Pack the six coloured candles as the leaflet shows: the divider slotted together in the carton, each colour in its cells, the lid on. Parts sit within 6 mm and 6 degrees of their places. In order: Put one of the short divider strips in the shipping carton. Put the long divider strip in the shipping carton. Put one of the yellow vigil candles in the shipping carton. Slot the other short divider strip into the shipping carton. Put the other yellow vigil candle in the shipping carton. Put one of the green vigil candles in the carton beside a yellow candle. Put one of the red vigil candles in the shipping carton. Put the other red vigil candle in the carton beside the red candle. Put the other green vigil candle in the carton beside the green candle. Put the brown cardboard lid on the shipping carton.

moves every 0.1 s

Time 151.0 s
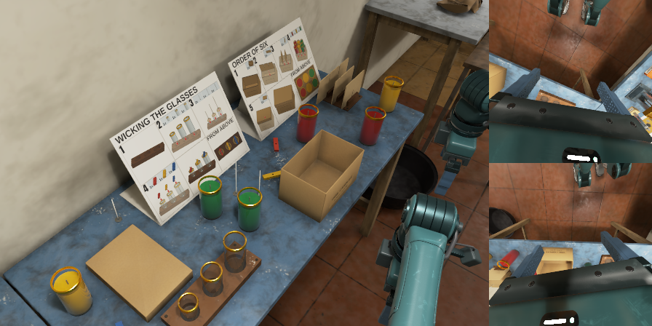C546 R612667401500600500460500408110e683614424 L569676336500600500459500409110e544631266

hold
hold
R500500502500502501500
R500500505499504501500
R500500508498507502500
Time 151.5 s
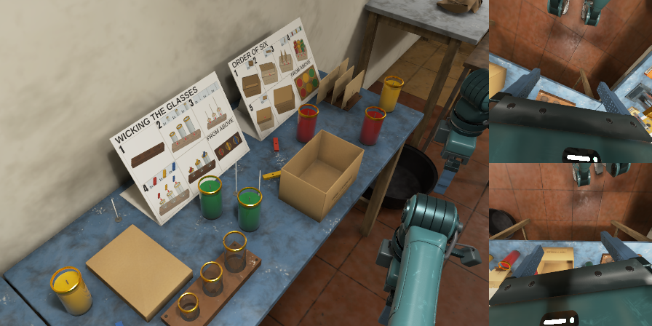C546 R612667402500600499458499409110e683615425 L569676336500600500459500409110e544631266

R500501511497510503500e510509503
R500502514496513504500e512512503
R500503516495515504500e513515504
R500505517494517504500e513518505
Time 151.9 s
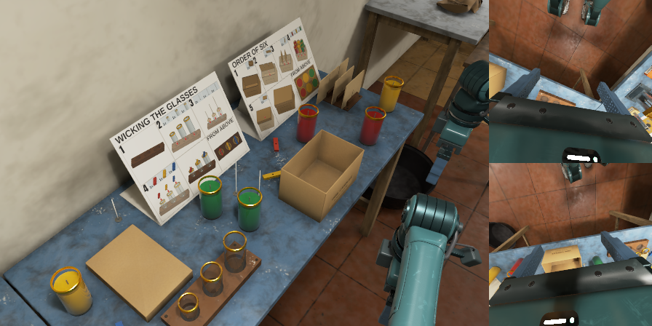C546 R612668408493600493441491420110e688620426 L569676336500600500459500409110e544631266

R500507519493519504500e513522506
R499509519492520504500e512525506
R498512519491520503500e510528507
R496515518489521503500e507531508
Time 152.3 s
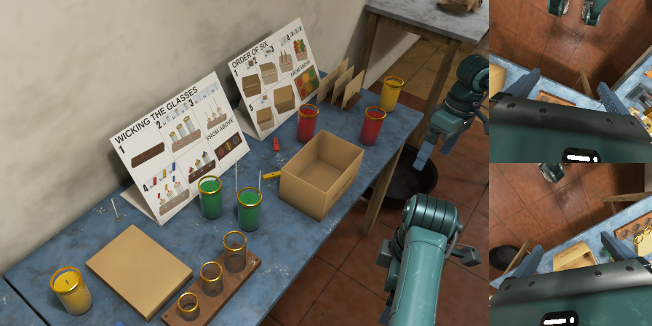C546 R611672416484597484421478443110e693632429 L569676336500600500459500409110e544631266

R494518516488521502500e505533508
R491521512487520501500e501534508
R488524509487519500500e495538509
R484527505487518498500e489537510
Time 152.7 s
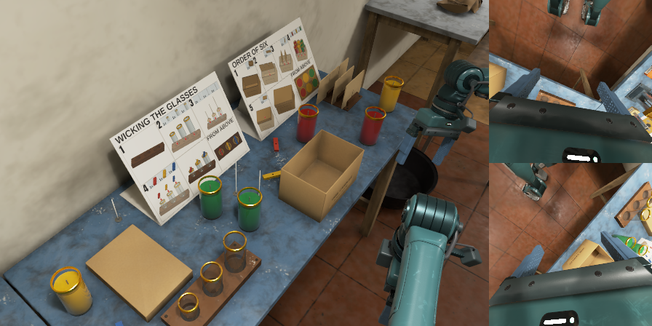C546 R607681422475593471409468475110e694647433 L569676336500600500459500409110e544631266

R479528500487516496500e484535509
R476528495488515495500e478533509
R473528490489513494500e473528508
R470526485491511493500e467523507
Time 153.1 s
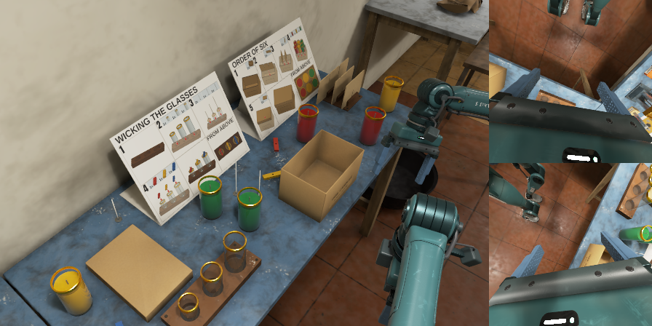C546 R597694420475588459404473503110e684662437 L569676336500600500459500409110e544631266

R468524482493510492500e464519506
R468523479495508491500e461515504
R469520478498507490500e458511502
R470518477500506490500e459502501
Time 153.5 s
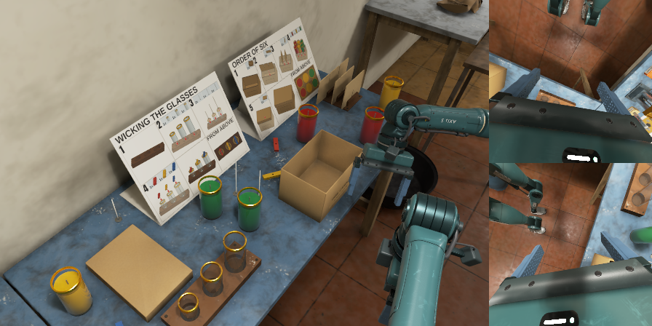C546 R582703411482588456402488517110e666669439 L569675336500600500459500409110e544631266

R471516478503505490500e458498499
R474513481506505491500e461493498
R476512483508505492500e463491496
R478509486509505493500e466486495
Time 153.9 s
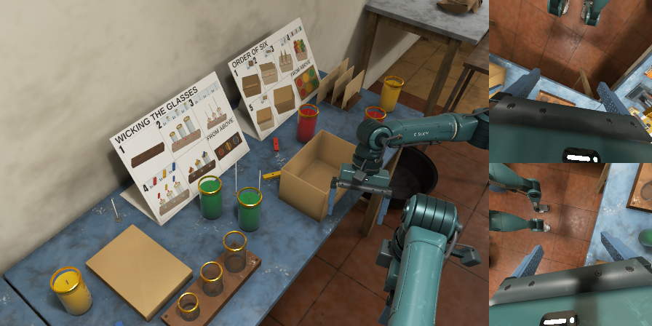C546 R570710402492593464403501524110e648667438 L569676336500600500459500409110e544631266

R481507489510505494500e469482494
R483505494511505495500e472482493
R485503497511505496500e474483492
R487502499511505497500e478484492
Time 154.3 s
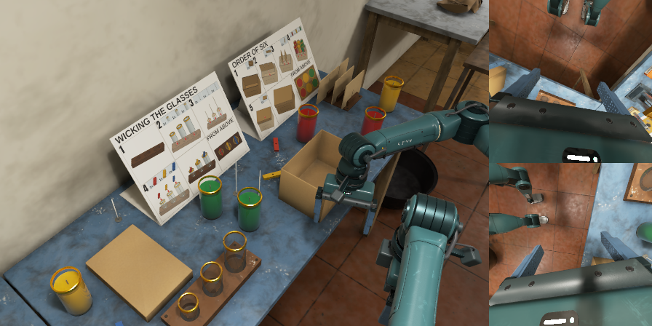C546 R563712399498598480406505533110e635659435 L569676336500600500459500409110e544631266

R489501501511504498500e481485492 Le500499500
R490500503510504499500e485486493
R492499503508504499500e489487494
R494498503506503500500e491490495
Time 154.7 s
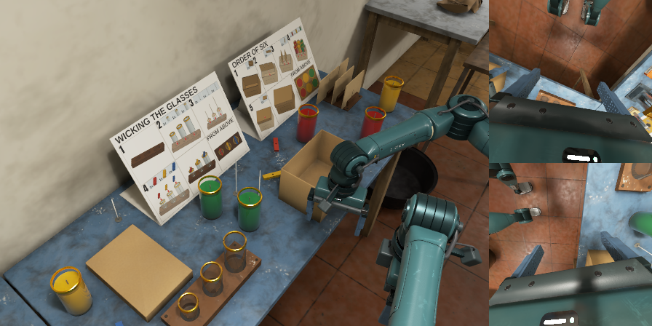C546 R558712400500600495408502539110e628652431 L569676336500600500459500409110e544631266

R496499502505502500500e493495496
R498499502e497496498
Re499496499
hold
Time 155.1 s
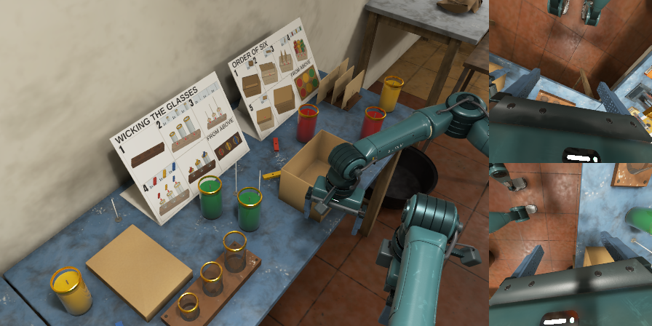C546 R557712401500600500409500541110e626650430 L569676336500600500459500409110e544631266

hold
hold
hold
B501498499
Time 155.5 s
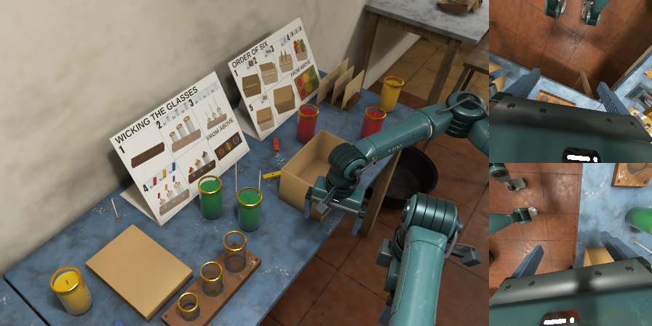C546 R557712401500600500409500541110e626650430 L569676336500600500459500409110e544631266

B502493498
B504488498
B506483497
B508478495
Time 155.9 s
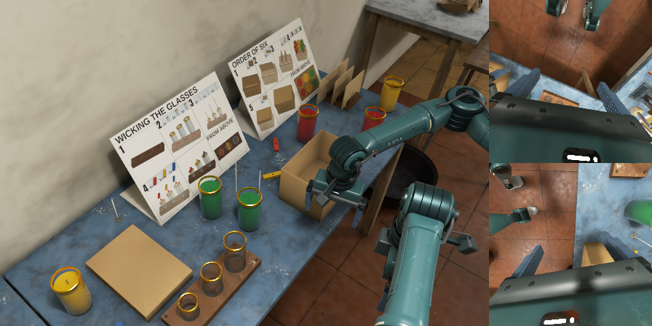C546 R559712408500600500409500542110e627650436 L570676343500600500458500409110e544631272

B509474494
B510471493
B511468493
B512466492
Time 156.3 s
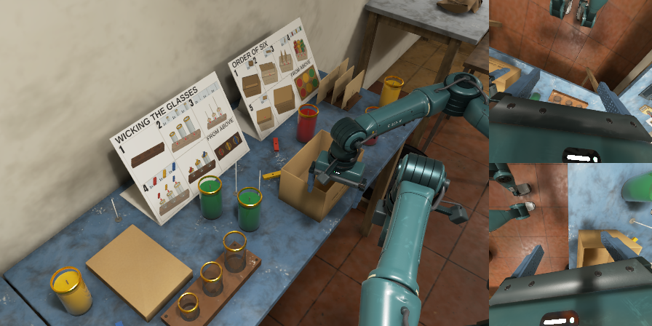C546 R562712422500600500410500544110e631650449 L572676356500600500457500410110e545631287

B513465492
B513464492
B512464492
B512465492
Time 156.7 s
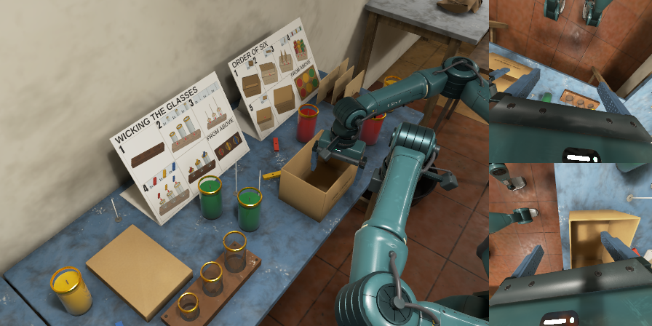C546 R566712444500600500411500546110e636650467 L575676378500600500454500411110e546631307

B511468492
B510470493
B510473494
B509476495
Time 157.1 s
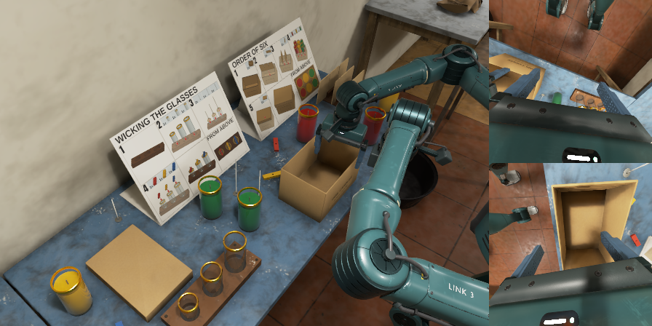C546 R571712459500600500412500548110e641650481 L578676393500600500452500412110e547631323

B507481496
B505485497
B503490497
hold
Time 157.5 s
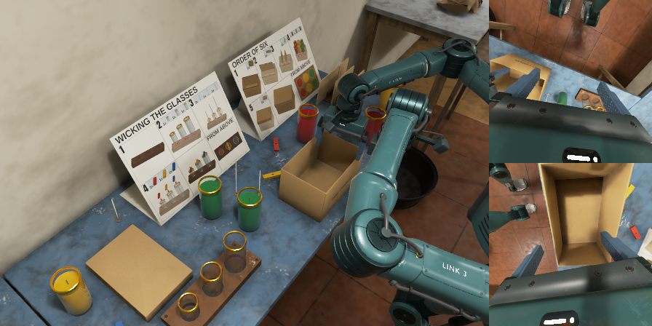C546 R573712466500600500413500549110e644650489 L579676400500600500451500413110e548631332

B501498499
B503494499
B505489498
R500501502 B508483496
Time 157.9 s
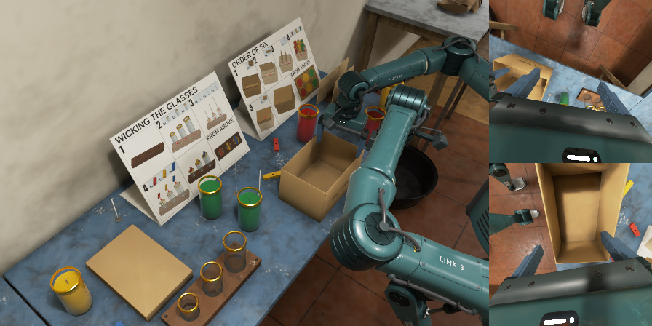C546 R573712470500600500413500549110e644650492 L579676404500600500451500413110e548631335

B510478495
B511474494
B513471494
B514469493
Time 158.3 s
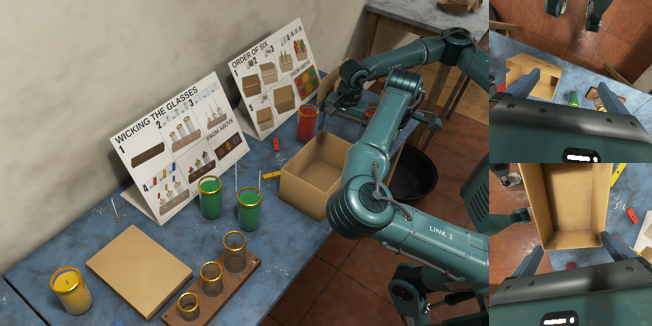C546 R576712484500600500414500551110e648650504 L581676418500600500449500414110e548631349

B515467492
B516465492
B516464492
B516464492
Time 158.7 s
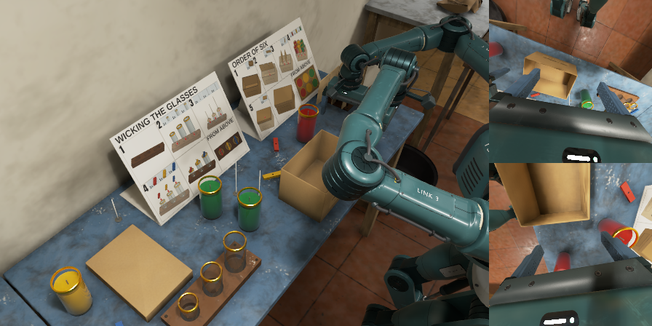C546 R581712504500600500415500553110e652650521 L584676437500600500447500415110e549631369

B515465492
B515467492
B513470493
B512474494
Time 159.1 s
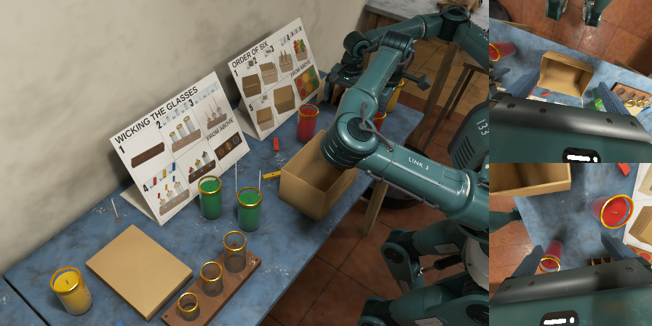C546 R585712519500600500416500555110e658650537 L587676453500600500445500416110e551631387

B510477495
B509481495
B507486496
B504491498
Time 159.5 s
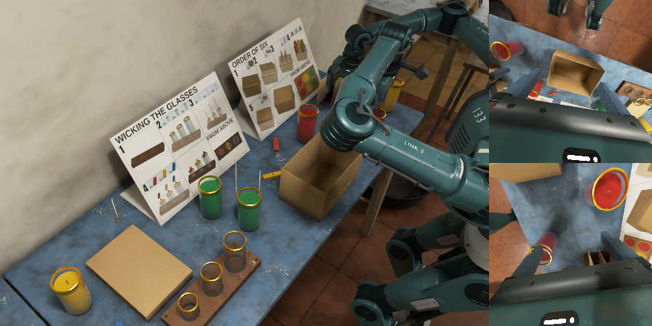C546 R588712530500600499417500556110e661650547 L589676464500600500444500417110e552631398

hold
B501497499
B504493498
B508487497
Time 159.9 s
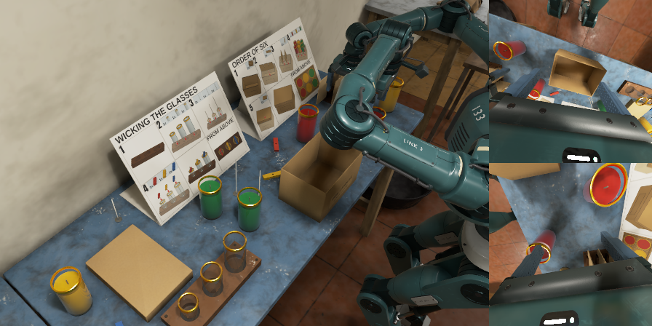C546 R589711533500600500417500556110e662650549 L590675466500600500444500417110e552631401

B511482496
B513477495
R500500500 B515473494
B516470493
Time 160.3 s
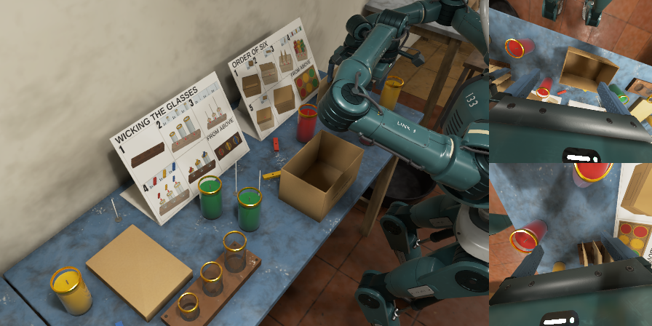C546 R592712546500600500418500558110e664650560 L591676480500600500442500418110e553631414

B518467492
B519466491
B520465491
B520465491
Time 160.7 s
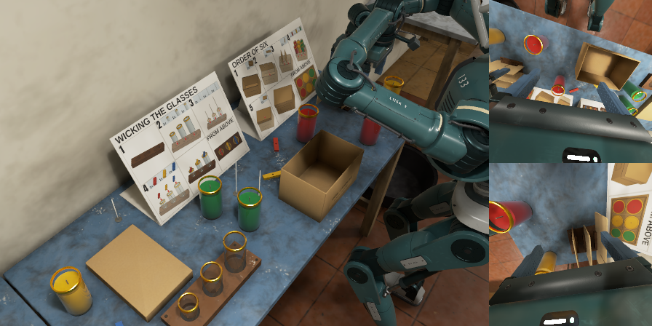C546 R597712566500600500420500560110e670650577 L594676500500600500440500420110e554631434

B519465492
B518467492
B517470493
B515473494
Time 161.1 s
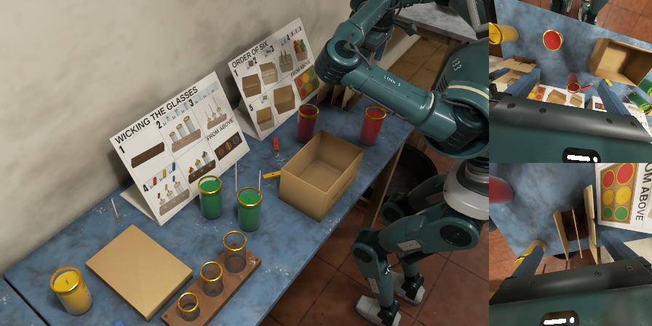C546 R602712584500600500421500562110e675650594 L598676518500600500438500421110e556631454

B513477494
B511481495
B508486497
B505491498
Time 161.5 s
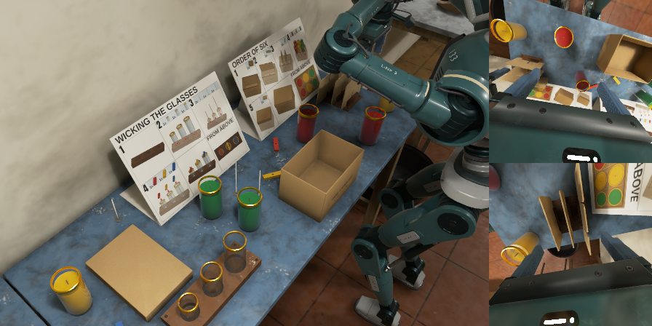C546 R604712594500600499422500563110e678650604 L600676528500600500437500422110e557631465

hold
hold
hold
R500500500500500500460
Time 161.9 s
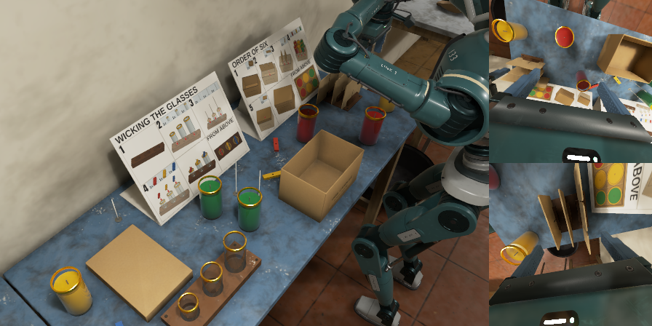C546 R604712594500600500422500563110e679650605 L600676528500600500437500422110e558631466

R500500501500500500460
R500500500500500500460
R500500500500500500460
R500500500500500500460
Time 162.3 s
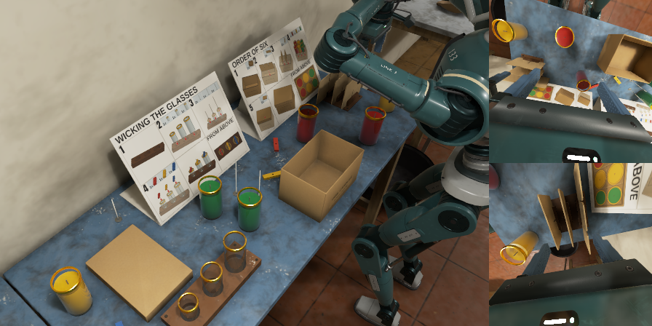C546 R604712594500600500422500563077e679650605 L600676528500600500437500422110e558631466

R500500500500500500460
R500500500500500500460
R500500500500500500463
hold
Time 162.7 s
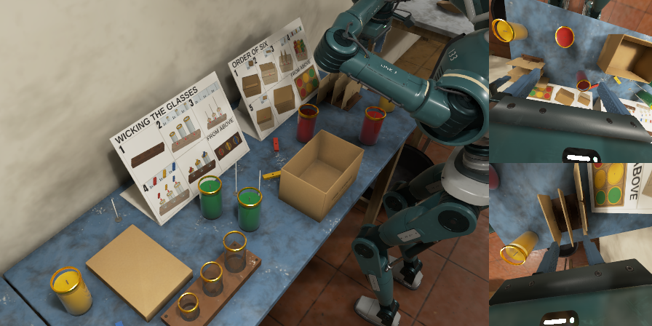C546 R605712594500600500422500563041e679650605 L600676528500600500437500422110e558631466

hold
hold
hold
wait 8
R501503500
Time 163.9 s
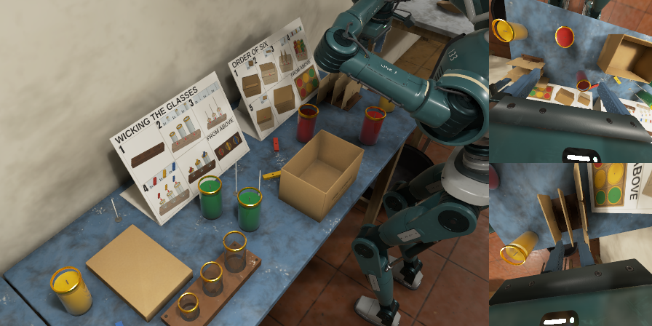C546 R605712594500600500422500563026e679650605 L600676528500600500437500422110e558631466

R502509500
R503516501
R503523502
R503525501
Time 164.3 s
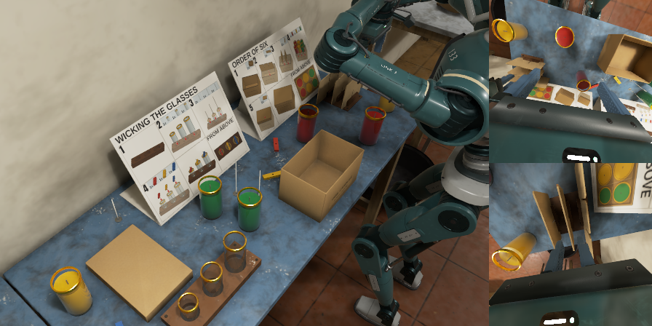C546 R606720595500600500422500563026e679653605 L600676528500600500437500422110e558631466

R502522501
R501521501
R501521500
R500519499
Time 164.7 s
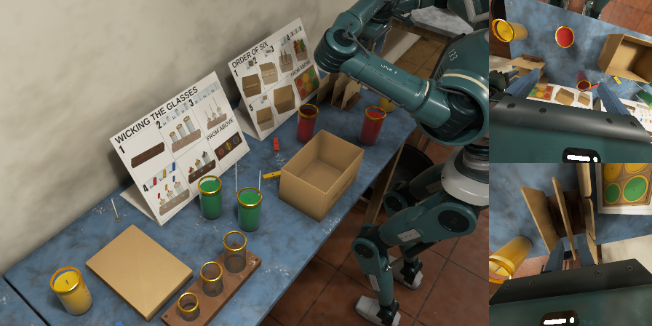C546 R606729595500600500422500563026e679658605 L600676528500600500437500422110e558631466

R500517499
R500513500
hold
R500502500
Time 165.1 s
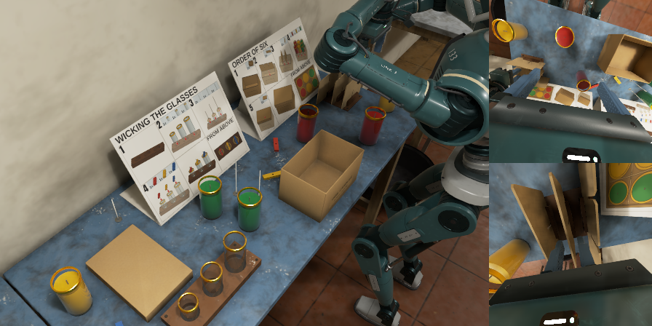C546 R606734595500600500422500563026e678660605 L600676528500600500437500422110e558631466

hold
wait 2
R500500500500501500474 L500499500500500500460
L500499500500500500460
L500499500500500500460
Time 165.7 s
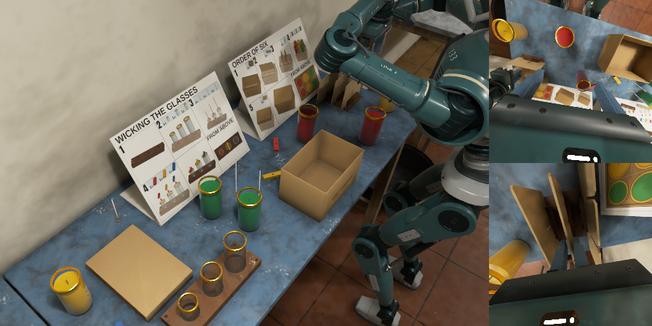C546 R606734595500600500423500564013e678660605 L600675528500600500437500422098e558631466

L500500500500500500460
L500500500500500500460
R500498500 L500500500500500500460
R500492500 L500500500500500500460
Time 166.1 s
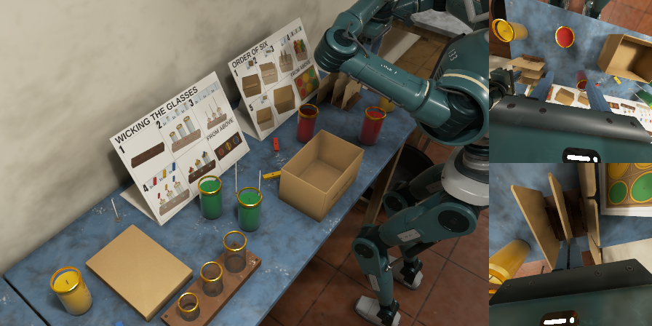C546 R606734595500600500423500564002e678660605 L600675528500600500437500422062e558631466

R500483501 L500500500500500500464
R500472501500499500500
R500462500501497500500
R503452498501488499500e504475500
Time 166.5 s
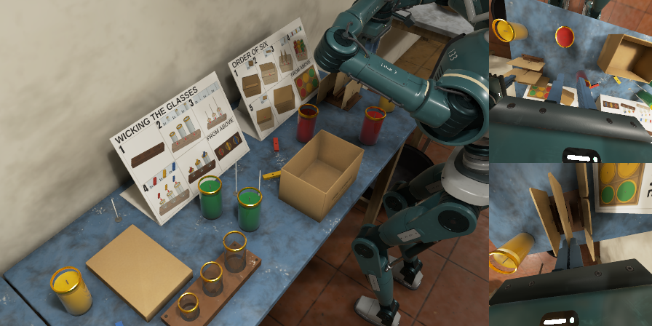C546 R606719595500600500420500560002e680655605 L600675528500600500437500422026e558631466

R508447496502479499500 L500500500500499500500
R517448491502475499500 L499502503500493501500
R524454487502474499500 L498505506499485501500
R525465487501474499500 L496508510499476502500
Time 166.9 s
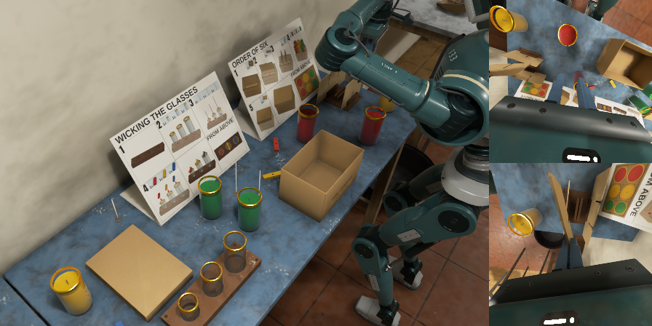C546 R614697590500600504403499525002e686645606 L599677530499600499451498413026e558631468

R523477488501474499500 L494510513499468502500
R523484488502473499500 L492511516499462503500
R524487487502472500500 L492511517499458503500e508493512
R525490486502471500500 L493511517499457503500
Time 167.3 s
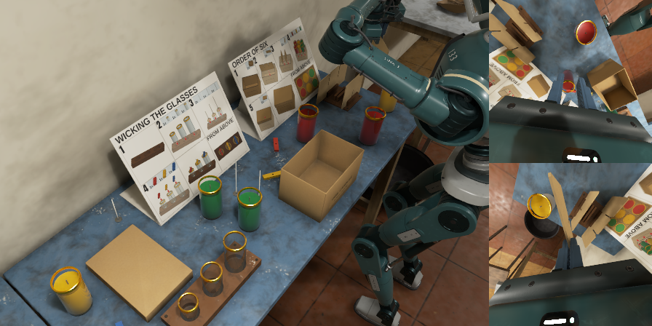C546 R625690585498600506401499483002e696643606 L596682537496600495509496400026e561629473

R526491485502471500500 L493512517499457504500
R528493484502472500500 L493512517499457504500
R530494483502472500500 L493512517499457503500
R531496483502473500500 L493512517499457503500
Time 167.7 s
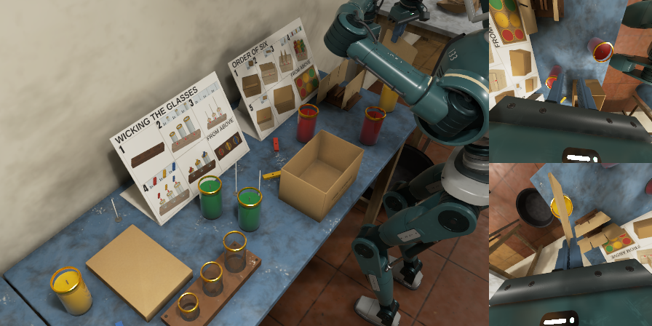C546 R638687577494600508418500443002e706644606 L593687544496599490568495427026e565629480

R529497484501476500500 L493512517499457503500
R523499487500481500500e522501496 L493512517499457504500e511500515
R516500490500486500500 L493512517499458504500e511501515
R509500494501492500500 L494511518499457502500e510505514
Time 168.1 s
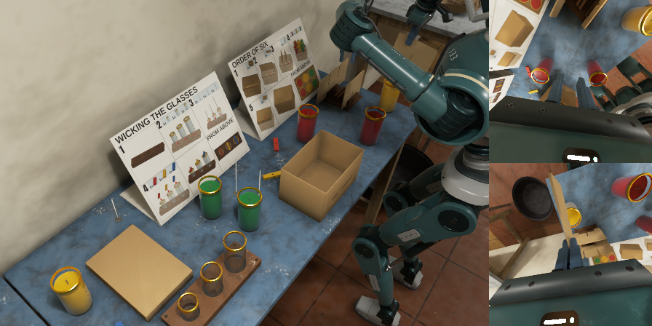C546 R647687572492599507436500423002e716645604 L590692552499599486599499484026e570630487

R504500498 L495512517499457500500
L495512517499457498500
R500500500499500500500 L495512517499457498500
L496511516498458498500
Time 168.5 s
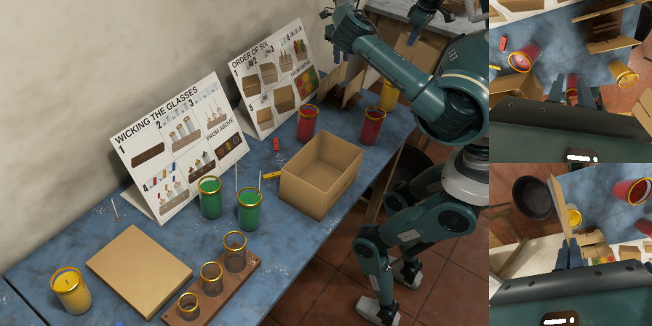C546 R648687572492599507437500422002e717645604 L588697559509599486591497541026e573634492

L497511516498458497500
L496511516499457497500
L496511515499457497500
L496510515498457497500
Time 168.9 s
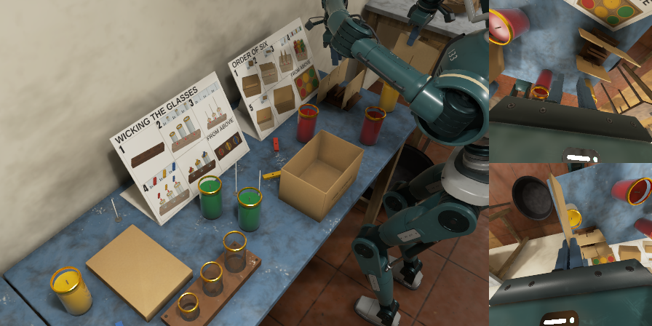C546 R648687572492599507437500422002e717645604 L586702567522597495539496592026e573639494

L496510515498457497500
L496510514499457498500e498499498
L495510513499457498500
L496508512498459497500
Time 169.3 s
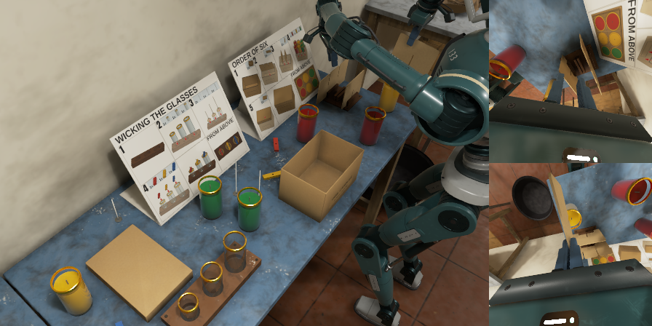C546 R648687572492599507437500422002e717645604 L584707573525597508474498597026e573640494

L496510512499462497500
L493519517500467498500
L491528521501472499500
L494528517501477499500
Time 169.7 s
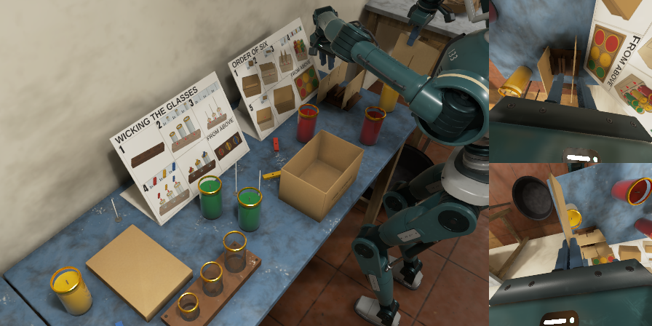C546 R648687572492599507437500422002e717645604 L582716580521596519432500574026e574644496

L496521509501481499500
L497511503501489500500
L499504501500496500500
L500501501500499500500
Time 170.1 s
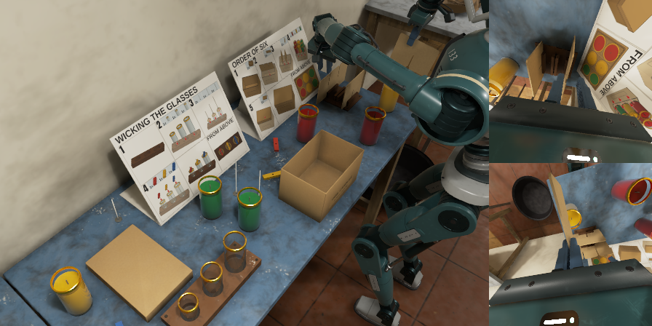C546 R648687572492599507437500422002e717645604 L581721582519596523422500563026e575646498

hold
hold
hold
L500507496
L500514493500499500500
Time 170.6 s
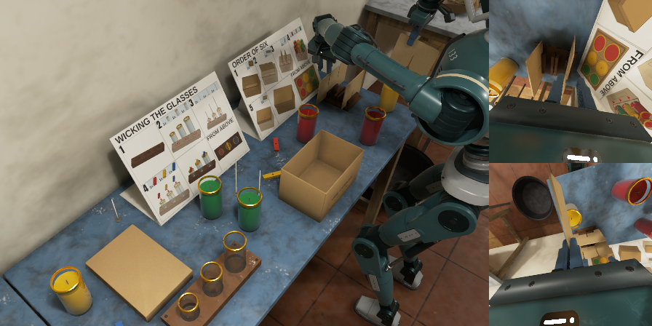C546 R648687572492599507437500422002e717645604 L581722582519596523422500563026e574646497

L500519494
L500522497
L500522499
L500518500
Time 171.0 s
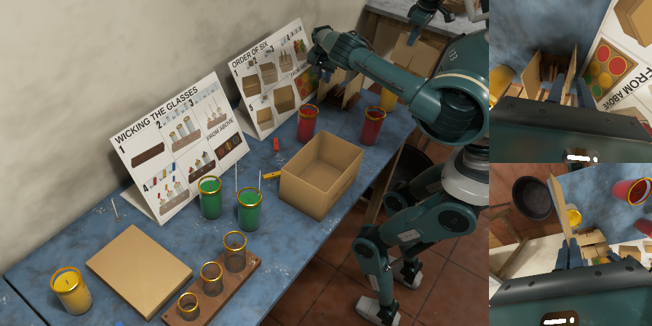C546 R648687572492599507437500422002e717645604 L581731580519595523422500562026e573651497

L500511500
L500505500
hold
hold
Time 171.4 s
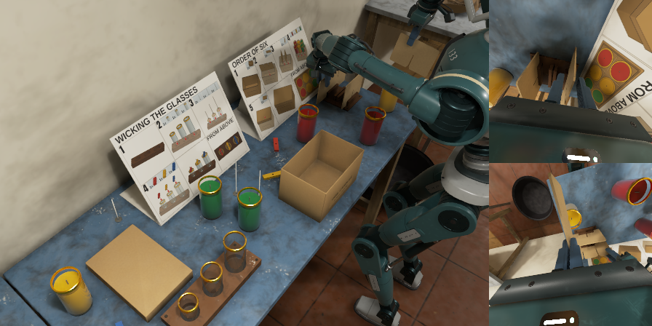C546 R648687572492599507437500422002e717645604 L581734580519596523422500562026e574653497

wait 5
L500500501500500500474
hold
L500500500
hold
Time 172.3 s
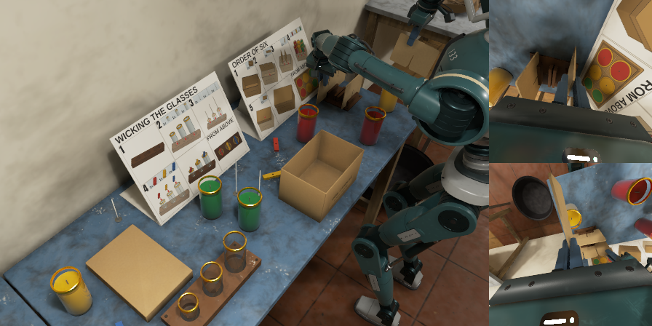C546 R648687572492599507437500422002e717645604 L581734580519596523422500562007e574653498

hold
hold
R501500502 L500496500
R504500506 L500488500
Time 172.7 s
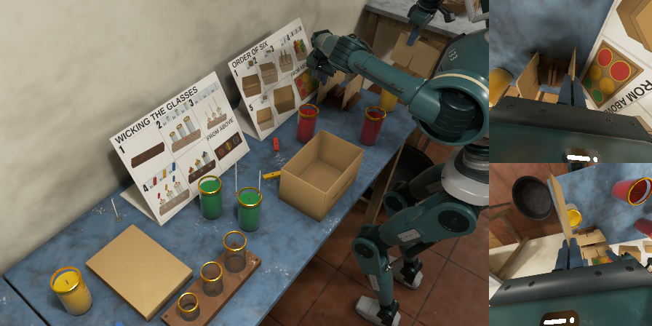C546 R648687572492599507437500422002e717645604 L581734580519596523422500562002e574652498

R509500512 L500477500
R513499517 L500466500
R516499520501500500500 L502457498
R517500521 L506449494
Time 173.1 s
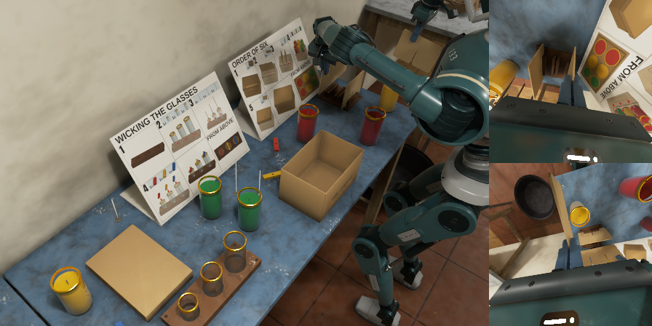C546 R653687579492599507437500422002e726648601 L581719580518596523422500562002e573643495

R515500519 L512448486501500499500
R511500515 L520453476
R507500510 L525462467e496457470
R503500505 L530469462501500499500e498460468
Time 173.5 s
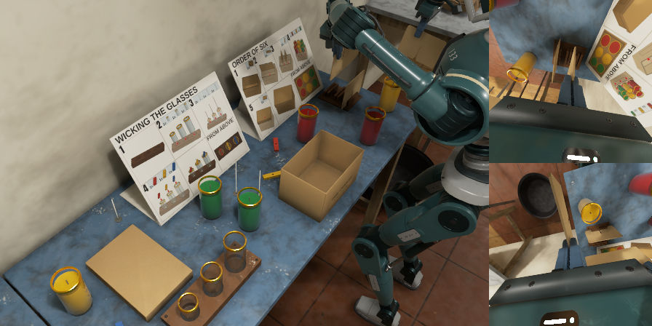C546 R658687586491599507437500422002e734651598 L589698570518595525422499562002e571625484

L534477459501500498500e498465466
R500499500 L535484456501500498500
L536488455501500498500
L537492455501501498500
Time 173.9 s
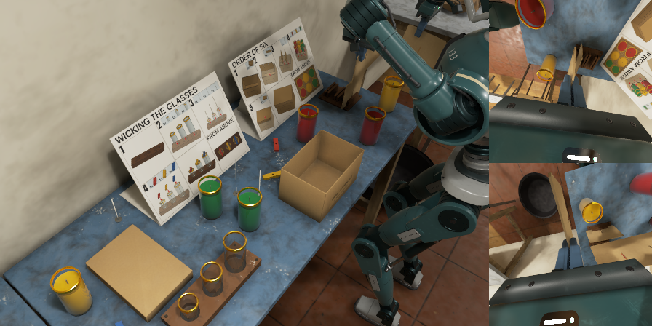C546 R658687586492599507437500422002e734651598 L602691553520594527421499562002e571610469

L535495457501501498500
L531497462e517474478
L525499469e524473484
L519500477500500499500e522478489
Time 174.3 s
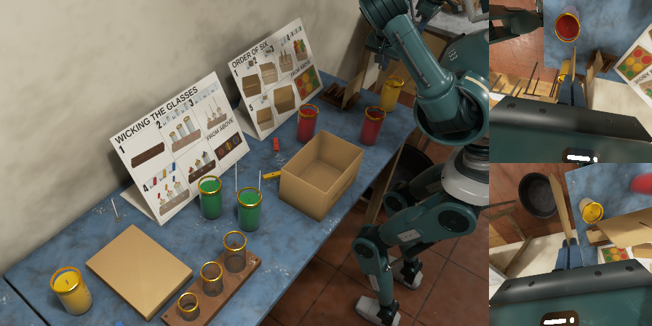C546 R658687586492599507437500422002e734652598 L617688534521594528422499562002e578598460

L512500485e515486493
L505500493e509493497
L501501498e505497499
Le502499500
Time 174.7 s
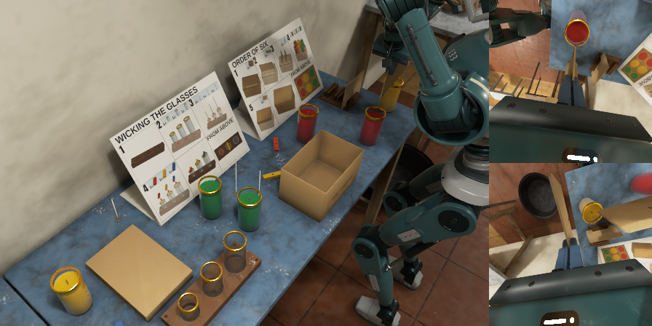C546 R658687586492599507437500422002e734652598 L620689530522593528422500562002e583594458

R500500500
hold
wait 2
B500502500
B501506500
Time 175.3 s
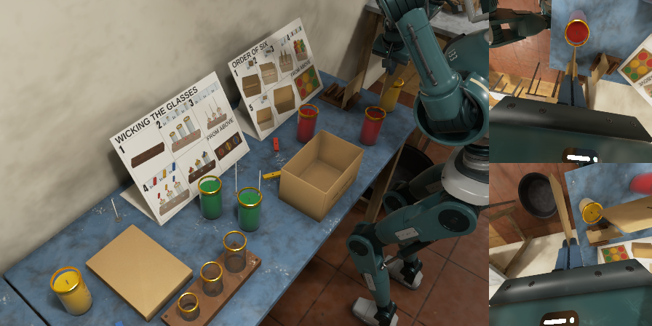C546 R658687586492599507437500422002e734652598 L620689529522593528422500562002e583594457

B501510500
B501513500
B501515500
B501518499
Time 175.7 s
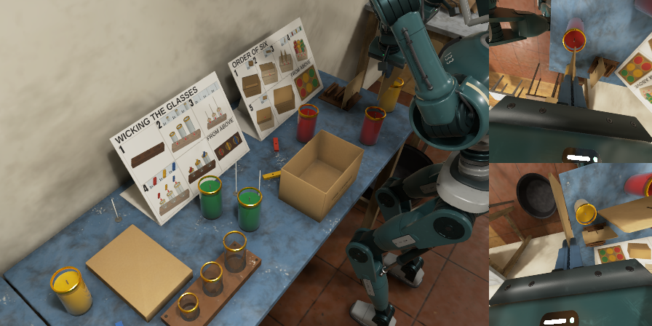C546 R654687581492599507437500422002e730652594 L616689525522593528422500562002e579594454

B501521499
B501524500
L500500499 B501526500
B502528500
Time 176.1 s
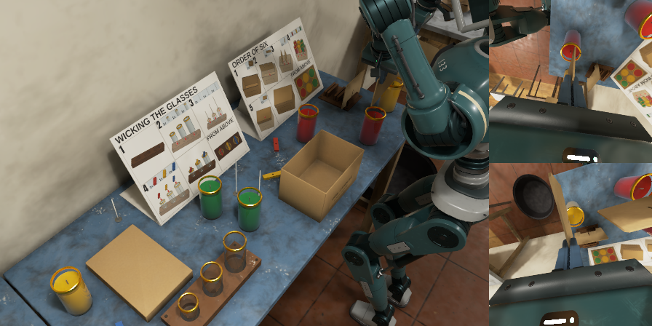C546 R648687574492599507437500422002e723652586 L610689518522593528422500562002e573594446

B502530499
B502532499
B502534500
B502535500
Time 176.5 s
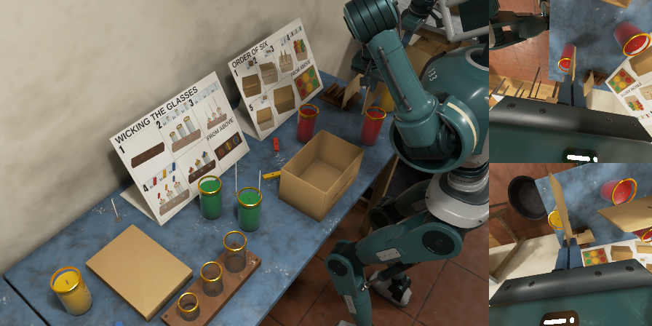C546 R637687562492599507437500422002e714652575 L599689506522593528422500562002e563594435

B502536499
B502537499
B502538500
B502538500
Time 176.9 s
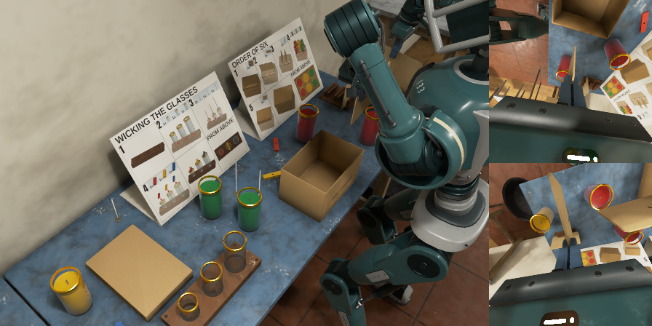C546 R628687551492599507437500423002e703652563 L589689495522593528422500563002e552594423

B502538499
B502538499
B502538500
B502538500
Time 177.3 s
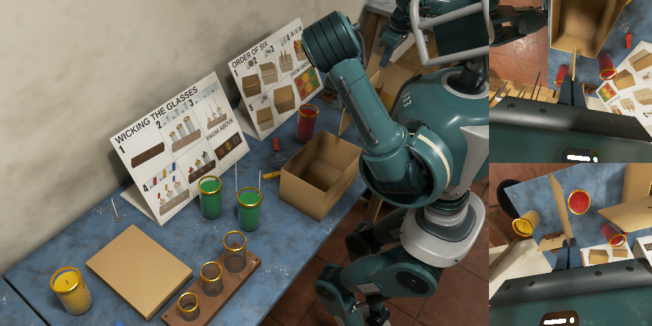C546 R615687537492599507437500423002e692652550 L577689481522593528422500563002e541594411

B502537499
B502535499
B502533500
B502532500
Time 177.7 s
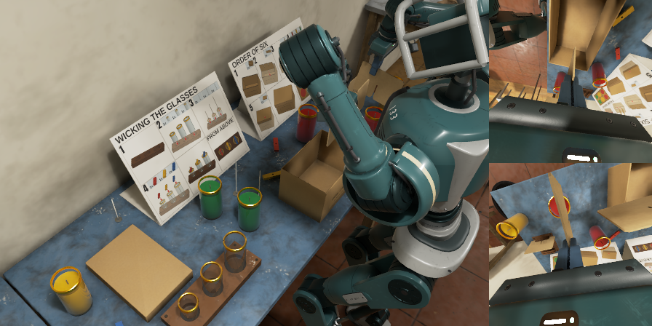C546 R605687526492599507437500423002e682652538 L566689470522593528422500563002e530594399

B502531500
B502529500
B502526499
B501524499
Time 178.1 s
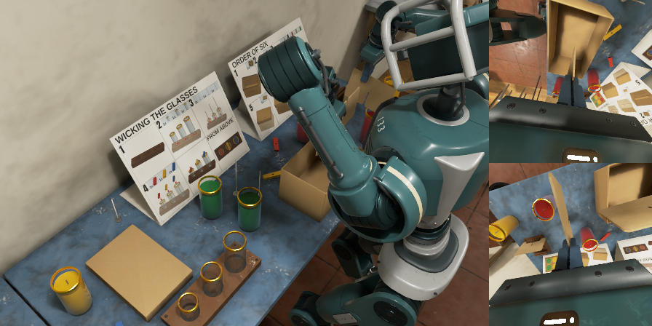C546 R596687517492599507436500423002e673652529 L558689461522593528422500563002e521594390

B501521500
B501519500
B501516500
B501512500
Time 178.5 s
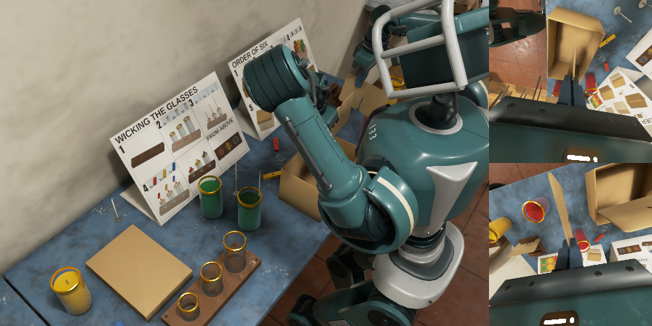C546 R591687511492599507436500423002e667652522 L552689455522593528422500563002e515594383

B501509500
B500507500
hold
hold
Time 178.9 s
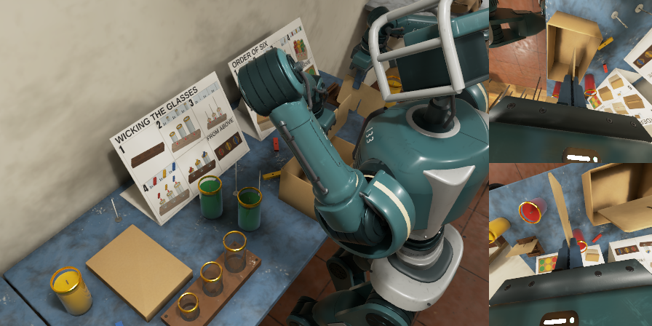C546 R589687509492599507436500423002e665652520 L551689453522593528422500563002e513594381

hold
hold
hold
L500504499
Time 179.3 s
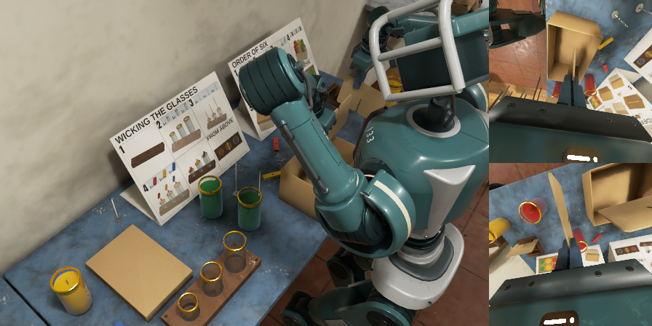C546 R590687509492599507436500423002e665652520 L551689453522593528422500563002e513594381

L500509498
L500514497
L499517496
L500516496e505500509
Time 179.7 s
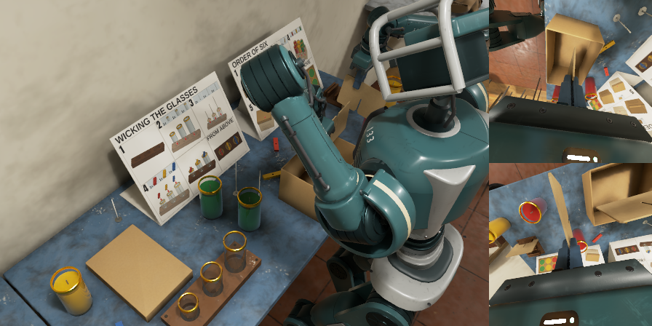C546 R590687509492599507436500423002e665652520 L551695452522593528422500563002e514595384

L500513498e506499508
L500507499500501500500e504499505
L500503499e501499502
hold
hold
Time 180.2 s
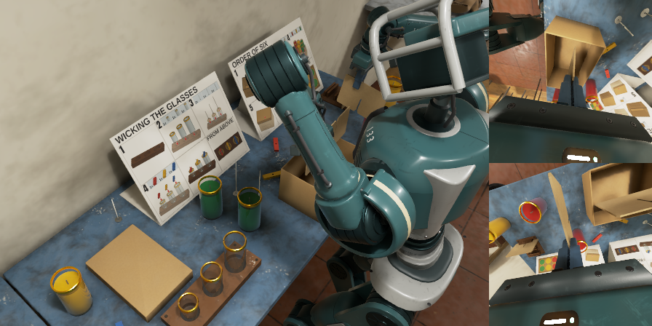C546 R590687509492599507436500423002e665652520 L551698451523593528423500563002e516594387

hold
L499506500
L499511499e503501508
L500512499e505500509
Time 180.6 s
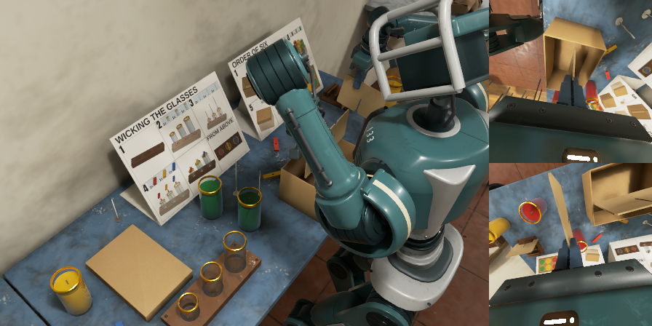C546 R590687509492599507436500423002e665652520 L551701451523593528423500564002e516595388

L500510499e505500508
L498508498e503501505
L497505497e500501502
L498503498e500500501
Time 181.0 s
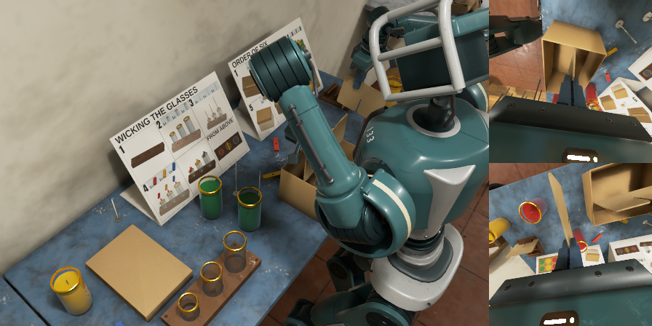C546 R590687509492599507436500423002e665652520 L550704450523593528423500564002e517595391

L499502499499500500500e502500502
L500503500498500501500e505500505
L501504502497500503500e508499509
L502507503497500503500e512500513
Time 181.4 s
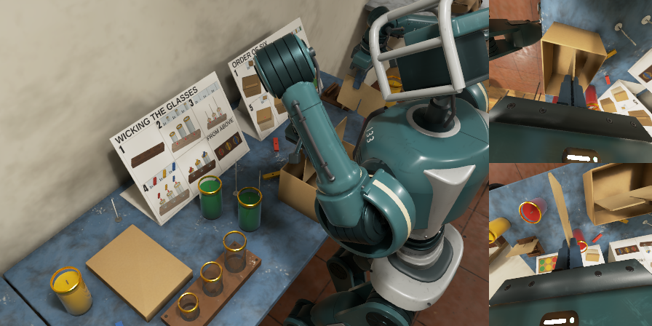C546 R590687509492599507436500423002e665652520 L550706450520595525423500564002e519595393

L503510503497500502500e513501515
L502515502e512503517
L501520501e508507520
L500527500e505512524
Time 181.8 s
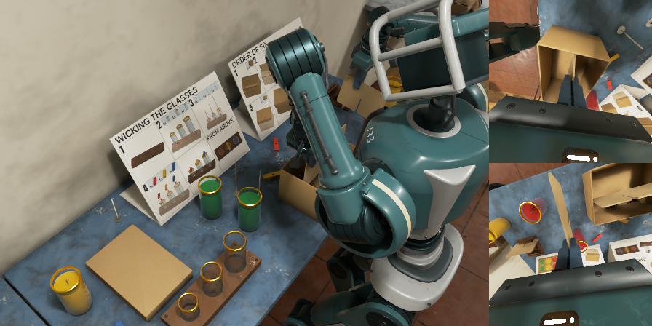C546 R590687509492599507436500423002e665652520 L551714451519595523423500564002e524596401

L500532500e506516527
L500533500
L500531500500500501500
L500527500
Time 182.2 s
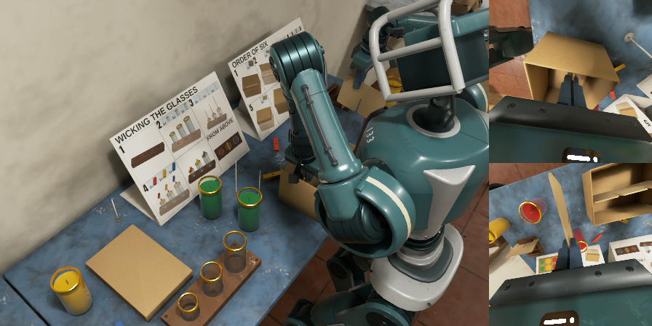C546 R590687509492599507436500423002e665652520 L551728451519596523423500564002e527604413

L500522500
L500516500
L500511500
L500507500
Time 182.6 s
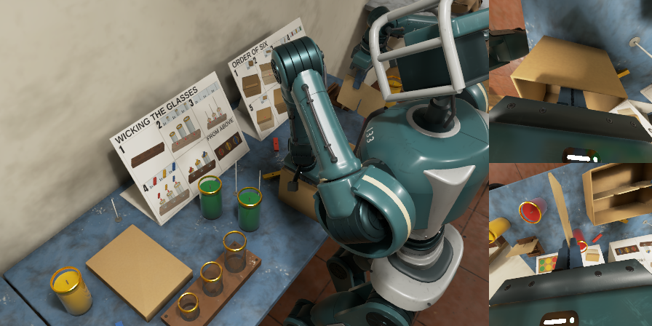C546 R590687509492599507436500423002e665652520 L551735451519596523423500564002e528610419

L500505500e495505502
hold
hold
hold
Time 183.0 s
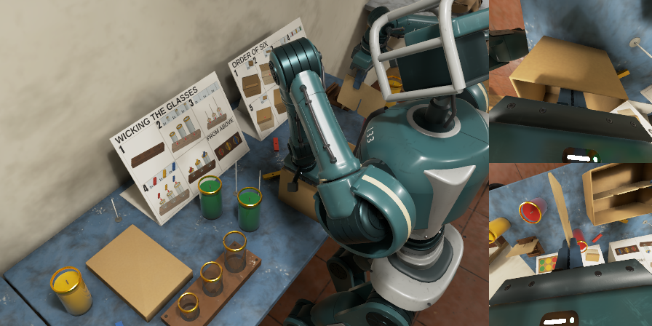C546 R590687509492599507436500423002e665652520 L551735451519596523423500564002e527611419

hold
R495500494
R489501486
R481501476
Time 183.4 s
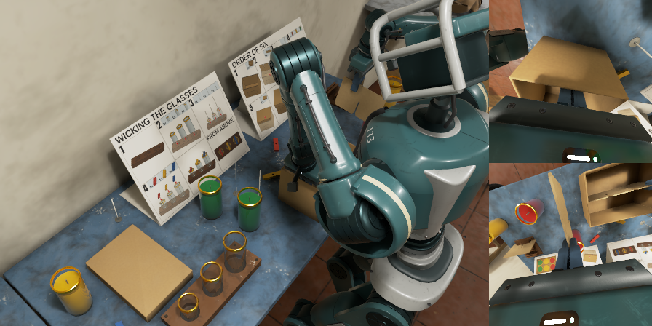C546 R586687505492599507436500423002e662651522 L551735451519596523423500564002e527611419

R475502467499500500500
R470505460
R467507456e441482512
R468510458499500500500e440484507
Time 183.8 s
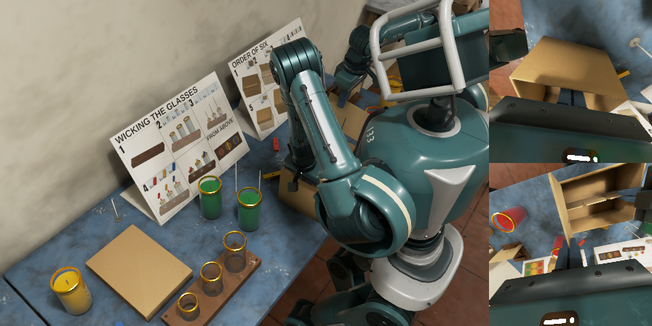C546 R573689487492599508436501423002e640644528 L551735451519596523423500564002e527611419

R473514464e446491502
R482517475
R490516487499500501500
R496510495
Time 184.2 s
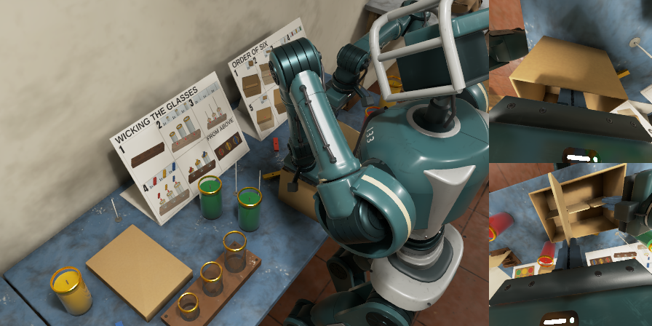C546 R566696478492599507436500423002e623643528 L551735451519596523423500564002e527611419

R499504499
hold
hold
hold
R499500504500499500500
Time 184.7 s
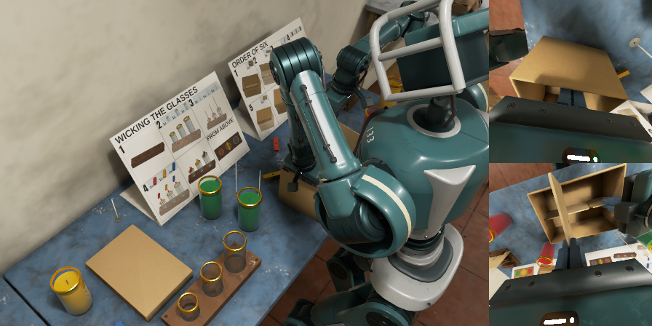C546 R566697478492599507436500423002e622643528 L551735451519596523423500564002e527611419

R499500507
R499503506500499500500
R499508502
R500510500
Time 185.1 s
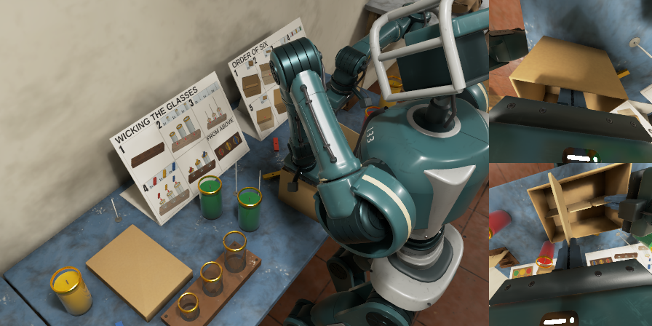C546 R566699480492599507437500422002e624645529 L551735451519596523423500564002e527611419

R501510499
R502508499
R502506498
R502504498499500499500
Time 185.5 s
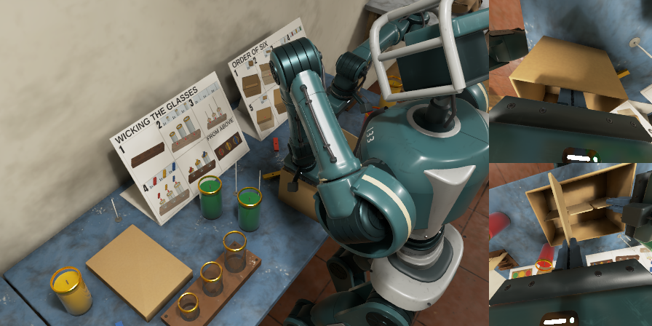C546 R567702479492599507437500422002e623646529 L551735451519596523423500564002e527611419

R501503500499500498500
R499505501497500497500
R497509502496500495500
R497512503496500495500
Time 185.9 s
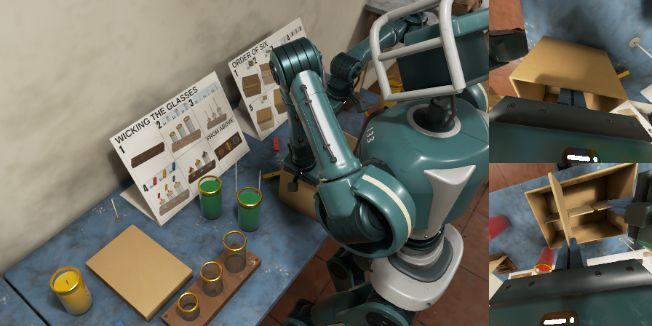C546 R566705480497600502437500422002e623648529 L551735451519596523423500564002e527611419

R496514503496500495500
R497514502
R499514501
R500516500
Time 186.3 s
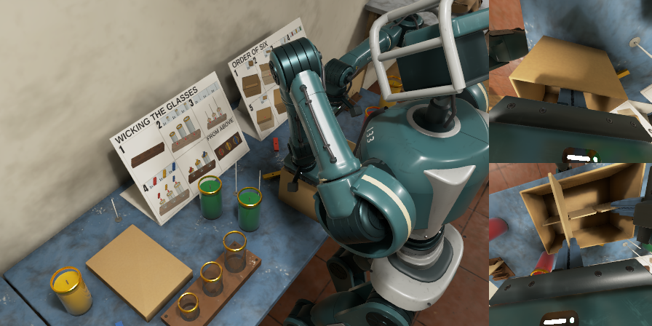C546 R565711480500600500437500422002e622651529 L551735451519596523423500564002e527611419

R500519500e497505499
R499520500
R499518500
R500516500
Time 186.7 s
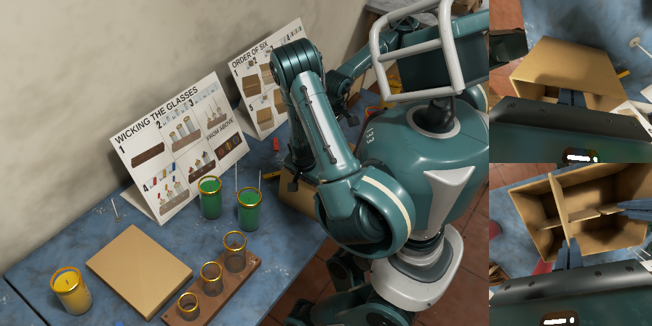C546 R565720480500600500437500422002e621655529 L551735451519596523423500564002e527611419

R500515500
R500516500
R500518500
R500518500
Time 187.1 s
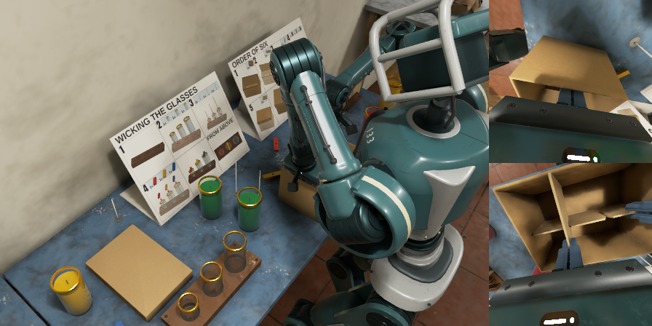C546 R565727480500600500437500422002e620658529 L551735451519596523423500564002e527611419

R500518500
R500517500
R500514500
R500511500
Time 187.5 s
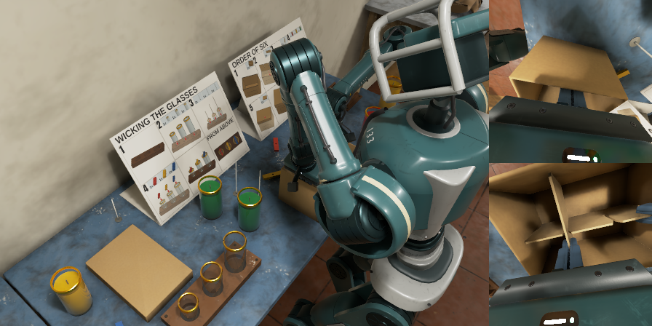C546 R565734480500600500437500422002e619662529 L551735451519596523423500564002e528611419

R500508500
hold
hold
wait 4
L499503499e493504501
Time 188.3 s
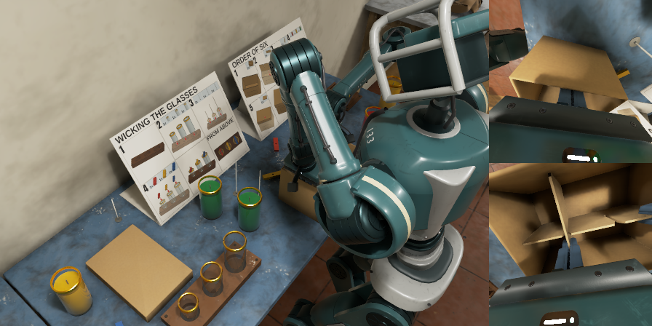C546 R565735480501600500437500422002e619663529 L551735451519596523423500564002e527611419

Le492504501
hold
hold
Le494504499
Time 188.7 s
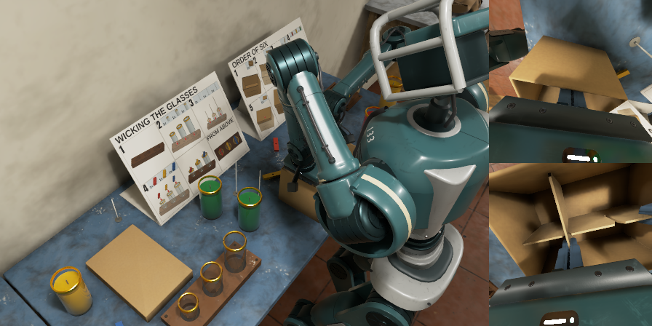C546 R565735480501600500437500422002e619663529 L551735451519595523423500564002e526611419

hold
Le492505499
hold
Le489506498
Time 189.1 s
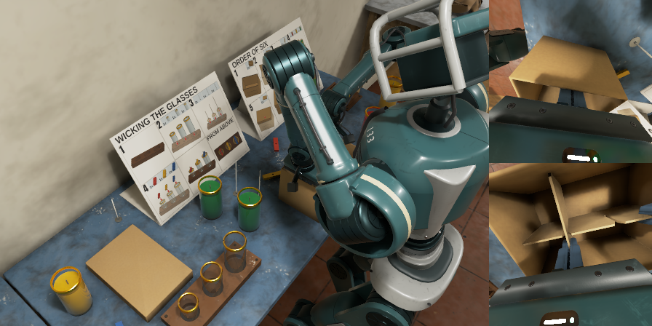C546 R565735480501600500437500422002e619663529 L551735451519595523423500564002e524612418

Le485508497
Le480510495
Le473514492
Le465520488
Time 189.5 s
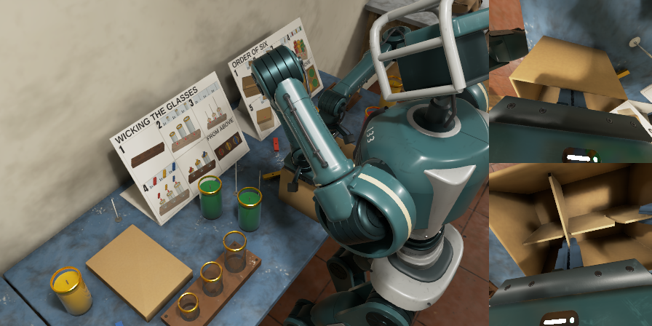C546 R565735480501600500437500422002e619663529 L551735451519595523423500564002e517614416

Le459527485
L499504499e457533482
Le459538480
Le462542479
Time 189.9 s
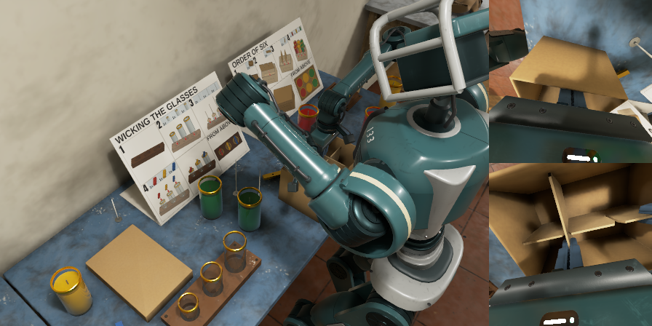C546 R565735480501600500437500422002e619663529 L551734451519595523423499564002e500626408

Le466545479
Le471548479
R500503501500500500524 L499504499499499499540e477547480
R500502501 L499504499499499499540e487532487
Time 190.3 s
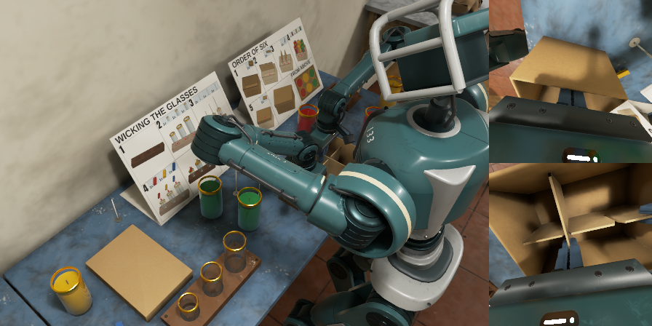C546 R565735480501600499437500422004e619663529 L551735451518596523423500564005e488645400

L499502500500500499540e495513494
L500499501501500500540
R501499500 L501498500501500500540
R500493500 L501493500500500500540
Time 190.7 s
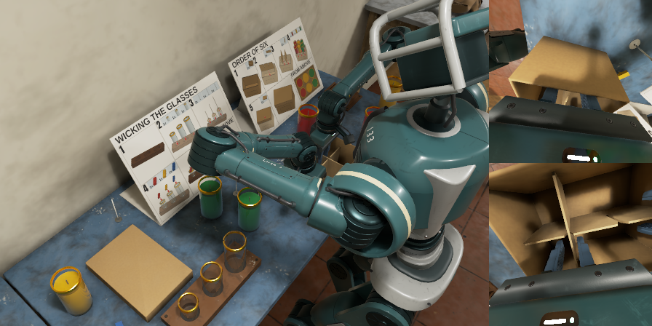C546 R565735480501600499437500422026e619663529 L551735451519595523423500564041e487648398

R500485500 L500486500500500500540
R500476500 L499475500500500500536
R500468501 L499466500
R503469506500501500500 L493466498500498500500
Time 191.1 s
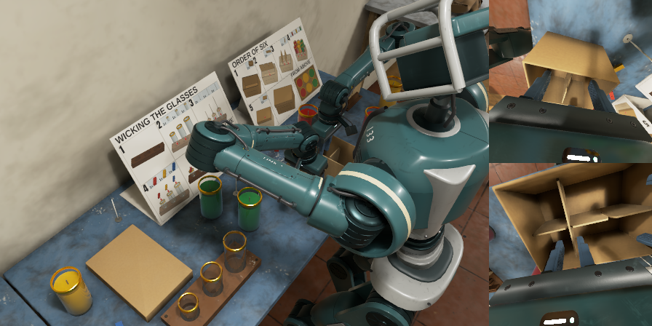C546 R565725480501600500437500422026e620658530 L551724451519595523423500564077e487641395

R506473514500504500500 L483471496499496500500
R512479528500505500500 L468478492499494500500
R519485540501505500500 L454484488499491500500
R522490547501512500500 L445489485499483500500
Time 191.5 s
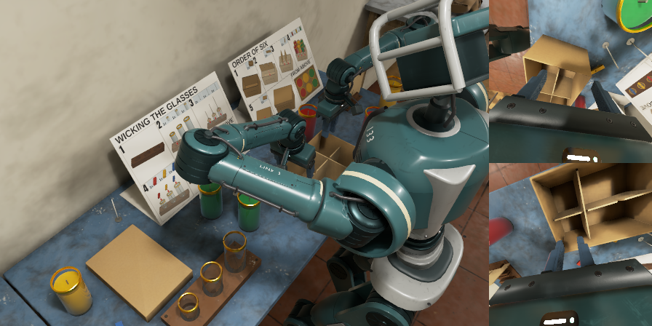C546 R569716489500600499433500426026e635654530 L540715448517596524418500557086e483636380

R523493549500521499500 L442494485498474500500
R523495551500528499500 L442497485498473501500
R524497553501532500500 L441499485498476501500
R525498554501531500500 L441500483498479501500
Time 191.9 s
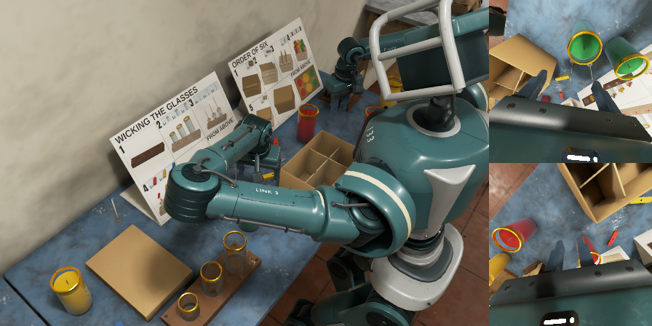C546 R581712514500600499409499459026e656655525 L511712441507596526402501521086e481638360

R525499554501527499500 L442501482498481500500
R526500554501524499500 L442501481498481500500e504503472
R526501554501523500500 L443501480499481501500
R525501554501524500500 L445500477499482501500
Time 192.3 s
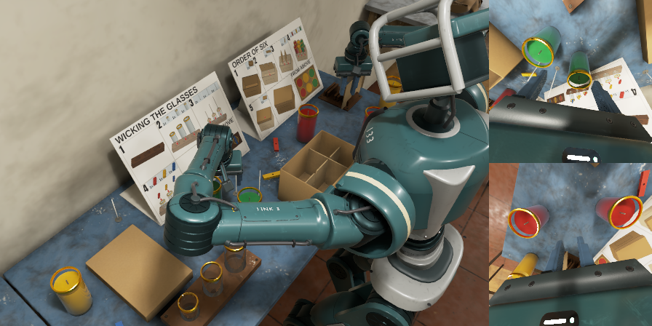C546 R592712538500600500400500497026e666657520 L486712433499597525400501491086e482640346

R525501553500526500500 L445500475498482501500
R525503553500530500500 L446501473498482500500e504504483
R524504552501533500500 L448501472499482500500e504503486
R523506551501528499500 L448500469499481500500e504505486
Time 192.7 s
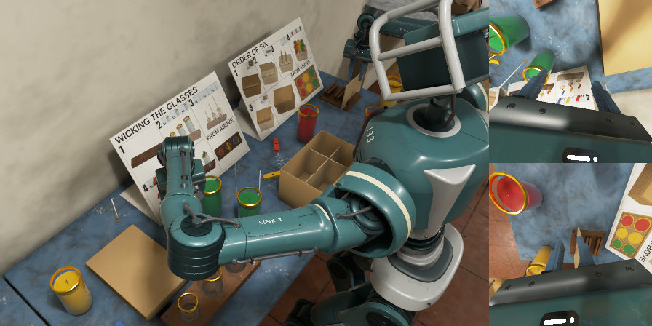C546 R604713561499600499409499542026e667656520 L462712421493597522407501464086e484643338

R522508549501520499500 L450500467498481500500e503505490
R520511545501512500500e486497507 L451500466499482500500e503503492
R518515539501506500500 L452500464499482500500e502502494
R512515528501504500500 L453500462499482500500
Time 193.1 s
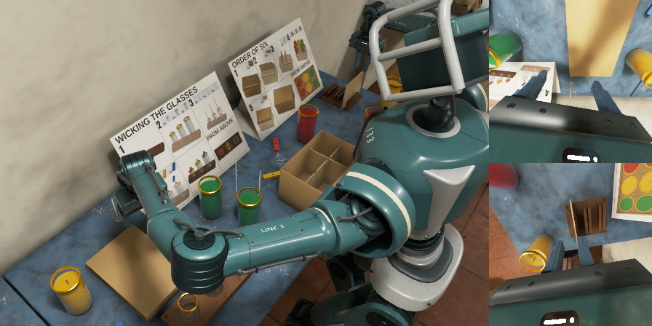C546 R613718581499600499420500560026e660656523 L439712406488598517420501439086e485644333

R506516516501503499500 L455501461499481499500
R501511507501502499500 L455502460498479499500
R500505502 L456503460498477499500
L456503460498474500500e494501514
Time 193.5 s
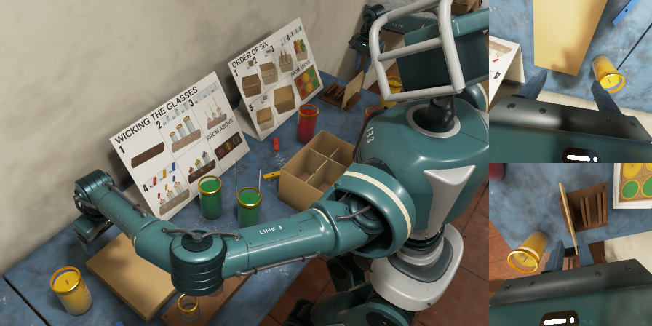C546 R615722585500600500423500563026e657657524 L419713388486598511444501417086e484647335

L456505460498473500500e492502521
L460508465499481500500
L467511470499492500500
R499500500 L476514479499497501500
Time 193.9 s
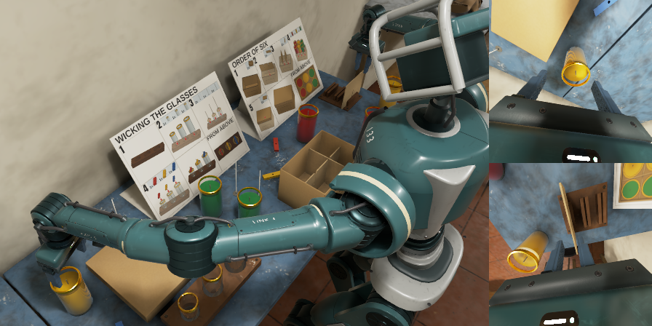C546 R615722585500600500422500563026e658657524 L402716372485599505469500405086e481651345

L486515489500497501500
L493510496
L497504499
hold
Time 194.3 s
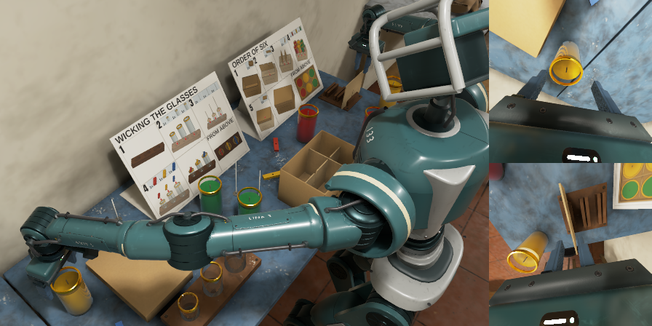C546 R615722585500600500422500563026e657657524 L398721369484599505472500404086e479655350

hold
R499507501 L500503503
R498513502 L500507506
R498518502 L499511507
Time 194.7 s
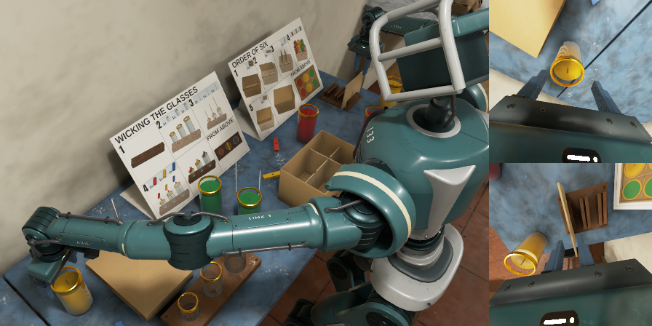C546 R614725586500600500422500563026e656657525 L398722370484599505471500404086e479656351

R499520501 L499513505
R499520500 L500513503
R500517500 L500511501499500500500
R501510500 L500507500
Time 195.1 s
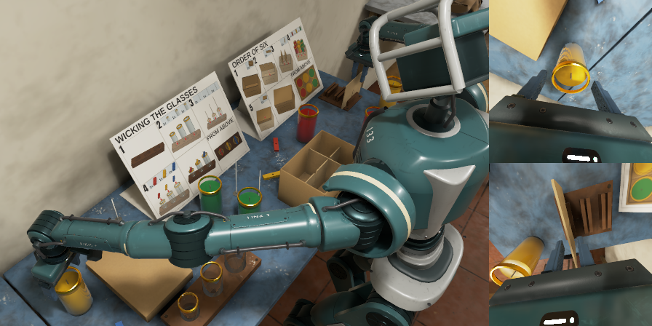C546 R614733586500600500422500563026e654660525 L398727372484599505472500404086e479659354

R500504500 L500503500500500500500
hold
hold
hold
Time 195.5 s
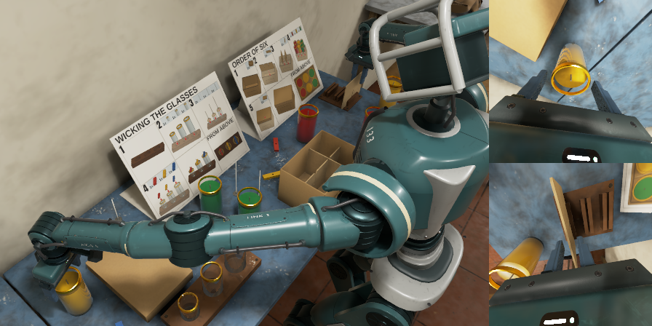C546 R614735586500600500423500563026e654660525 L398728372484599504472500404086e479660354

R500500500500500500474 L500500500500500500470
hold
hold
hold
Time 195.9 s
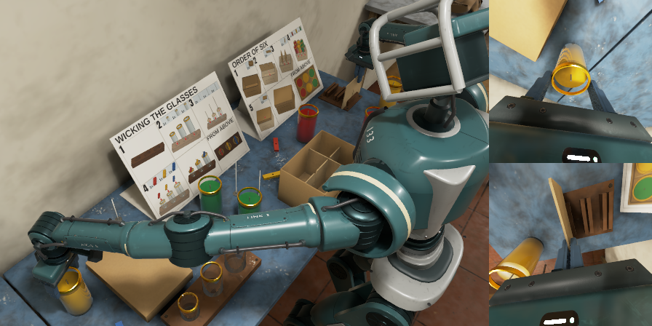C546 R614735586500600500423500563003e654660525 L398728372484599504472500404069e479660354

hold
hold
R500495500 L500496500
R500487500 L500488500
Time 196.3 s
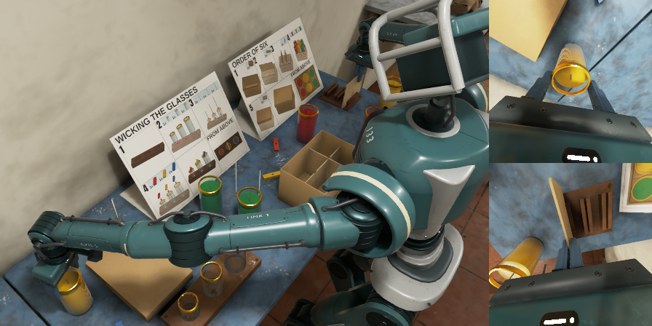C546 R614733586500600500422500563002e654660525 L398728372484599504471500404069e479659354

R500475500 L501474500
R501463501500499500500 L502461501500501500500
R498453497500496500500 L507451505500503500500e504471486
R493447492500493500500 L514446510501503500500e507467479
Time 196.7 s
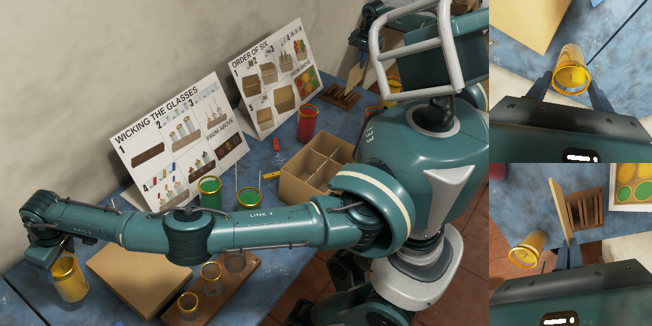C546 R613715585500600500420499560002e657656524 L400710373484599504469499405069e480651349

R488446482500492499500 L523446515501503500500e510469474
R481452472500492499500 L532452520500503500500e512474473
R474461464500491500500 L539459525500504500500e513479474
R470471459500489500500 L543467528501506500500e511486478
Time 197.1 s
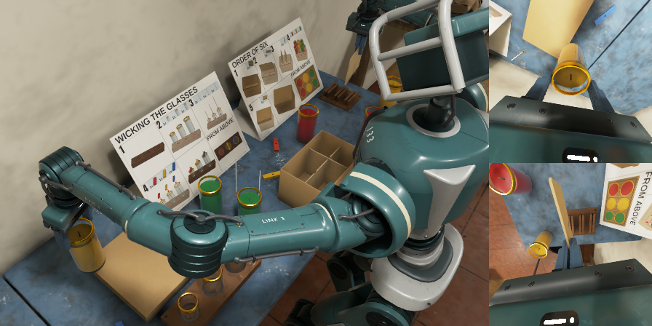C546 R604696572500600502412499548002e660652523 L415690382484599505464499407069e485639338

R468478456500484500500 L547474531501507499500e510491482
R466484454501477500500 L550481532501508499500e507494487
R465489452501473501500 L551486534500508500500e506494491
R464493450501474501500 L552490534500507500500e504494496
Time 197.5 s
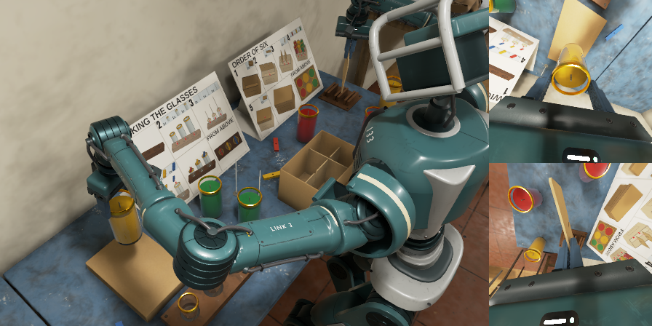C546 R589689551499600504401498515002e659651523 L436683396485599507453499412069e488636331

R463496449501477500500 L553493534501507499500e502494500
R462498448500480500500 L553496534501506499500e500493505
R463499448500482501500 L552497535500506500500e499490510
R463501448500483501500 L553498535500506500500e498488515
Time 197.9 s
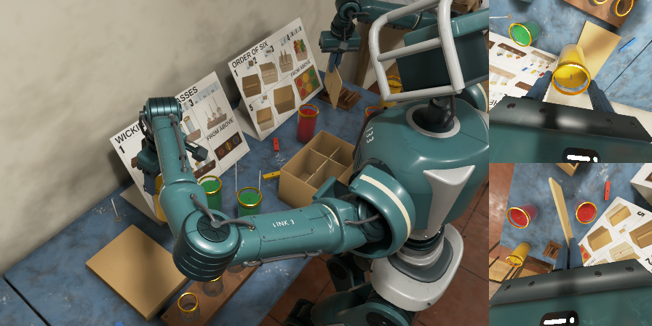C546 R575688532498600506401499489002e650648526 L457682409485599509446499416069e489632333

R463501448500484501500 L553499534500505499500e497487518
R463500448500484501500 L553499534501505499500e497485523
R464500448500483500500 L550499532501505500500e498484526
R464501449500484500500 L545498529500505500500e499485527
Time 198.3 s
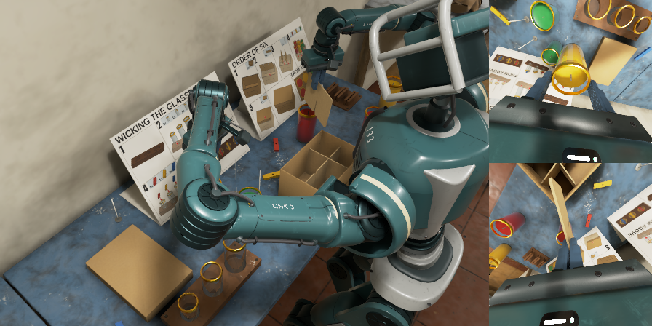C546 R557688506496600507408499461002e632643529 L482682424486599510439500420069e488626342

R464501449500484501500 L537498524500504499500e499488525
R464500449500484501500 L527499518500503499500e500491519
R463499448501483501500 L517499511e500494513
R464500449501484501500 L508499505e500497506
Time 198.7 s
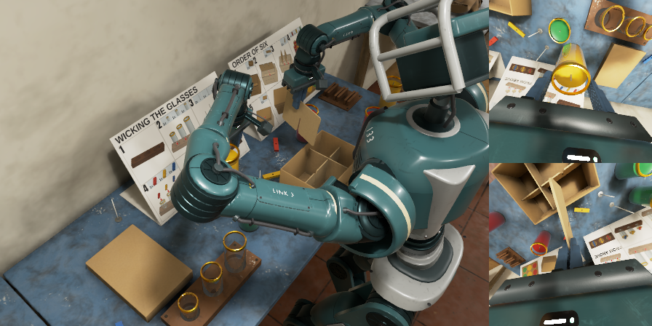C546 R540688484494600507420500439002e607639525 L492682431487599510437500423069e488622351

R466500452501485501500 Le500499501
R469500456501486501500 L501499501
R475499464500488501500
R482500475500492501500
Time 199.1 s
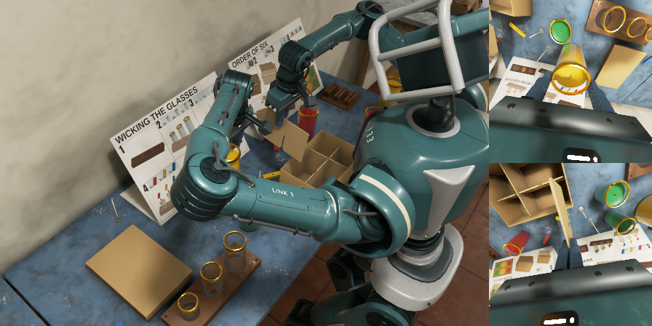C546 R529688468492599507432500426002e588637516 L493682431487599510437500423069e488621352

R489500485500495500500
R495500492
R498500497500499501500
hold
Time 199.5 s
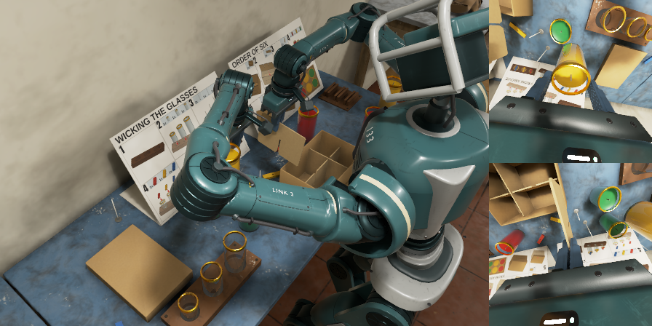C546 R525688463491599507436500423002e583637513 L493682431487599510437500423069e488621352

hold
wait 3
L500499499
hold
hold
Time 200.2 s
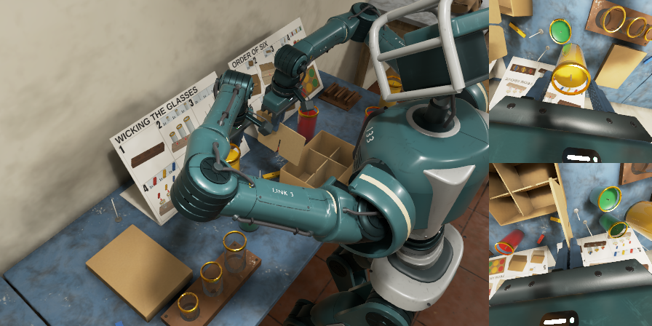C546 R526688463491599507436500423002e583637513 L493682431487599510437500423069e488622351

hold
B498498500
B491492501
B482484501
R503498500500500500500 B475476501
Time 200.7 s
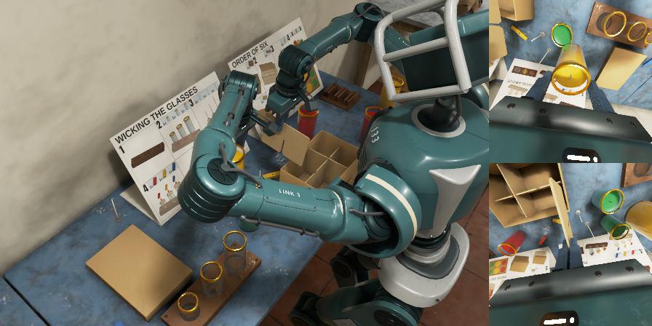C546 R530688463492599507436500423002e588637513 L497682431488599510437500423069e493622351

B470472502
B469471502
B471473502
B475477502
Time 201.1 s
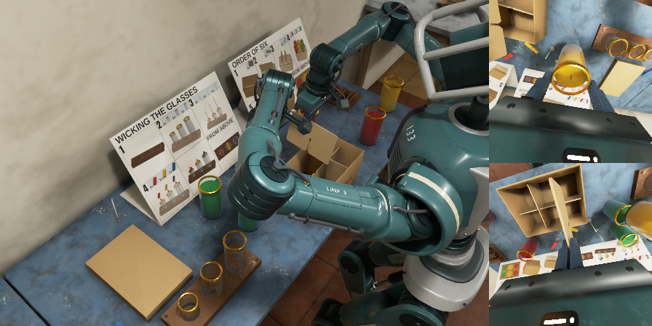C546 R549688464492599507437500423002e606637514 L516682432487599510437500422069e511622352

B482483501
B492492500
hold
hold
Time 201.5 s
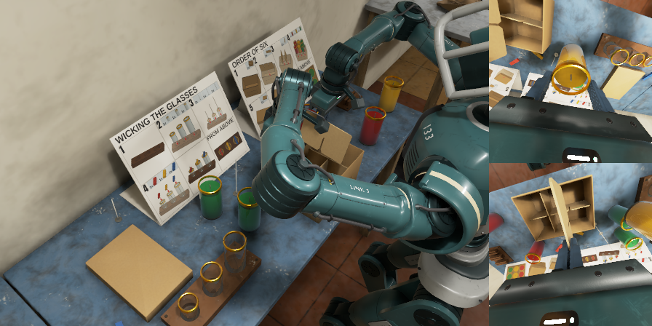C546 R555688465491599507437500422002e612637515 L523682432487599510437500422069e518622352

hold
hold
R501500500
hold
hold
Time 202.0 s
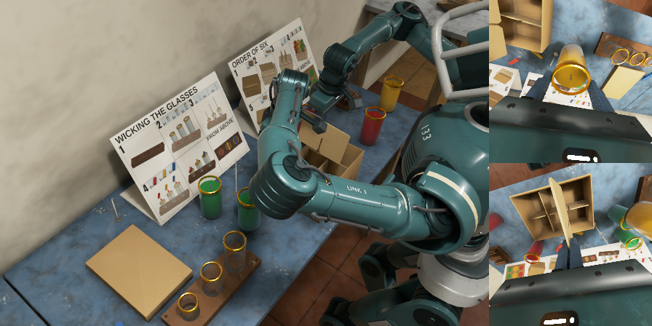C546 R555688465492599507437500422002e612637515 L522682432487599510437500422069e518622352

L501498500
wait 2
R500503500 L500499500
R501507499
R501512499
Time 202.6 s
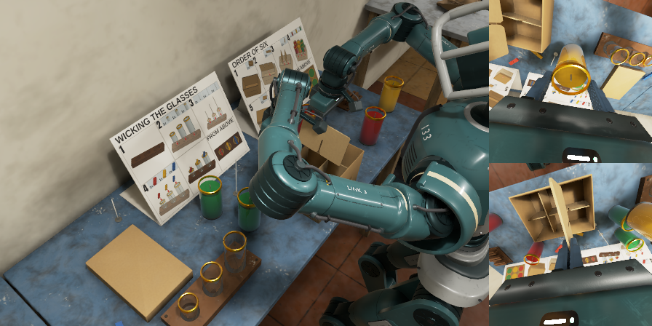C546 R555690465492599507437500422002e612638515 L522682432487599510437500422069e518622352

R500516499
R501516499
R501513498
R500508499500501501500
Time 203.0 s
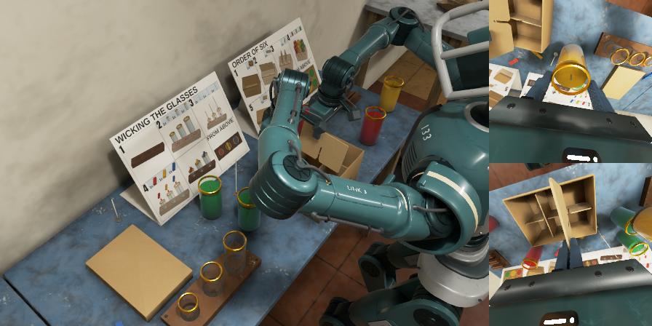C546 R555696464492599507437500423002e611641515 L522682432487599510437500422069e518622352

R500504499
hold
hold
R499503501
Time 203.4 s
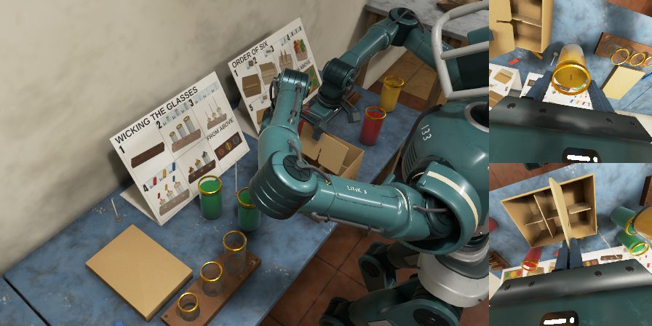C546 R555697464491599507436500423002e611642515 L522682432487599510437500422069e518622352

R499507501
R500510500
R501510499
R502508498
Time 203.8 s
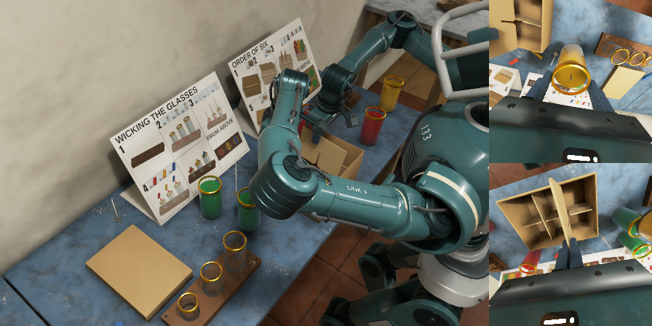C546 R555701464491599507436500423002e611644515 L522682432487599510437500422069e518622352

R503505497
R502503498500500499500
R501503500500500498500
R499506501498500497500
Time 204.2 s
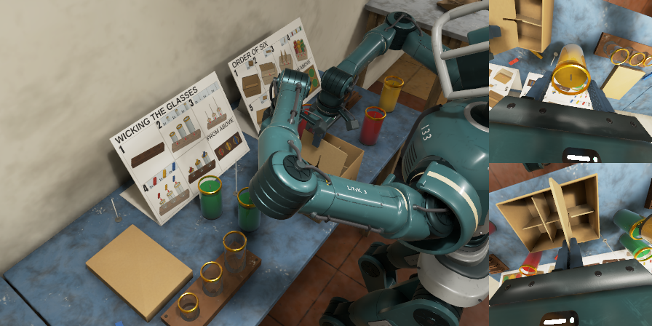C546 R555703464493600507436501423002e610645515 L522682432487599510437500422069e518622352

R498508502496500496500
R497511504496500495500
R496513504497500496500
R497513502498500497500
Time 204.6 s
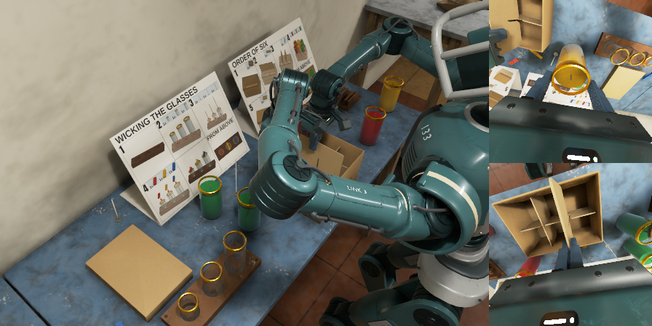C546 R554708465500600501436501423002e609649515 L522682432487599510437500422069e518622352

R499513501
R500516500
R500519499
R500519500
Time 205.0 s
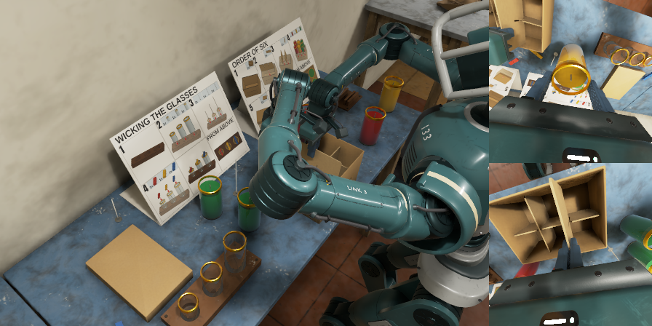C546 R554716465500600501436501423002e609653515 L522682432487599510437500422069e518622352

R501519500
R501517500
R501516499
R500515500
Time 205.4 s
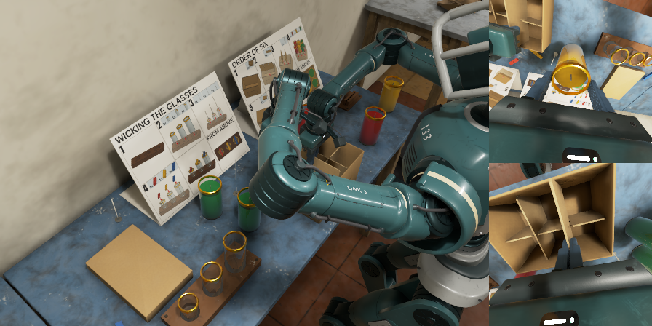C546 R554723465500600501436501423002e608657515 L522682432487599510437500422069e518622352

R500517500
R501518500
R500518500
R500516500
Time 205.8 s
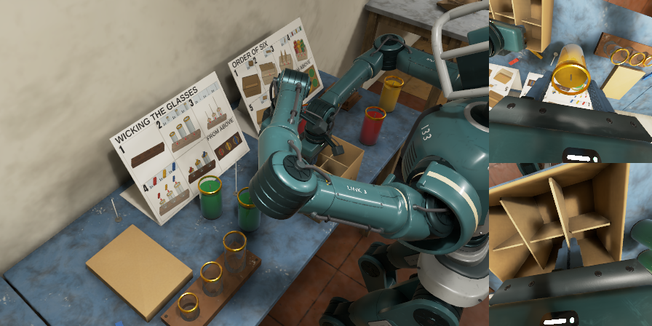C546 R554731465500600501436501423002e608661514 L522682432487599510437500422069e518622352

R500514500
R501511499
R501508500
hold
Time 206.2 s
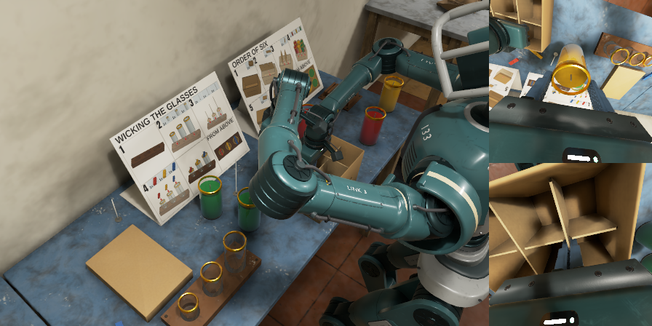C546 R554735465500600501436501423002e608664514 L522682432487599510437500422069e518622352

R500501500
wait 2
R500501500499500500540
R500500500499500500540
R500499500500500500540
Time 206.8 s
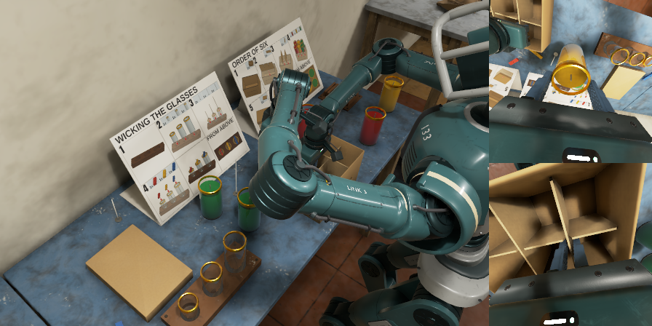C546 R554736465500600500436500423017e608664514 L522682432487599510437500422069e518622352

R500498500500500500540
R500492500500500500540
R500483501500500500540
R500473501500500500540
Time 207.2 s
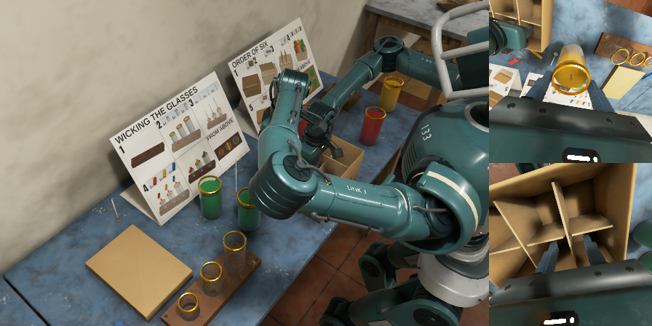C546 R554732465500600501436500423053e608662515 L522682432487599510437500422069e518622352

R501466501500501500533e503479504 L501498501
R507467507500502500500e510478508 L506498506
R514472516500503500500 L512499514
R524479530500504500500 L520499524
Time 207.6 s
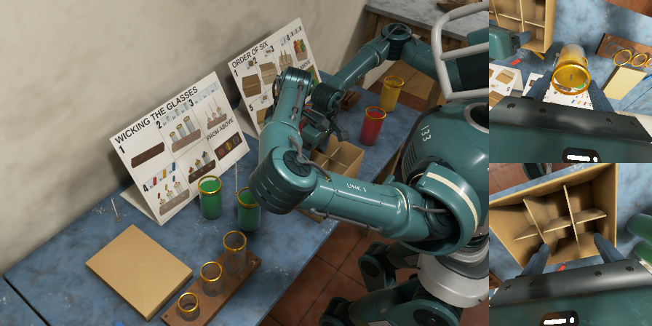C546 R557718468500600501434500425086e613654518 L524682435487599510437500422069e518621356

R533485540500506500500 L525499532
R539489545500514500500 L532500540500501500500e508486548
R539492546500522499500 L536501545e512487554
R540496547500527499500 L538502547500501501500e515492556
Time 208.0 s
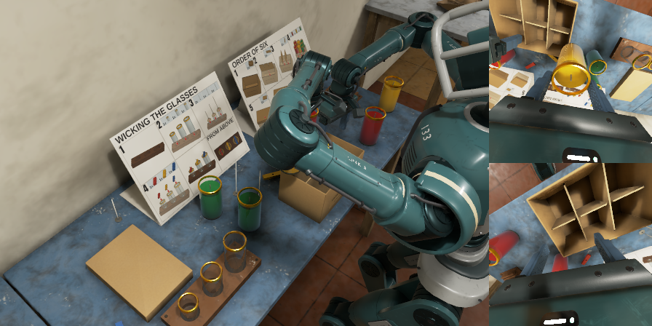C546 R573712487499600500420500440086e635651529 L538683452487599510437500423069e521616376

R540498546500529499500 L537504546e518497554
R540498547500527499500 L534507542e519500549
R540498547500523499500 L529509536e518503541
R540499546501520500500 L520512525e513505529
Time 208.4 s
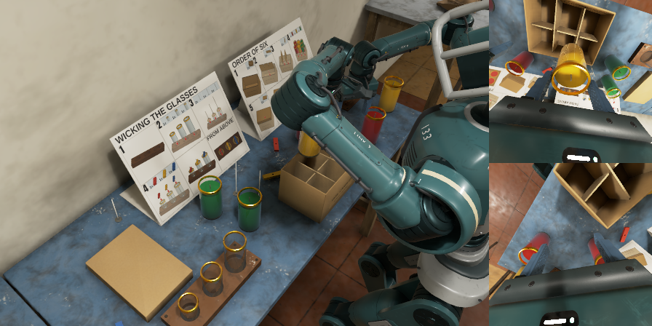C546 R591712508500600500403500477086e662652532 L553686471487599510436499423069e529616399

R540500547501519500500 L511513515e507506518
R540500547500519499500 L504508506e502504507
R540500548500520499500 L501502501e500501501
R540501547501521499500 Le500499499
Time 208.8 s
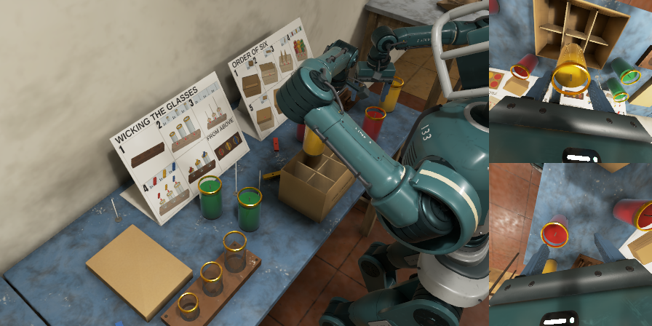C546 R606712526500600500400500503086e684654528 L556691475487599510436499423069e531618404

R540501546501523500500
R540502547500527500500
R540503547500530499500
R540504547500526499500
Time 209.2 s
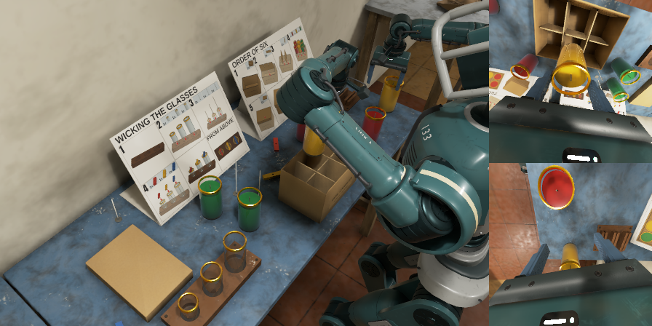C546 R626713549500600499411500546086e696656522 L556690475487599510436499423069e531617404

R539506545501519500500
R536508542501511500500
R531510536501505499500 L500499500
R522512525501502499500
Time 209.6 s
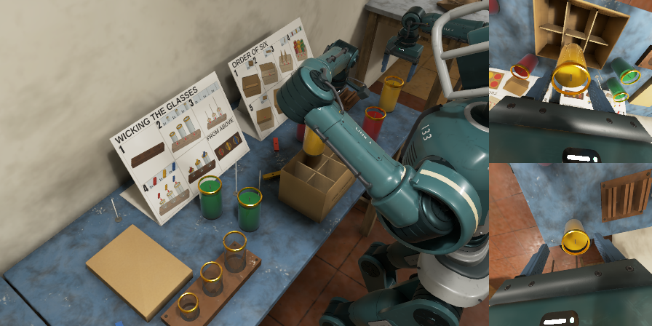C546 R642716568500600499422500563086e700657520 L556690475487599510436499423069e531617404

R513512515501501500500
R505509507500501500500
R501504502
hold
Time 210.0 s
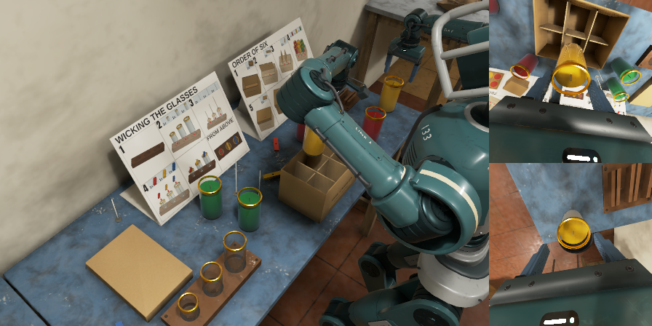C546 R646720572500600499423501564086e699657520 L556691475487599510436499423069e531617404

R500500500501500500500
hold
hold
R496506500 L502499497501500500500
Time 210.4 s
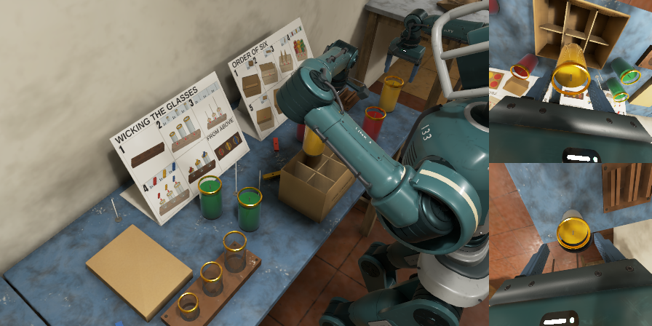C546 R646720572500600500424500564086e700657520 L556691475487599510436499423069e531617404

R493512500 L504500494
R495515500 L503503496
R498515501 L501506499
R500511501 L501508500
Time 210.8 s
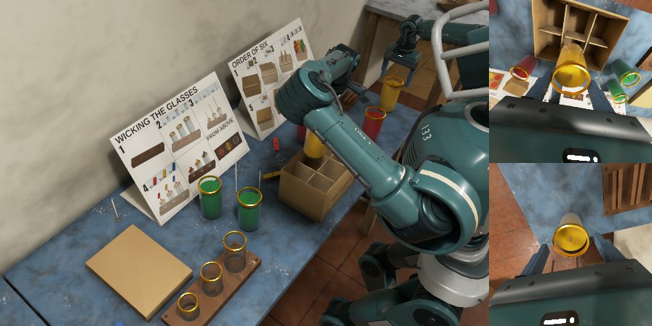C546 R644726572500600500424500564086e697658521 L557692473487599511436500423069e531618403

R500504500 L500509500
L499509500
L499508500
R500500500 L498506501
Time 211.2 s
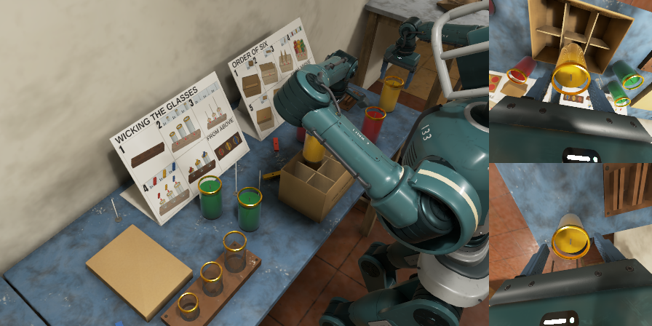C546 R644727572500600500424500564086e697658521 L557697473487599511436500423069e530620404

L498506502
L499507502
L500508500
L500508499
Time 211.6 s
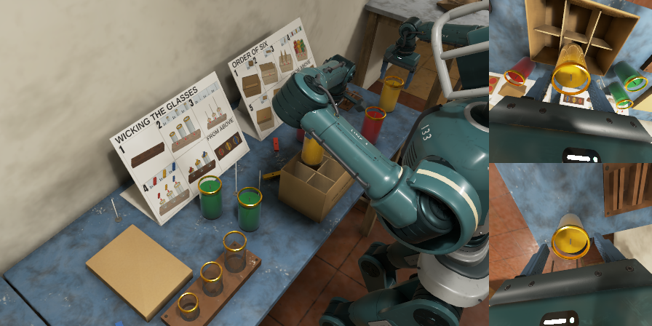C546 R644727572500600500424500564086e697658521 L556701474487599511436500423069e529622405

L500506499e501501502
L500503500e501499501
Le501499500
hold
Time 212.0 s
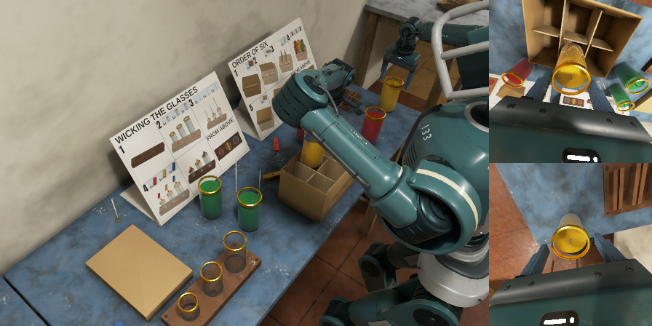C546 R644727572500600500424500564086e697658521 L556703474487599511436500423069e530622406

hold
L501504500
L502512500
L502520500
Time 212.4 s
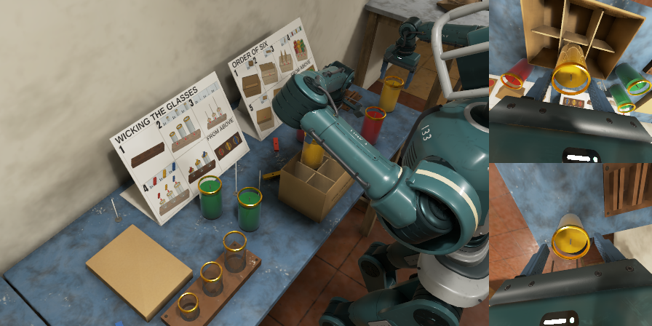C546 R644727572500600500424500564086e697658521 L556706474487599511436500423069e530624407

L501525499
L500527499e499512508
L500527499e500513509
L500524500e500513508
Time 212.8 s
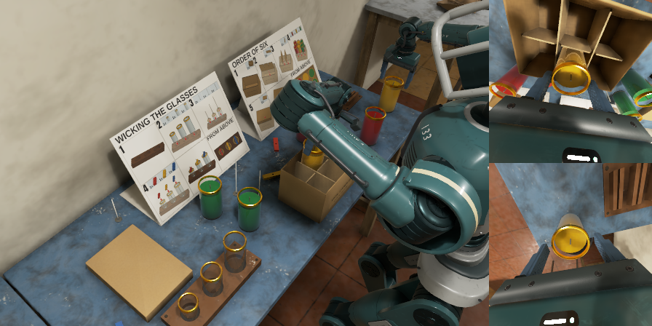C546 R644727572500600500424500564086e697658521 L557718474487599511436500423069e529629411

L500520500e500511506
L500514500e501507505
L501510500e501505504
L500508500e501504503
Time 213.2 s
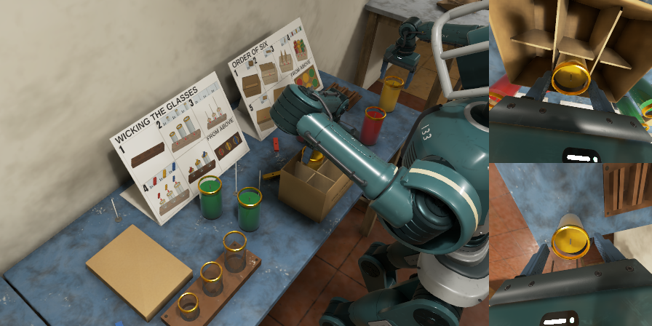C546 R644727572500600500424500564086e697658521 L557725474487599511436500423069e529633413

L500507500e500504502
L500503500e500502501
hold
L501500499500500499500
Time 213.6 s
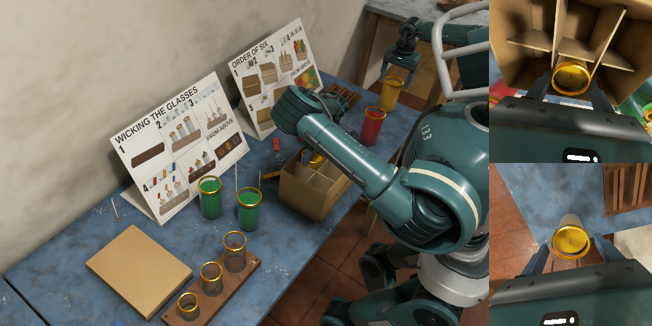C546 R644727572500600500424500564086e697658521 L556727474487599511436500423069e529634414

hold
R500500500500500500470 L501501500500500499510
L501502500500500500504
L500501500
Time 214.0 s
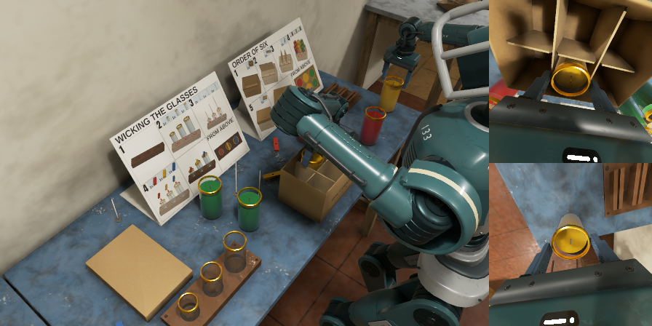C546 R644727572500600500424500564070e697658521 L557728474487599511436500423073e529634414

hold
hold
hold
R500499500 L500499500
R500492500 L500492500
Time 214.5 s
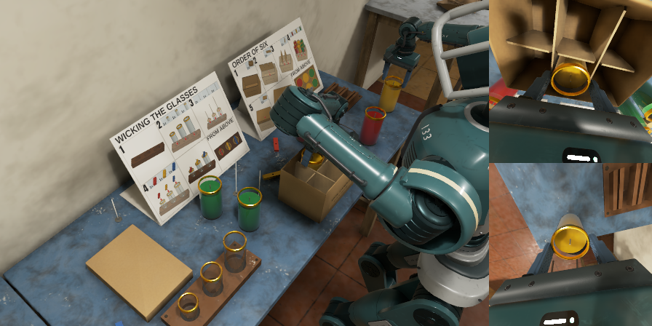C546 R644727572500600500424500564069e697658521 L557727474487599511436500423073e529634413

R500482500500501500500 L499483499
R499467499500504501500 L491476496500502499500
R497455496500507501500 L481472492499504499500
R492448490500508500500 L466476486499507499500e484489470
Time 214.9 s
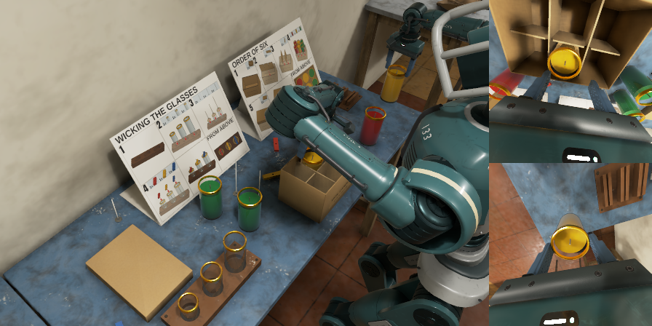C546 R643712571500600499428500570069e699657520 L551716472488599511433500426073e526630407

R488446482500509500500 L454483482498510499500e480495463
R482449474501510500500 L448489479497515498500e478504461
R477455467500511501500 L446494477496520498500e480509463
R473464461500514501500 L445498477496520498500e484511467
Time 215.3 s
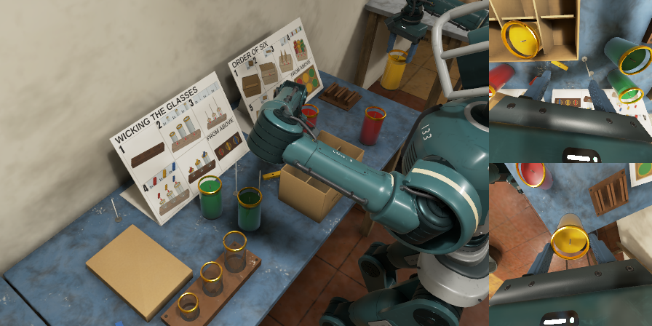C546 R635691558500600500441500581069e698655521 L527712463494599509417500445073e517631390

R471472457500517500500 L445500477496518498500
R470478454500522500500e487490505 L445501478496518498500
R468483452499526501500 L445502478496518499500
R467487450499526501500 L446504477496521498500
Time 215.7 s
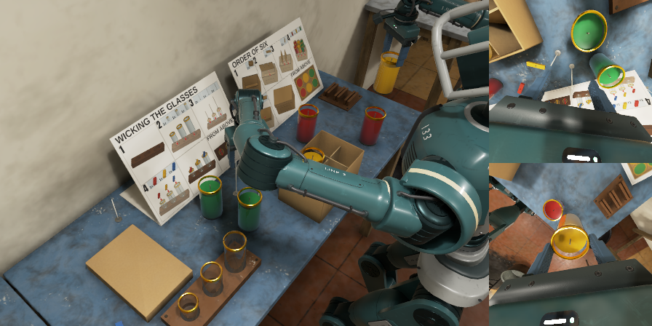C546 R622682538500600500472500596069e693651523 L503713453499600504405500470073e512637379

R466492449499523501500 L447505477496522498500
R465495448499520501500 L451509480497515499500e497512497
R465497447499519500500 L458512483498507500500e498511501
R466498447499519500500e461482509 L471514489499503501500e499510501
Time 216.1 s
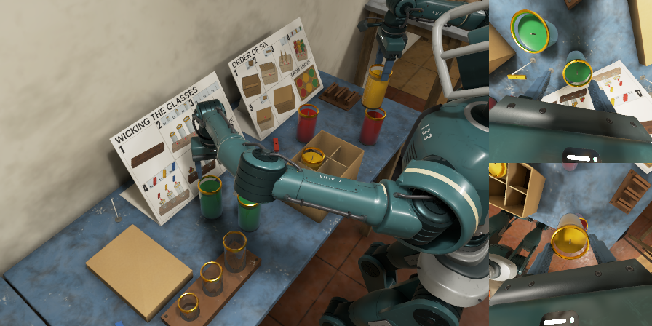C546 R607681516500600500502500600069e680646528 L483717445502600500401502488073e510643377

R466499447499519500500e458481507 L483514493500502501500
R466499448499520501500e453481504 L493509497500502501500
R466501447499522500500e448481501 L498504500
R467501448499525500500e448480497
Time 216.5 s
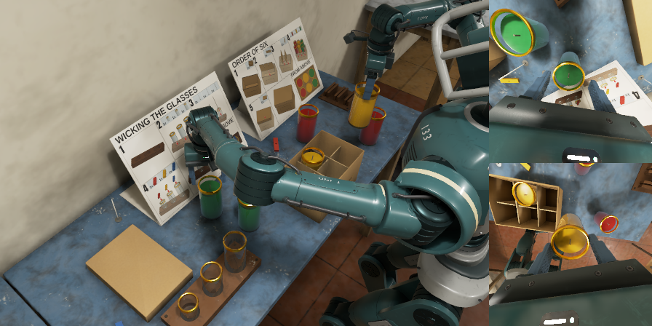C546 R592681493500600500534500594069e660638530 L480720444501600500400501490073e510646378

R467502450499526500500e447481492
R468503451499522500500e447483488
R469505452499516500500e447486484
R471507455499509500500e450490481
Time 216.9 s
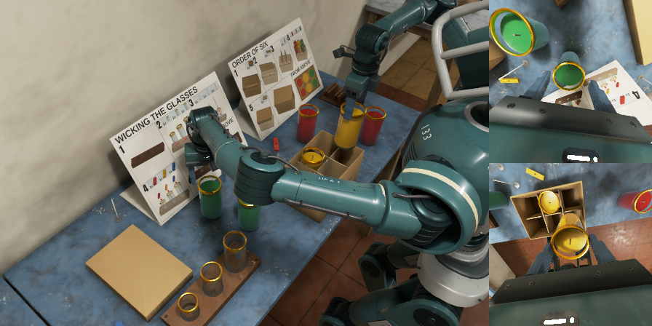C546 R578683473500600500560500580069e636631525 L480720444501600500400501490073e510646378

R475510461499504500500e457495481
R481512471499503501500
R488512482500503501500
R495508492
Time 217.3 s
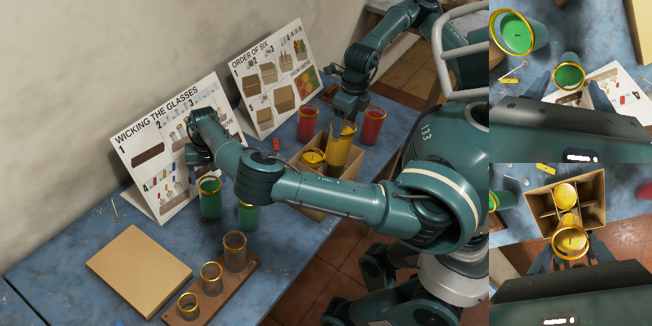C546 R572688462500600500563500577069e622630518 L480720444501600500400501490073e510646378

hold
R500500500
hold
hold
hold
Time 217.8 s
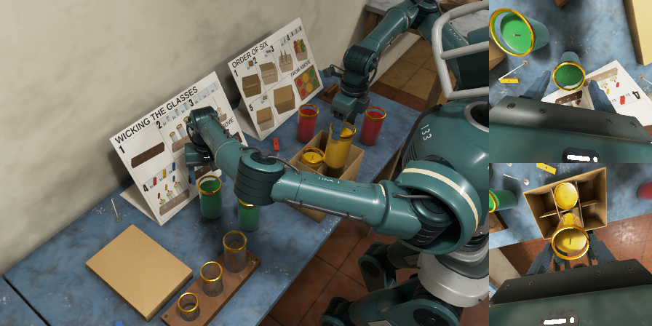C546 R571689462500600500564500577069e621630518 L480720444501600500400501490073e510646378

R501504501500500499500 L500500499500500500513
R501509502 L500501500
R501510502500499499500 L501507502
R501508501 L501513503
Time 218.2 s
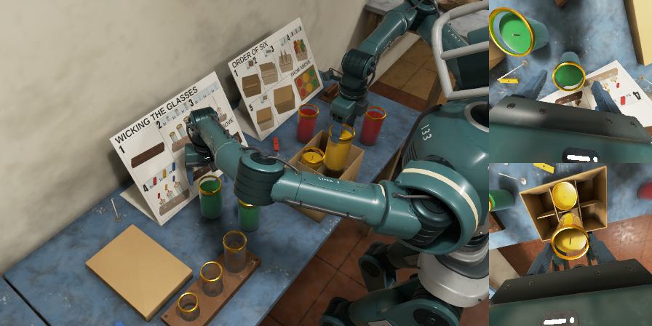C546 R571693463501600500563499578069e621632519 L480722444501600500400501490086e510647378

R501508499 L501515502
R501508499 L500515501
R502507498 L500511500
R502506498
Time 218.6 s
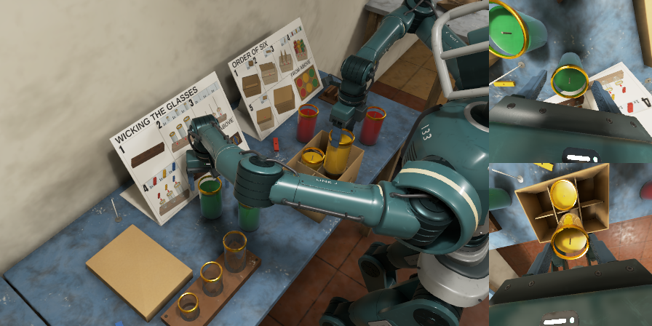C546 R572697462501600500563499578069e620634519 L480728445501600500400501490086e510650379

R502507499
R501508499 L500500500
R500508500
R500506500
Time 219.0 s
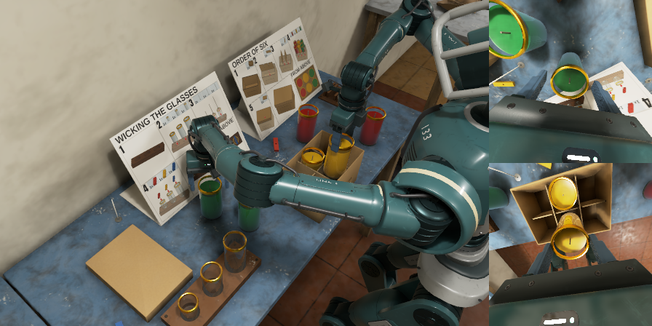C546 R572701462501600500563499578069e619636519 L480728445501600500400501490086e510650379

R500503500
hold
hold
hold
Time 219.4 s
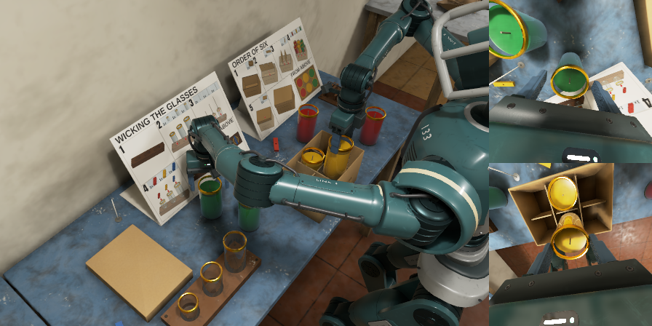C546 R572702462501600500563499578069e619636519 L480728445501600500400501490086e510650380

R499505500
R499512500
R500519500
R500524500
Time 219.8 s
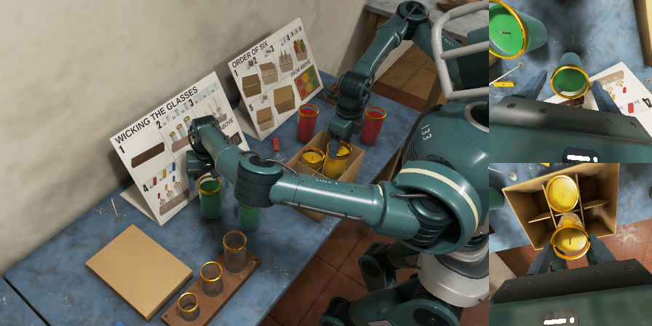C546 R572709462501600500563499578069e618639519 L480728445501600500400501490086e510650380

R500528500
R500527500
R500523500e496509499
R500519499
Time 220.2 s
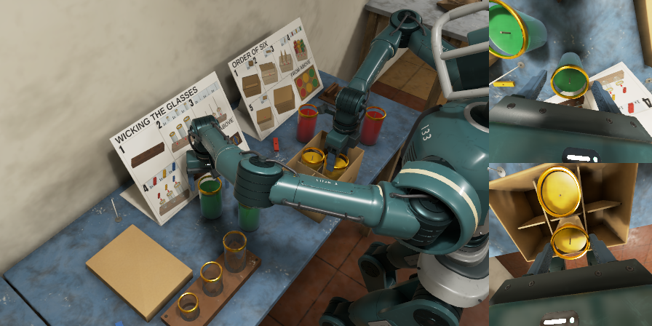C546 R572721462501600500563499578069e616645519 L480728445501600500400501490086e510650379

R500514499
R501511500
R501509500499500500500
R501507499
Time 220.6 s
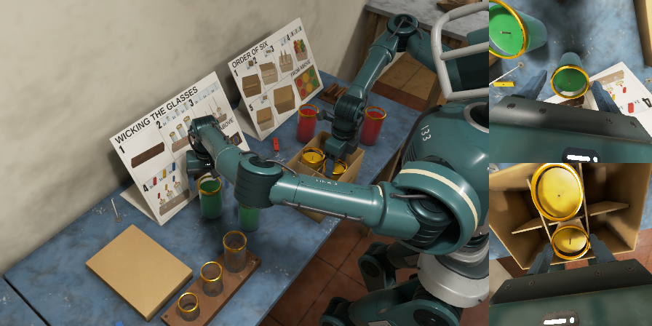C546 R572726462501600500563500578069e615649519 L480728445501600500400501490086e510650379

hold
hold
hold
R501501499500500500510 L500500500500500500470
R501501499500500500504
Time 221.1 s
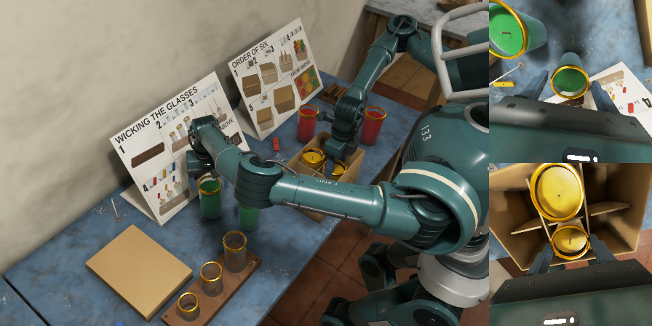C546 R572726462501600500563499578069e615649519 L480728445501600500400501490082e510650379

hold
hold
hold
L500500500
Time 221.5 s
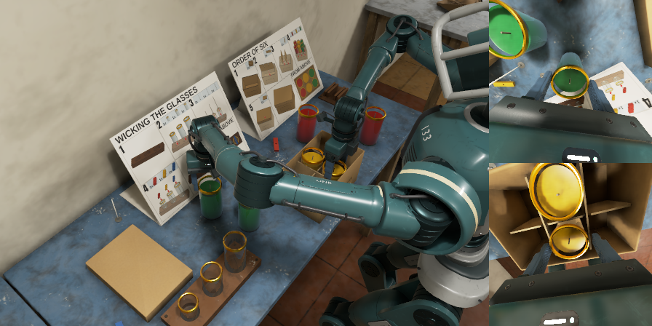C546 R572727462501600500563500578077e615649519 L480728445501600500400501490068e510650379

hold
hold
R500496501 L500496500
R500488501 L500489500
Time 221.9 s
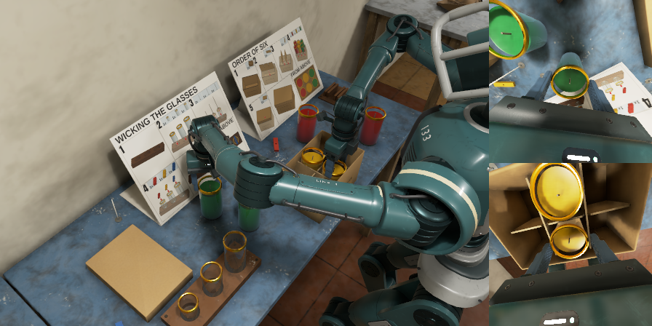C546 R572726462501600500563500578073e615649519 L480728445501600500400501490068e510650379

R503481504500498500500 L500476501e501486498
R508477511500495500500 L501465501e502480495
R516478522500493500500 L504454500e502478493
R525483535501493500500 L507447501e504475492
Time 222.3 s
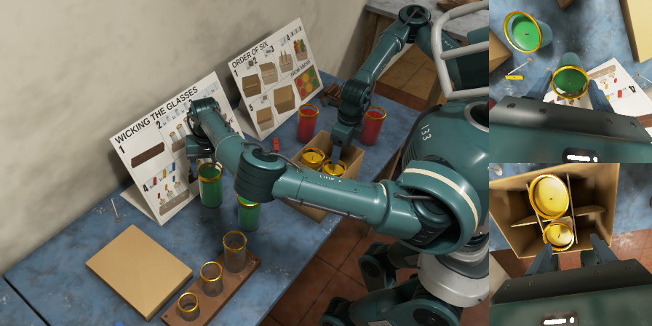C546 R577716469501600500557500582073e622644523 L481711445501600500400501490068e510643377

R530488540501486500500 L512444501e505473492
R529492539500472500500 L518445501e506473492
R527495538500462500500 L526450502e507474492
R529496540501459501500 L536457503e508476491
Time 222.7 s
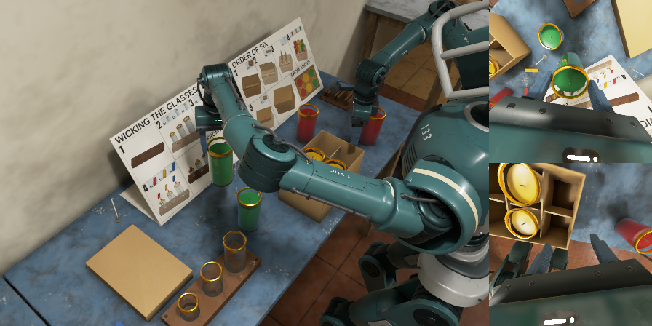C546 R590713487501600500516500599073e646643530 L491689445500600500400500490068e513631374

R532497544501459501500 L546468504e507480492
R534498547501460500500 L553481504e506484494
R534499548501462500500 L555492505500500500500e506487498
R535499548501465500500 L556497509e506489505
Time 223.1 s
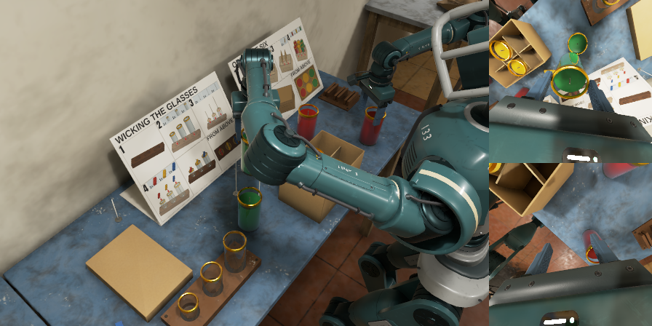C546 R605712507500600499458500591073e673648530 L514682447500600500400500490068e516624372

R534499546501468499500 L556498514e507489514
R530500542501472499500 L555499519e509488522
R524500534501478500500 L551500524e512489530
R517500525501484500500 L549499529500500500500e515491536
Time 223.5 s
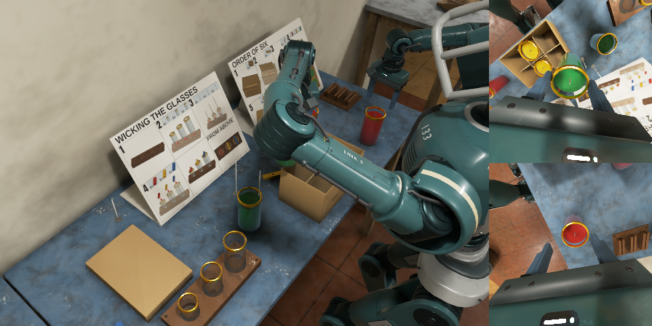C546 R617712524500600499427500568073e691653524 L538682456500600499400500490068e520619381

R511500516501490499500 L546499533e517494540
R505500507 L543499538e521496543
R501500502500499500500 L540500541e524499545
L539502542e526503544
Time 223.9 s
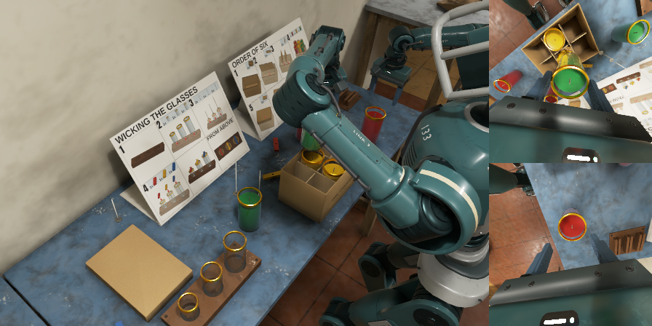C546 R619712527500600499423500563073e694654523 L557682473500600499400500490068e529617401

L535506539e527506541
L530510533e524509535
L522513525501499500500e518510526
L512515515e510509516
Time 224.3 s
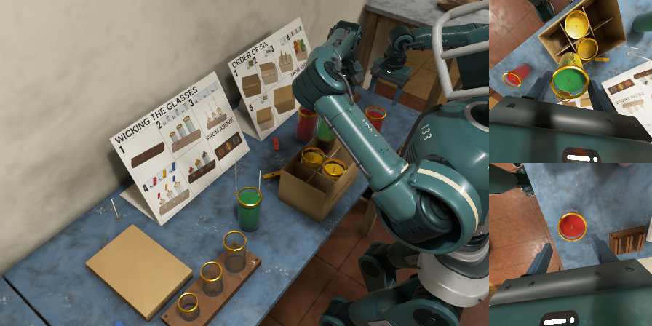C546 R619712527500600499423500564073e694654523 L569688486500600500401500489068e540621416

L505512506e504507508
L501505502e501503502
L499501500
hold
hold
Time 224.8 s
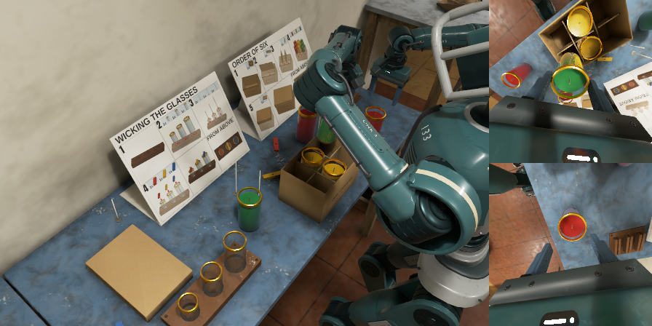C546 R619712527500600499423500564073e694654523 L569691487500600500401500489068e541623418

hold
L500499497500501500500
L500499495
L500502497500501500500
L500506499
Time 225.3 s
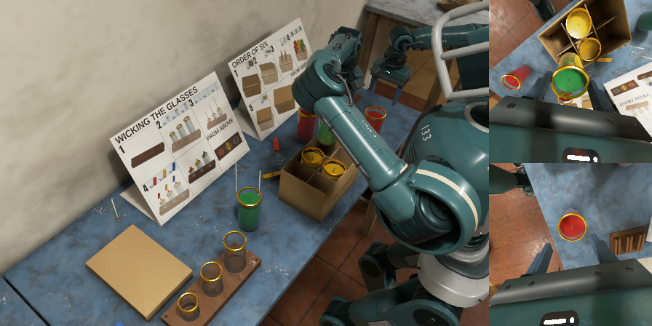C546 R619712526500600500423500564073e694654523 L569691486500600500400500491068e540623418

L501509500
L500509500
L500508501
L499507501
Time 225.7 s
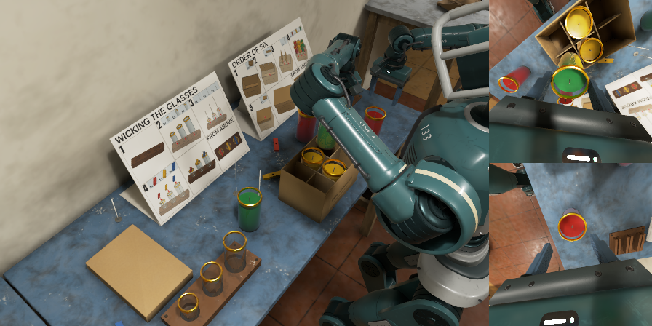C546 R619712527500600499423500564073e694654523 L569696486500600500400500491068e539625419

L499506503
L499506504
L499507502
L500508500e501501502
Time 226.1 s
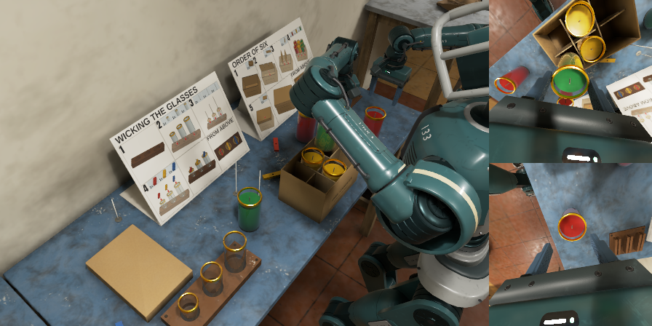C546 R619712527500600499423500564073e694654523 L569699487500600500400500491068e539627420

L500508500
L500506499
L500503499
L500500500
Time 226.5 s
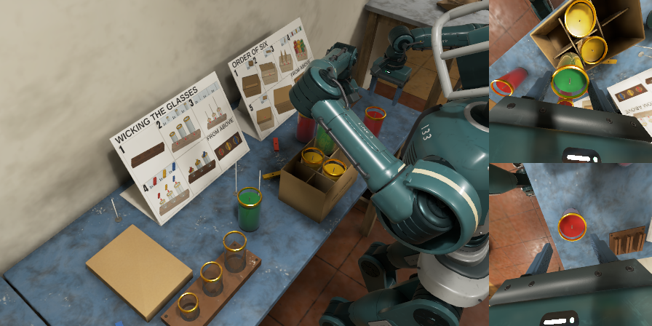C546 R619712527500600499423500564073e694654523 L569703487500600500400500491068e539628420

hold
hold
L500505499501500500500
L501512499
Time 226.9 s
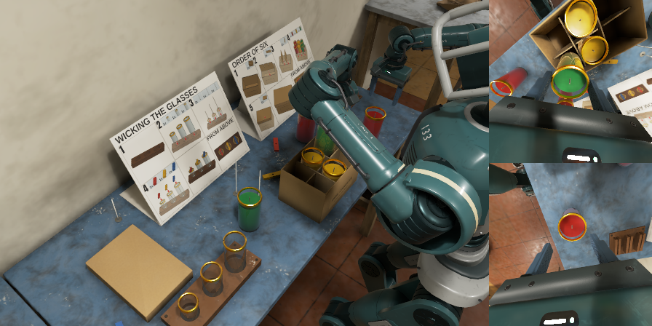C546 R619712527500600499423500564073e694654523 L569705487500600501400500491068e539629420

L501519499
L501524500
L500528498e500511505
L500527498e501510505
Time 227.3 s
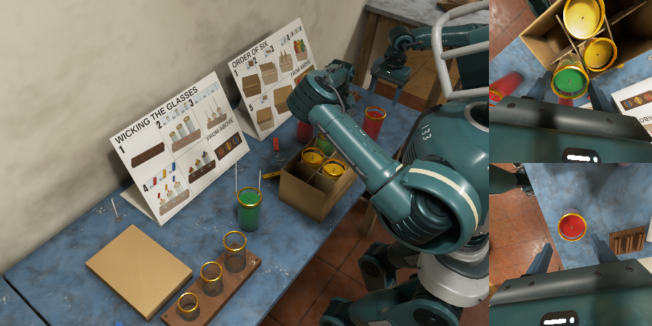C546 R619712527500600499423500564073e694654523 L569716486500600501400500491068e539634422

L501524498
L501520498
L500514498
L500510499
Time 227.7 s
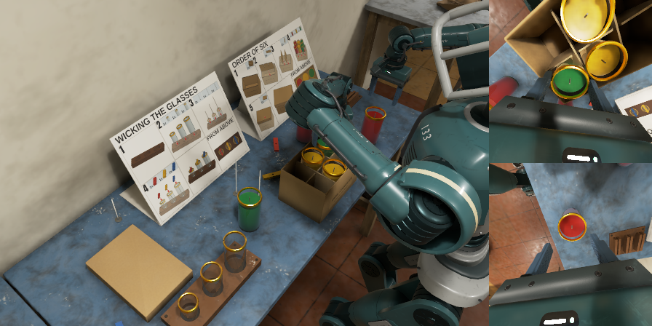C546 R619712527500600499423500564073e694654523 L569725486500600501400500491068e538638424

L500508501
L500507502
hold
hold
hold
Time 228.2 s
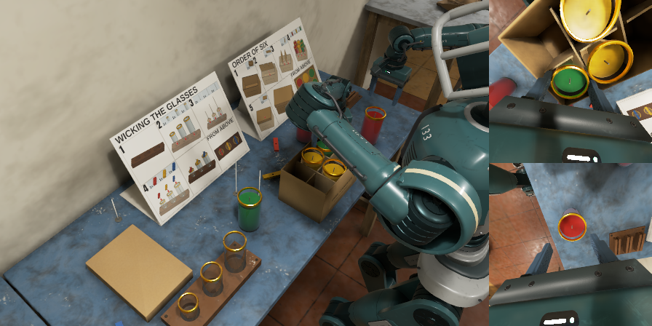C546 R619712526500600500423500564073e694654523 L569727486500600501400500491068e539641425

R500500500500500500513 L500502500500500500510
L500502500500500500505
hold
hold
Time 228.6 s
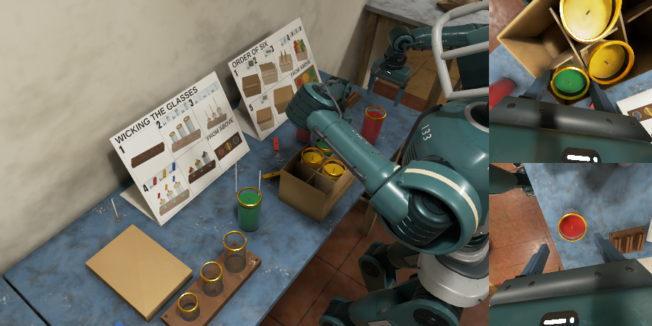C546 R619712526500600500423500564086e694654523 L569728486500600501400500491073e539641425

R499503501 L500495500
R498510501 L500487500
R498515501501500500500 L496480497500502500500
R498517501 L489476491500505500500e492483488
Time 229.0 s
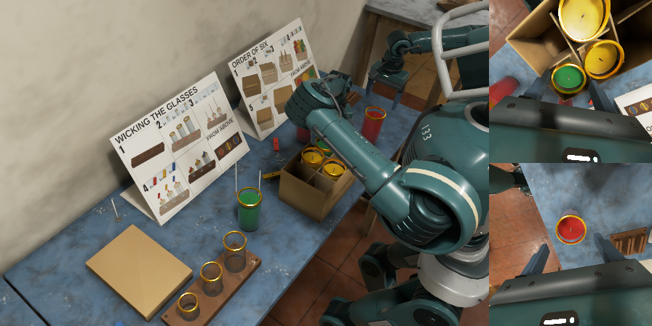C546 R618716527500600500423500564086e693654523 L568721485500600501400500493073e538638423

R498514500 L479477481500507500500e484480478
R498507500 L468482471499507500500e475484468
R499502500 L461487467499515500500e471491463
L462491468499529500500e473496462
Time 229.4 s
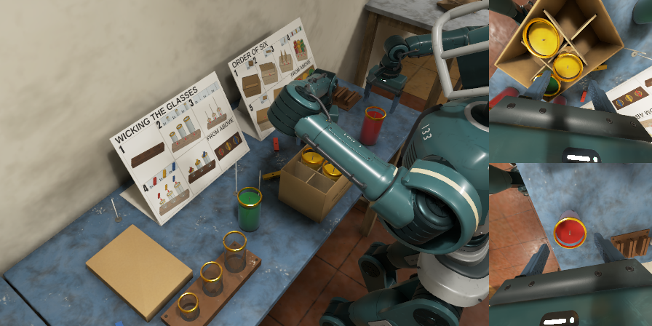C546 R618719527500600500423500564086e692654524 L553714473500600501401500514073e528631410

L464495469499539500500e475502462
L461496467500541500500e476504459
L458497464500540500500e478505457
L455497462499539501500e481506455
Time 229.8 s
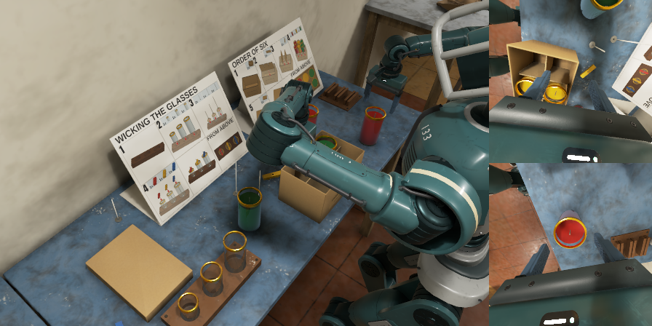C546 R618719527500600500423500564086e692654524 L538712460501600501422500563073e517632391

L455499462499537501500e484508454
L455500462499534500500e488508454
L457500463499531500500e492507457
L461499467500527500500e495507462
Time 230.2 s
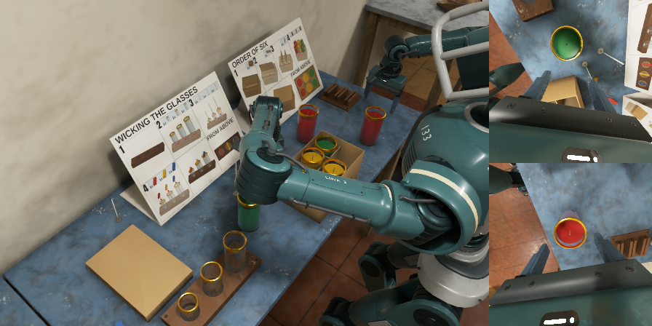C546 R618719527500600500423500564086e692655524 L516711442500600500469500595073e511636371

L468500473500522501500e497507470
L477501480500516501500e499504480
L486500488499510500500
L493499495499505500500
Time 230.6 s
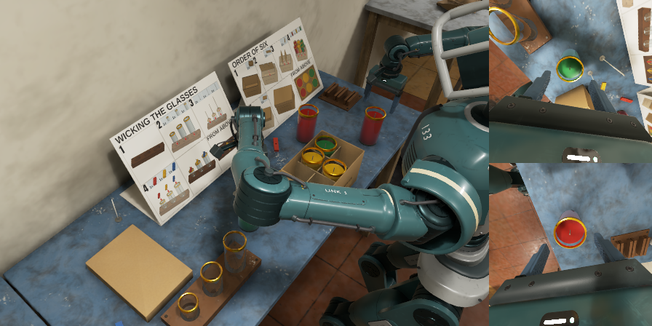C546 R618719527500600500423500564086e692654524 L507711434500600500490500599073e511638361

L498500499
hold
hold
R500507500
R500514500
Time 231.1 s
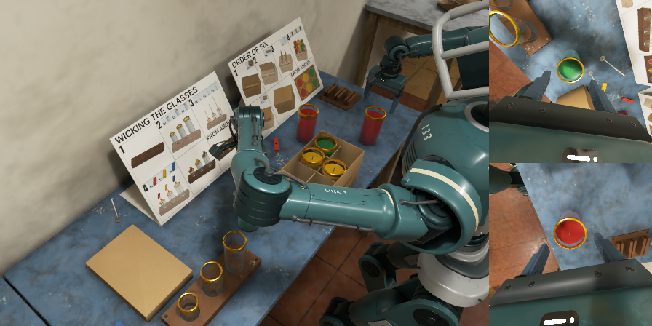C546 R618720527500600501423500564086e692654524 L507711434500600500490500600073e511638361

R500518500499500500500
R500517500
R500511500
hold
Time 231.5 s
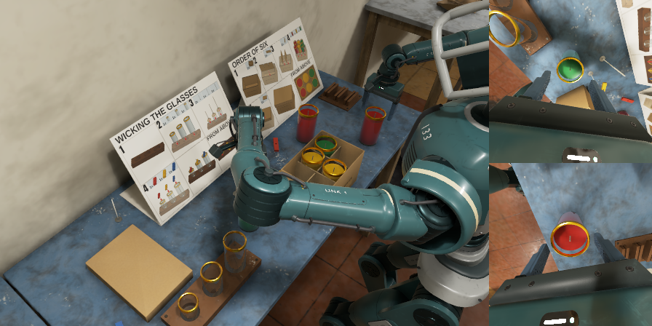C546 R618727527500600500423500564086e691655525 L507711434500600500490500600073e510638361

hold
hold
R500502501
R500504501
hold
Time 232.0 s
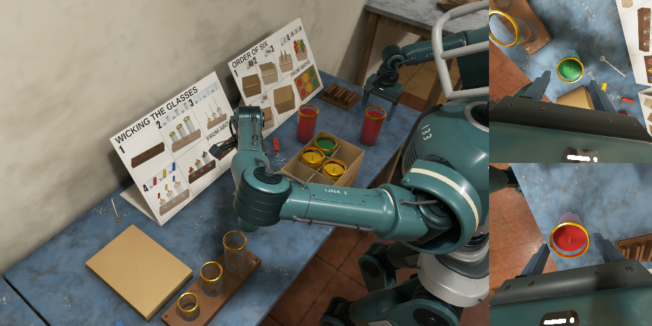C546 R618728527500600500423500564086e690655525 L507711434500600500490500600073e510638361

hold
R500500500501500500500
hold
hold
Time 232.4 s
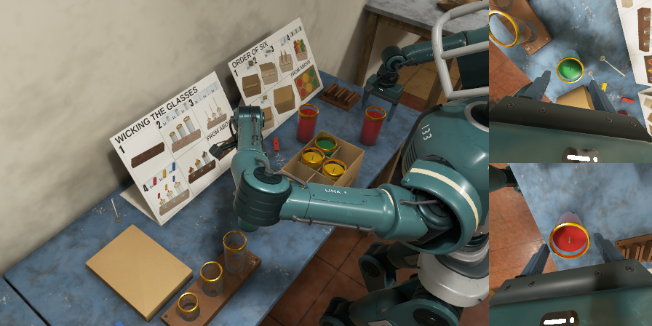C546 R618728527500600501423500564086e690655525 L507711434500600500490500600073e511638361

R500498500
R500496500499500500500
hold
R500499500
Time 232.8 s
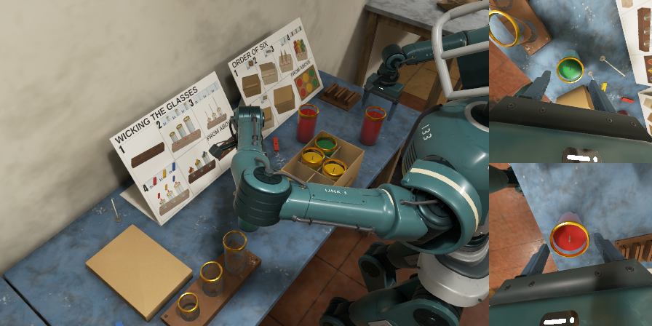C546 R618727527500600500423500564086e691655525 L507711434500600500490500600073e511638361

hold
hold
R500500500500500500470 L500500500500500500513
hold
hold
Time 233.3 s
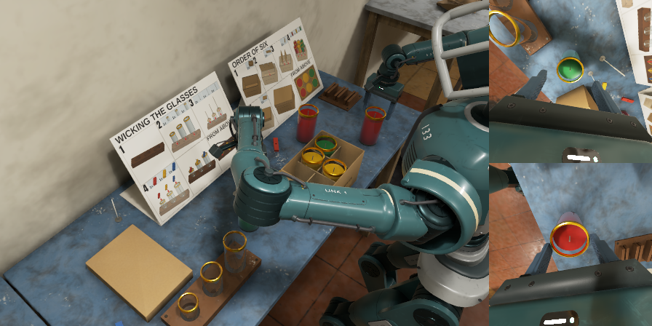C546 R618727527500600500423500564070e691655525 L507711434500600500490500600086e510638361

hold
hold
hold
R500496500
R500489500
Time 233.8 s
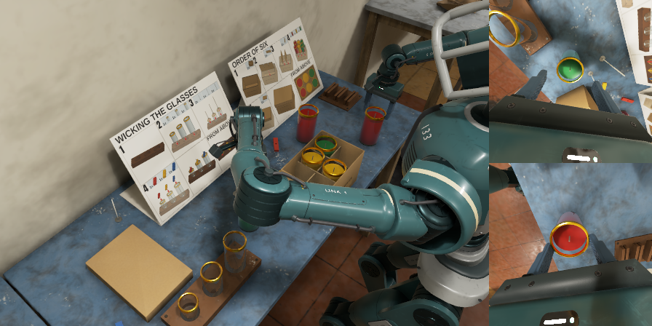C546 R618727527500600500423501564068e691655525 L507711434500600500490500600086e510638361

R499477500500499501500
R499465499500497501500
R497455496501495500500
R493448491501494500500
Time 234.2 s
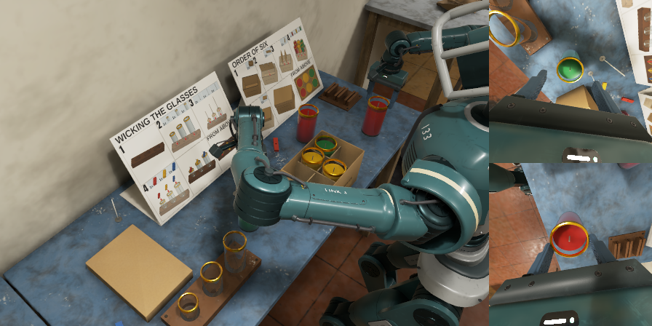C546 R617713527500600500420500560068e692654524 L507711434500600500490500600086e511638361

R488447485500494500500
R483451478500494500500e481481507
R478456471500492501500e474478508
R473463464500490501500e467476508
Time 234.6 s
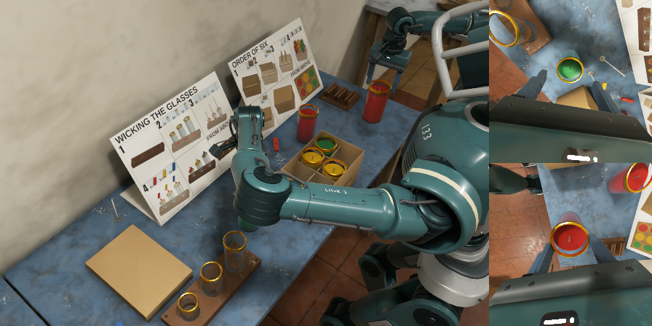C546 R612694519500600500415500553068e684646527 L507711434500600500490500600086e510638361

R470472459500487500500e460474507
R468479456500485500500e456475505
R467485455500485501500e452475501
R466491454499487501500
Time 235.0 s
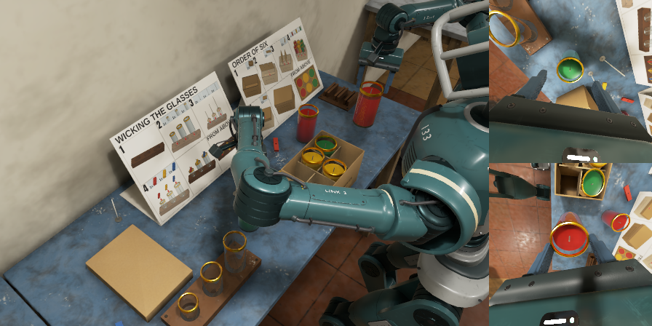C546 R596682498500600500405500532068e665635529 L507711434500600500490500600086e511638361

R466495453499488500500
R465498452499488500500
R465500452500488501500e444486485
R465501453500486501500e445488481
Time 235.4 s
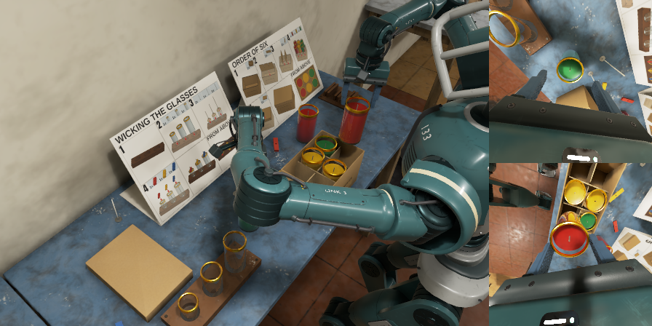C546 R583681480500600500401500516068e640628525 L507712434500600500490500600086e511638361

R466502453499485500500e446492477
R466504453499486500500e448496474
R467507456499489501500e453499472
R471509462500494501500e461501474
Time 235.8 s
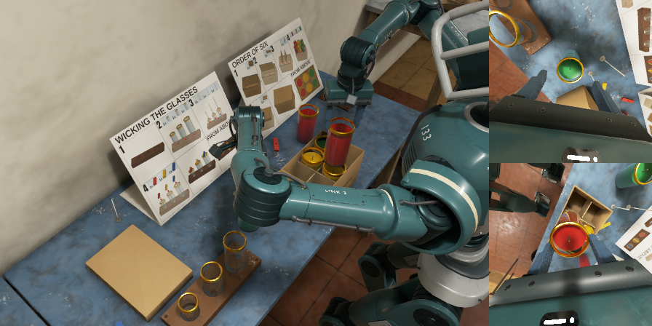C546 R567683457500600500400500493068e617625513 L507712434500600500490500600086e511638361

R478512471500498501500e470504479
R486513482499499501500e481505487
R492511492
R497505497500499500500
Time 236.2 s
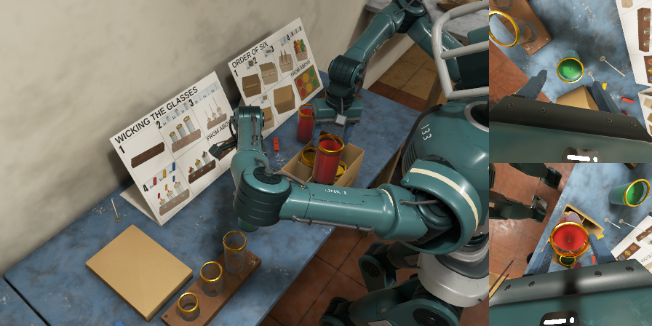C546 R560689448500600500400500491068e607627507 L507711434500600500490500600086e510638361

R499501500
hold
hold
hold
hold
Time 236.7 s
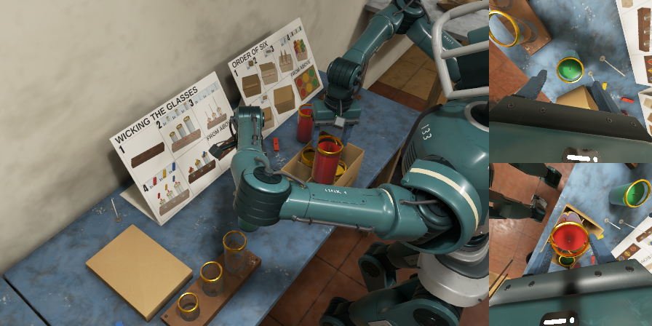C546 R560689449500600500401500490068e607628506 L507711434500600500490500600086e510638361

R499499503
R498499507
R499502505
R500506502
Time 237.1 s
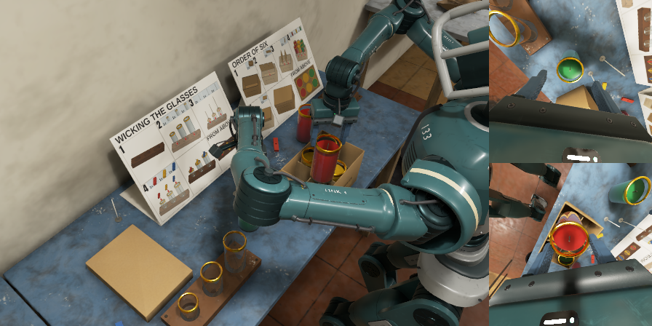C546 R559690450500600500401500490068e608628507 L507711434500600500490500600086e510638361

R500509500
R500509499499500500500
R501508498
R501507498
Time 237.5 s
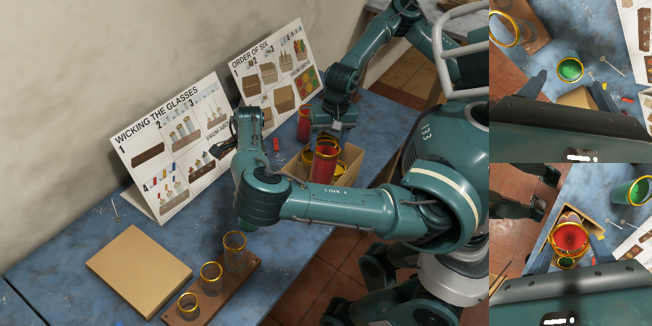C546 R559694450500600500400500490068e607631508 L507711434500600500490500600086e510638361

R501506496
R501506495
R501507497
R501508499
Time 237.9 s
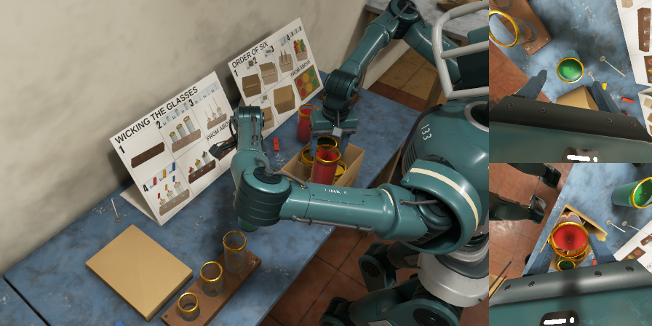C546 R559698449499600500401499490068e606632507 L507711434500600500490500600086e510638361

R501508500
R501507500
hold
R500500500
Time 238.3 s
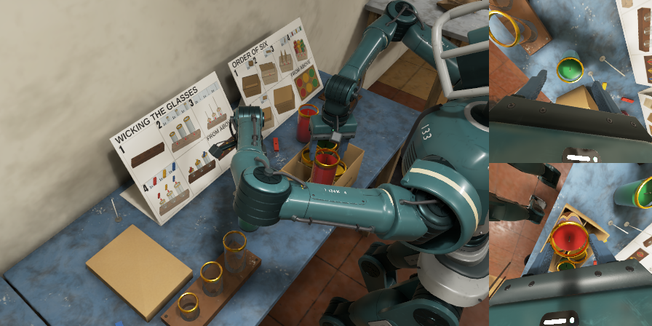C546 R560701449499600500400499490068e605634508 L507711434500600500490500600086e510638361

hold
hold
R500504500500500499500
R500511501
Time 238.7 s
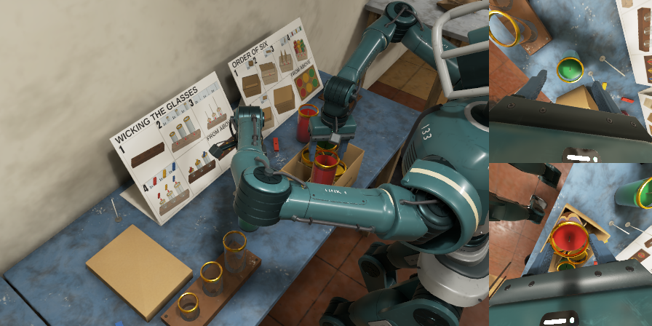C546 R559703449500600500401500490068e605634507 L507711434500600500490500600086e510638361

R500519501
R500525500
R501528500
R501527500e496510499
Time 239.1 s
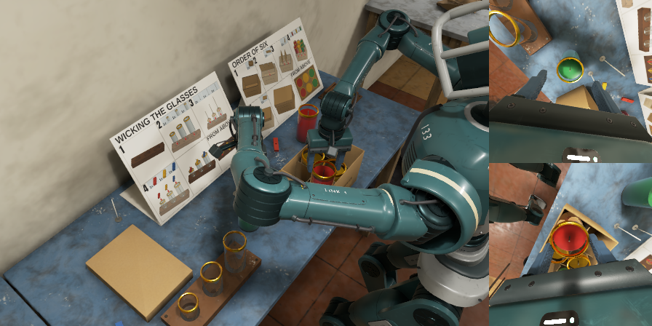C546 R559713449501600500400501490068e603640508 L507711434500600500490500600086e510638361

R500523500
R500519500
R501515501
R501511500
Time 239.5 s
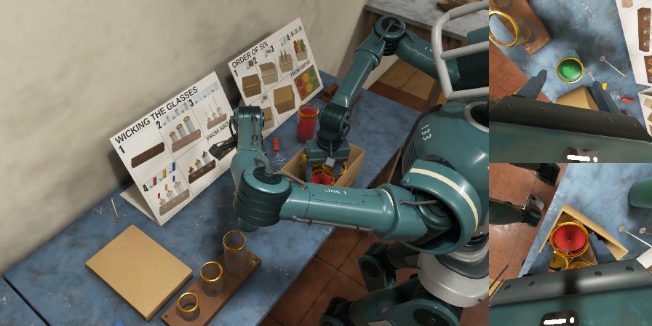C546 R559723450500600500400500490068e601644507 L507711434500600500490500600086e511638361

R501508499
R501506498
R501503497
hold
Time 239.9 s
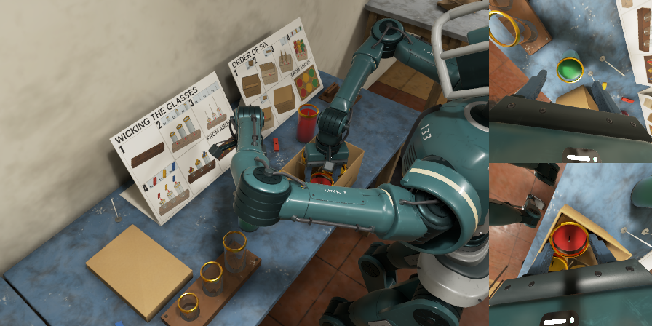C546 R559726450500600500400500490068e601646507 L507712434500600500490500600086e510638361

R502499498
hold
R502500498500500500510
R502500498500500500505
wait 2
R502498499 L501501500
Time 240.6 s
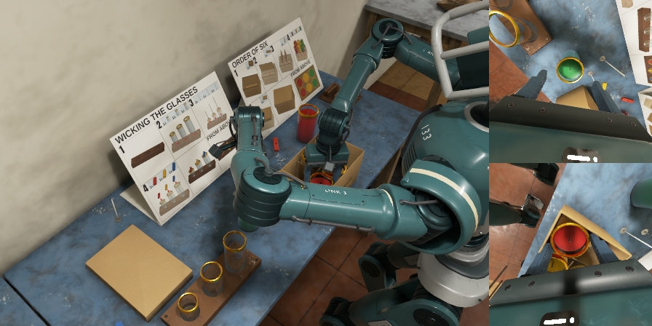C546 R559726449499600501400500490073e600646507 L507712434500600500490500600086e511638361

R502492499 L501506499
R502483501 L501512499
R502475508499503499500 L501516500
R501472519500506499500 L501516500
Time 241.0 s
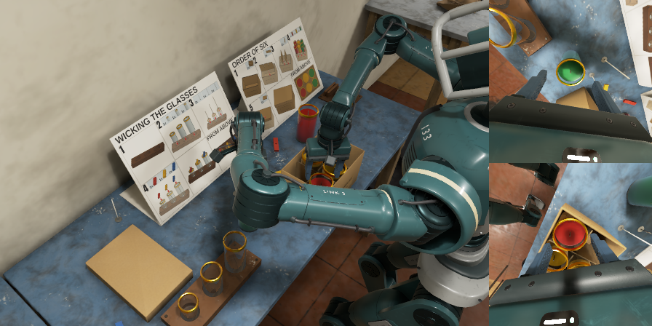C546 R560720451500600500400500492073e603643508 L507716434500600500490500600086e510640362

R501478535500509499500 L501511500
R501485548500514499500 L500504500
R501490555500523499500 L500501501501500500500
R502494557500531499500e532495520
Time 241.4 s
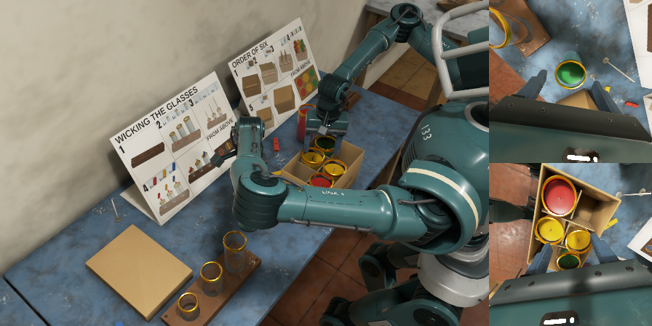C546 R560712470500600500401500515073e615639518 L507719434500600500490500600086e510642362

R502497559500531500500
R502499560501528500500
R501501560501527499500
R501502560500528500500
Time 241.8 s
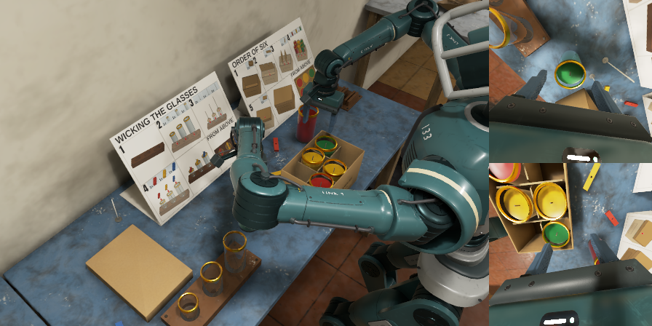C546 R561711496501600499418501557073e628640525 L507719434500600501490499600086e510642362

R502504558500530500500
R502506555501531500500
R502509550501522500500e507503503
R501512544501510500500e504505502
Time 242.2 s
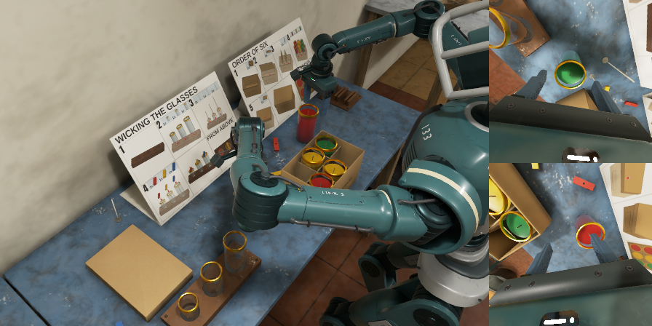C546 R562714520500600499448501585073e635642528 L507719434500600501490499600086e510642362

R501513531501504500500
R501514517500503500500
R500509507
R500504502
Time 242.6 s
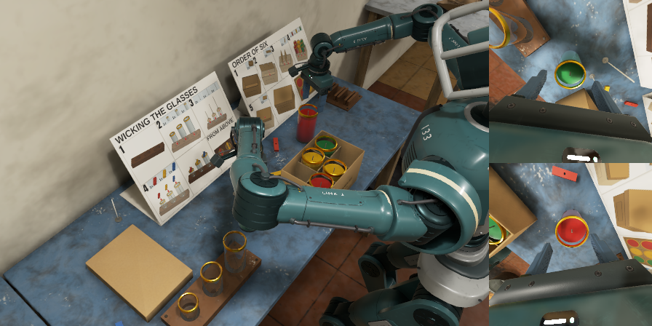C546 R562719530500600499453501588073e635646528 L507719434500600501490499600086e510642362

R500501500501500500500
hold
hold
hold
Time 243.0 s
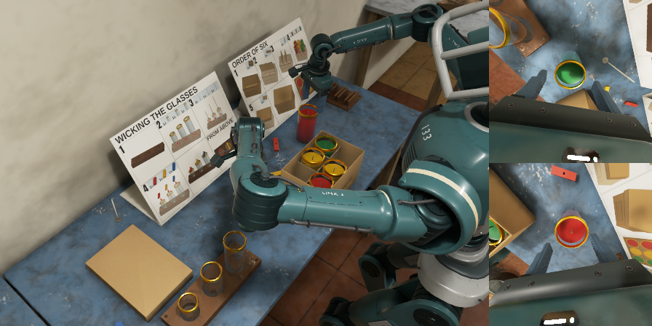C546 R562719530500600500453500588073e635646528 L507719434500600501490499600086e510642362

R500500500500500500513 L500504500
R499501500 L500508500
R498506501 L500512500499500500500
R497512502 L500514500
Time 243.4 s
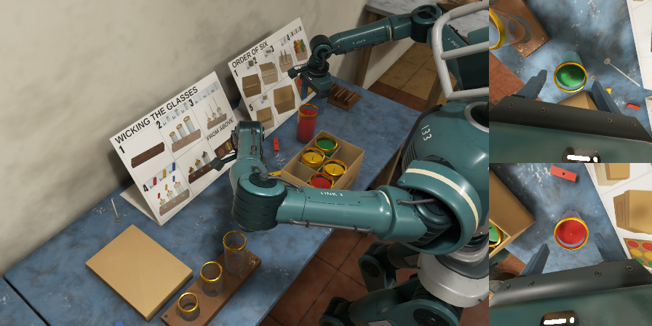C546 R562721530500600500453500588086e634646528 L507723434500600500490500600086e509643362

R498516502 L500514500
R499516500 L500512500e500501504
R499510500 L500507500e500499503
R500504500 L500502500
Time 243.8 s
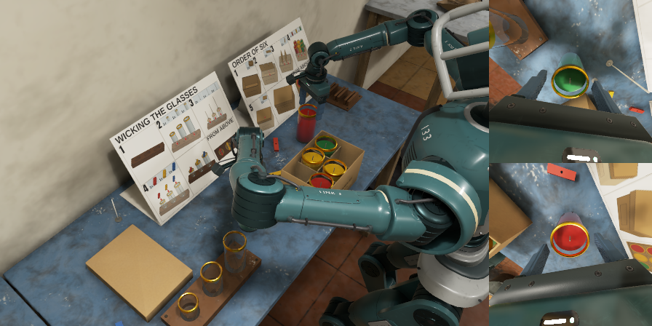C546 R561727530500600500453500588086e632649528 L507727434500600500490500600086e509645364

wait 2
R500500500
hold
R500500500500500500469 L500500500500500500470
hold
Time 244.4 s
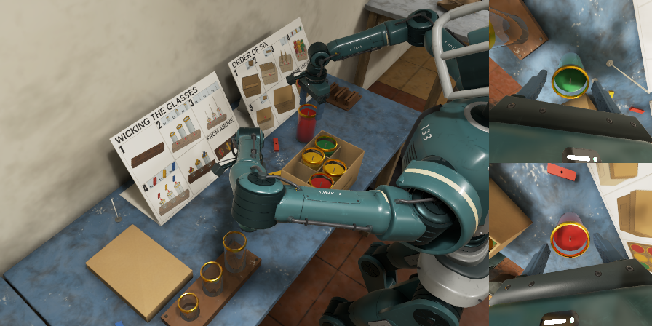C546 R561727530500600500453500588079e633649528 L507727434500600500490500600081e509645364

hold
hold
hold
hold
R500499500 L500499500
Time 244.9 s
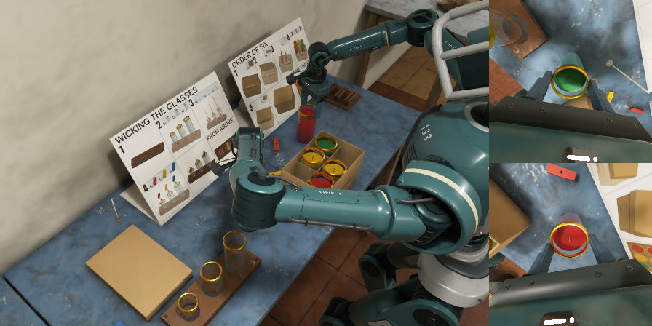C546 R561727530500600500453500588069e633649528 L507727434500600500490500600069e509645364

R500493500 L500492500
R500483500 L500483500
R500469499500502501500 L501469501
R502458499500505501500 L503458501
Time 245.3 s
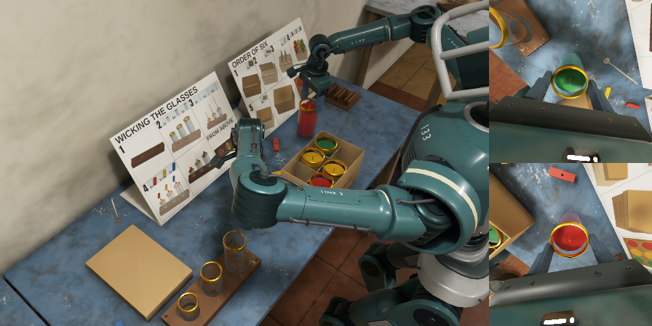C546 R561718530500600500455500589069e634646528 L507718434500600499490501600069e510642362

R506449498501507500500 L507450504e505478496
R511445497501508500500 L512446508e506476501
R518445494500508500500 L519446512e507475506
R525449492499510500500 L527450516e508476512
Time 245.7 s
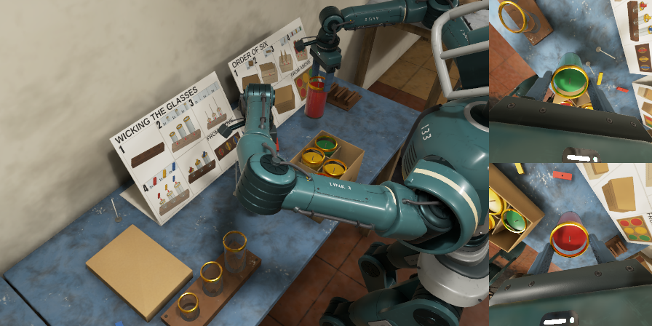C546 R568694528500600500466500594069e641636528 L514695438500600499490501600069e512632363

R535457488500512501500 L535458521e509477519
R542466486500513501500 L541467524e510479525
R543476485500512500500 L545475526e511481530
R540486486500510499500 L548483528501499500500e512484534
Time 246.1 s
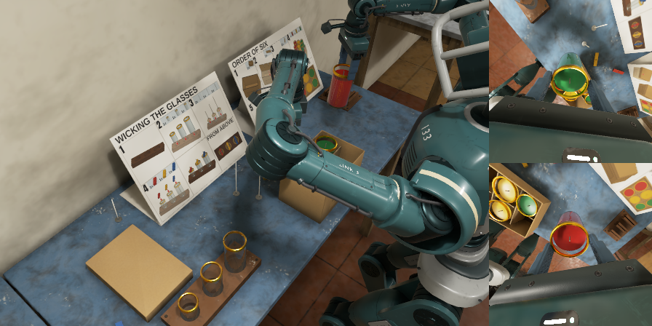C546 R585682522500600501484499599068e658631528 L533682449500600499490501600069e517623374

R532494489500507500500 L549491530e514487537
R522498492499505500500 L550496530e516490540
R512499496 L550498530e519491541
R504498498 L551500530e522493542
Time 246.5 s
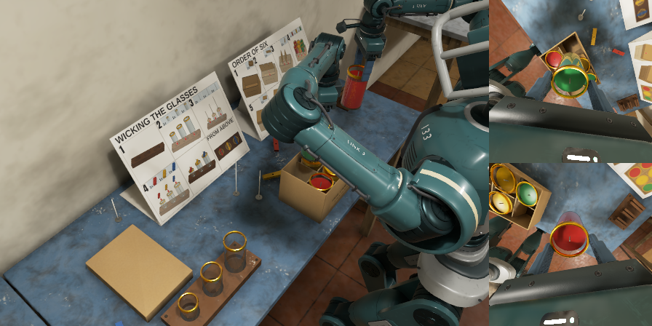C546 R594681519500600500490500599068e668632528 L555681462500600500489500599069e524618391

R501499499 L550503529e525496542
L549505528e527498540
L544508526e527501537
L537510521e523504531
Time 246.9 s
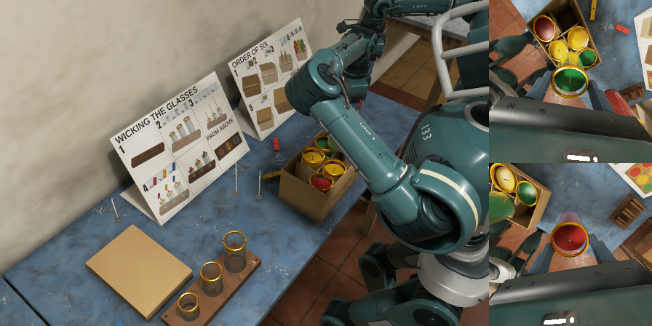C546 R594681519500600500490500599068e668632528 L574684473500600500489500599069e536617409

L525512514e516506521
L514513508e509506513
L505508503
L501502501
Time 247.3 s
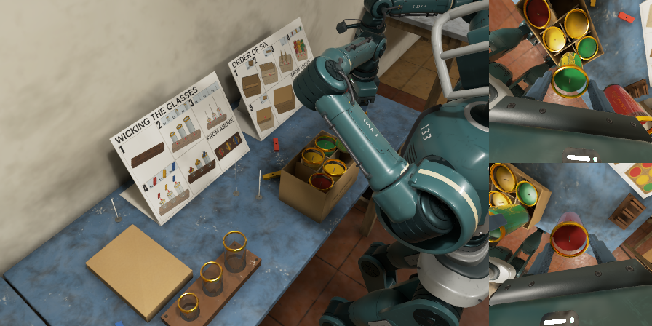C546 R594681519500600500490500599068e668632528 L581689477500600500489500599069e540619416

hold
L500499499
hold
hold
L500499496500501500500
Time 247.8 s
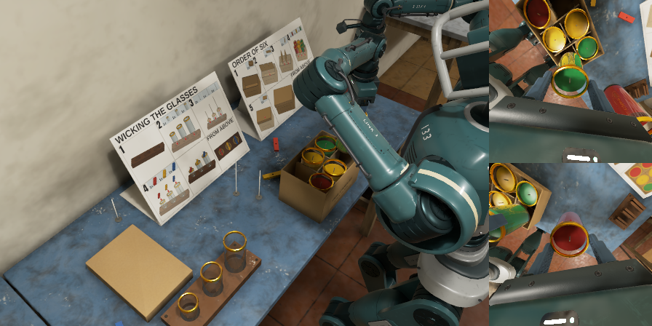C546 R594681519500600500490500599068e668632528 L581690477500600500490500599069e540620416

L501500492
L501503494
L501506498
L500509500
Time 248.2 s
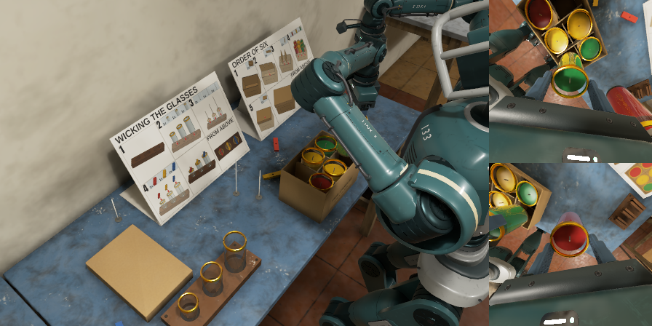C546 R594681519500600500490500599068e668632528 L582692475500600500490500600069e539620415

L500509500
L501508499
L502507499
L503506500
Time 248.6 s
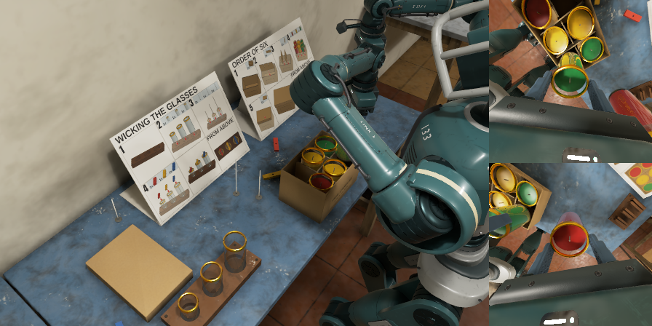C546 R594681519500600500490500599068e668632528 L582696475500600500490500600069e539622416

L504507500
L503508500
L501508499e502501503
L500507499e502501502
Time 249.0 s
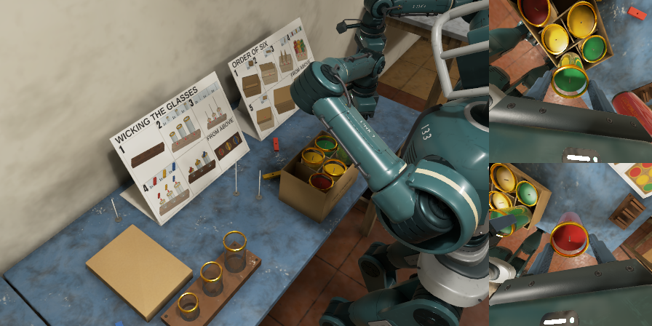C546 R594681519500600500490500599068e668632528 L583700475500600500490500600069e539623418

L500505500e501502502
L499503500e500502501
hold
hold
hold
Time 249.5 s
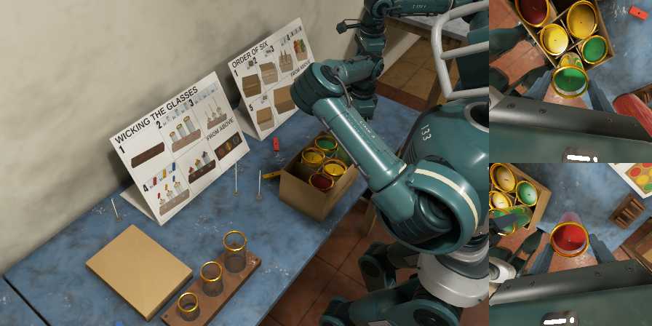C546 R594681519500600500490500599068e668632528 L583702475500600500490500600069e539624418

L500504500
L499511500
L499520500
L499525500e500512507
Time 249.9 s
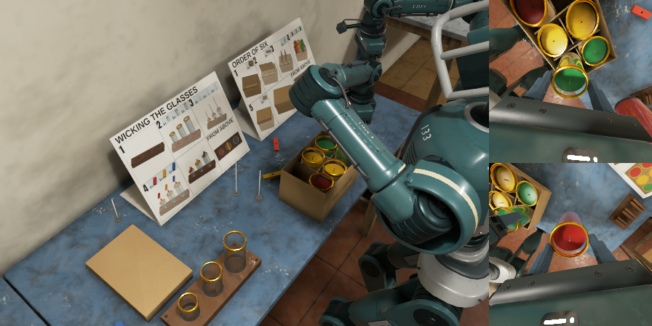C546 R594681519500600500490500599068e668632528 L582707475500600500490500600069e539627419

L499528499e501512507
L498527499e500513506
L498523499e499512505
L498519499e500510505
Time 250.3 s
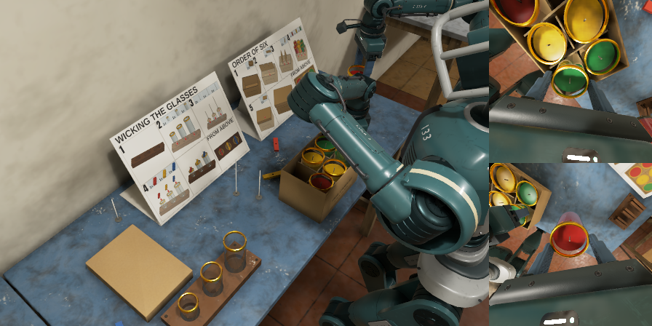C546 R594681519500600500490500599068e668632528 L582720475500600500490500600069e539633422

L499515499e501508504
L500511500e501506503
L501508500e501505503
L502506500e502504503
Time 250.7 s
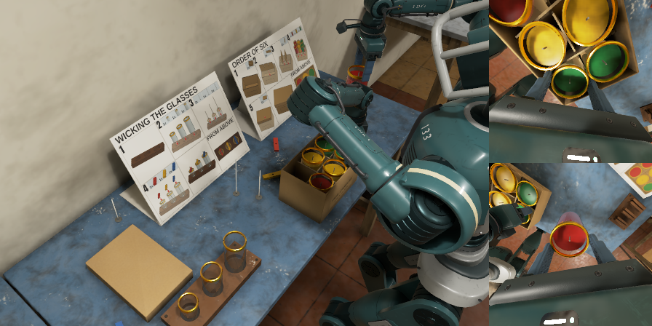C546 R594681519500600500490500599068e668632528 L581726475500600500490500600069e539636424

Le501502501
hold
L500500499
hold
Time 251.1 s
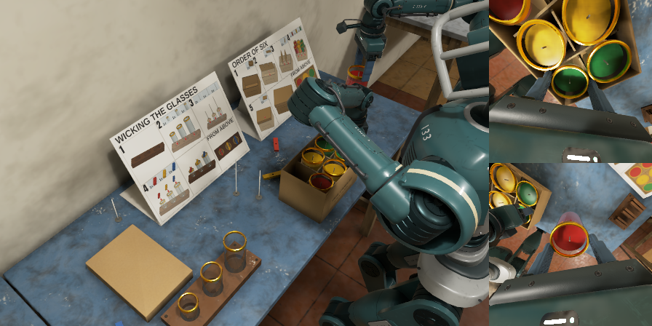C546 R594681519500600500490500599068e668632528 L582727475500600500490500600069e539636424

L500501499500500500510
L500501499500500500504
hold
hold
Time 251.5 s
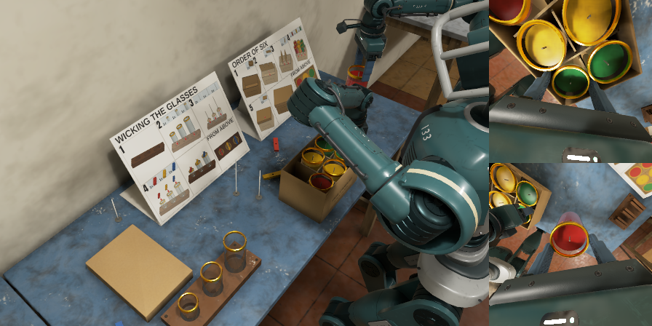C546 R594681519500600500490500599068e668632528 L582727475500600500490500600073e539637424

L500499500
L500492500
R500498499 L499484499
R496498494 L493478495500499500500
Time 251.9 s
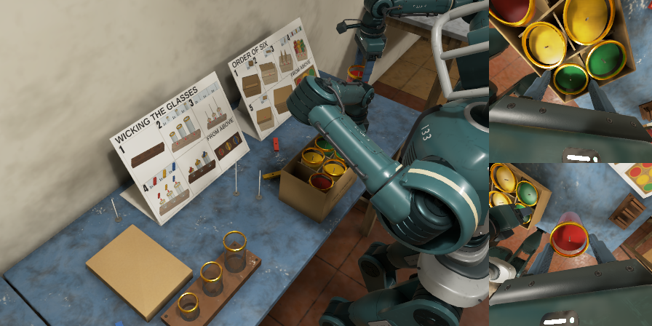C546 R594681519500600500490500599068e668632528 L581722475500600500490500600073e539635423

R490498487 L484477490499497500500e489484484
R482499477 L471479482500497500500e481483474
R476499469 L460484475500497500500e474486465
R471498461 L453489471500492500500e472489459
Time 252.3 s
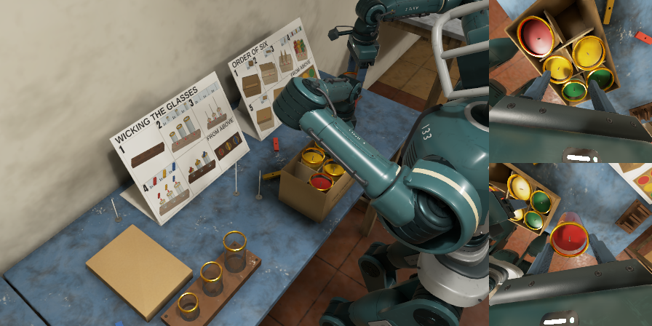C546 R585681508500600500490500599068e659629527 L567714466500600500485500599073e530628411

R467498457 L452493469500486500500e475491457
R465500455e454484487 L451495468499483500500e477494456
R465500454e453485484 L450496469499482500500e481497456
R465501453e452488480 L450497469500483500500e483498455
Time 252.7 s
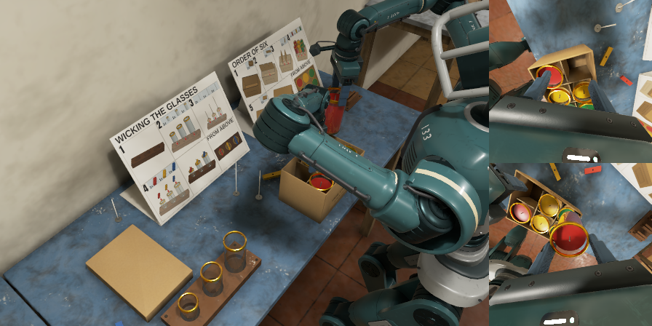C546 R569682488501600501490499599068e639622522 L545712453500600500460500591073e520625392

R465502453e453492478 L451498468500485500500e486500456
R465503454499501501500e454495475 L451500469499487500500e489503458
R466504456e456498473 L450500469499488500500e489512458
R469507461e461501473 L450500469500488501500e489517457
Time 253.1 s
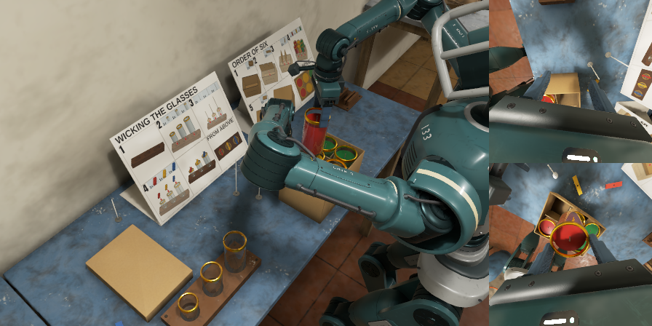C546 R554684468500600500491500600068e618620511 L523711439501600500442501582073e514628372

R474509467e467503476 L451500469500488501500e494516461
R482511476e477505482 L451500469499489500500e495519463
R490511486 L452500470499489500500
R496507495 L456500472500490501500
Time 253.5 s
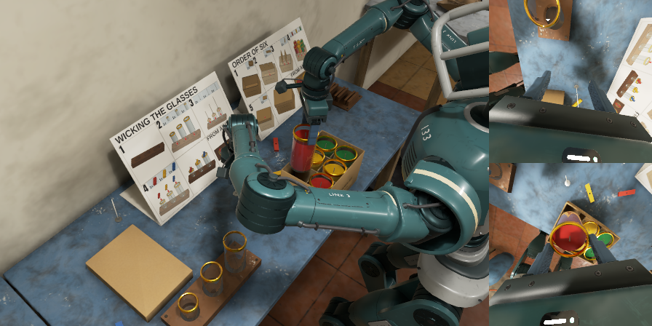C546 R547689458500600500491500600068e607622502 L501712426501600500429501570073e512636355

L462500476500491501500
R500499501 L472500482499493501500
L481500488499495500500
L489500493
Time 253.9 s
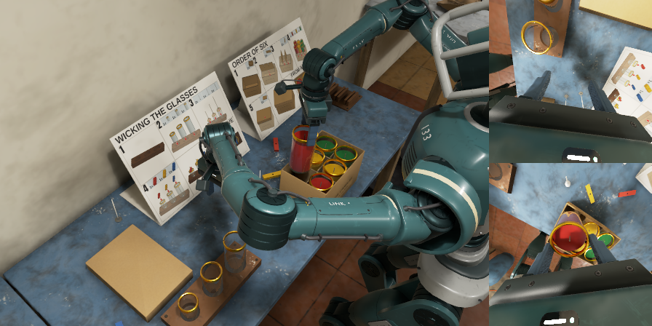C546 R547690459500600500491500600068e607622502 L490712418501600499423501563073e512638349

L495500497e499506497
Le499506497
hold
hold
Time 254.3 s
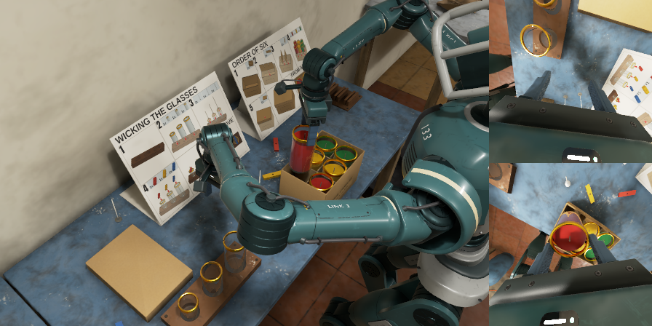C546 R547690459500600500491500600068e607622502 L489712418501600500423501563073e512640348

R502498502500499500500
R503498504
R502501503
R501506501
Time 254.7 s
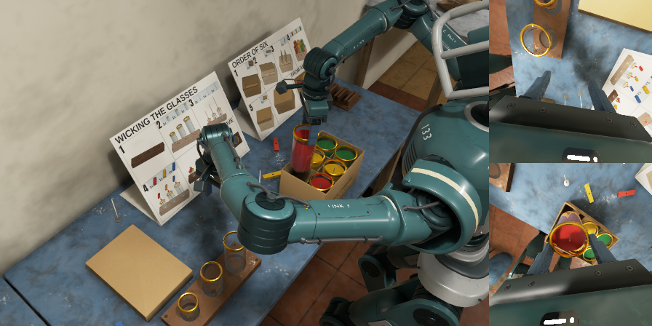C546 R548690460500600500490500600068e607622503 L489712418501600499423501563073e512640349

R500509500
R500509500
R499507499
R498507499
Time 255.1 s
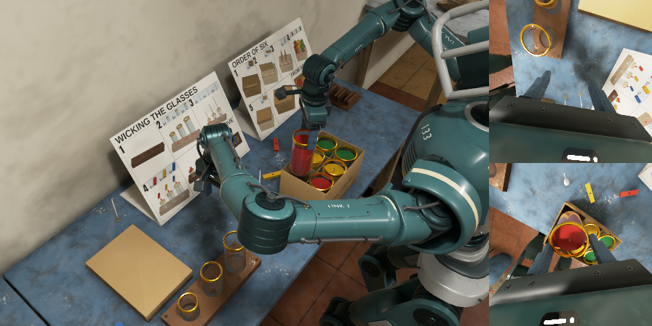C546 R547695460500600500490500599068e606624504 L489712418501600499423501563073e512640349

R497507499
R497507499499500499500
R498507499
R499507500
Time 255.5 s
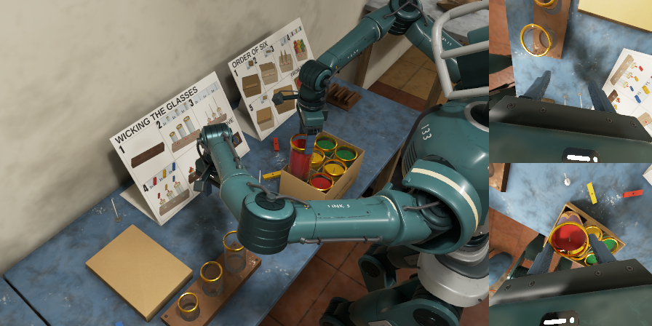C546 R546699459501600499490501600068e605627503 L489712418501600499423501563073e512640349

R500507500
R501507500
hold
hold
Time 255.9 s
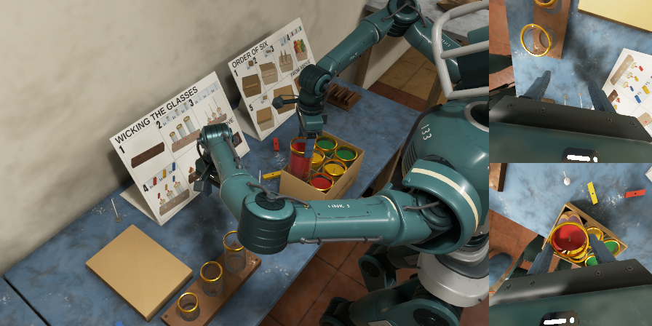C546 R546701460501600499490501599068e604628504 L489712418501600499423501563073e512640349

hold
hold
R500505499500500501500
R501512499
R501520500
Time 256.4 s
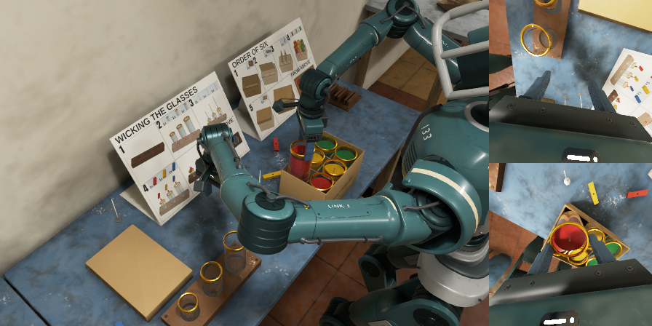C546 R547705459500600500490500600068e604629504 L489712418501600499423501563073e512640349

R501525500
R501528500
R501527500
R500524500
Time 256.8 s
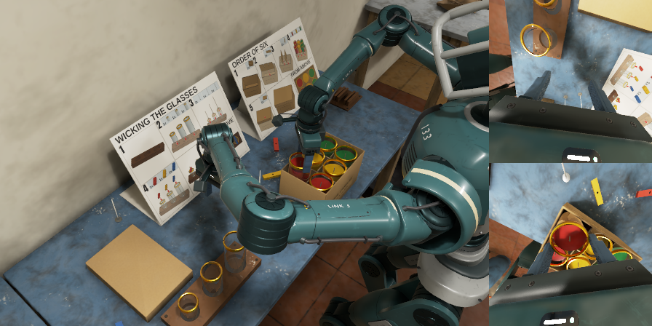C546 R547718460500600500490500599068e601635504 L489712418501600499423501563073e512640349

R500519500
R500514500
R500511499
R500509499
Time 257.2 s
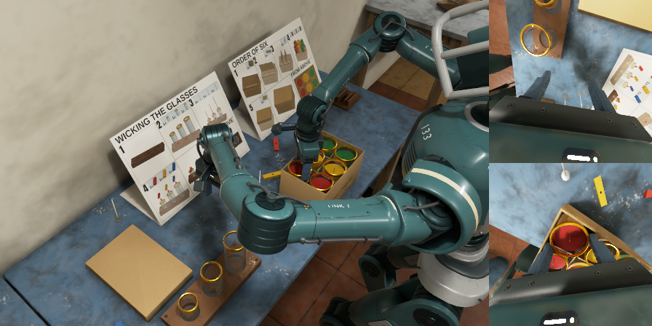C546 R547725460500600500490500600068e599639504 L489712418501600499423501563073e512640349

R500506500e497502497
R499502500e499498498
R500500500
hold
hold
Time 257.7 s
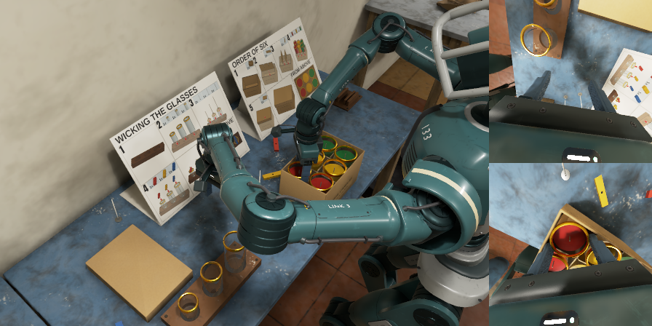C546 R546726460500600500490500600068e599640503 L489712418501600499423501563073e512640349

R500500500500500500510 L500499500500499500460
R500500500500500500505 L500499500500499500460
L500499500500500500463
R500500499500499500497
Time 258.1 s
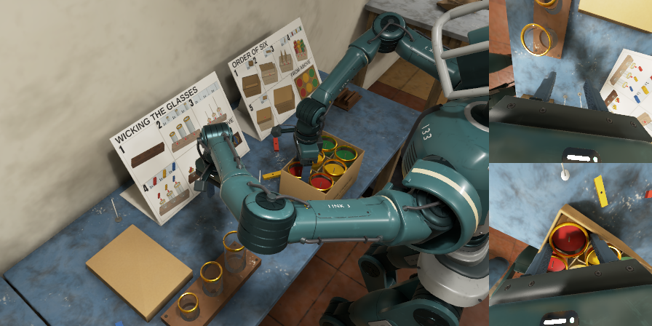C546 R546726460500600500490500600073e599640503 L489711418501600499422501563049e512640349

hold
R500499500
R500494500
R500488500
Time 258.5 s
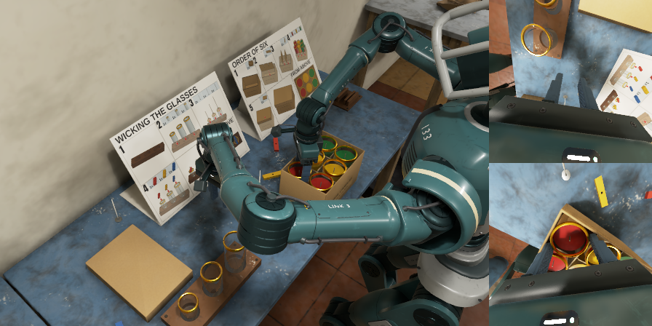C546 R546725460500600500489500599071e599639503 L489711418501600499422501563030e512640349

R497479500500496500500
R492473501500491501503
R485474501500487500500
R480479500500484500500
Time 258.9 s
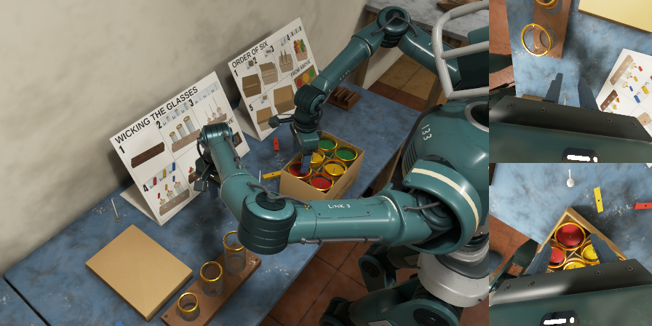C546 R543715460500600500477500597074e600636502 L489711418501600499422501563030e512640349

R476484500501477500500
R473488501501471500500
R471490500500470500500
R471491500500471501500
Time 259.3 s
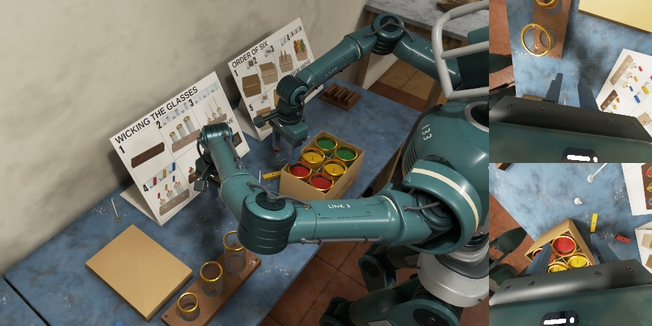C546 R531708460500600500441500581074e595638497 L489711418501600499422501563030e512640349

R476493500501477501500
R482496500501484501500
R489498501500491500500
R496499501500497500500 L500501500
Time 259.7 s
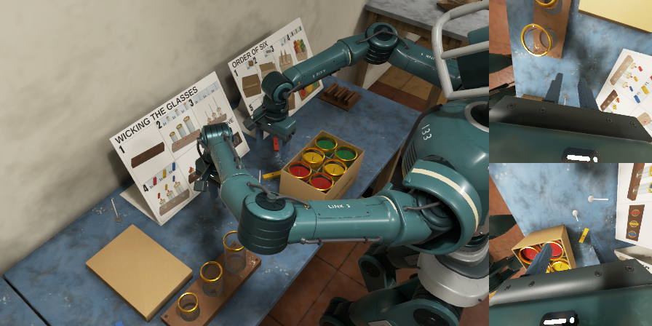C546 R523706460500600500422500563074e590641491 L489711418501600499422501563030e512640349

R499500500
hold
hold
B500501500
B501504500
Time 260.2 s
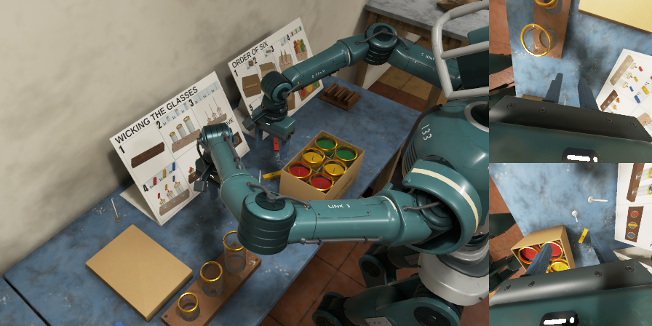C546 R523706460500600500422500563074e590641491 L489711418501600499422501563030e512640348

L500500500 B503507500
B504511500
R499500500 B505515500
B505518499
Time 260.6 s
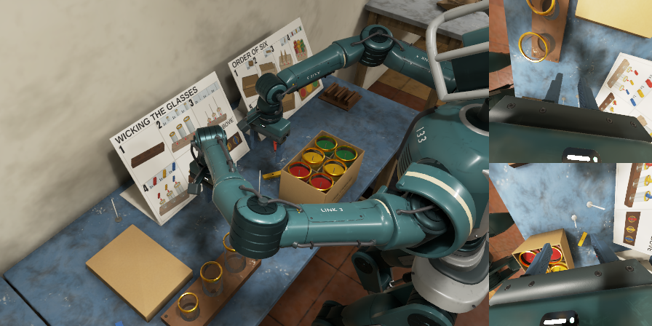C546 R519706457500600500422500563074e586641489 L485711415501600499422501563030e508640346

B506521499
B508525499
B509528500
B510530500
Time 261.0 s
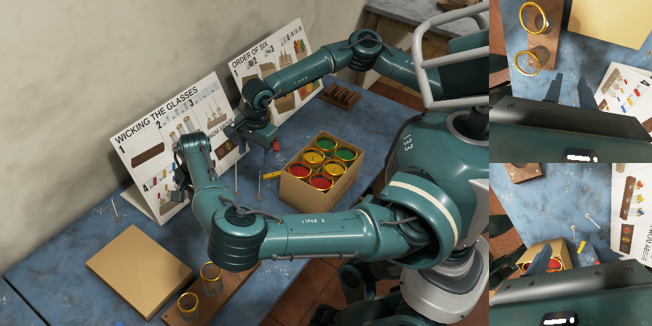C546 R510706451500600500422500563074e577641482 L476711409501600499422501563030e498640340

B510532499
B511534499
B511535499
B511536499
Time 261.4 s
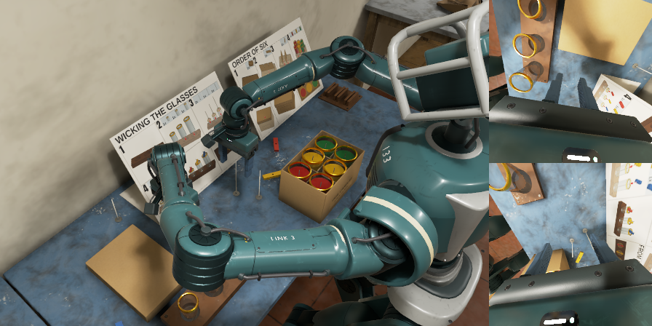C546 R497706443500600500422500563074e564641474 L462711401501600499422501563030e485640331

B512537499
B512538499
B512538499
B512537499
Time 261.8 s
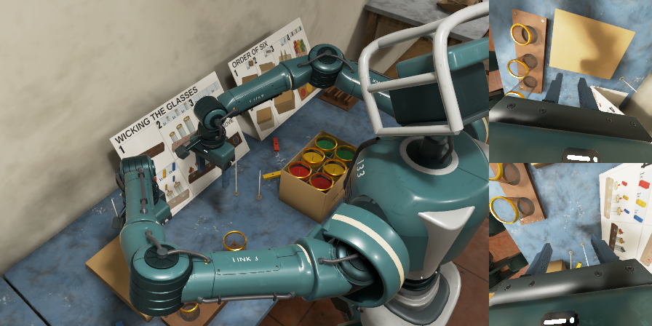C546 R482706433500600500423500563074e550641464 L448712392501600499423501563030e470640322

B512537500
B511536500
B511534499
B510532499
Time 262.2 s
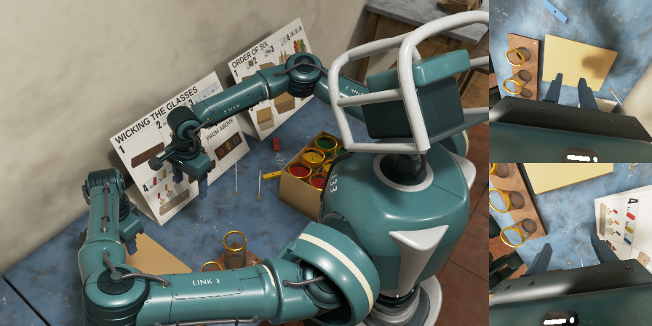C546 R470706425500600500423500563074e536641455 L435712384501600499423501564030e456640313

B509530499
B509527499
B508525500
B507522500
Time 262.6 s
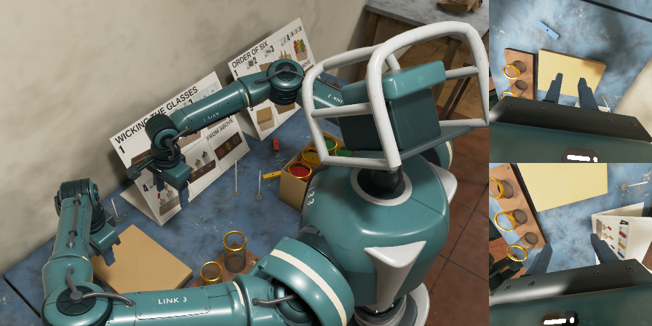C546 R459706418500600500423500564074e525641448 L424711377501600500423501564030e445640306

B506519500
B505515499
B504511499
B502508500
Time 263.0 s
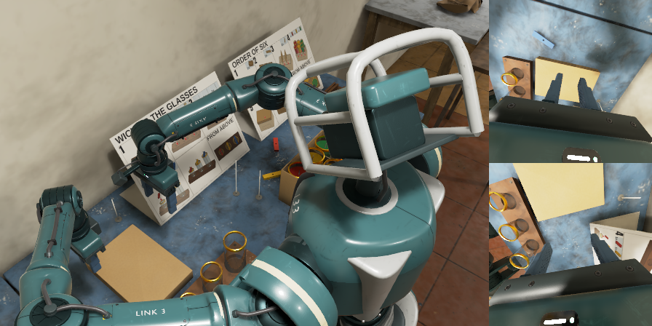C546 R451706413500600500423500564074e519641444 L417712372501600499423501564030e439640302

hold
hold
hold
hold
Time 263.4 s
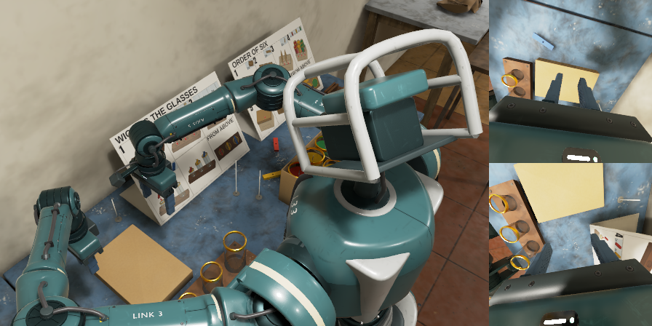C546 R451706413500600500423500564074e519641443 L416711372501600499423501564030e438640302

hold
hold
hold
R500507500500500500460 L500506500
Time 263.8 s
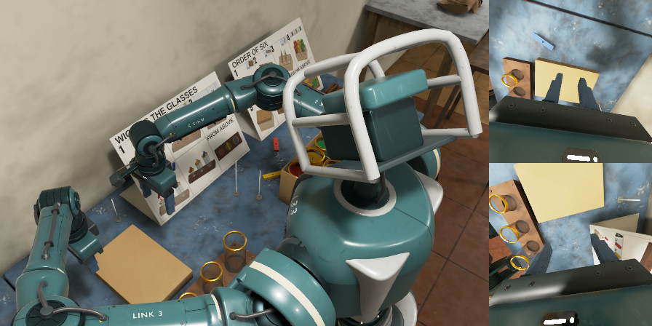C546 R451706413500600500423500564074e519641443 L416711372501600499423501564030e438640302

R500516500500500500460 L500514500
R501526501500500500462 L501522501
R501534501 L501529501
R501544502 L501537501
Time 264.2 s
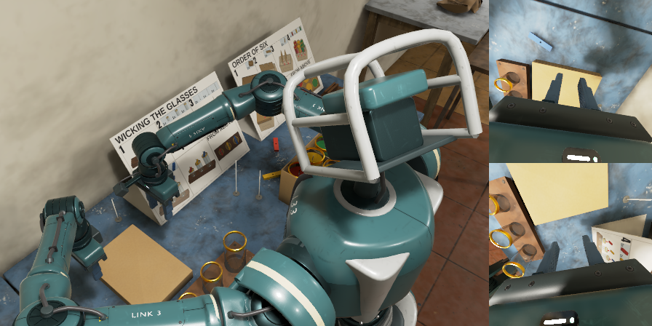C546 R451717413500600500423500564041e518647444 L417721372501600499423501564030e437644303

R501550501 L501542501500499501500e496515510
R501547501500499500500 L501540501e497512510
R501540501 L501534501e498512507
R501531501 L501526501501500500500e498512507
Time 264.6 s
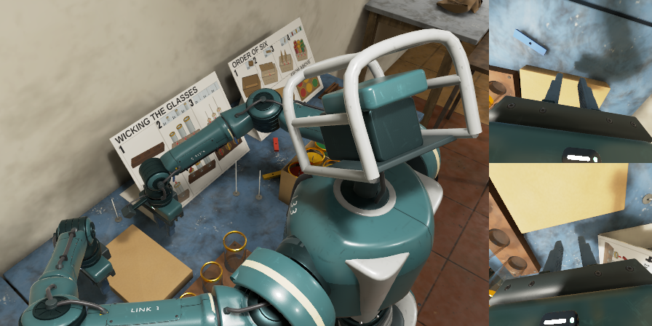C546 R451737414500600500422500563030e516658442 L417738372500600499422500563030e436650307

R500521501 L500518500e499507504
R500511501 L500510500
R500505500 L501504500
R500501500
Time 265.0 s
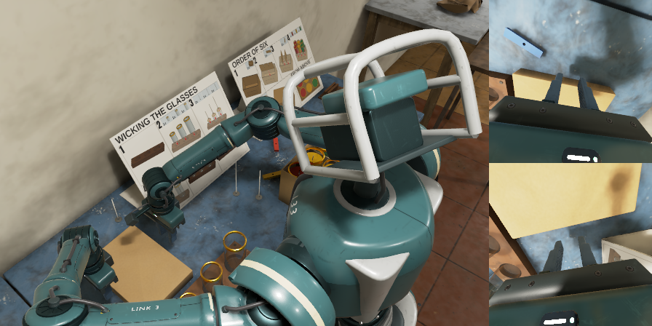C546 R451743414500600500422500563030e516662441 L417743372500600500422500563030e435652309

hold
hold
R499506500 L500507500e500506499
R498513501 L500514500500501500500e499515500
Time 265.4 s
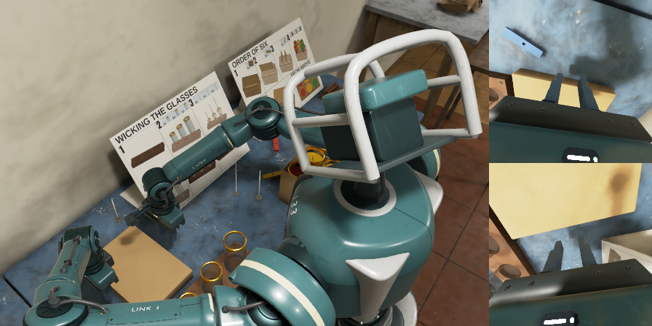C546 R451744414500600500422500563030e516663441 L418744372500600500422500563030e435653309

R498518500 L500519500
R499520500 L500521500
R501520500 L500521500
R500516500 L499517500
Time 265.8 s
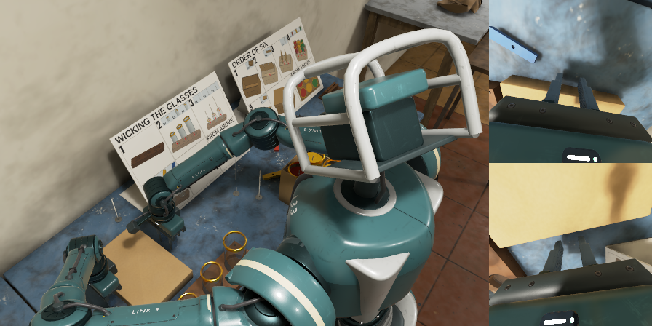C546 R451753415500600500422500563030e515669438 L417753372500600500423500564030e435659310

R500510499 L500510500
R500504500 L500504500
hold
hold
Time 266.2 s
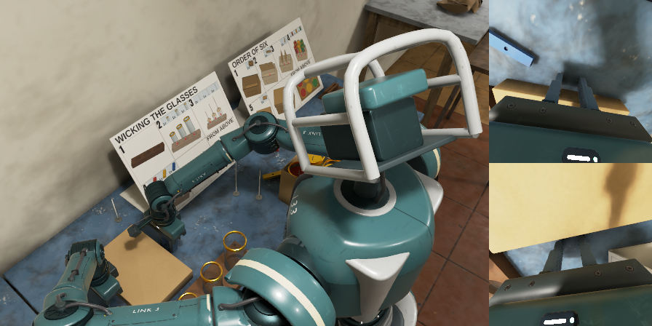C546 R451755414500600500422500563030e515670437 L417756372500600500423500564030e435661311

R497500497 L503501504
R495501493 L506501508
R494501492 L507501509500500501500
R494500492499500500500 L506501508
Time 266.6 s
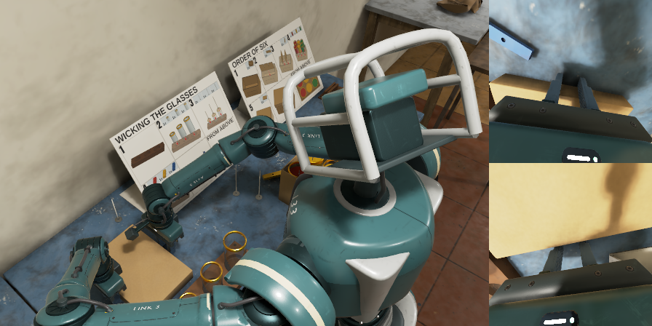C546 R449756412500600500422500563030e514672434 L419757375500600500423500564030e435661313

R495500495 L504501506
R496500495
hold
hold
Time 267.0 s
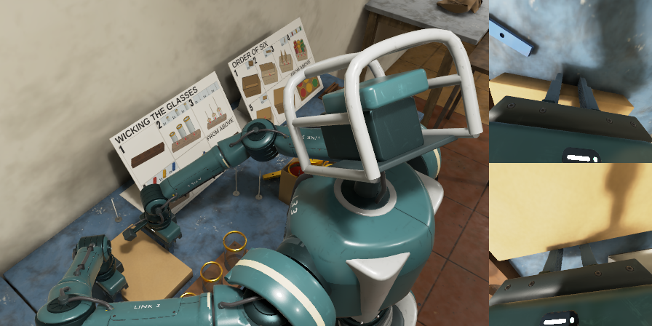C546 R448756412500600500422500563030e514672433 L420757376499600500423499563030e435661314

R497493496 L503493504
R498484497 L503483505500500501500
R499473498 L505473506e499484498
R501465498 L507466506
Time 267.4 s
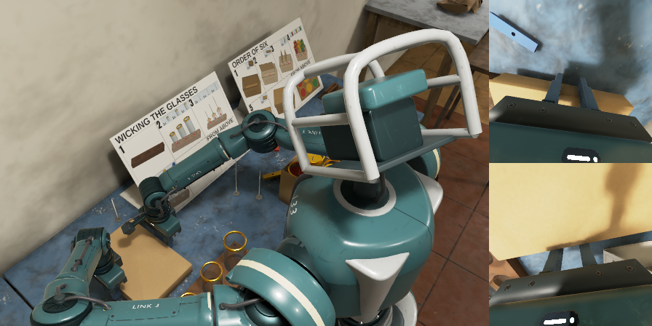C546 R449748413500600500422500563030e514668436 L420748376498600499422499563030e435658313

R503458500 L510459509
R506454503 L513455512
R511454507 L518455515e502477500
R516456510e513467522 L523457519
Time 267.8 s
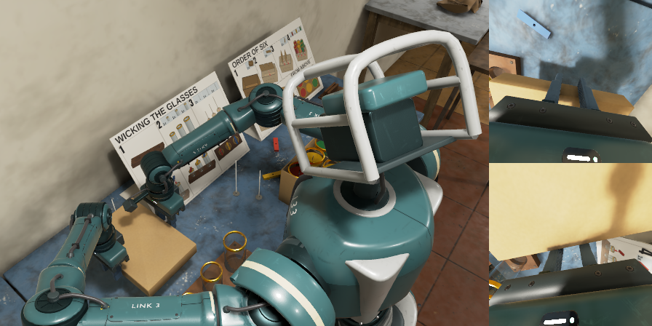C546 R453729416500600500422500563030e518655445 L425730380497600499422499563030e436649310

R520459514 L527460523
R523464516499502500500 L529465525501502499500
R524475511499506499500 L523475525501506499500
R522482506499511499500 L516482525501512500500
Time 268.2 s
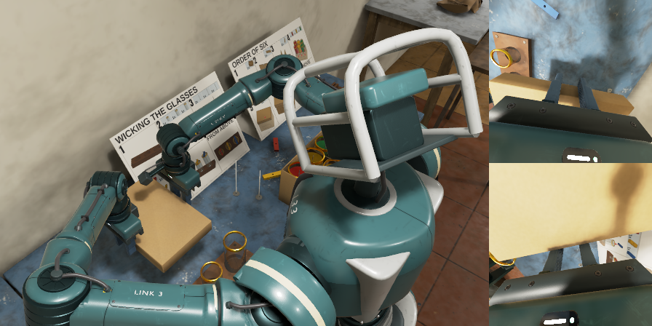C546 R464716424500600501426500567030e527643456 L434717389498600499426499567030e436642316

R522487502499514500500 L513487525501515500500
R522488501499516500500 L513488526501516500500
R522489502499516500500 L514489528501516499500
R522490502498516500500 L516491529501516499500
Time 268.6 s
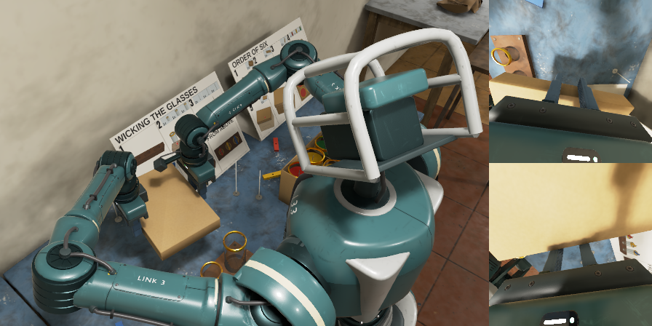C546 R475711426500600501443500582030e535637463 L438712399498600500443499582030e437641324

R522491503499516501500 L518492529501516500500
R523492504499516501500 L520492530501516500500e506495528
R523492505499516500500 L522493531500516500500
R524493506499516500500 L523494533500517500500
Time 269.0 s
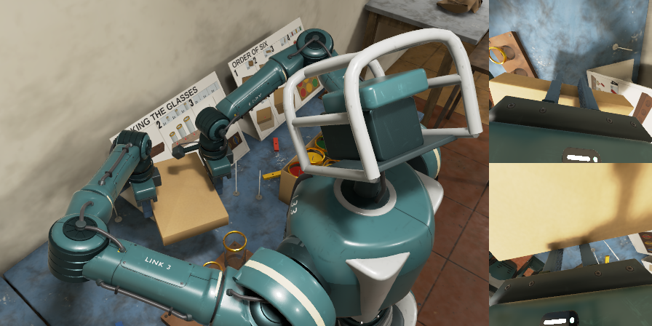C546 R487709428500600500464500593030e545633468 L444709411497600500464499593030e439639336

R524494507499516501500 L525495534501516499500
R525495508499516501500e524490508 L527496534501516499500
R525496509499516500500 L529498535501516500500e514501533
R525497510500516500500 L531498536501516500500e517500534
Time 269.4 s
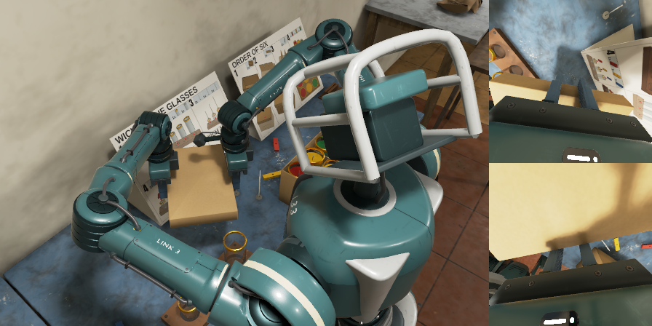C546 R499707432500600500487500599030e556629473 L454708426496600500487499599030e444640350

R526498511500516501500 L533499537501516499500e519502535
R527499512499515501500 L535500537501516499500e522504537
R526499513499515501500 L536500537501516500500
R525499513500516501500 L536501536501516500500
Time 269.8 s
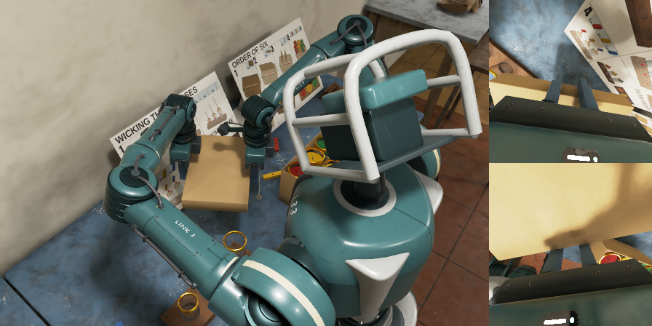C546 R512707437499600500510500599030e570628477 L467707441496600501510499599030e453642365

R521499512500514501500 L533501532500514499500
R518500510500512500500 L529501527500512499500
R512499508500509500500 L524500520501509499500
R507499506500506501500 L518501513501507500500
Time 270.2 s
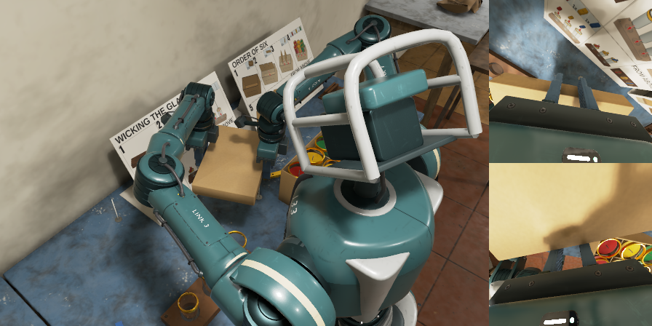C546 R521707441500600500525500597030e580630479 L476707452497600502525499597030e463645376

R502499504500504501500 L512501507
R499499503 L508500503500502499500
L506500501
R497499502
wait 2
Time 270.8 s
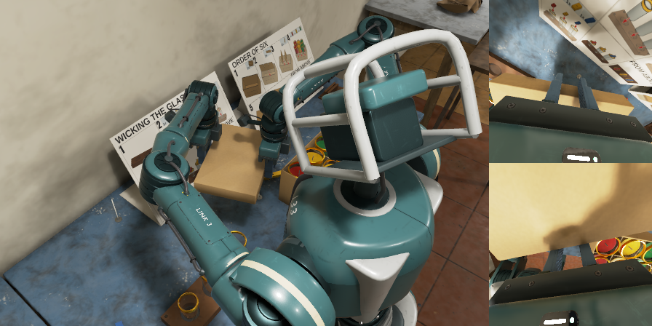C546 R522708441500600500527500596030e583630479 L477707453497600502527499596030e466646378

B500499499
B497495489
B492489472
L507500500 B487482455
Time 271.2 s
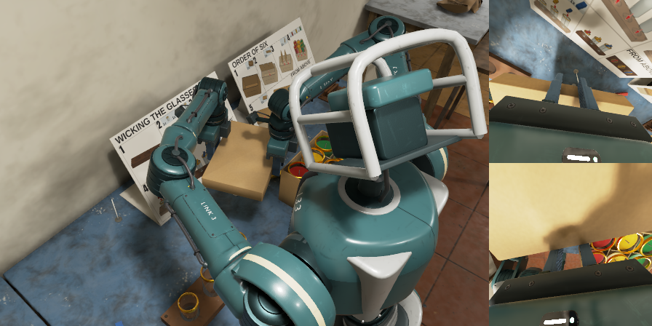C546 R530708444500600500533500595030e590630479 L487708459497600502533499594030e469646383

B485479448
B485480449
B489484460
B494491478
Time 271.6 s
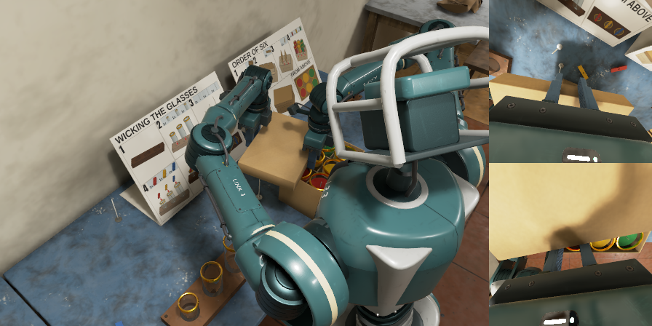C546 R554708450500600500545500589030e619630475 L512707470497600503546499589030e485646398

B498496489
B499493481
B497485463
B496478449
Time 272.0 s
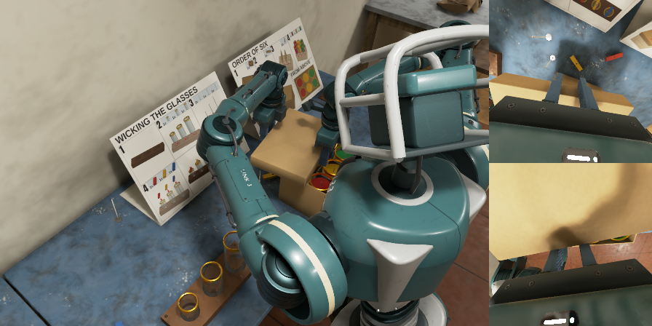C546 R565708453500600500553500585030e630630473 L525708477498600503553499585030e492646406

B495477447
B496481455
B497488471
hold
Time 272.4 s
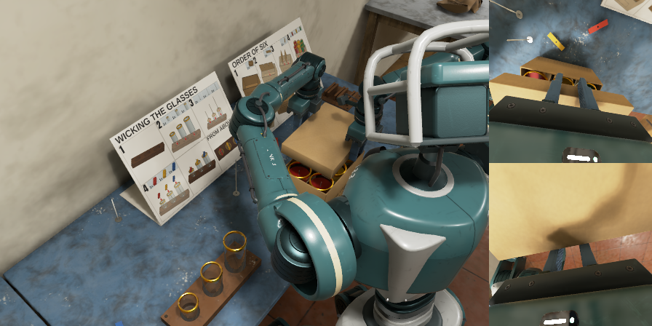C546 R584708457500600500562500578030e653630468 L547708485497600503562499578030e507646420

hold
hold
hold
hold
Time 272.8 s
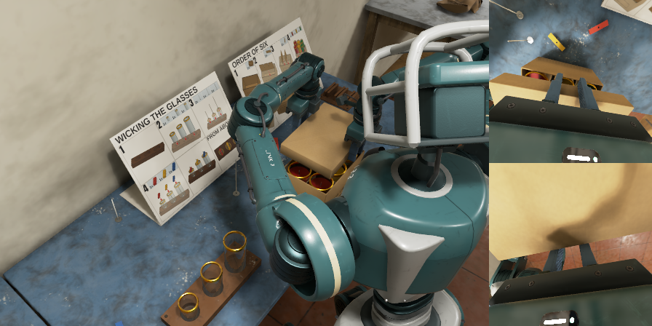C546 R582708457500600500562500579030e653630468 L546708485498600503562499578030e507646420

hold
hold
R497503501 L505504496
R496507500499501500500 L505509495500501500500
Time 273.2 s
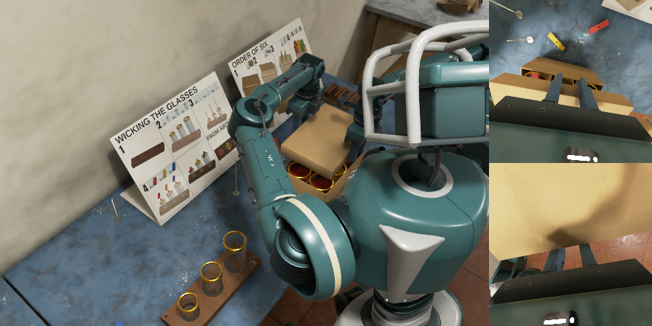C546 R583709456500600500562500578030e653630468 L546709484497600503562499578030e507646420

R496511499 L505513494
R496512498 L505515493499501499500
R497511497500501501500 L506514493
R497509498 L506511494499501499500
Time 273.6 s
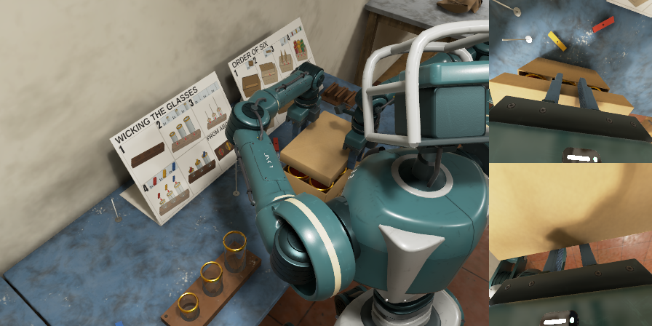C546 R582714454501600499563500578030e650632470 L546714483497600503563499578030e505649420

R496505500 L505507495
hold
R497500502
L506501497
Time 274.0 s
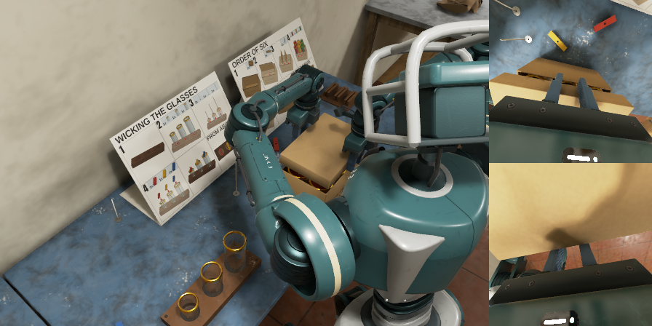C546 R582715454501600499563500578030e650633470 L546715482497600503563499578030e505650420

R497499503
hold
hold
R495498503500501500500 L504500497
R494497503500500498500 L502500497500500498500
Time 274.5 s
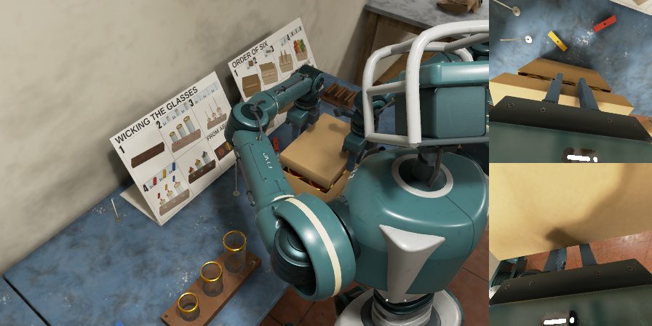C546 R582715454502600498563500577030e649633470 L546715482498600503563499578030e505650420

R492495503500500497500 L501500496500500496500
R491493502500500496500 L499501496499500495500
R490492502500501495500 L500501496499501494500
R490493502500501495500 L500501496499501493500
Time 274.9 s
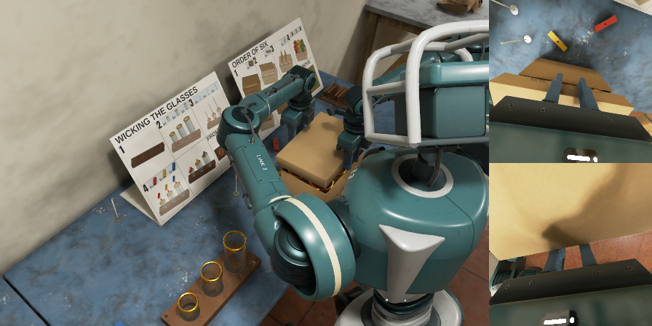C546 R580712453510599497563496578030e643631471 L544716482504600503563495578030e500651418

R491494502500500496500 L501501496499501494500
R493496502500500497500 L503503496499501495500
R494502502 L504506496
R493506503501501500500 L503508497499500498500
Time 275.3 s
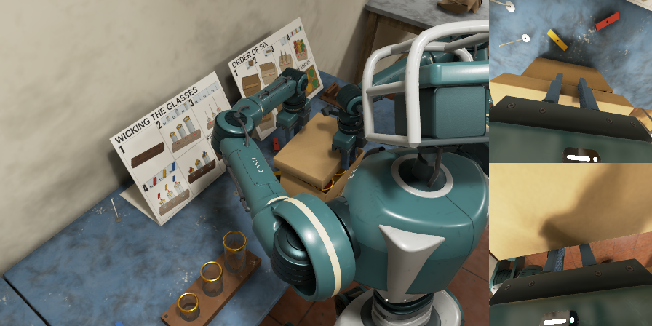C546 R578712453515599497563493578030e637630472 L542717482509600503563492577030e497653417

R494506504501501498500 L503510497499500496500
R495504504500500496500 L504511497499500494500
R497506503500500497500 L506511497499501495500
R500508503 L509510497e502505501
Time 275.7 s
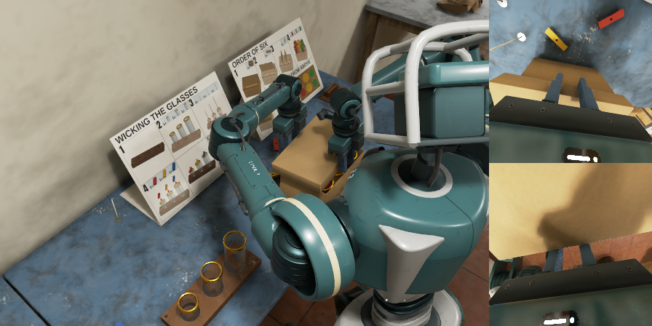C546 R577715453520598496562490578030e633631472 L542722482515599502562489578030e495657417

R505507504 L514507498e507501503
R508504504 L517504499
R509502504 L518503498
R508502504501500502500 L516502498500500501500
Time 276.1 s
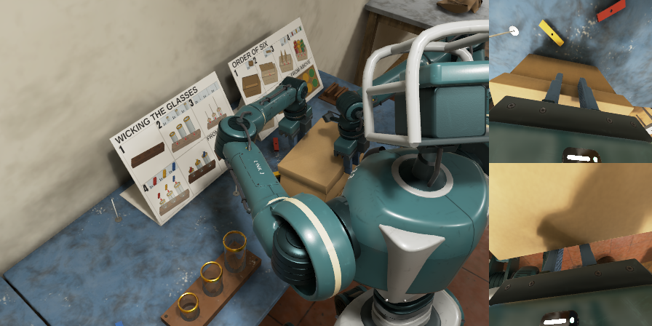C546 R582717453519598496562491578030e636632473 L547724482514599502562490578030e499657418

R506506503501500505500e514501498 L514502498500500503500
R507510502501501507500 L513502498500501505500
R506512501501500508500 L512503498500501506500
R504513500501500507500e519514501 L510505498501500506500
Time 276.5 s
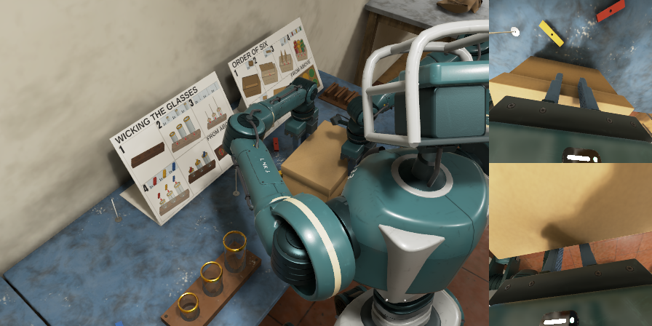C546 R585722454510599497563496578030e643634472 L549725482505600502563495577031e503657419

R502513500501501507500e519518501 L508506498501500506500
R501512500501500506500e514516500 L506507498500500506500
R500512500501500505500 L505509497500500504500
R499512499500500503500 L504510497499500502500
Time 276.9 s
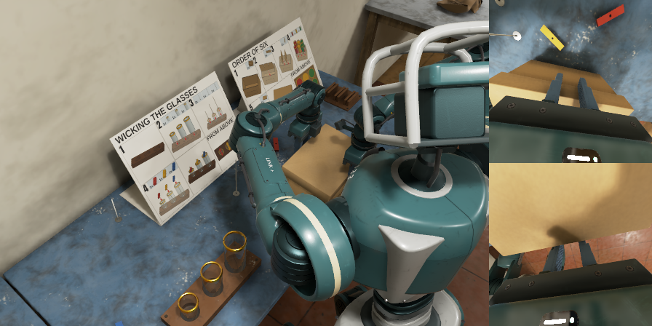C546 R585727454502600499563500577030e649641472 L549728483497600504563499577030e507656421

R498511500 L504511496
R498511501 L504512496
R498509501 L504512496
R498509501 L504510496
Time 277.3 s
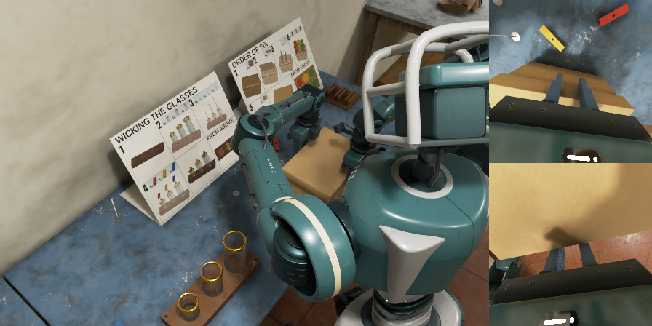C546 R584730454502600499563499577030e648642473 L549731483497600503563500577030e508659421

hold
L505505496
hold
hold
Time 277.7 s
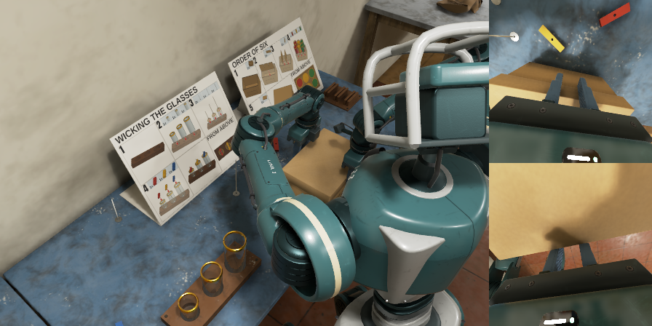C546 R584730454502600500563499578030e648642473 L549732483497600503563500577030e508659421

R502505498e504508500 L500501500
R505501495499500500500e512511500 L496499503500500500500
R508495494499500500500 L493493506
R508487494 L493485506
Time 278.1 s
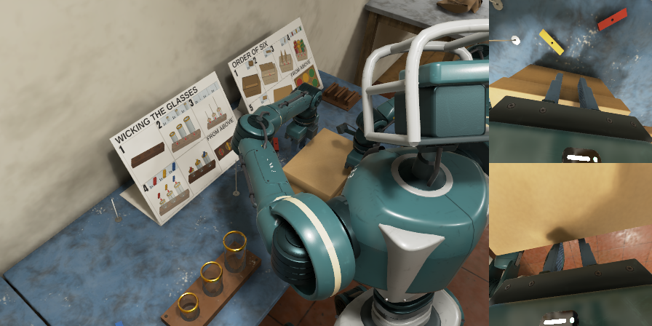C546 R587728452502600500563499578030e651645473 L547730484497600503563500577030e508659421

R503474497500500500500 L497475503
R501466500 L499466501e498479499
R500460501 L500460500e498474498
R501457500 L500457500
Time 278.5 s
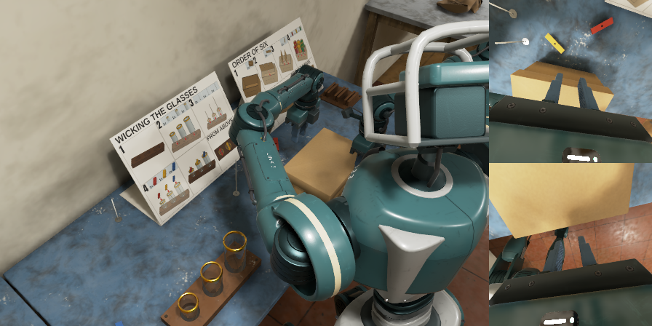C546 R587712452501600500563499578030e656639469 L546714485496600504563499577030e507650420

R500457500 L500458500
R500460501 L500461500
R500469501e504485493 L500469500
R500479500 L500478500
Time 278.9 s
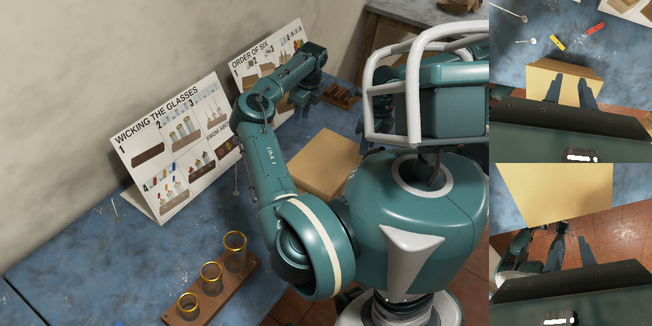C546 R587696452501600499563500578030e659632466 L546699485496600503563500577030e507642419

R500489500 L500488500
R500495501 L500495500
hold
hold
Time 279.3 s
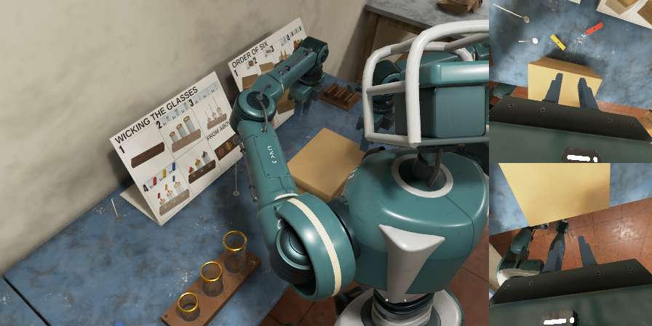C546 R587694452502600499563500578030e660631465 L546696484497600503563500577030e508641419

hold
hold
hold
L500501500
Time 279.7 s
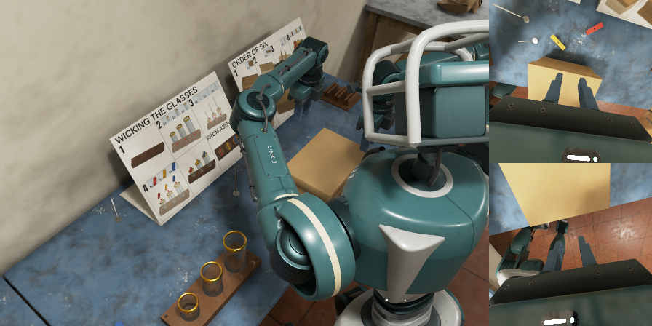C546 R587694452502600499563500578030e660631465 L546697485496600503563500577030e508641419

hold
hold
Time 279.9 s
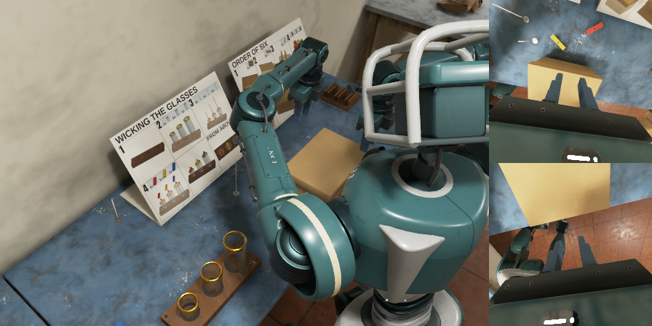C546 R587694452502600499563500578030e660631465 L546697485496600503563500577030e508641419

hold
hold
hold
hold
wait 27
done
